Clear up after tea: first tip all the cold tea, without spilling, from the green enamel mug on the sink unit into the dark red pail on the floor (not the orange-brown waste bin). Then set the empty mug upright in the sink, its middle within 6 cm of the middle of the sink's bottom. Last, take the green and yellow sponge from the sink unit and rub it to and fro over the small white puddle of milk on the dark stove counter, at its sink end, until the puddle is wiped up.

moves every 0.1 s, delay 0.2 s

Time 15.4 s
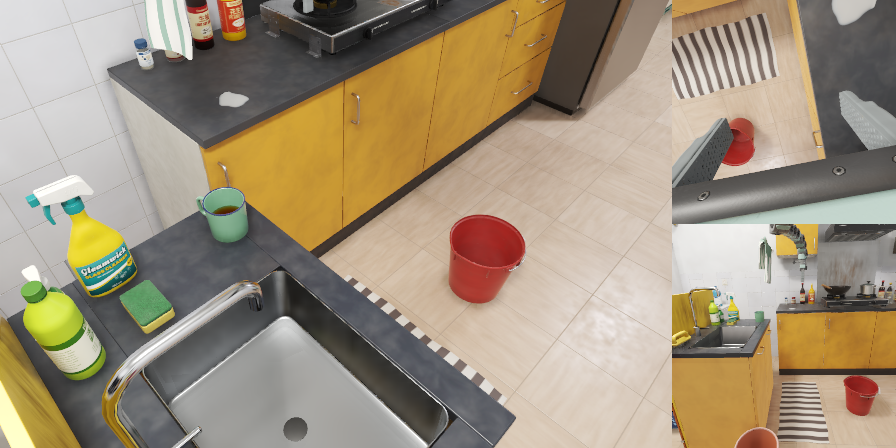C544 R473612558500600500430500572110e490516510

hold
R498504501e498509499
R495509504
R490519508501500499500
R483528513503500498500
R481533509504500497500
R482533504504500497500
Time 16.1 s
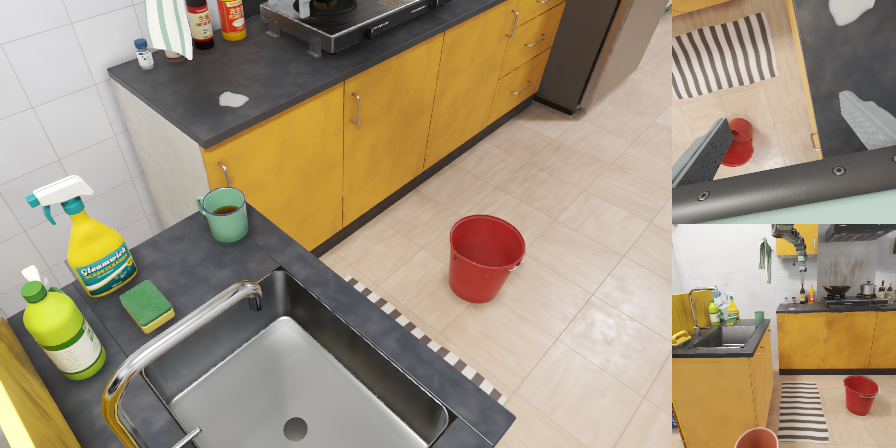C544 R468619561502600501430501572110e487526513

R483530501504500497500
R483531496505500496500
R481536485507500495500
R481537475507500495500
R484528474505501496500
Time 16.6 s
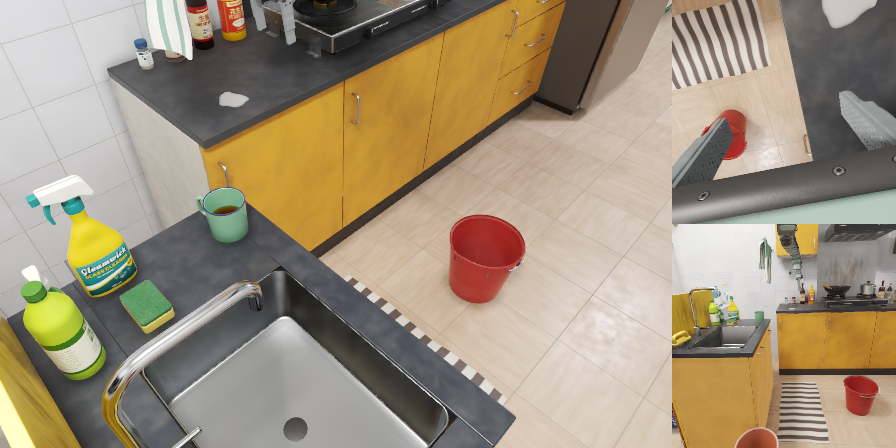C544 R459637559511599509430501572110e481545510

R490518477503501498500
R493516475502501499500
R493517466501501500500e502535466
R493518456498503502500e510534465
R493517448495504506500e522533470
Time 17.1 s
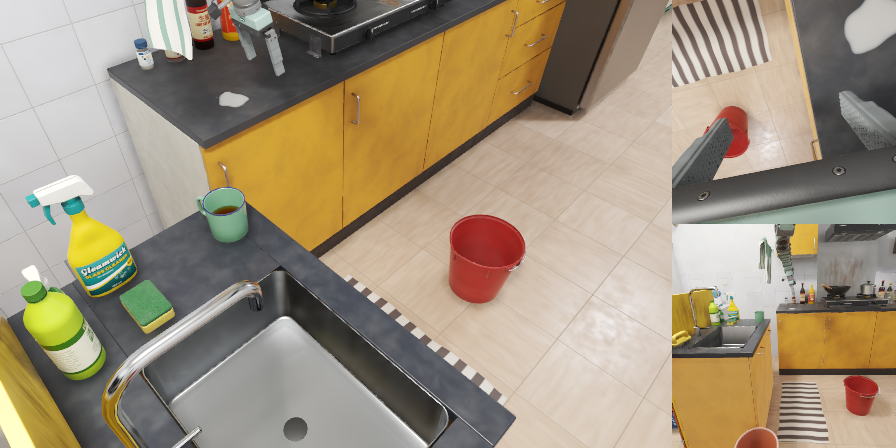C544 R454649544515598513432500573110e477560494

R495515445493505509500e533528477
R495513446491505511500e538519486
R494509448490506513500e545516497
R494507449489506514500
R495507446489506514500
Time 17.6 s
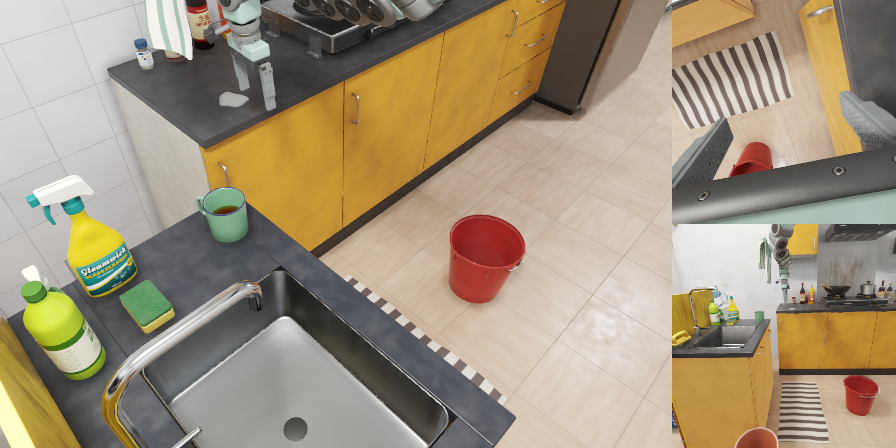C544 R450656516499600500439499580110e495574484

R495507444489507515500
R495507441488508516500
R495507441489508515500
R494506442490508514500
R493506442491509514500
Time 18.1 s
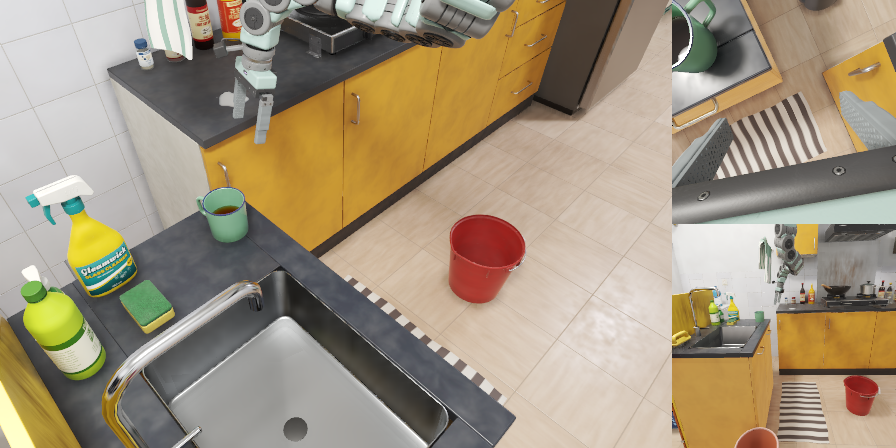C544 R448659486473595486450499587110e521586483

R493506443493509512500
R493506446494509510500
R493506451495508508500
R494505461497506506500
R495504473498505504500
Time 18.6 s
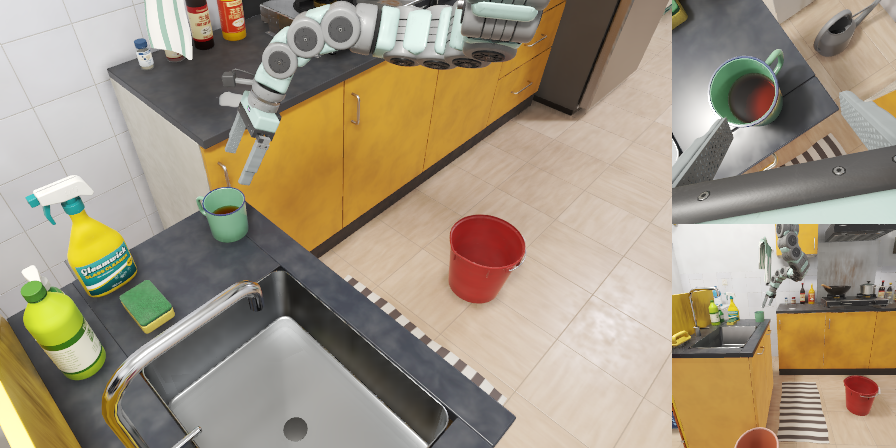C544 R444663456453587482464500593110e534597470

R497502484
R499501493
hold
hold
R496505498
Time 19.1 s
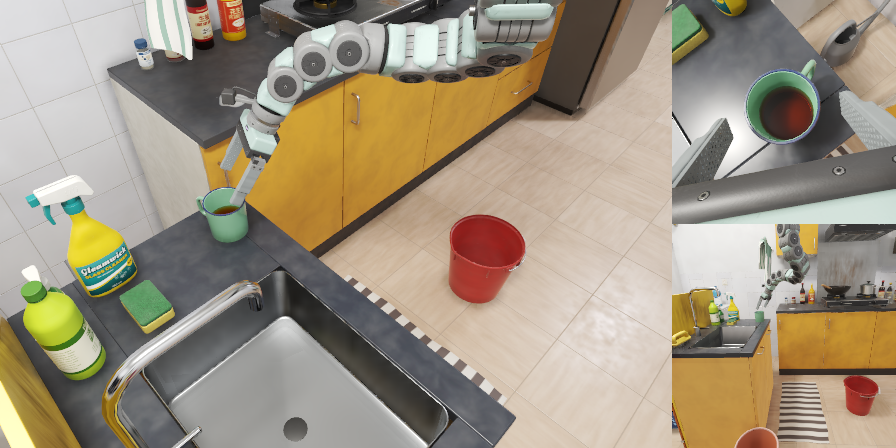C544 R443664448450585483468500595110e536600465

R493512496
R490521494
R490528494
R491531494
R494533497
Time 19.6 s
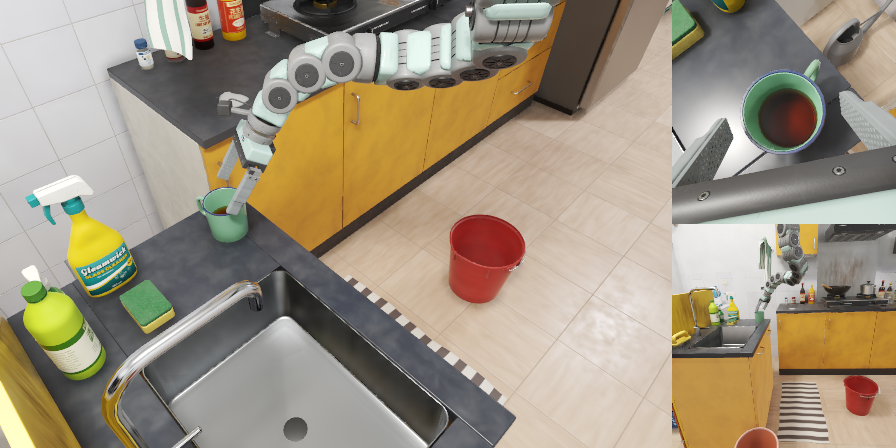C544 R439673446450585482468501595110e531604462

R495530498
R498527499
R500521500
R501515500
R500508500
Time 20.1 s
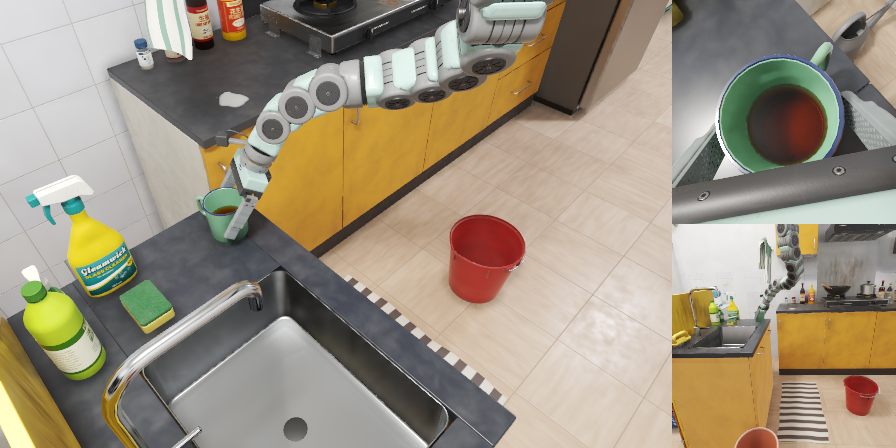C544 R437688445450585482468501595110e527610458

hold
hold
R501500501501501500460
R500500501500501500460
R500500500500500500460
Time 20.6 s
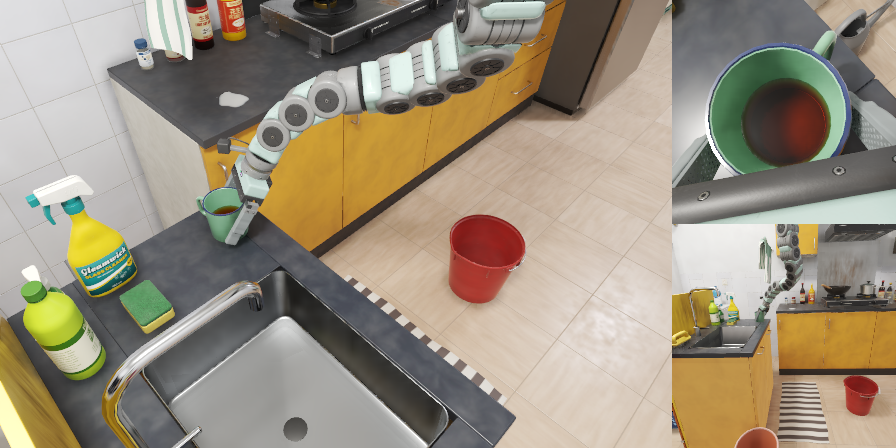C544 R437690445450585483468500595110e527611457

hold
R501501500500500500460
R500500500500500500460
R500500500500500500490
R500500500500500500490
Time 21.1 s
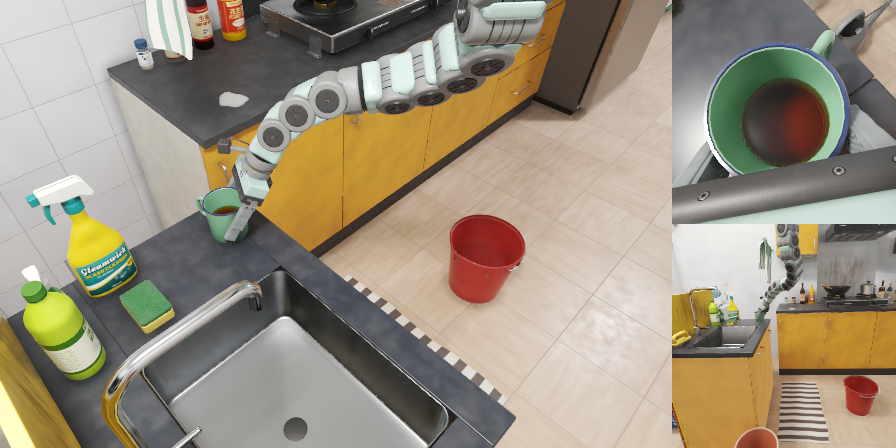C544 R437690445450585484468500595086e527611457

R500500500500500500490
hold
hold
hold
hold
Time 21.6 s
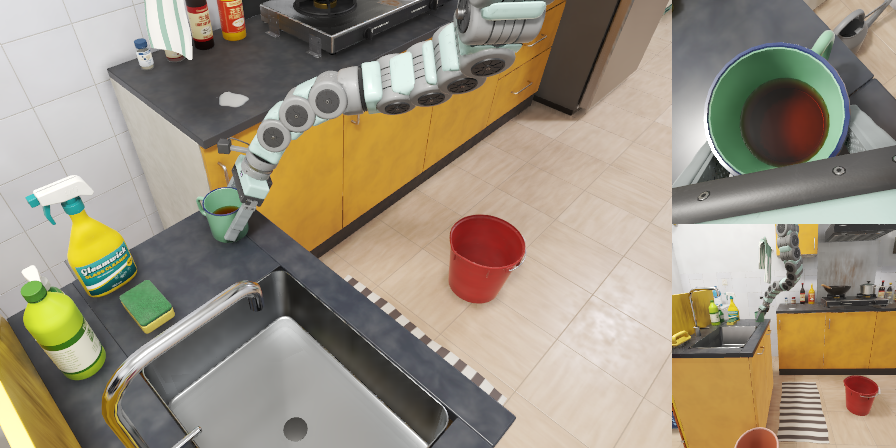C544 R437690445450585484469500595086e527611457

R501494500499500500500
R503486501
R507477504499499500500
R514472506499497500500
R526476514500492500500
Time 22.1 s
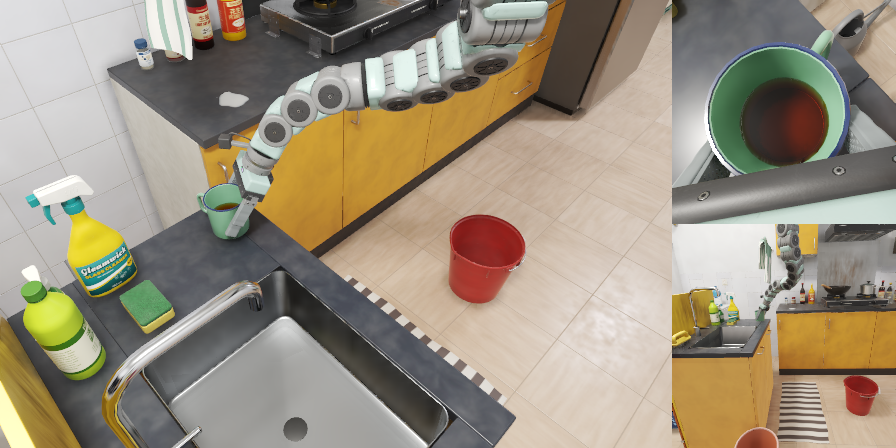C544 R439685446450585483468500595085e530608459

R536482520500487501500
R545494525499484500500
R548503527499482500500
R546508528499482500500
R545512528500481500500
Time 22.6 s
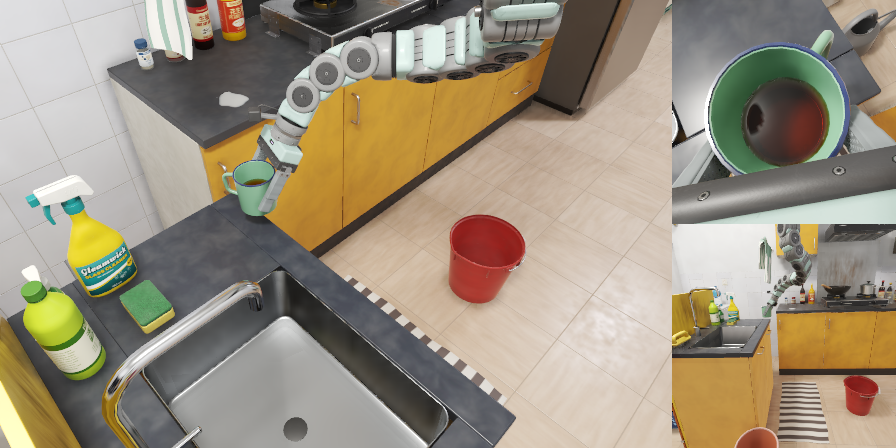C544 R459679457455585472447501585085e546602472

R546514526500480500500
R546515526500481500500
R547517524500481500500
R544517521501482500500
R537515517501484500500
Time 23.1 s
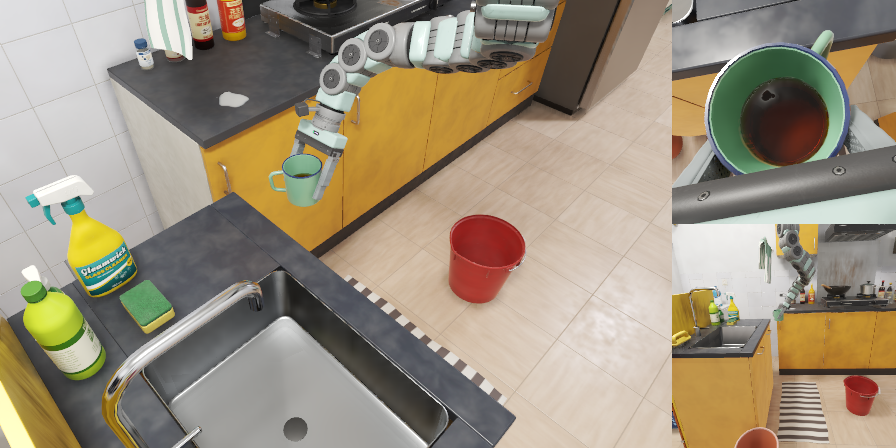C544 R485687471468584457421501562085e553602479

R531513514500487500500
R523509510500491500500
R515505507501494500500
R507502503
hold
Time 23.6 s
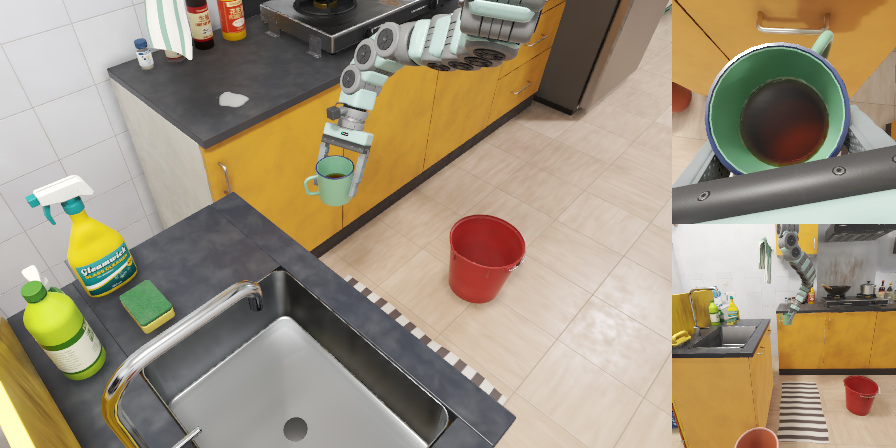C544 R500694477476585452410500544085e553602483

R500499500500499500500
hold
hold
hold
B495500494
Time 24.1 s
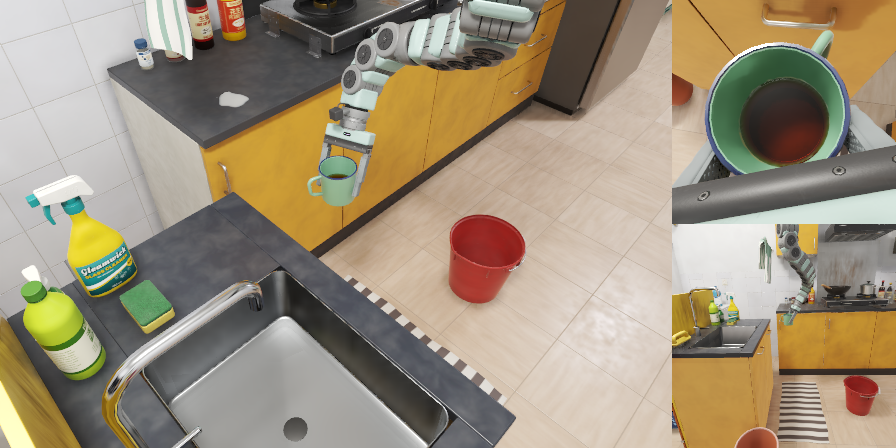C544 R500694478477585452410500543085e553602483

B486500485
B476500474
B467501464
B459501454
B452502446
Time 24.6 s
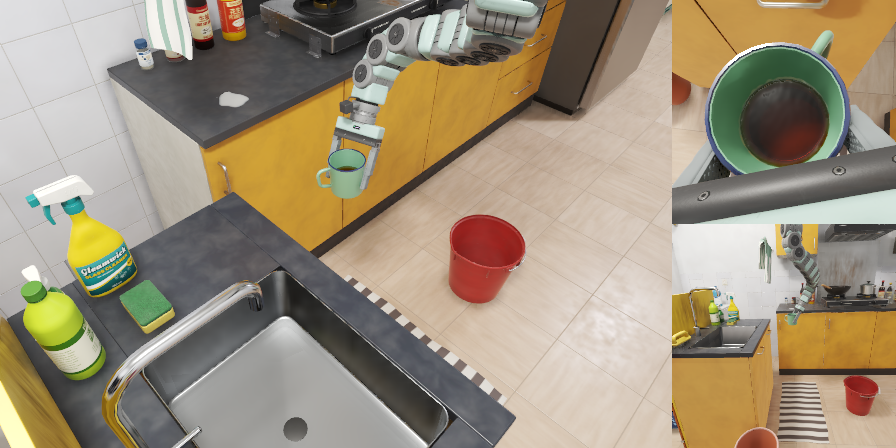C544 R510694490474585454413500550085e563602491

B445502439
B440503434
B437503429
B435504427
B434504426
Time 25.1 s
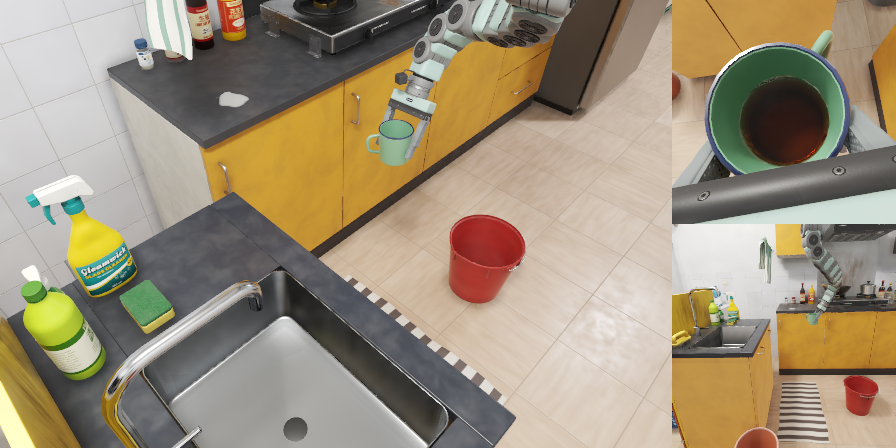C544 R548694524463585462428500569085e600602513

B434504426
B436503428
B439503432
B444503438
B450502444
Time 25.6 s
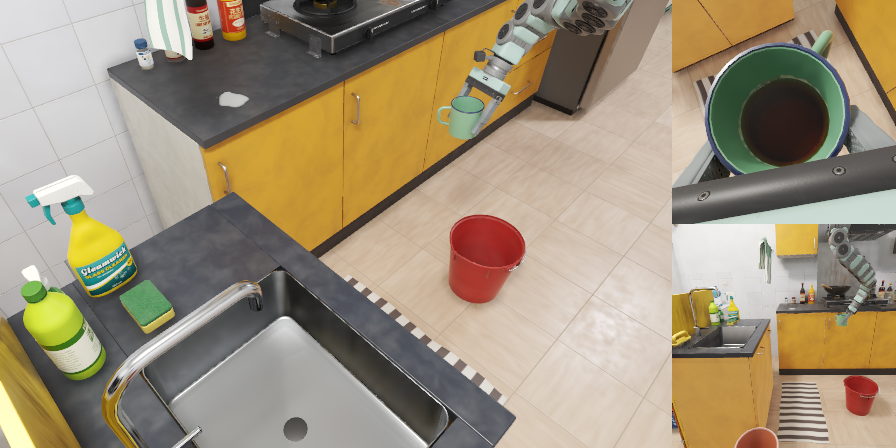C544 R601694552454585473450500586085e647602526

B457501452
B465501461
B474501470
B483500481
B493500492
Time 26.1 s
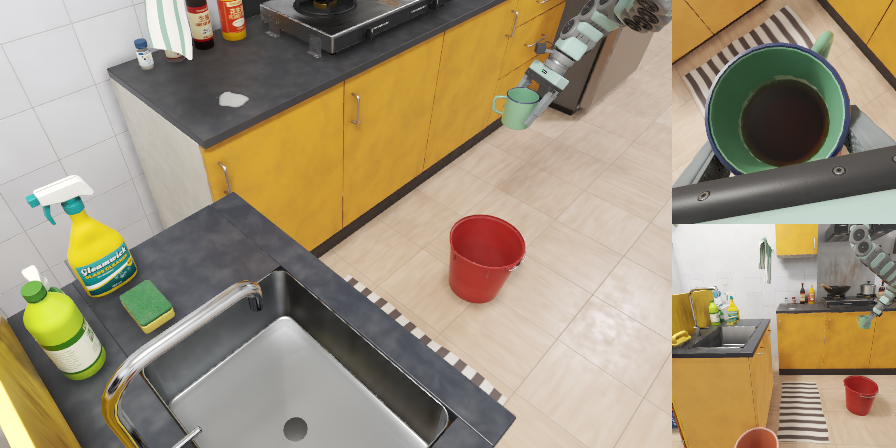C544 R637694560450585482466500594085e678602527

hold
hold
hold
hold
hold
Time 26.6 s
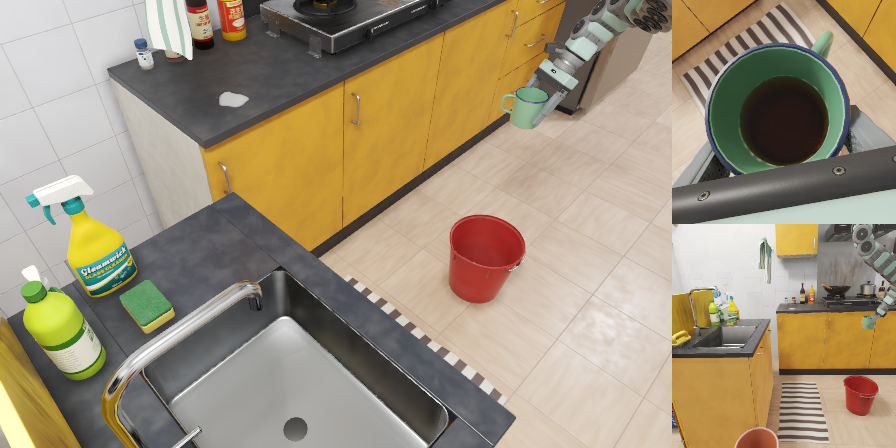C544 R639694561450585482467500594085e680602527

R500500500
R500503500e500503500
R500507500e501507500
R500510500e501511500
R500512500e501514500
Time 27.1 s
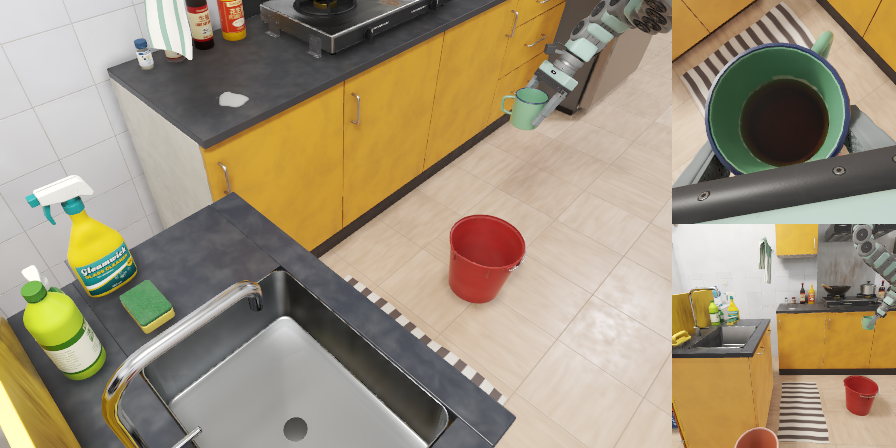C544 R639696561450585482467500594085e680604527

R500515501e501517500
R500519501e500520500
R500522500e499522500
R500524500e498522501
R500524500e498522501
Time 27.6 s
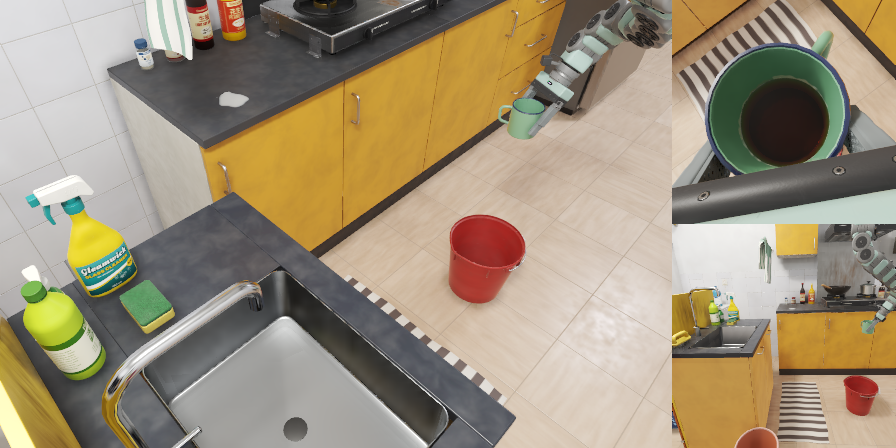C544 R639706561450585482467500594085e680614527

R500520501e500520500
R500520501e500520500
R500520500e500520500
R500518500e501519499
R501518500e501519500
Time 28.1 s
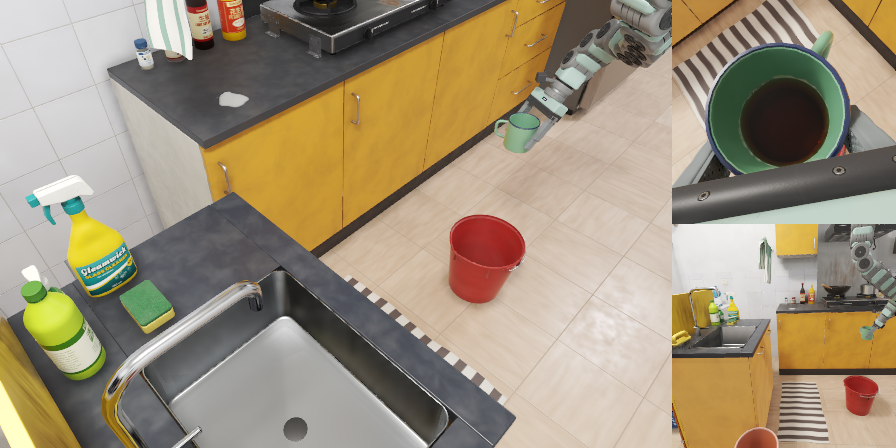C544 R639718561450585482467500594085e679625528

R500518501e501519500
R500519501e500520500
R500519500e500519500
R500519500e501519500
R500518500e502519499
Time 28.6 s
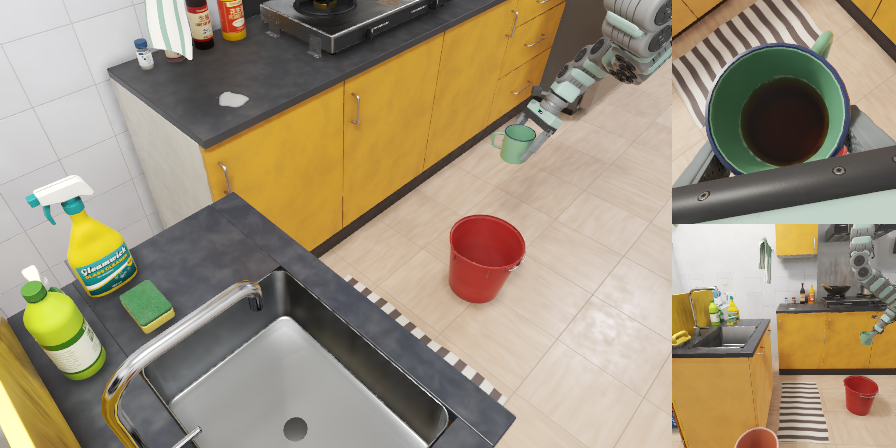C544 R639729561450585482467500594085e679636528

R500520500e501521500
R500520500e501521500
R500521501e500522500
R500520501e500521500
R500519500e501520500
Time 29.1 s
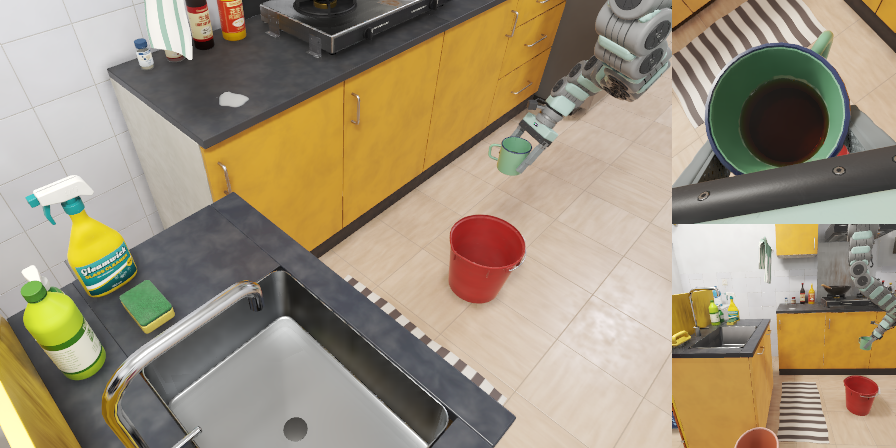C544 R639740561450585482467500594085e679647527

R500521500e500521500
R500521500e500521500
R500519501e501520499
R501518500e501520499
R500518500e501520500
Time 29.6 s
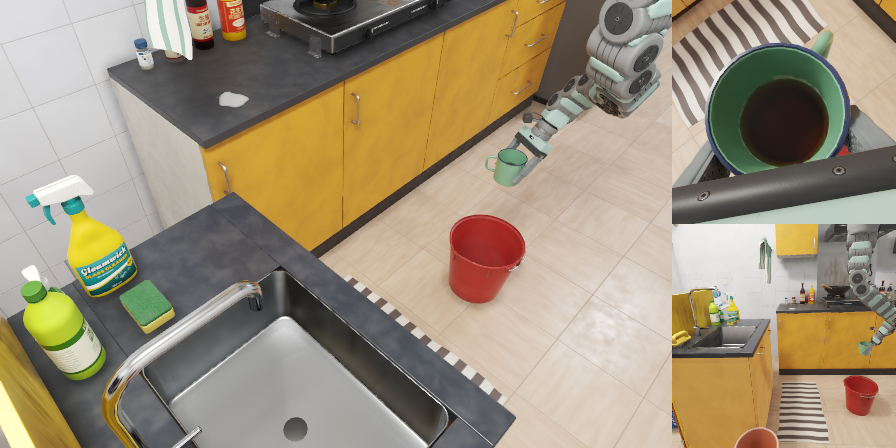C544 R639751561450585482467500594085e679659527

R500520500e500520500
R500520500e500520500
R499519501e501519500
R500519501e501520500
R500520500e500521500
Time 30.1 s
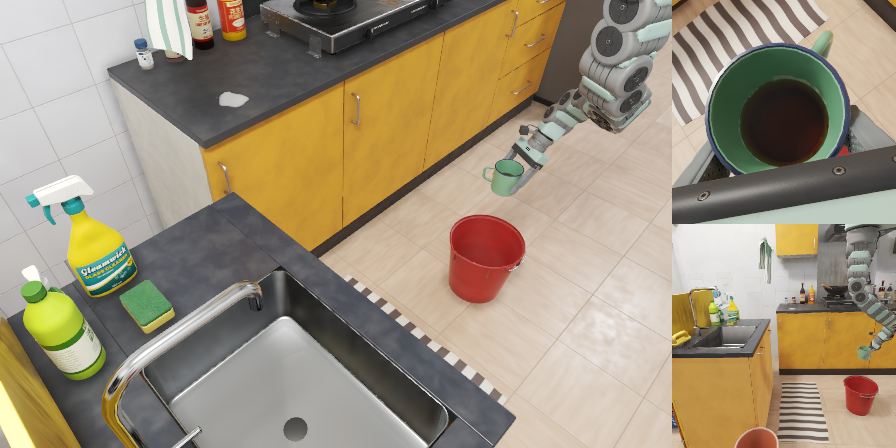C544 R639762561450585482467500594085e679670527

R500520500e500520500
R500520500e500520500
R500519501e501520500
R500519501e501521500
R500521500e500522500
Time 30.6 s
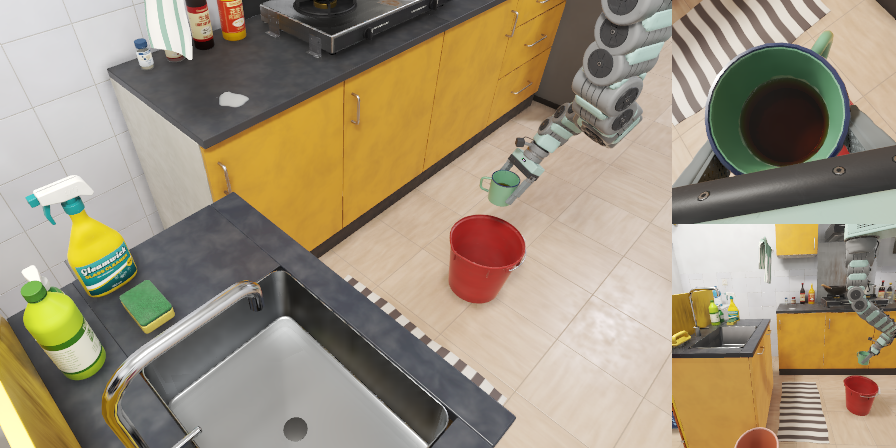C544 R639773561450585482467500594085e679681528

R500521500e500521500
R500520500e501520500
R501519500e501520499
R500519501e500520499
R500518501e501519500
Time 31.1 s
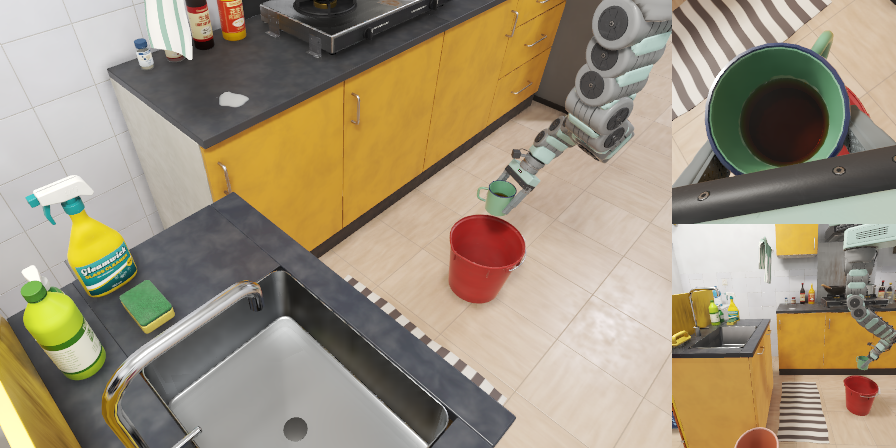C544 R639785561450585482467500594085e679692527

R500516500e503518499
R501513500e504516498
R500509500e502512499
R500506501e500508500
Re500504500
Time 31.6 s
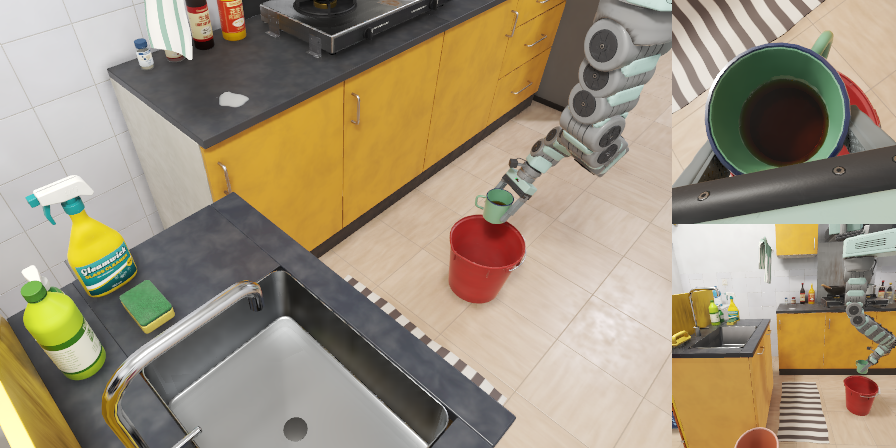C544 R639793561450585482467500594085e680701527

R500501500
hold
hold
hold
R504503503501499498500
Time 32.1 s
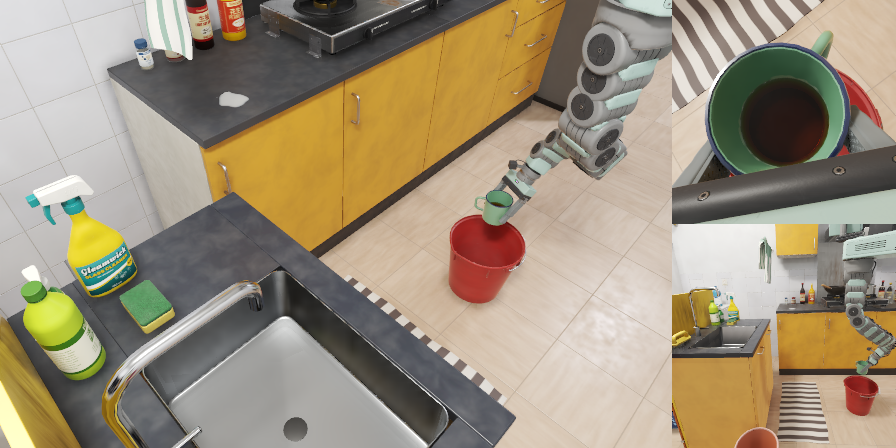C544 R639794561450585482467500594085e680703527

R510507505502498496500
R516512508503498493500
R521517511504497490500
R524520515505495487500
R527520518507494484500
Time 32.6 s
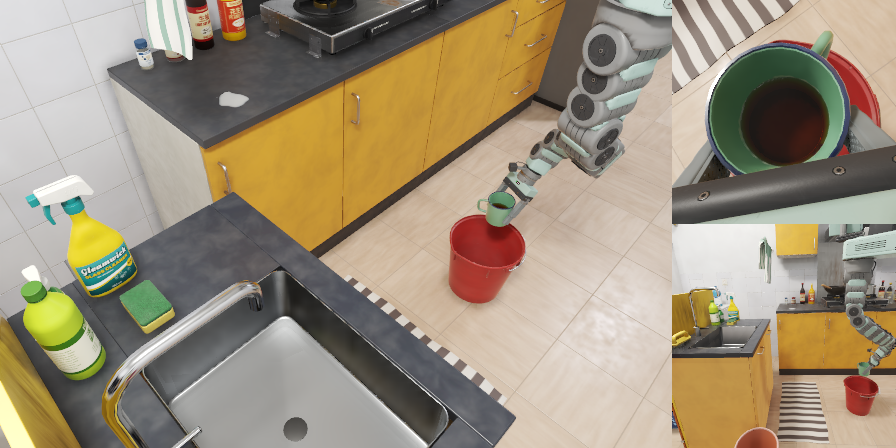C544 R645799564459590484464500593085e678703529

R527519517508494483500
R527517514508494483500
R523512514508494484500
R518508516509494484500
R515504514510494484500
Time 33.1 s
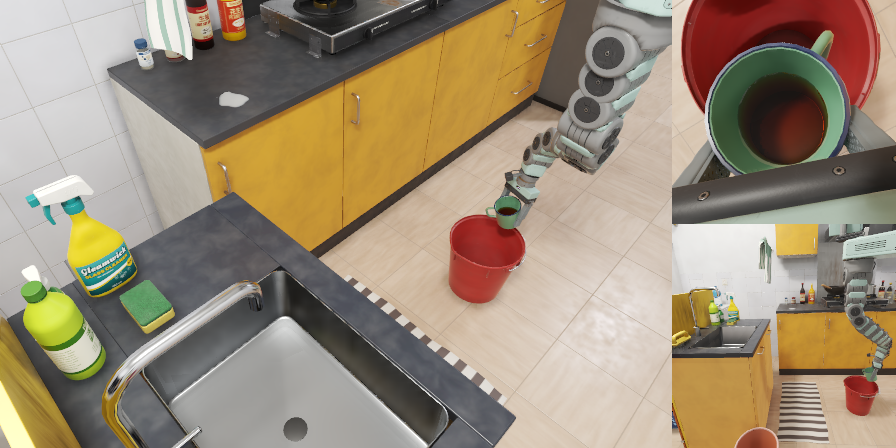C544 R659809572488599493453500589085e672704532

R514502511510494484500
R510498510510494485500
R506495510509494486500
R503493508508494488500
R500492507508495489500
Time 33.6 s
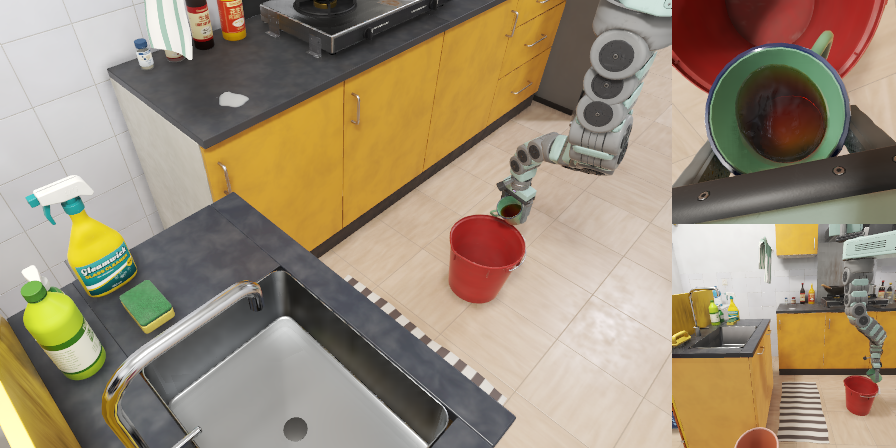C544 R665810578516598511444500583085e669704529

R499491505508495489500
R498491504508495490500
R497490504508496491500
R499491504508496491500
R497491503508496491500
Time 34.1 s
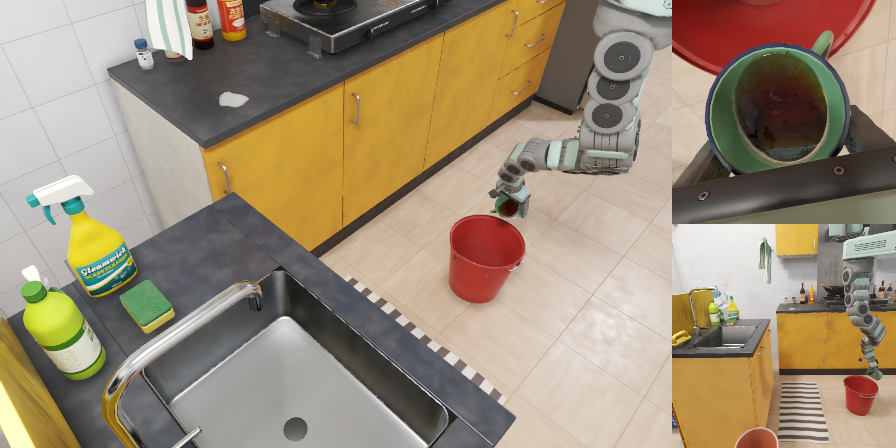C544 R664805581533590527437500577085e667705525

R496491503508496490500
R495491503508496490500
R496490503509496491500
R496490501509496491500
R496491501508495491500
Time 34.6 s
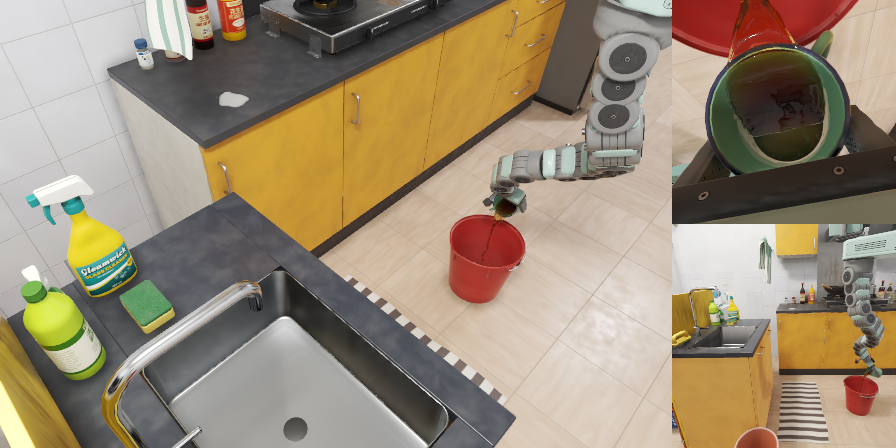C544 R663800582545578544431500572085e662709521

R495491501509495491500
R495492500509496491500
R494492500509496491500
R494491500510496491500
R494490499511495491500
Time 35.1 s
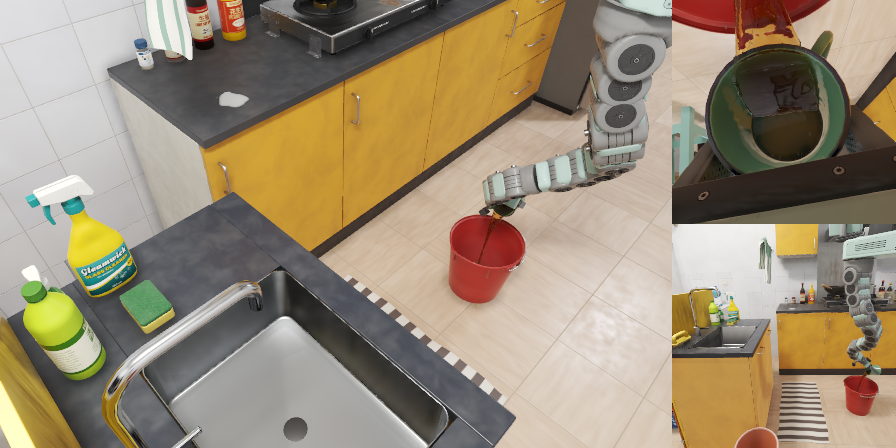C544 R660796582552561560425500566085e656715516

R494490498512495490500
R492490497513495490500
R490490497514494490500
R491492496512495491500
R493494495510496493500
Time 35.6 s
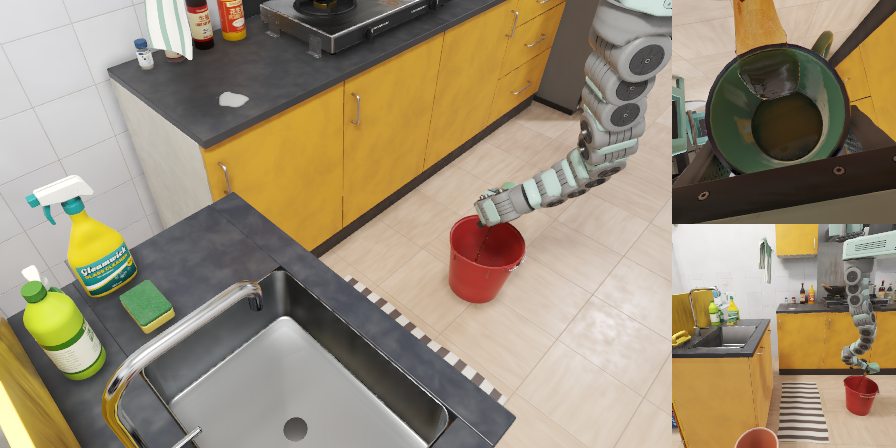C544 R657790582554535577418500558085e648723508

R495495497507497495500
R497497498505499497500
R498498499
hold
R502500500500500500500
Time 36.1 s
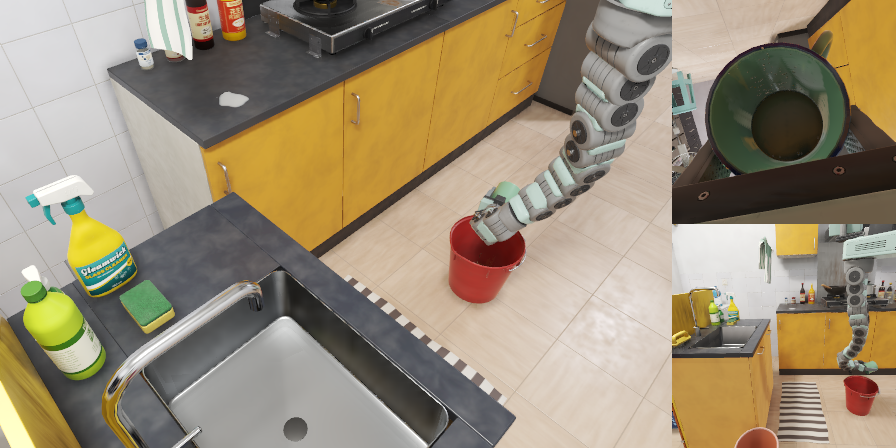C544 R654788580553521582416500554085e640727503

R502500500
hold
hold
R500500500
hold
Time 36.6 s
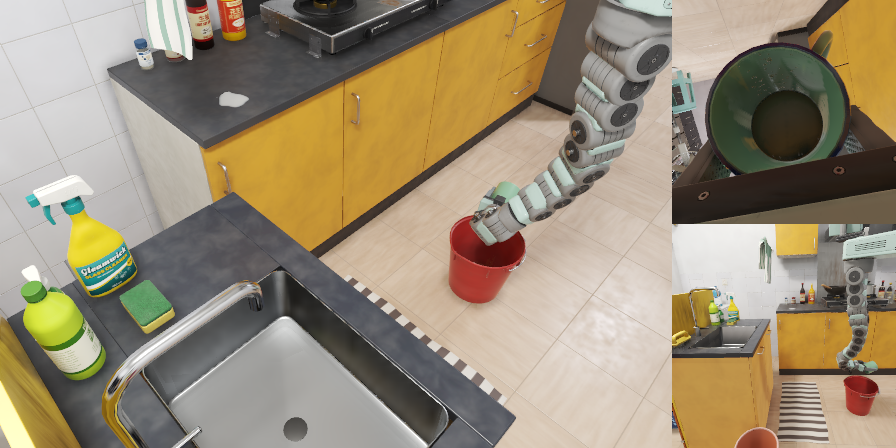C544 R654788580553521582416500554085e640727502

hold
hold
hold
hold
hold
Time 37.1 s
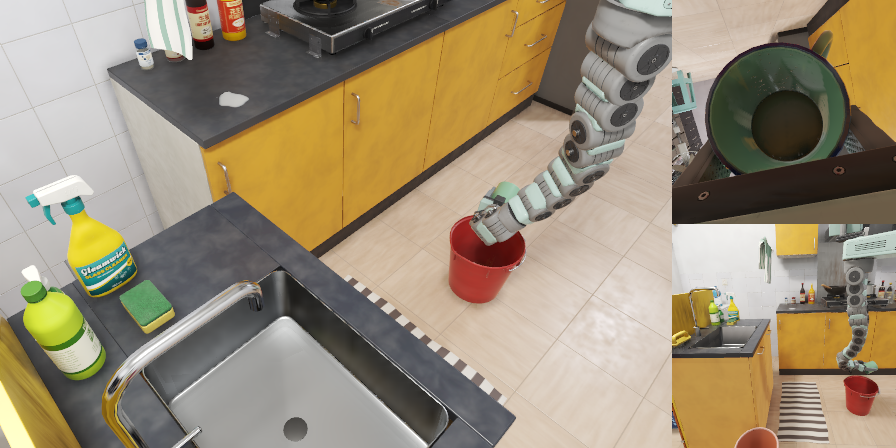C544 R654788580553521582416500554085e640727502

hold
hold
hold
hold
hold
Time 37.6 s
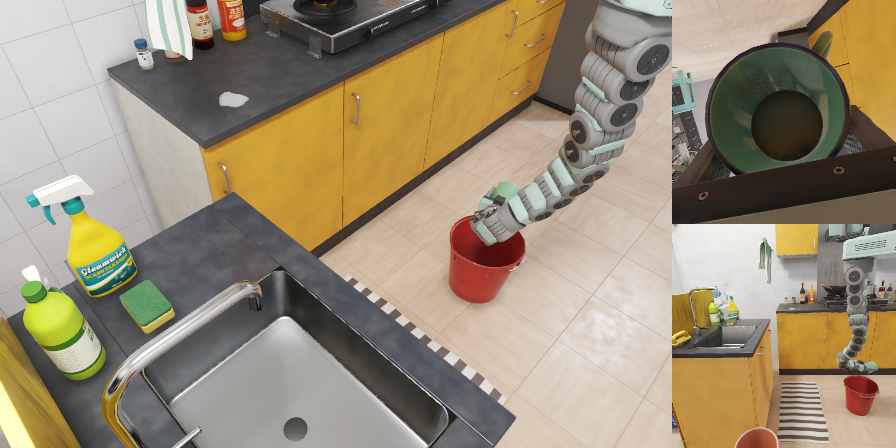C544 R654788580553521582416500554085e640727502

hold
hold
hold
hold
hold
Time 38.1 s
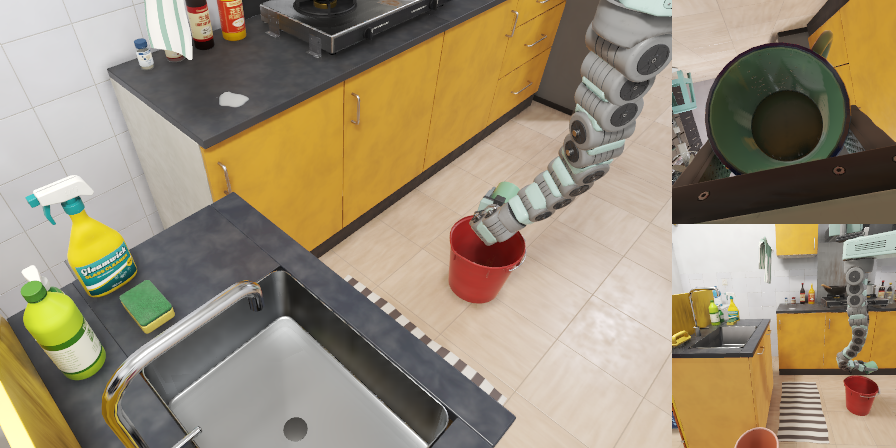C544 R654788580553521582416500554085e640727502

hold
hold
hold
hold
hold
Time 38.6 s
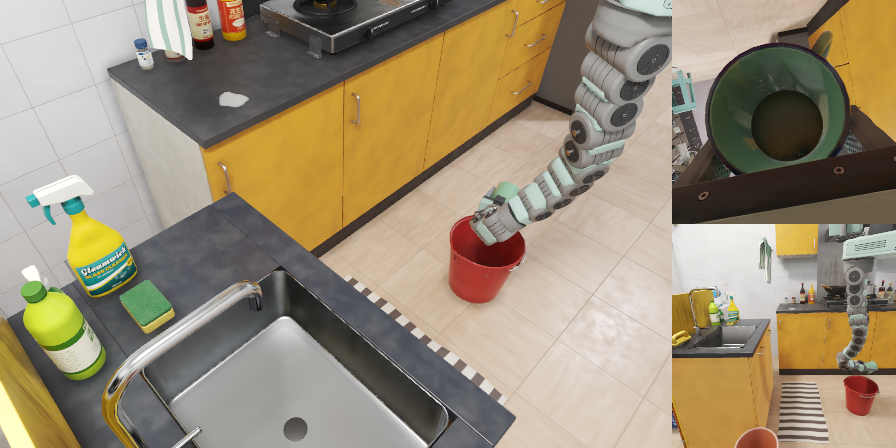C544 R654788580553521582416500554085e640727502

hold
hold
hold
hold
hold
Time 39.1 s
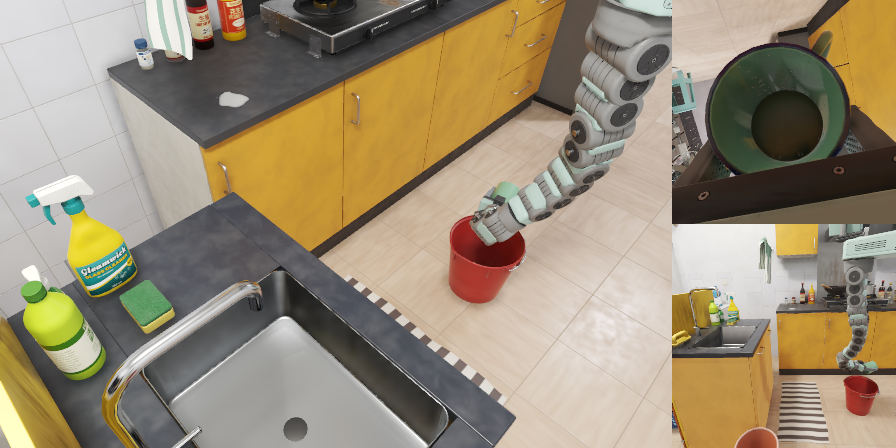C544 R654788580553521582416500554085e640727502

hold
hold
hold
hold
hold
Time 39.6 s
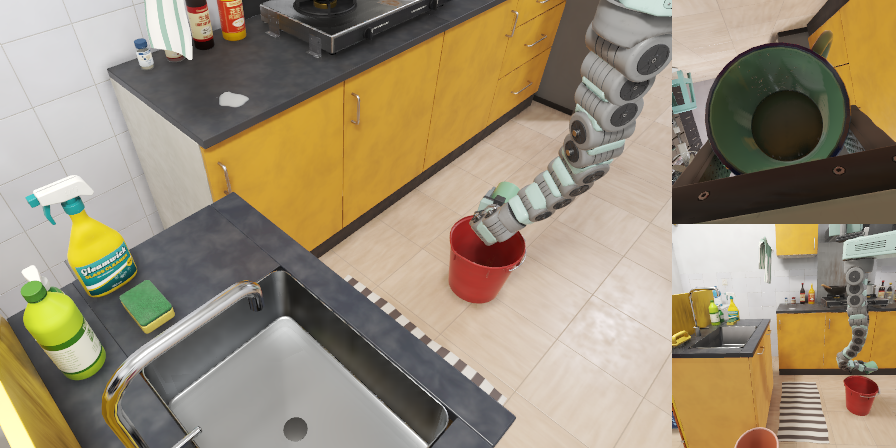C544 R654788580553521582416500554085e640727502

hold
hold
R501501501498500501500
R501502502495500502500
R503503504492500505500
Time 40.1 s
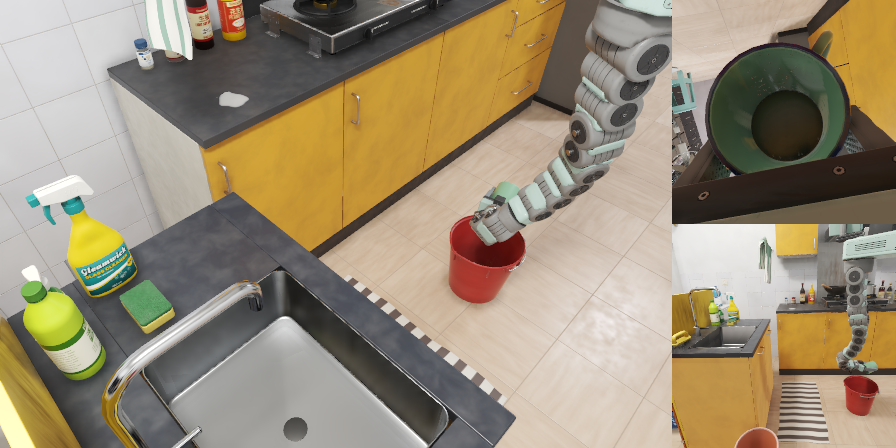C544 R654789580553522582416500554085e641727503

R502506504489500507500
R502508504486500509500
R501511501485500510500
R498513498484499510500
R495516494484499511500
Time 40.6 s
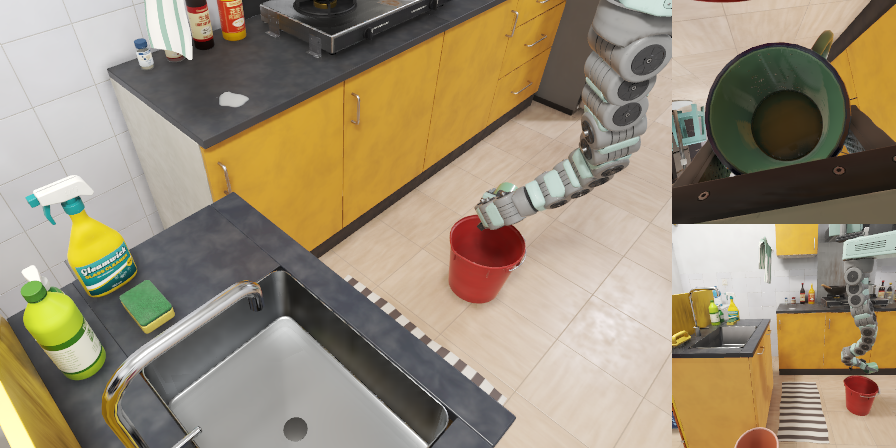C544 R655792581549546574416501555085e654719510

R490518486484499511500
R484520477484499511500
R479520465485499509500
R475518456487498508500
R471513451489498507500
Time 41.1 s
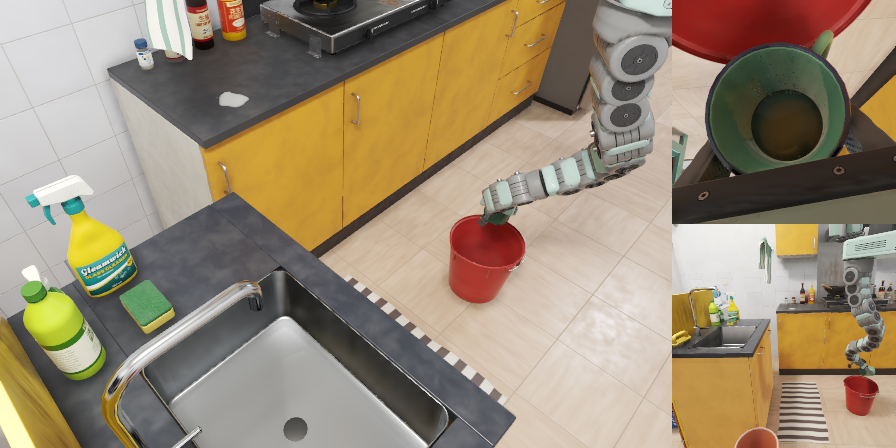C544 R649802571537573557415501553085e661713513

R472509450490498506500
R472505450491498505500
R472501449492498505500
R473498449492497505500
R473496449492497505500e497501479
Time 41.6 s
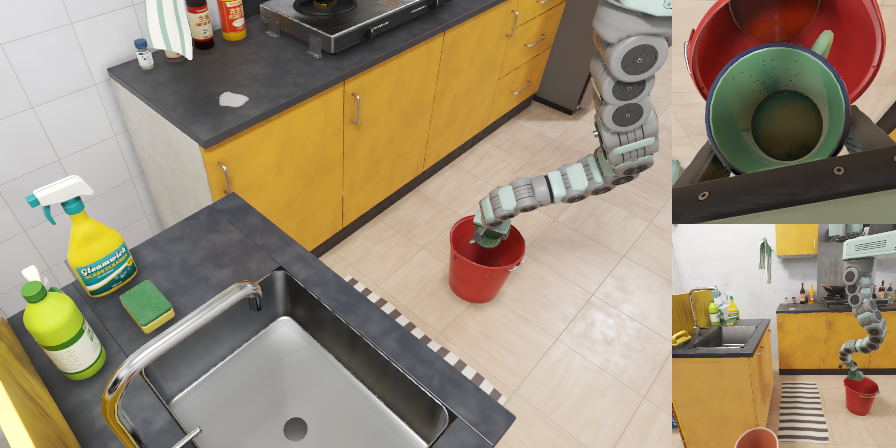C544 R635806544526585545413500550085e661713504

R475495450492497504500e496501479
R474493449491497504500
R474491449491497504500
R474490449490497504500
R475488448490497504500
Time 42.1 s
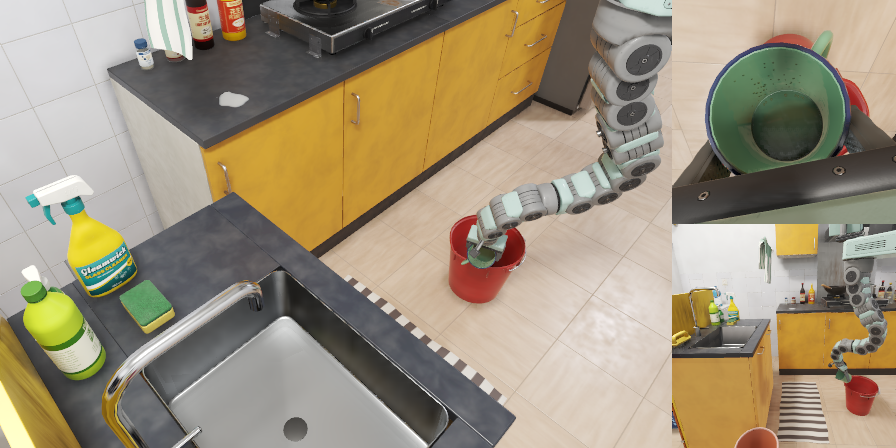C544 R621802517516593533410500544085e660713494

R475487449490497505500
R475486449489497505500
R475485449489497504500
R476484448489497504500e491497483
R476483448488497504500
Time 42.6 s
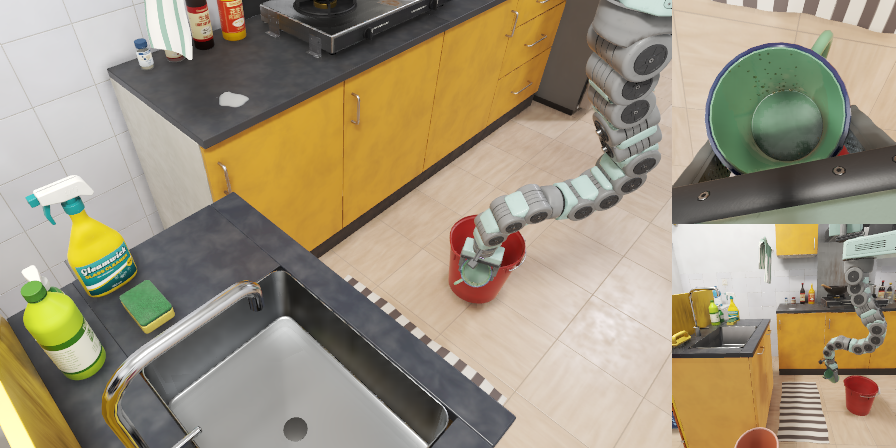C544 R608795490507598516408500539085e655711487

R477482448488497505500
R476481449488496505500
R477481449487496504500
R476480448487497504500
R476478448487497504500
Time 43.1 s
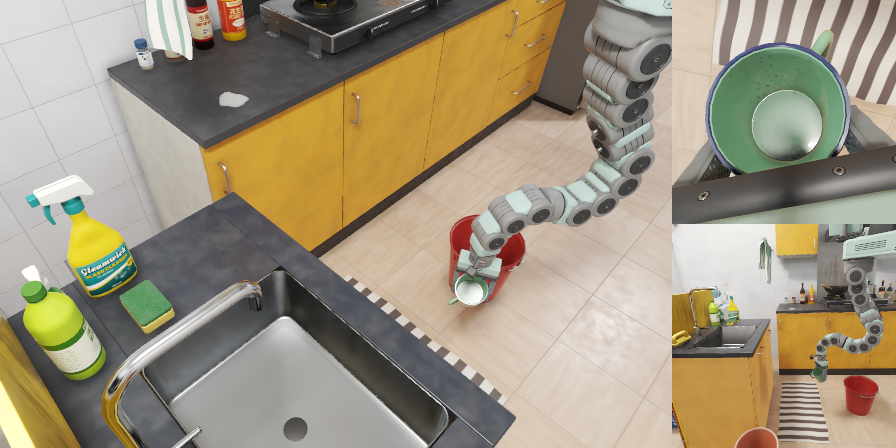C544 R596785463499600495406500533085e650710479

R477477448487496504500
R479476449486496504500e487496481
R479476449486496504500e488496480
R478475449485496504500e486496481
R478475450486496504500
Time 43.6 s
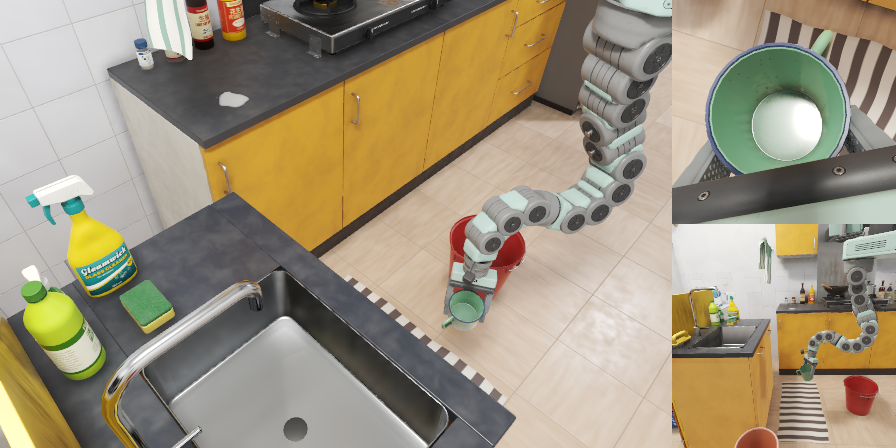C544 R584773435493596472404501526085e642708470

R480476454487497504500
R483478458487497503500
R487482467490498502500
R491487478493499502500
R496494489496499501500
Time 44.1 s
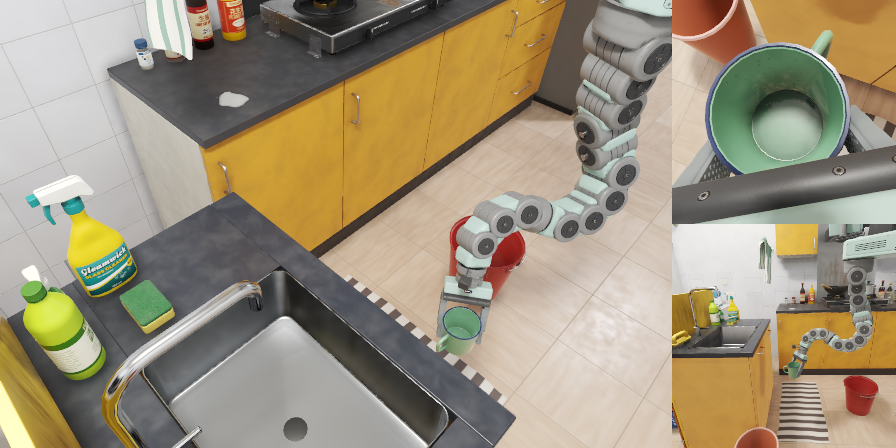C544 R574762413490587451402501520085e634706461

hold
hold
R500499500
hold
R500498500
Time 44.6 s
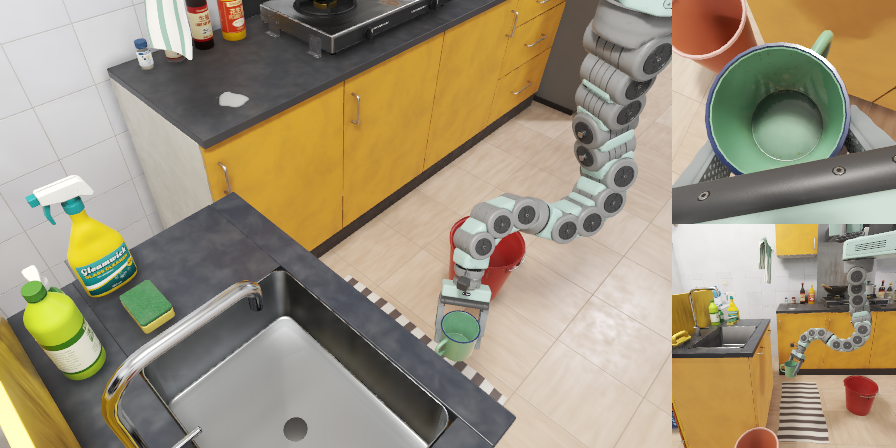C544 R574760410490585448402500519085e634706461

R500494500e501494499
R500490500e501489499
R499487500e500486499
R499484500e500483500
R500480500e500480500
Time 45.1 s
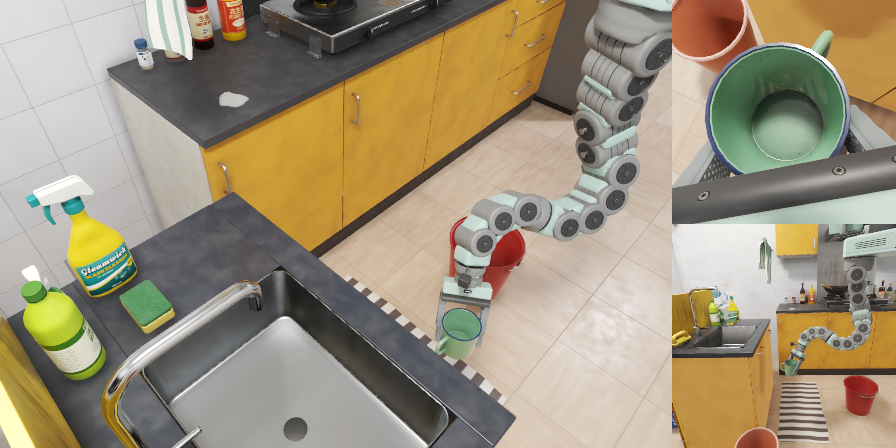C544 R574756410490585448402500520085e634702460

R500477500e500478500
R500474500e500477500
R500473500e500477500
R500477500e500479500
R500480500e500480500
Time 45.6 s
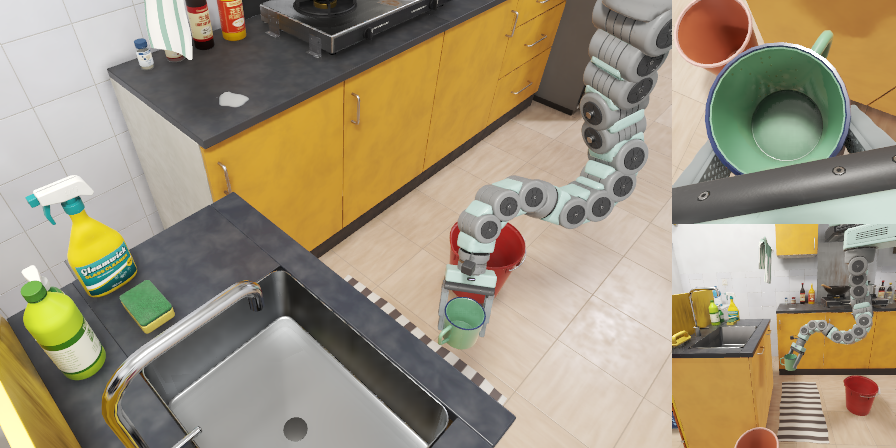C544 R573743410490585448402500520085e633690460

R500480500e500480500
R500480500e501480500
R500480500e500480500
R500480500e500480500
R500480500e500480500
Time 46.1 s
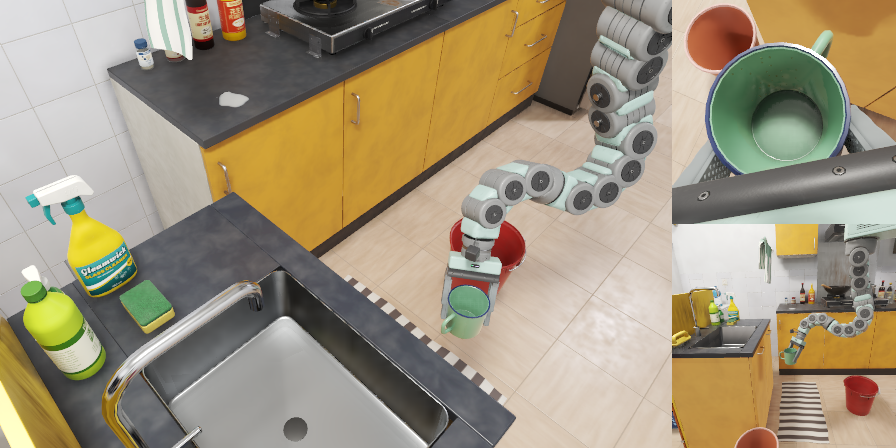C544 R574732410490585448402500520085e633680460

R500479500e500480500
R500479500e500480500
R500480500e500480500
R500481500e500480500
R500480500e500480501
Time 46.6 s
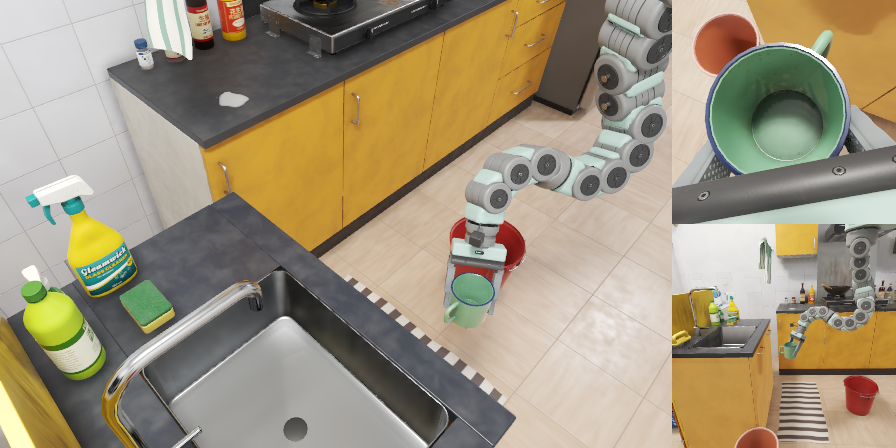C544 R574722410490585448402500520085e633669460

R500480500e500480501
R500478500e500479500
R500478500e500479500
R500480500e500480500
R500481500e500480500
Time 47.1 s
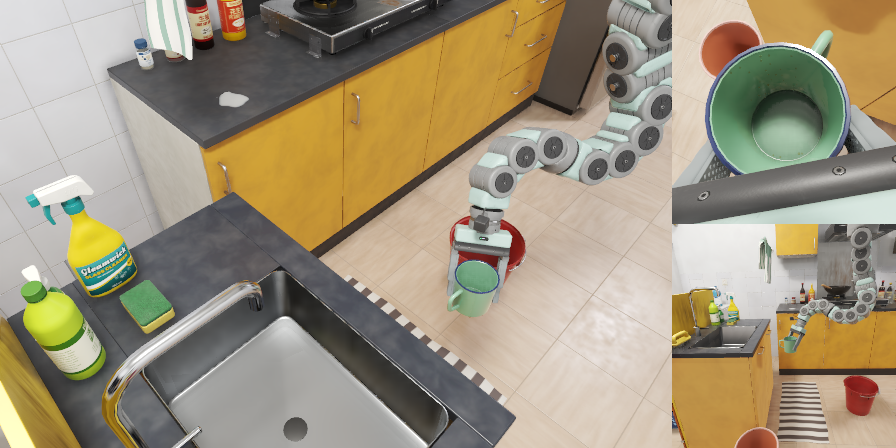C544 R574710410490585448402500520085e633658460

R500479500e500479500
R499478500e500479500
R500480500e500480500
R500480500e501480500
R500480500e501480500
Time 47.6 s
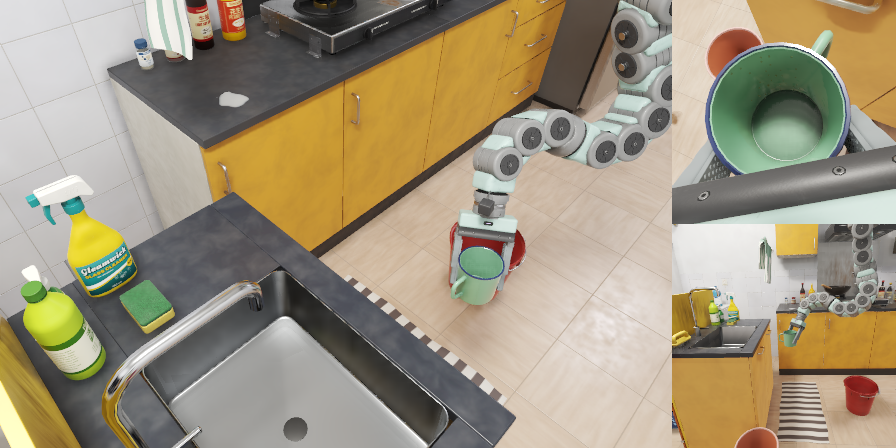C544 R573700410490585448402500520085e633647460

R500480500e500480500
R500479500e500480500
R500479500e500480500
R500480500e500480500
R500481500e500480500
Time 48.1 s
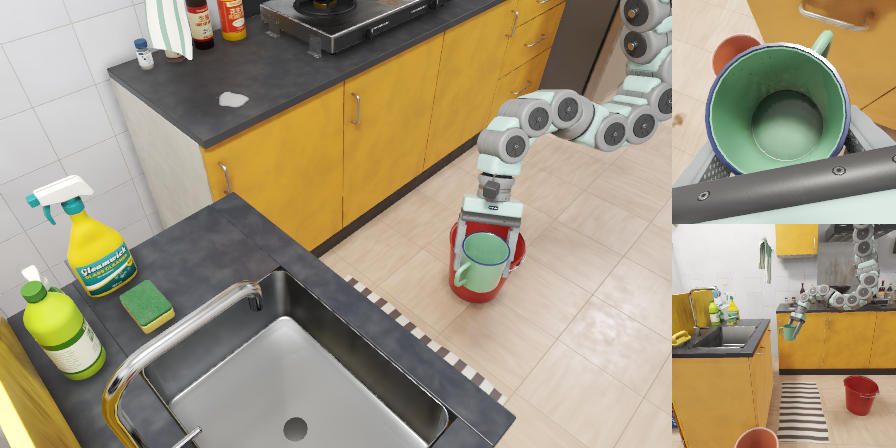C544 R574689410490585448402500520085e633636460

R500479500e500480500
R500480500e500480500
R500483500e501481500
R500486500e501482501
R500490500e501488501
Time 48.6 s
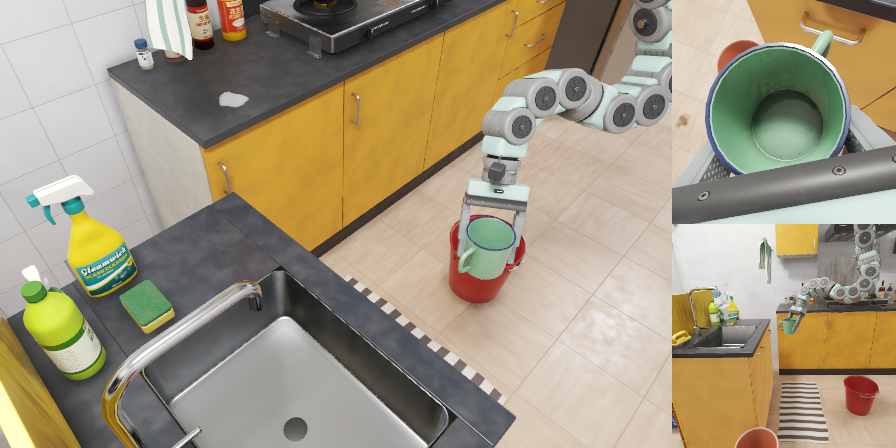C544 R574679410490585448402500519085e634625460

R499494500e500494500
hold
hold
hold
B502500501
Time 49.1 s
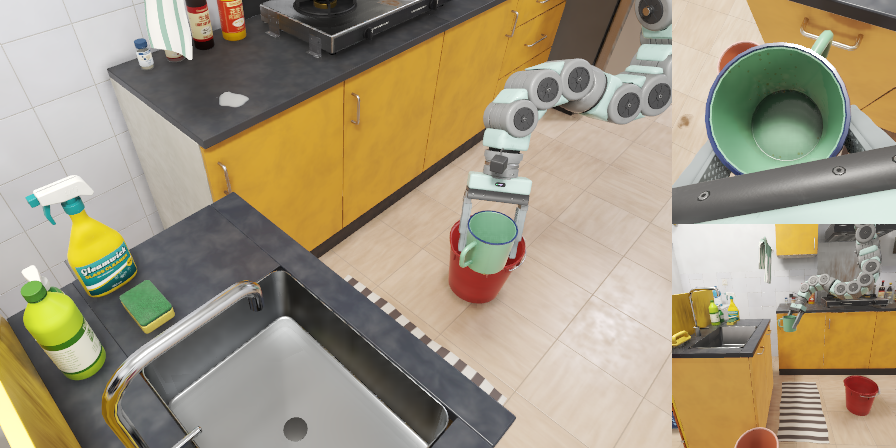C544 R573676410490585448402500520085e634622460

B507500502
B514500505
B523500508
B532501511
B539501514
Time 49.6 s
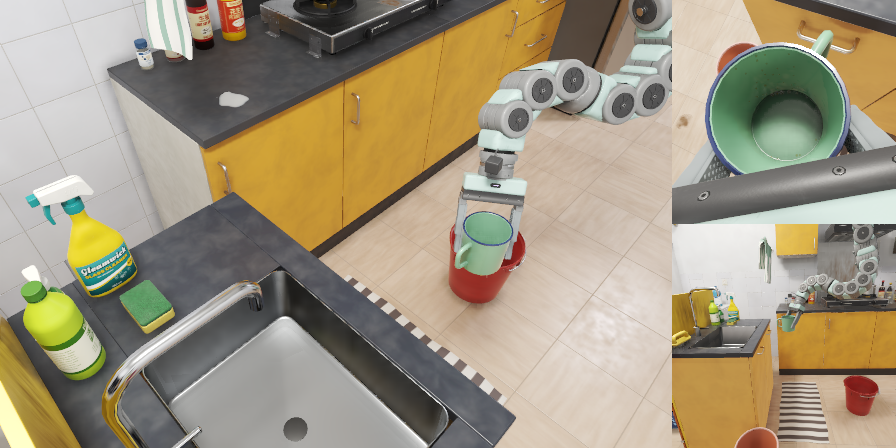C544 R569676408491585448402500518085e628622460

B546501517
B552501519
B557501520
B561501522
B564502523
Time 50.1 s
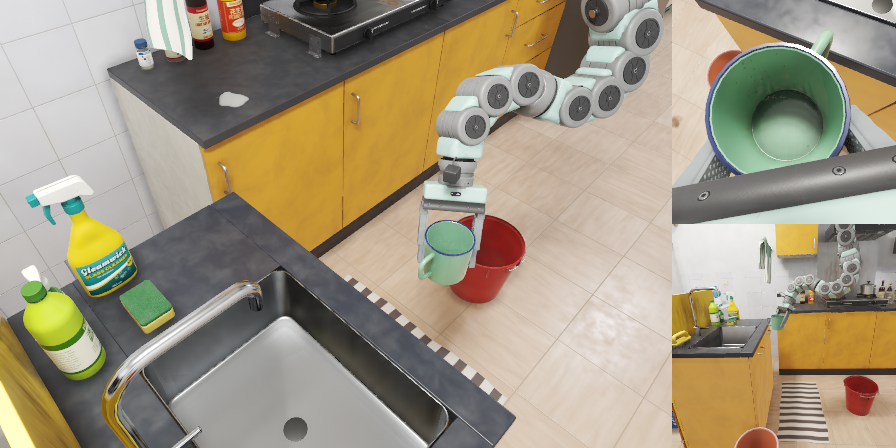C544 R547676401494585448401500512085e603622456

B567502524
B568502524
B568501524
B567501524
B565502524
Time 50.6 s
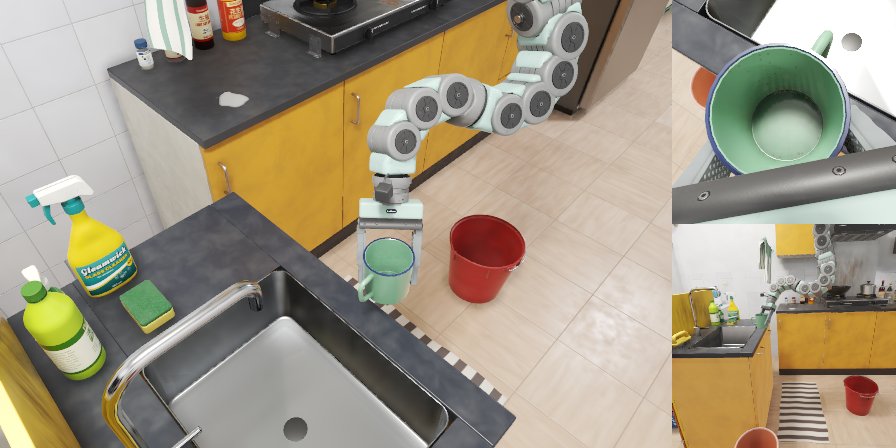C544 R518676389499585447400500502085e568622449

B562502522
B558501521
B553501519
B548501517
B541501515
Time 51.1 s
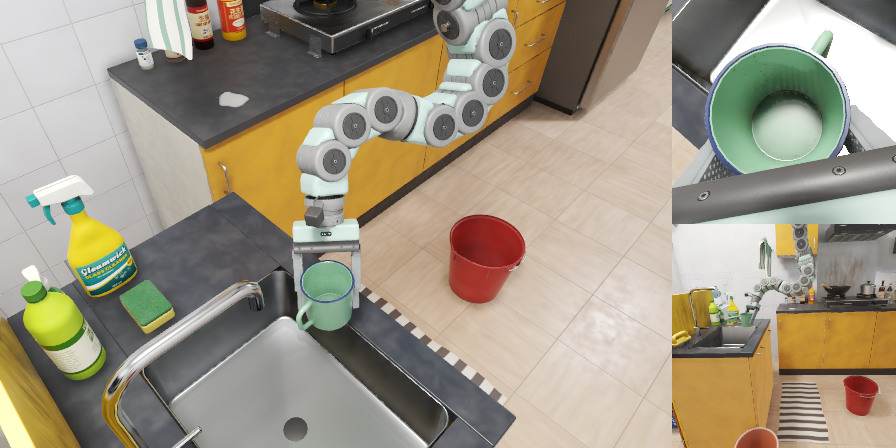C544 R492676376504585447400500494085e537622440

B533500512
B526500509
B518500506
B509500503
hold
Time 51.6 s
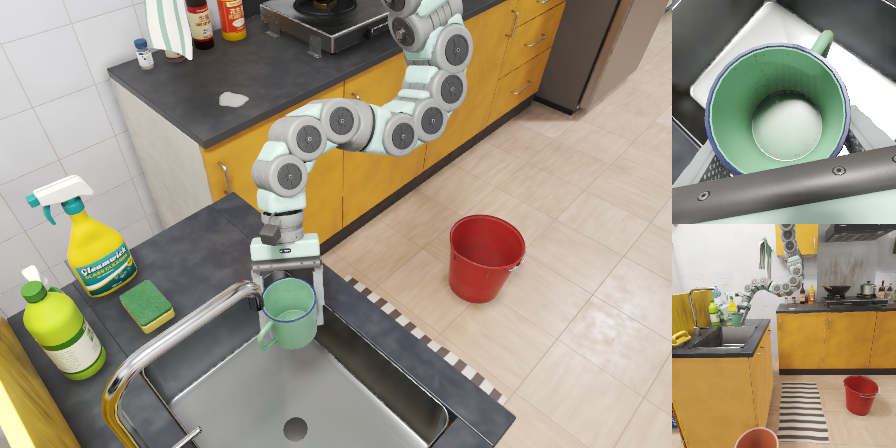C544 R479676368506585448401500489085e522622434

hold
hold
hold
R500505497
R501512493500499500500
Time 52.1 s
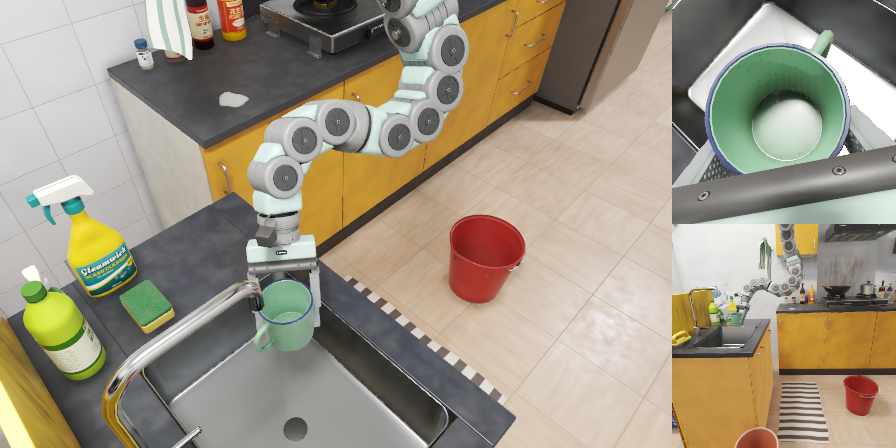C544 R479676368506585448401500489085e521622434

R502519486
R502525480499498501500
R504530472499497501500
R504533468499497501500
R504537470499498500500
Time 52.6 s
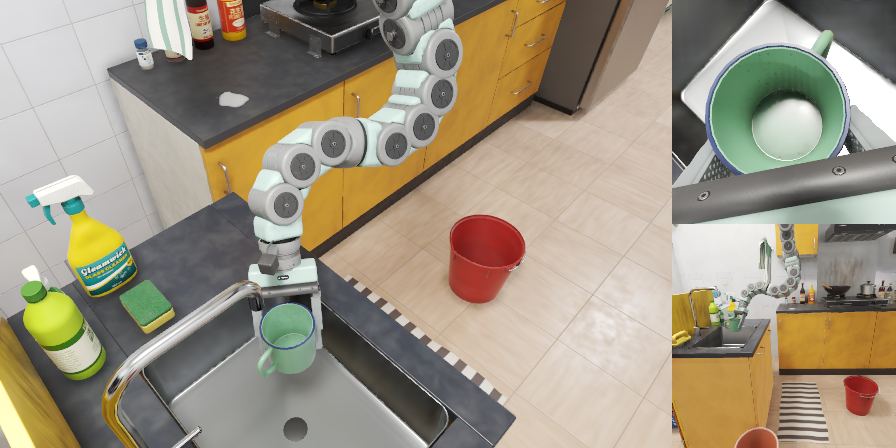C544 R480688359508585448401500486085e519626430

R503541475500498501500
R502544483500499501500
R502545490
R500540496
R501534499
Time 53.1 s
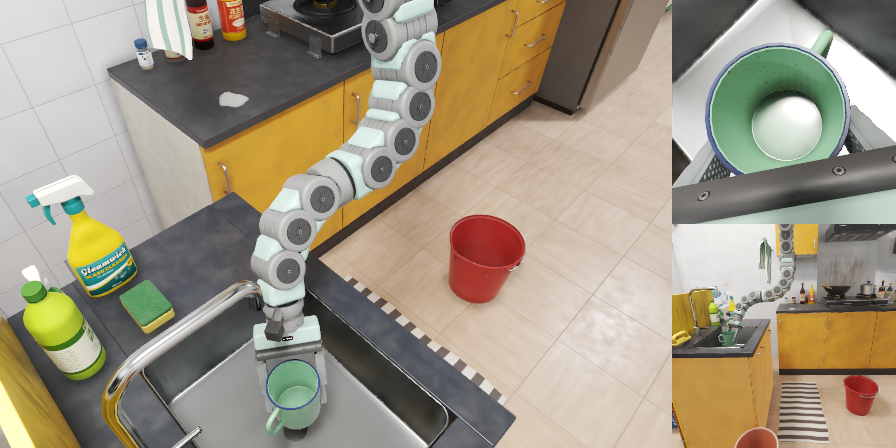C544 R482712346510585448402500482085e511632423

R501528500
R499523500500499501500
R499517500
R500513500500500500500
R500510500
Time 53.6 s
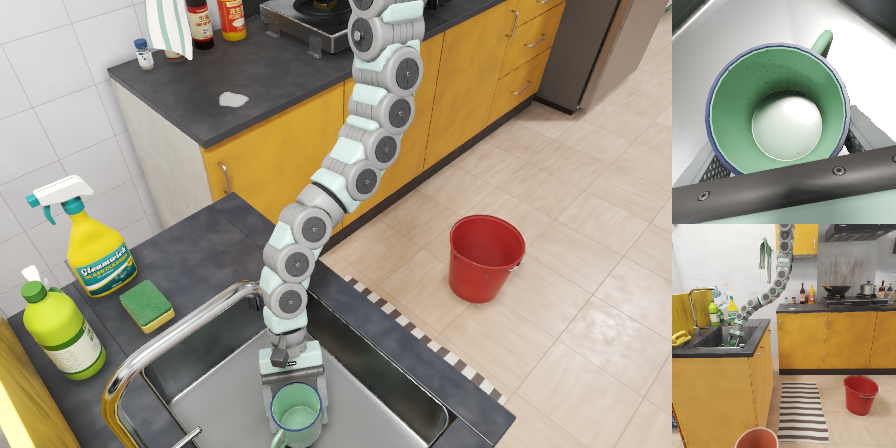C544 R482727346510585448402500482085e505636421

R499508500
R499504500
hold
hold
hold
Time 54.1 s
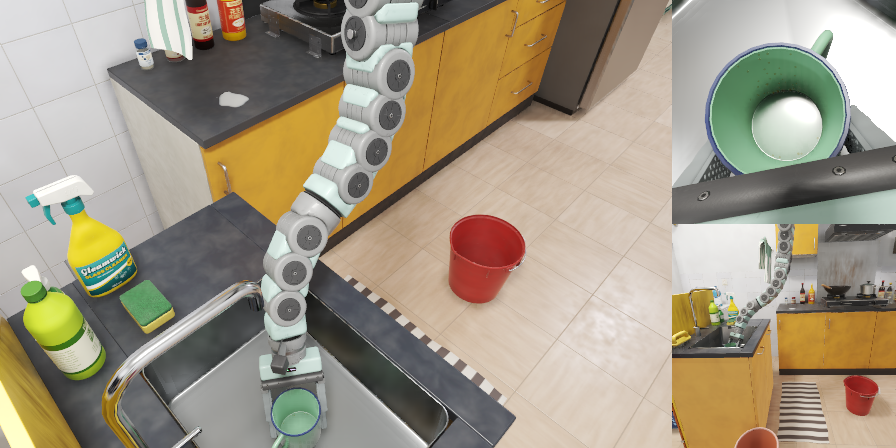C544 R482731346509585448402500482085e503636420

hold
hold
R500500500500500500526
hold
hold
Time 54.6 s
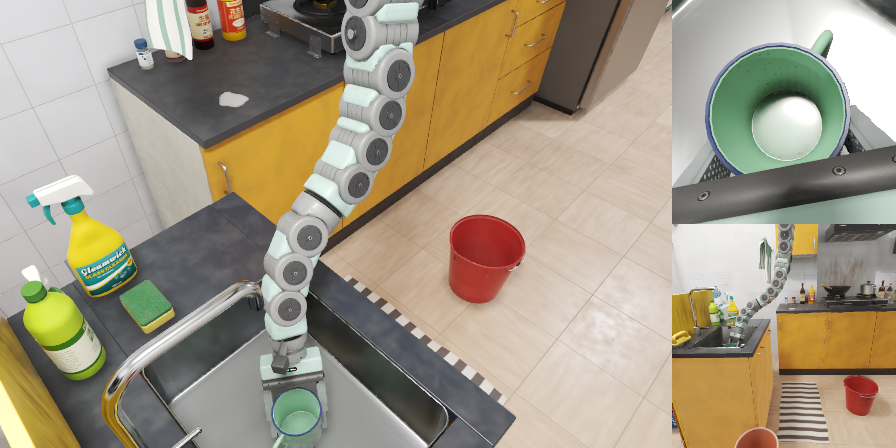C544 R482731346509585448402500482085e503636420

hold
hold
hold
hold
hold
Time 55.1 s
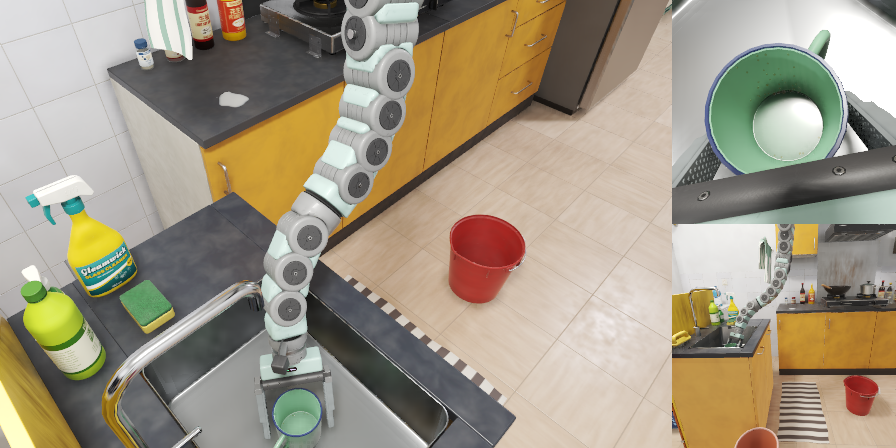C544 R482731346509585448402500482110e503636420

R500497500
R500490500
R500480499
R499469498
R498460498
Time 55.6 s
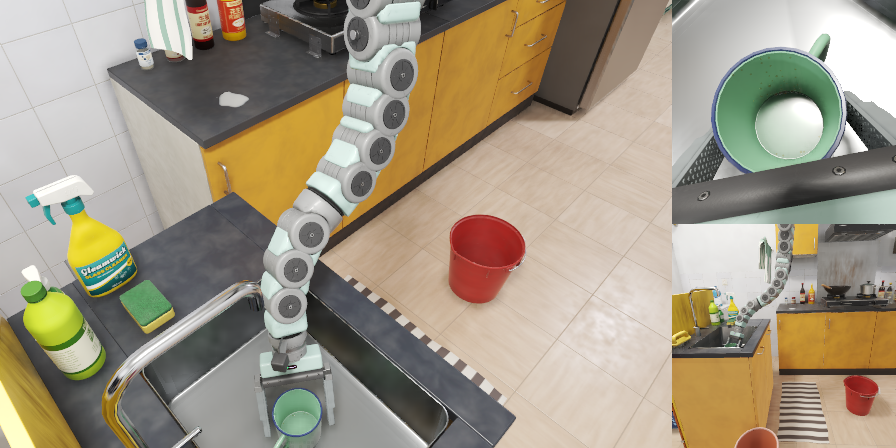C544 R482726346510585448402500482110e506636421

R498454500
R491453504500503500500
R480457510501508500500
R471464518502511500500e504487501
R464469522503514500500e498489500
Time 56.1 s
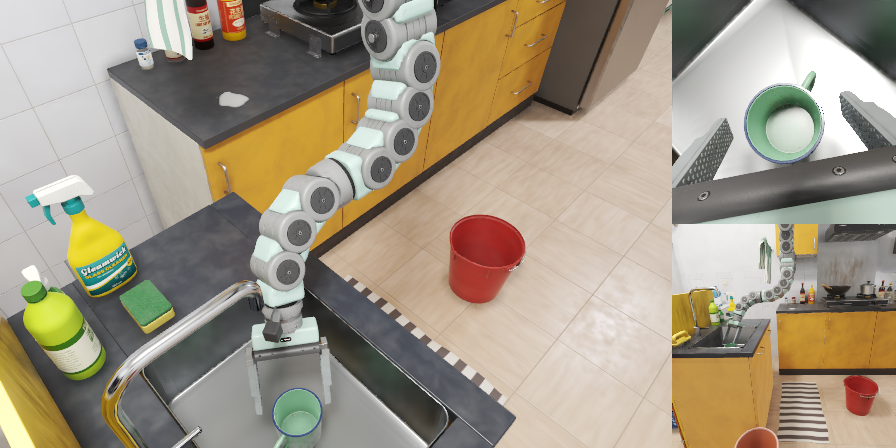C544 R478703349506585448401500488110e513630424

R459474524504516500500e493490500
R458477527504516499500e490491500
R457479527504517499500
R456481528504517499500
R455482528504517500500
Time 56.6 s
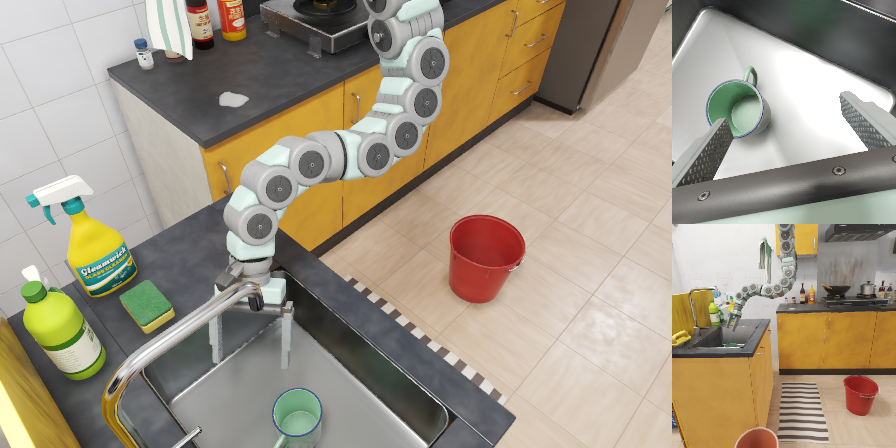C544 R458689362493588454401501516110e510625425

R456483530504517499500
R456484529504517499500
R454485529504517499500
R455488530504517498500
R456491531504517498500
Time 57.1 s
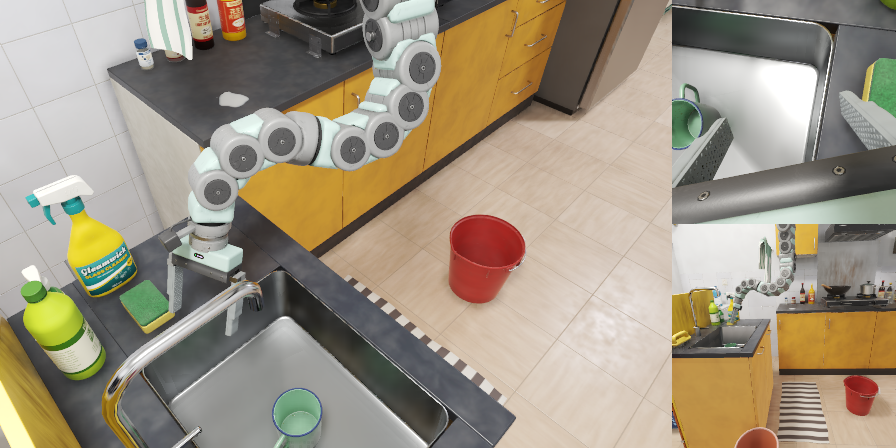C544 R434680378481591464411500546110e499620424

R458492528503517499500
R462493525502515499500
R471496521502511498500
R479498515502508499500
R487498508501505500500
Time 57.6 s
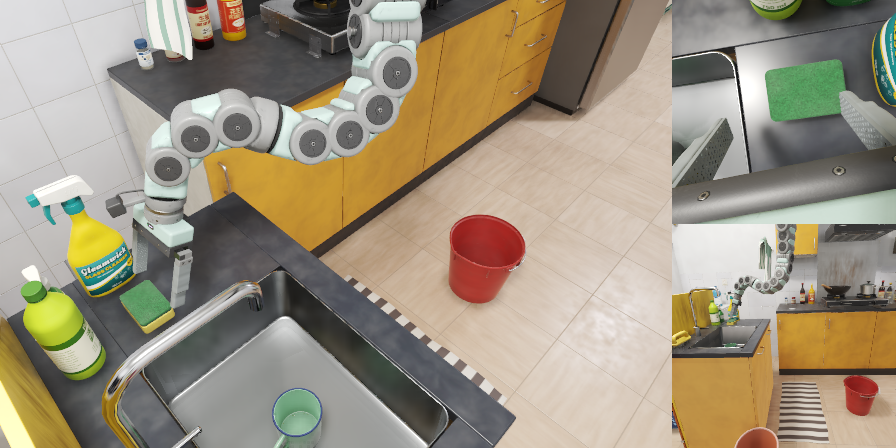C544 R414677392477594474427501569110e484617424

hold
hold
R501500500
hold
R499502499
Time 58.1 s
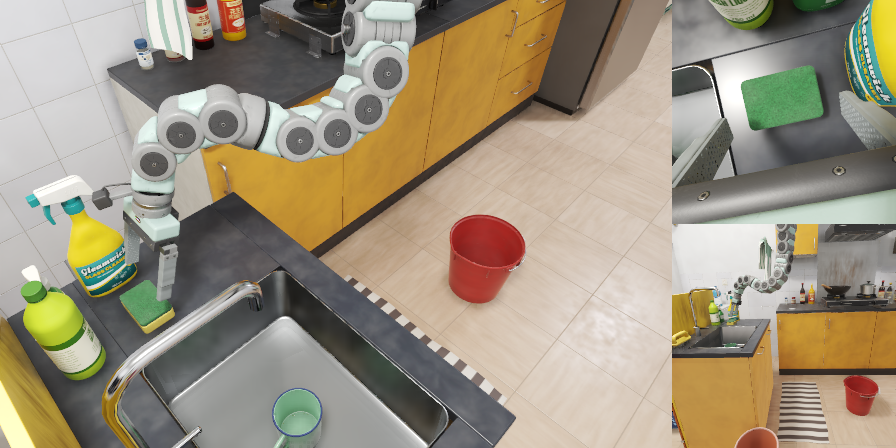C544 R411676394476594476431500572110e481616425

R497507496
R495514494
R494521492
R495525492
R495524494
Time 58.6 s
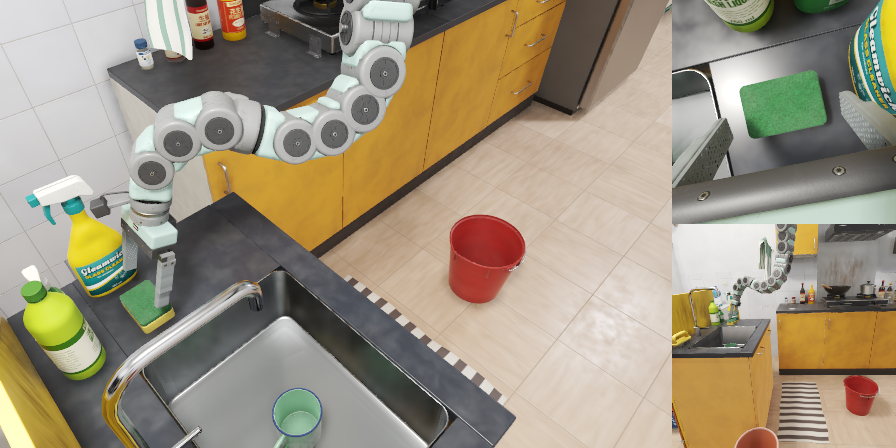C544 R409682392476594476430500572110e479617424

R498521496
R498516498500500501500
R499511499
hold
hold
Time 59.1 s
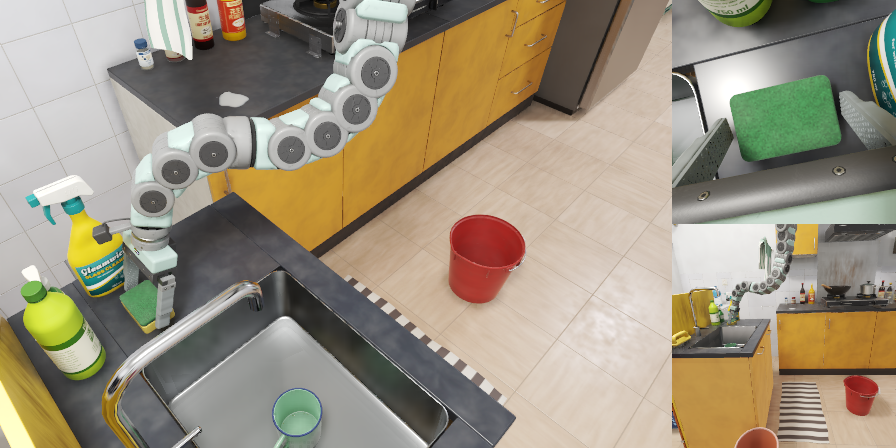C544 R407692390476594477430500572110e478620424

R500500500500500500465
R500500500
hold
hold
hold
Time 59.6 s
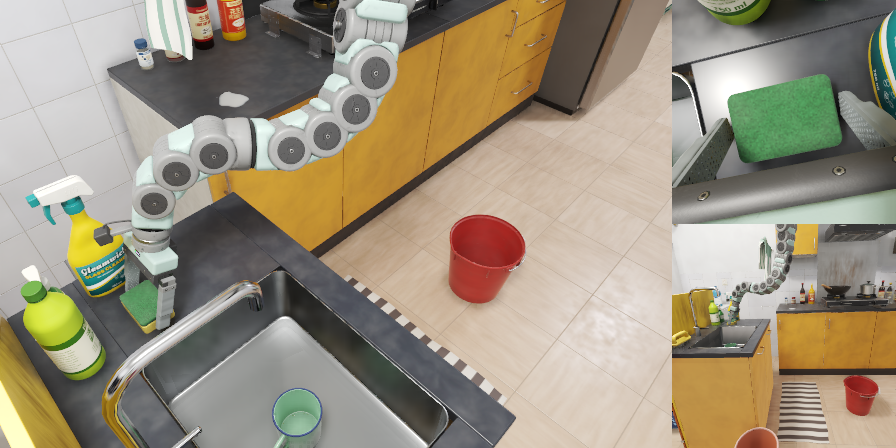C544 R407692390476594477430500572099e478620424

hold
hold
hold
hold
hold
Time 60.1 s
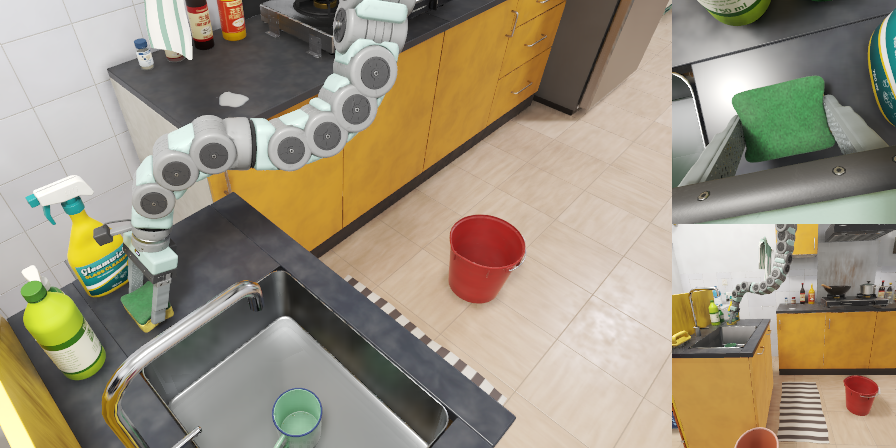C544 R407692390475594477430500572076e478620424

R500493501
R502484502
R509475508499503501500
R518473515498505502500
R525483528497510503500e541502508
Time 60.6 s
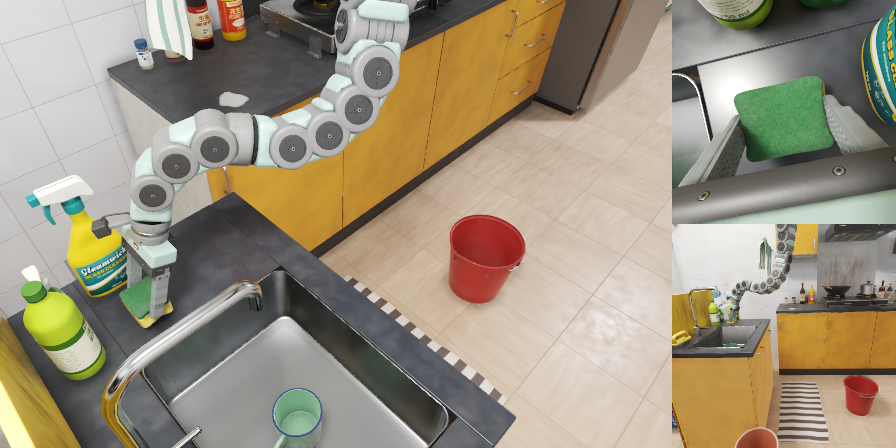C544 R408685391474594476432500573081e481619424

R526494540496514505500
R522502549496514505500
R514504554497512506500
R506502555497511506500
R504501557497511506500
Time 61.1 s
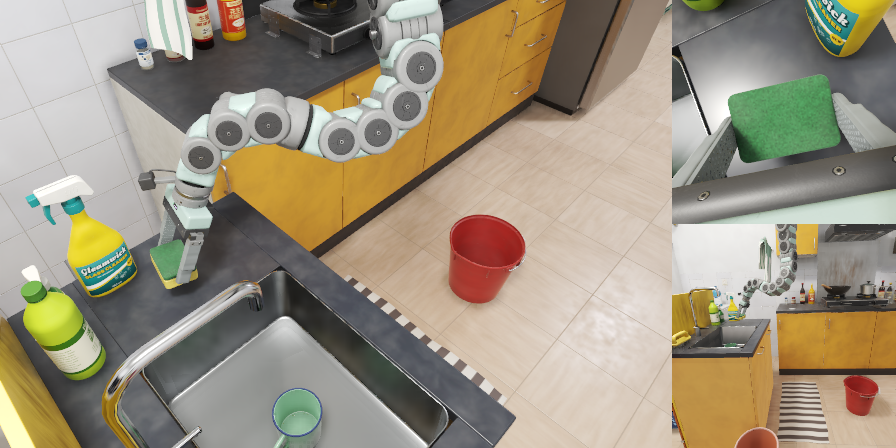C544 R419681413461589476448500586093e503622433

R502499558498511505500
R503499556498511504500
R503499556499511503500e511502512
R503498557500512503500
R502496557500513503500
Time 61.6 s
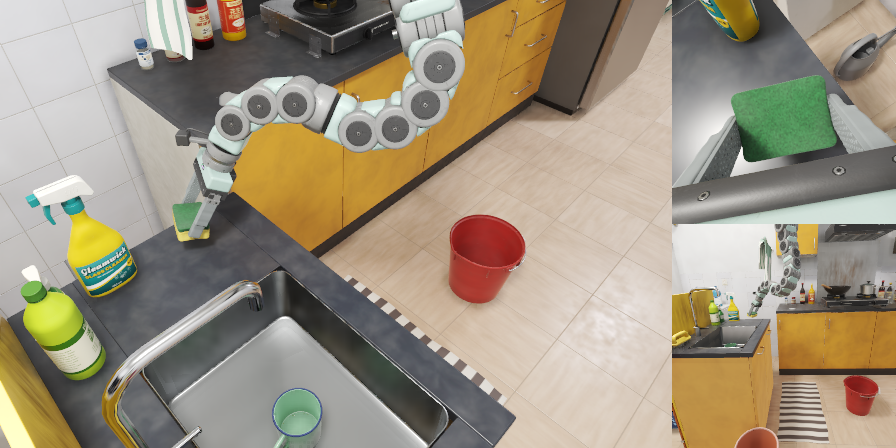C544 R421680443449584481466501594076e512625444

R504496558500514502500
R506496558500515500500
R507497557501516499500
R508497557501517499500
R510497557500518498500
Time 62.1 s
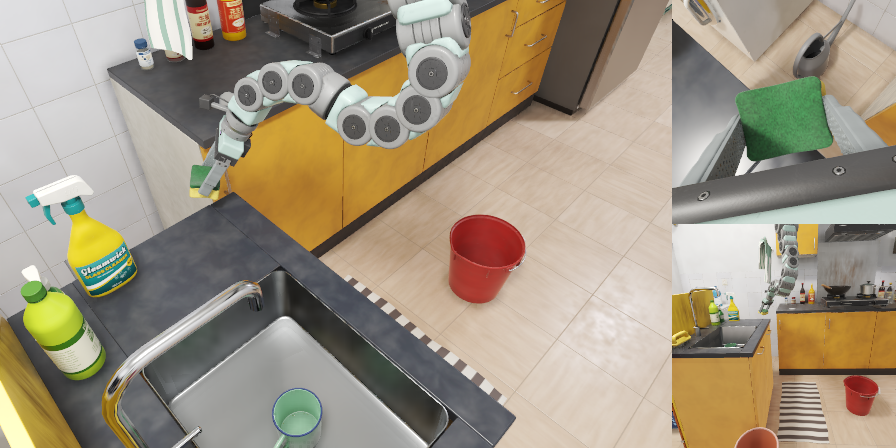C544 R424678474443582495492500600076e512625450

R510496557500518497500e485497509
R510496557500518497500
R510496557500519497500
R510496558500519496500
R509496557499519495500
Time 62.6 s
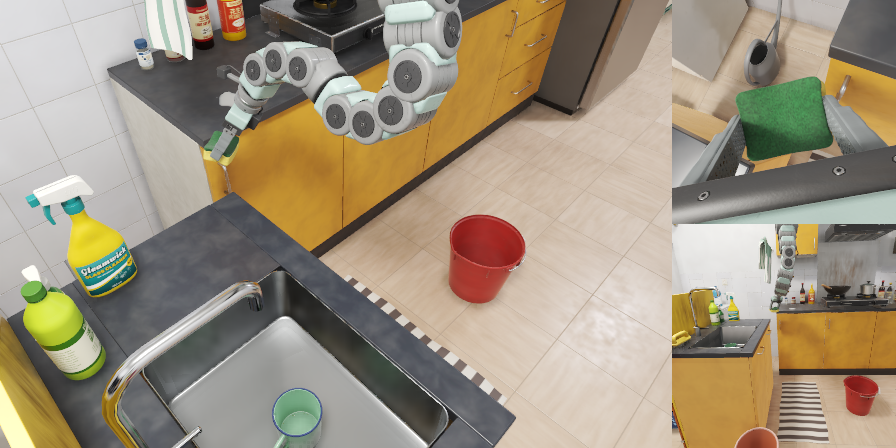C544 R429676505448585513525501597076e505624457

R508497558499519495500
R506497558499518496500
R505499556498518495500
R501501556497517495500
R497502555497515495500
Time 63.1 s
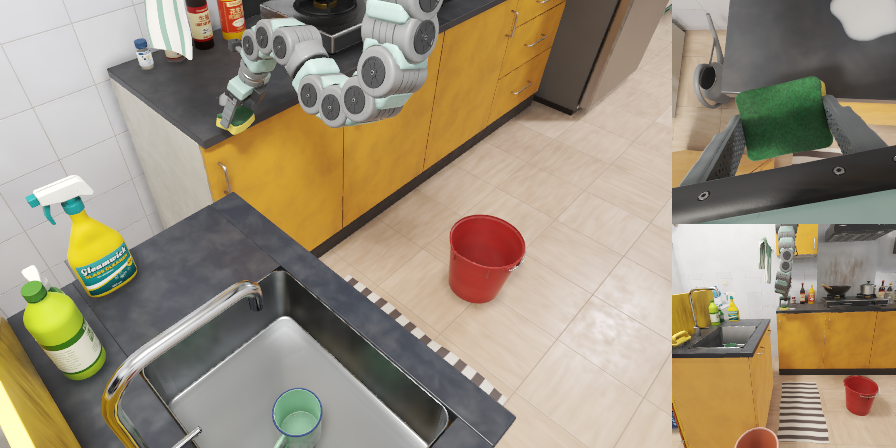C544 R433675536462589525557501582076e492621473

R493506549496512495500
R488506541496508495500
R487505528497504496500
R489505516498502498500
R494504505
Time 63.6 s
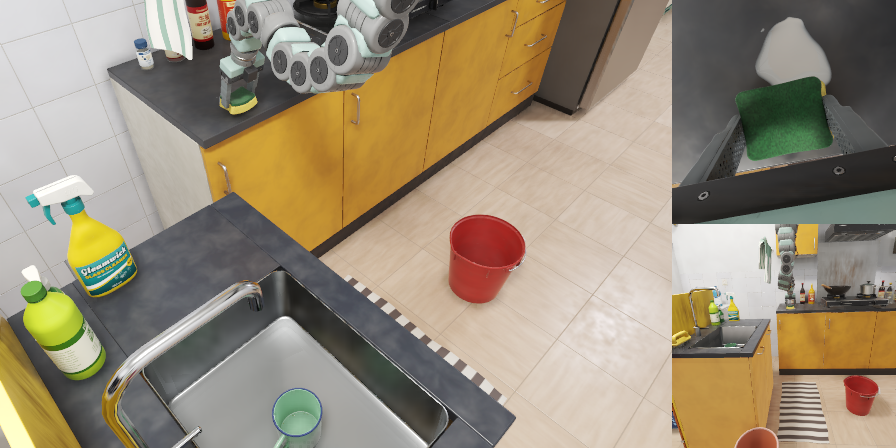C544 R429678560475594525572500570076e478616496

hold
hold
hold
R497506502
R494512506
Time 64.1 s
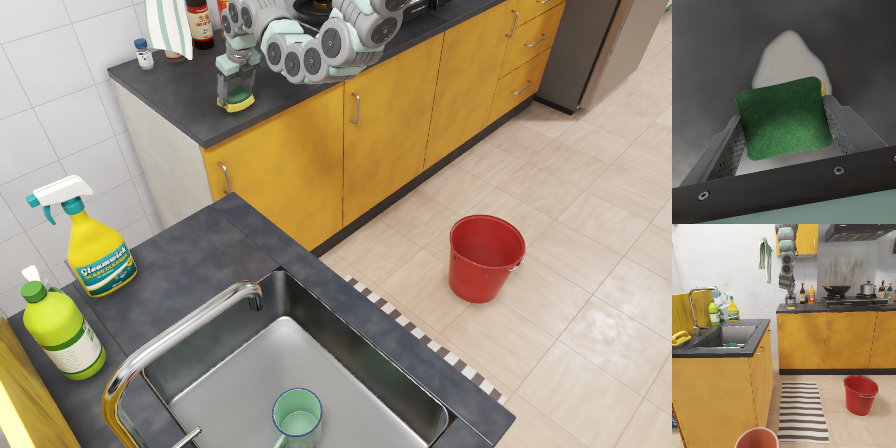C544 R427679562476594524572500569076e476615499

R489511511
R483505516
R480503519
R481502519
R480501519501499500500
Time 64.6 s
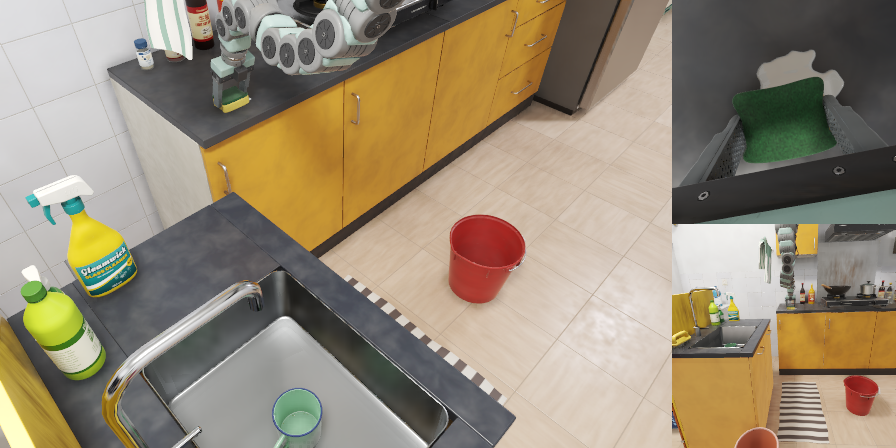C544 R420683568476594524572500569076e472613507

R481500519
R484500516
R489501511500500501500
R499500502
R511501491
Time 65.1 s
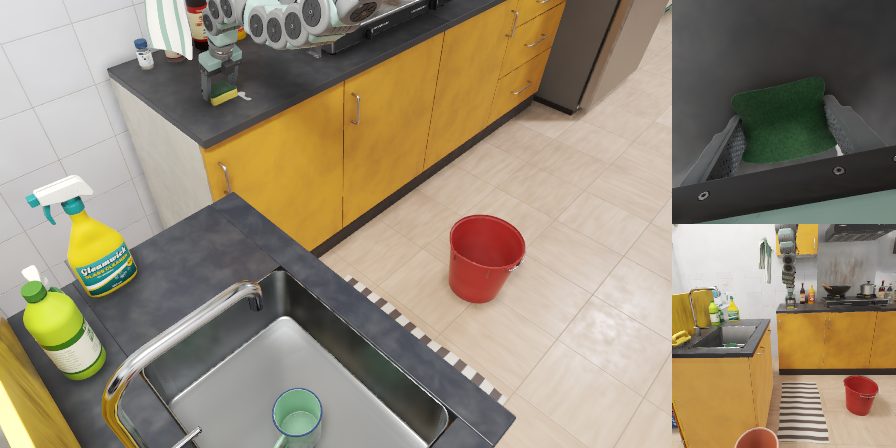C544 R411683577476594525572500570076e465606518

R520502483
R524502480
R526503478e515515472
R526503479
R523502482
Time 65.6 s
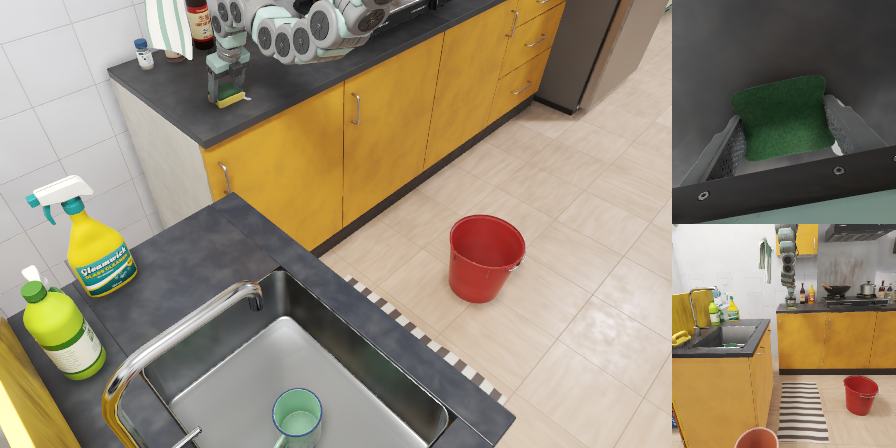C544 R421683570475594525571500570076e472613507

R518502488
R507503498
R496501511
R488500521
R484501527
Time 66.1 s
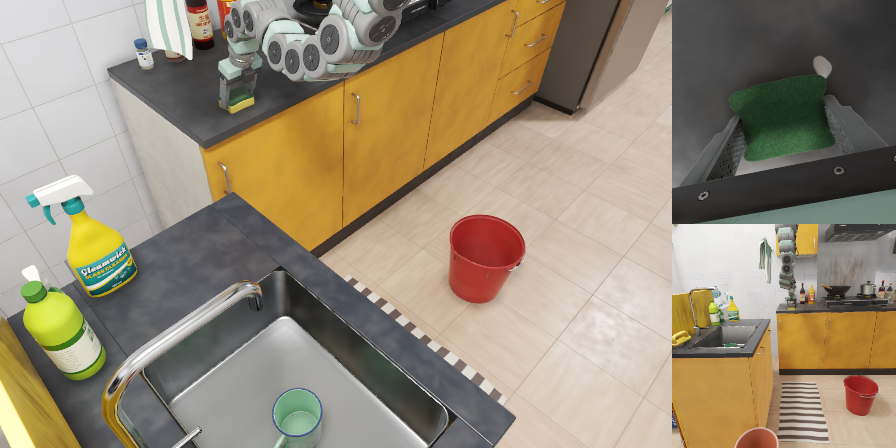C544 R426683567475594525571500570076e476615503

R483500529
R483500528
R485500523
R489500517
R500499504
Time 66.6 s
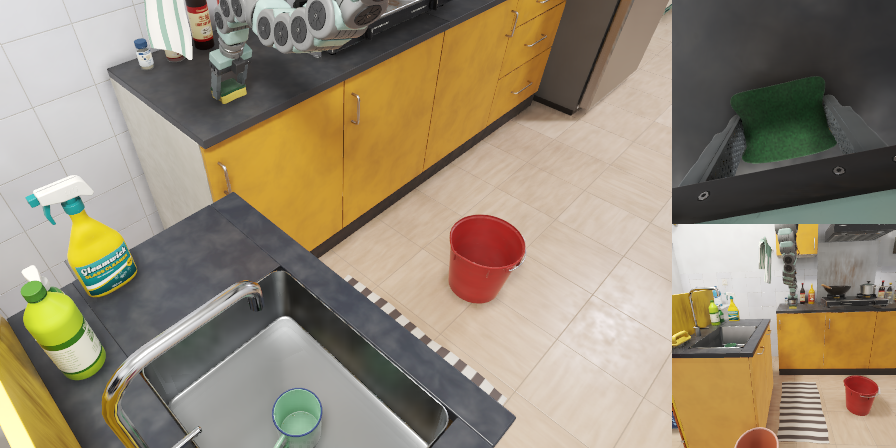C544 R418683580476594524572500570076e469607519

R511501489
R520503479
R523501478
R525503475
R524502476
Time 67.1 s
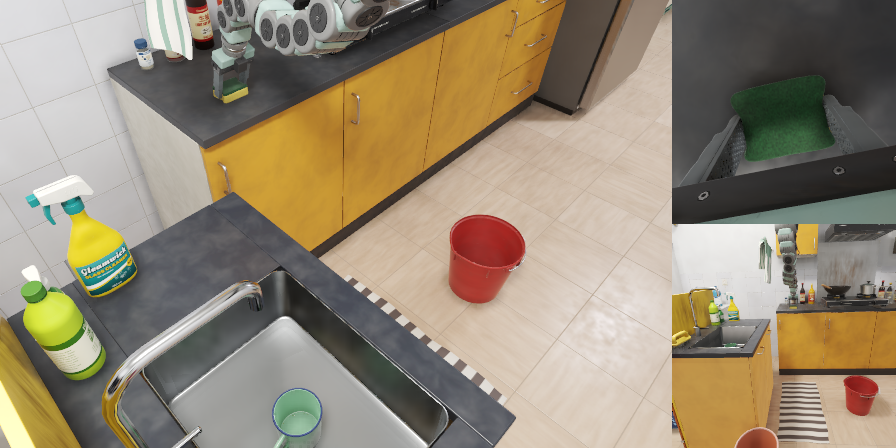C544 R423683576475594525571500570076e474611513

R522503479e511510475
R517502483e508507481
R510502489
hold
hold
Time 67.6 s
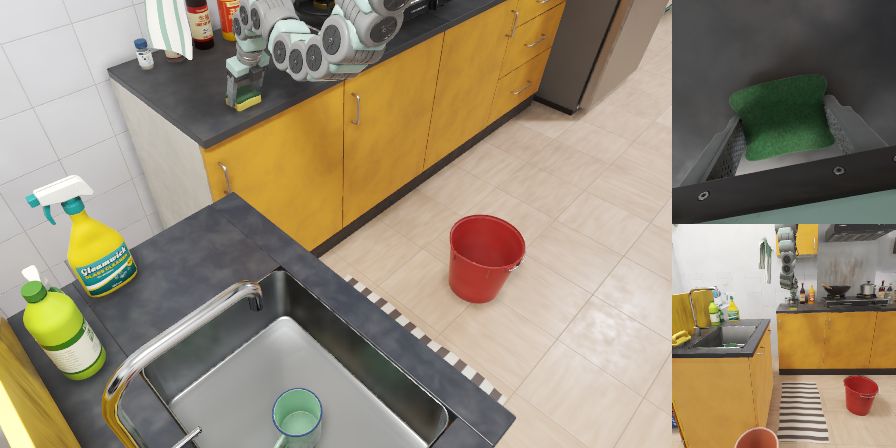C544 R433683567475594525571500570076e480616501

hold
R501495495500499500500
R502488490501497501500
R500485477502493502500
R499485463502489502500
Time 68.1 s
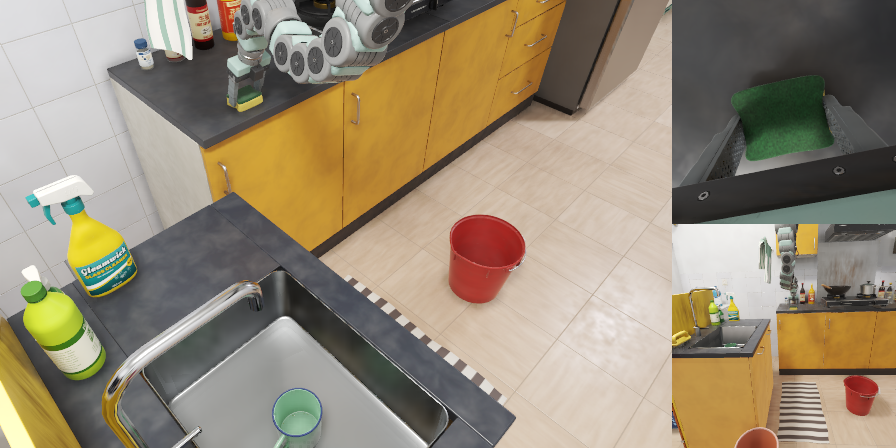C544 R433680565474593525570500571076e481616499

R497488451503485503500
R495492446503483504500
R494496442503482505500
R492499441502481505500
R492500440502481505500e519506462
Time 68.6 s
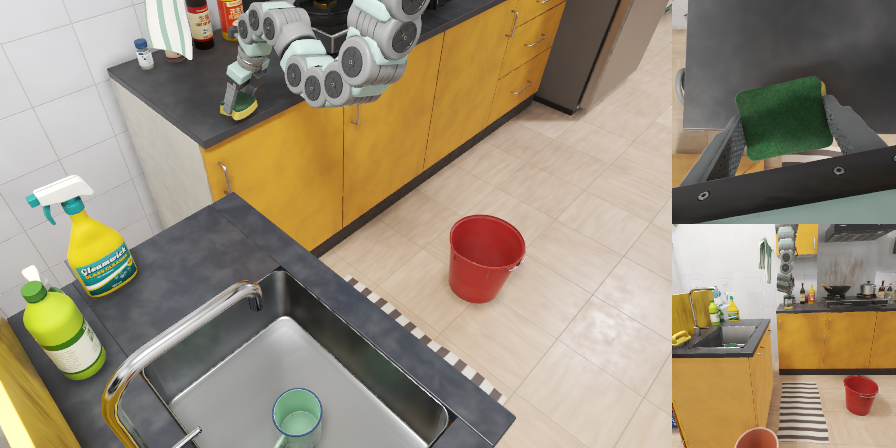C544 R431674540462590522549500587076e490620480

R492500441502481505500
R492501440501481505500
R493503441501482505500
R493502441500482505500
R493502441500482504500
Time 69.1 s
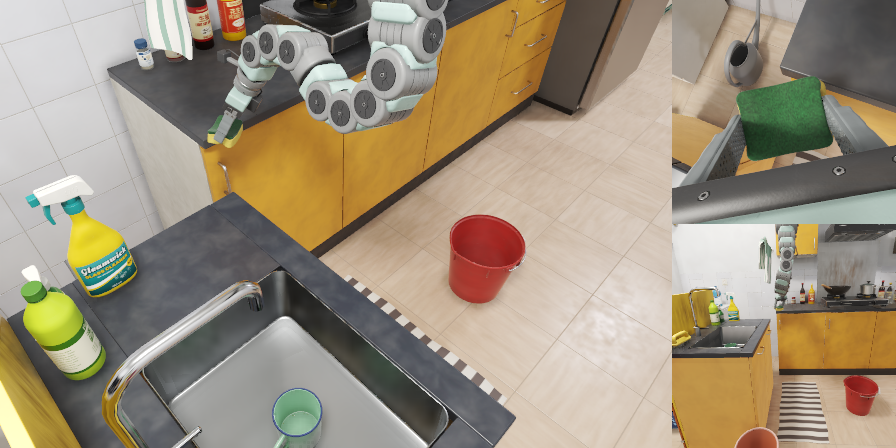C544 R427675508449585509516499599076e501623462

R492502442500483504500
R494504440499483503500
R495504440499484503500e512501483
R495503442499485502500e510500484
R496502441499485501500e508500487
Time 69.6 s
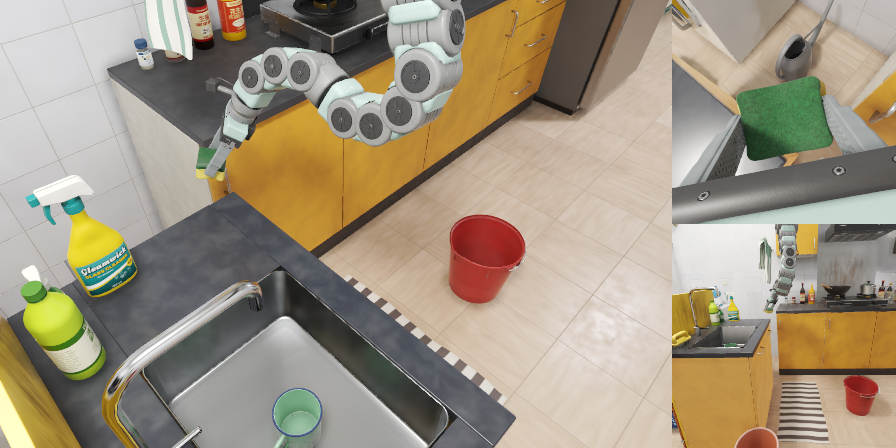C544 R424677477443582492485499599076e510624451

R497502443500486501500e507500488
R498502442500487500500
R499502441500489498500
R499501442500490497500
R500500443501490496500
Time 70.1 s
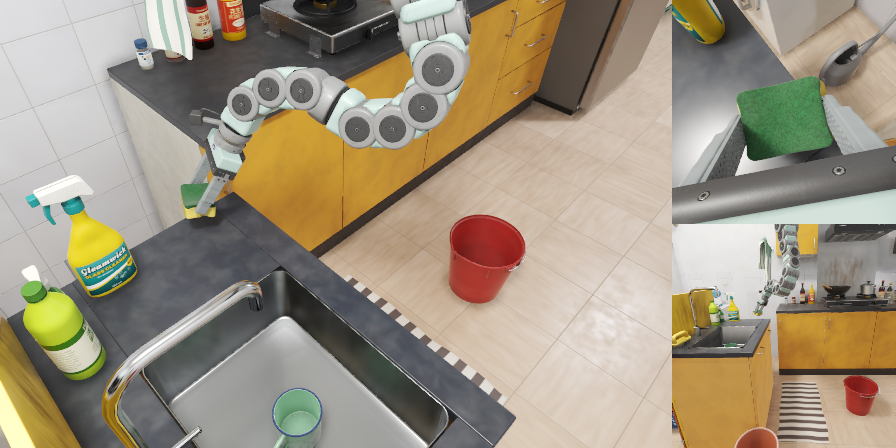C544 R422678445448583479462499592076e513624444

R500499444503491495500
R498498443503493494500
R496498444504493492500
R491498446504492492500
R484500449504489492500
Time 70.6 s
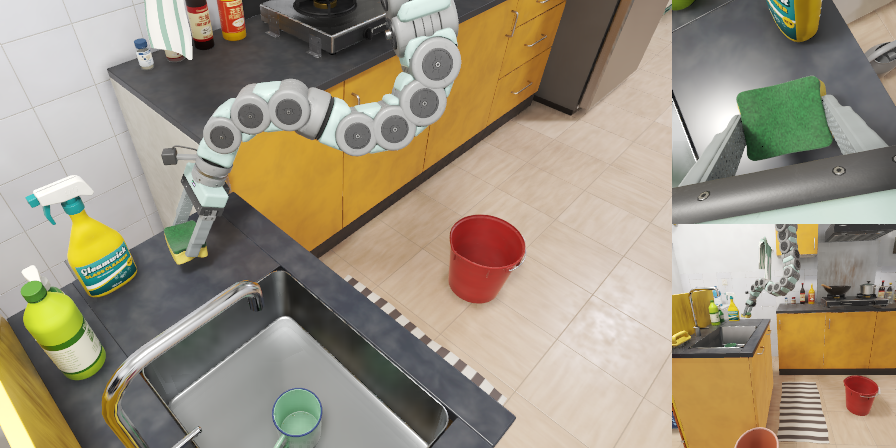C544 R421678414460589477448499585076e505621434

R478503453504487494500
R473511463503488496500
R476519474502490497500
R483523486
R490523492499498500500
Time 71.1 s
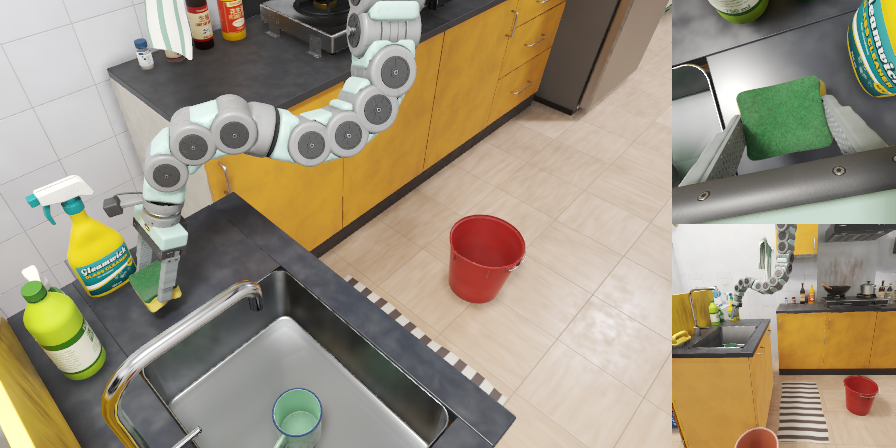C544 R410683392475594478432499573076e482618423

R498522499
R497515501
R499509501
hold
hold
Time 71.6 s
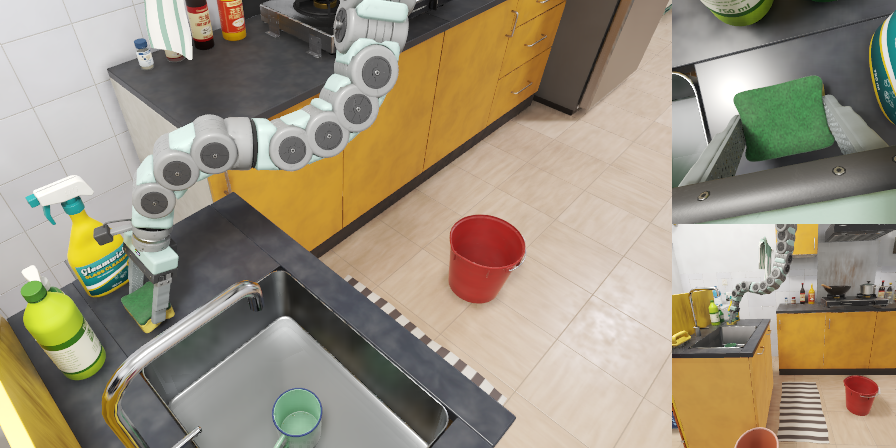C544 R407692389475594477430500572076e478620423

hold
R498500501500500500532
R498499502
R498494502
R500487502
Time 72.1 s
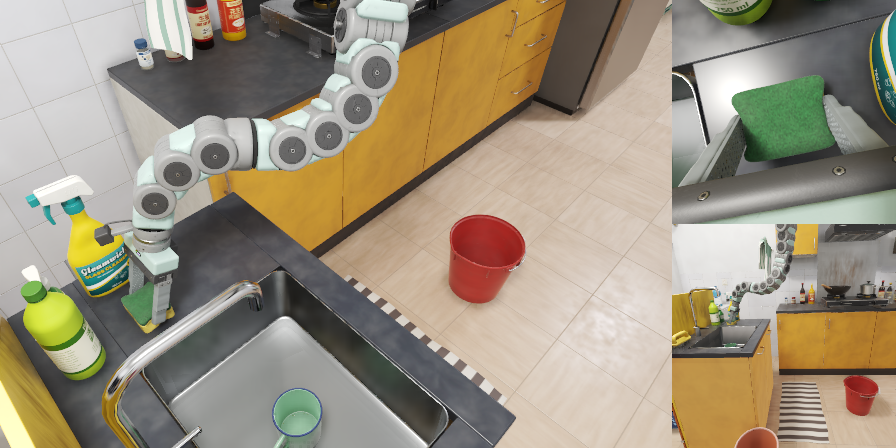C544 R407692390475594476430500572076e478620424

R502476502e504492496
R506469505499500500500e507490496
R511464510497500502500
R518465518497500503500
R524470523496500504500
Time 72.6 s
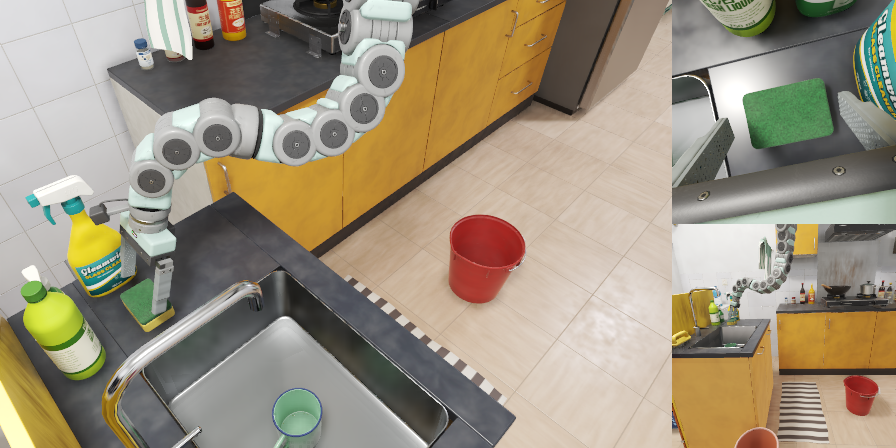C544 R409678392473593474430500572108e483617423

R526475525494500505500
R527483526494499505500
R524489523495500505500
R517493517496500504500
R513498511498500502500
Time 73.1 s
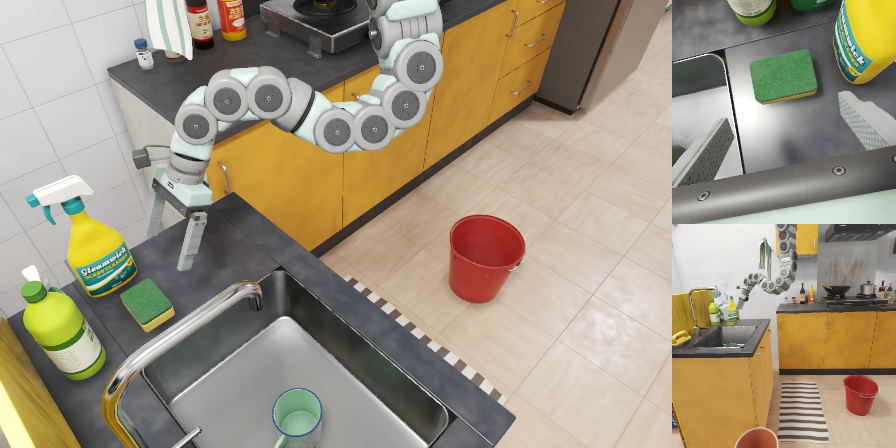C544 R422665405464586465431500572108e501617433

R505498505499500501500
hold
hold
hold
hold
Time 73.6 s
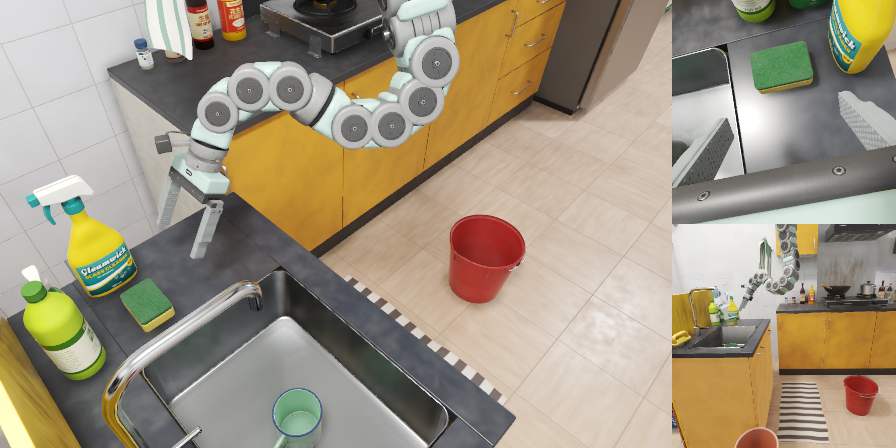C544 R425664408462585463430500572108e506618435

hold
R501501500
hold
R501501500
hold
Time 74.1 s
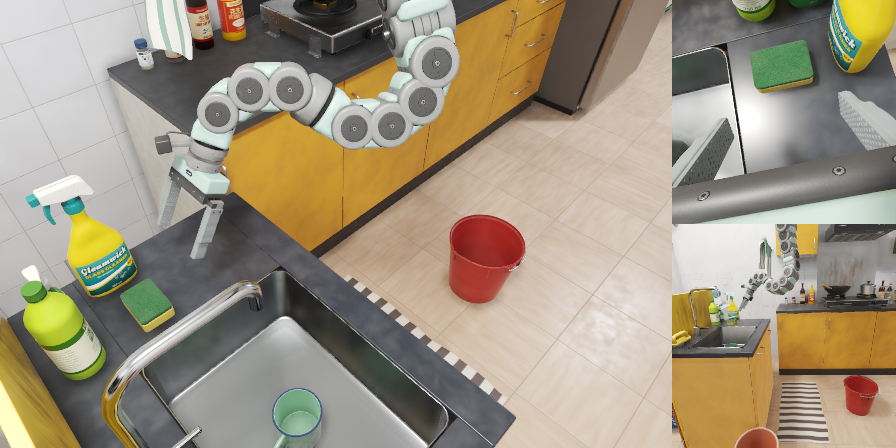C544 R426664408462585463430500572108e506618435

hold
hold
hold
hold
hold
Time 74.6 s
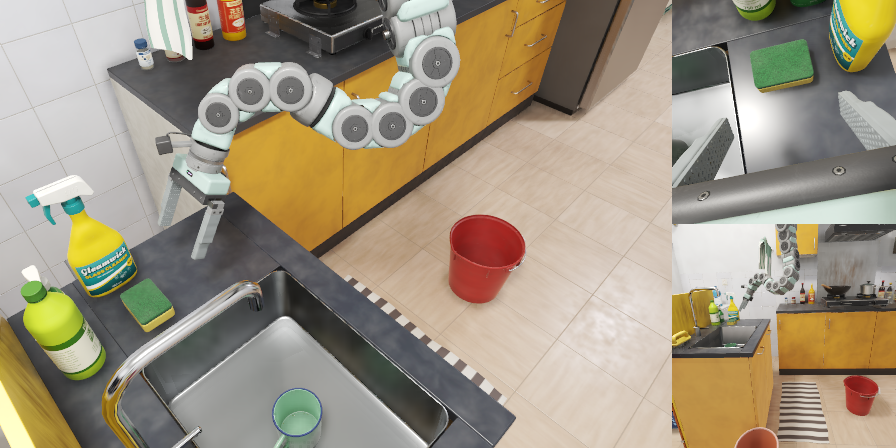C544 R426664408462585463430500572108e506618435

hold
hold
hold
hold
hold
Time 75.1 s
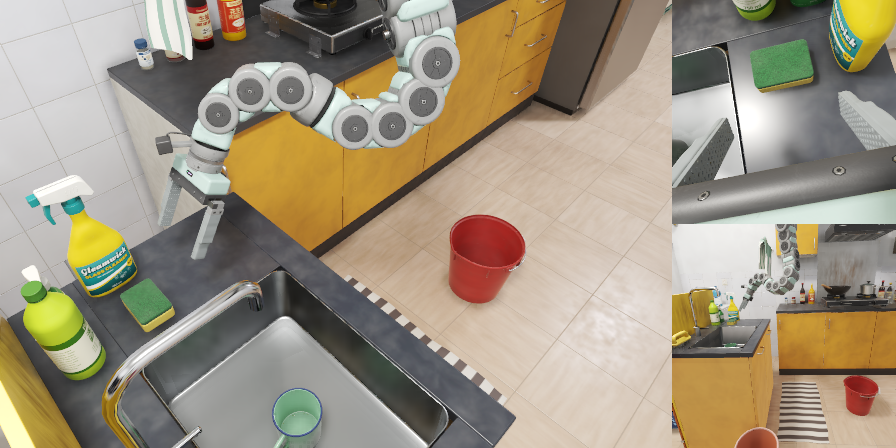C544 R426664408462585463430500572108e506618435

hold
hold
hold
hold
hold
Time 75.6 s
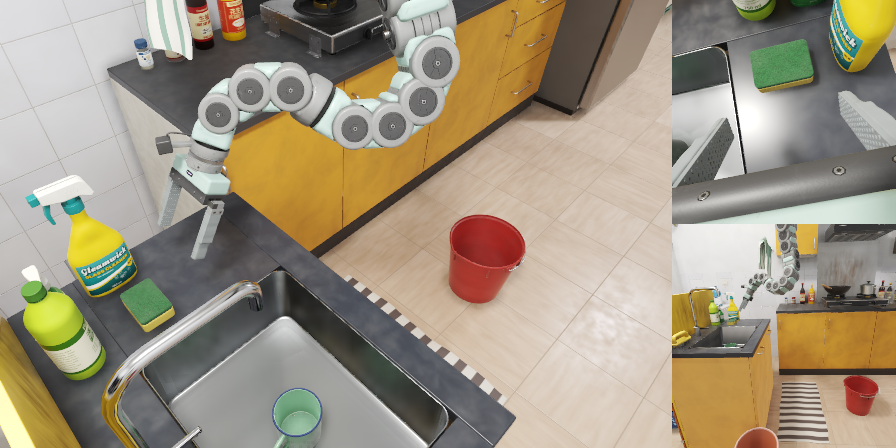C544 R426664408462585463430500572108e506618435

done
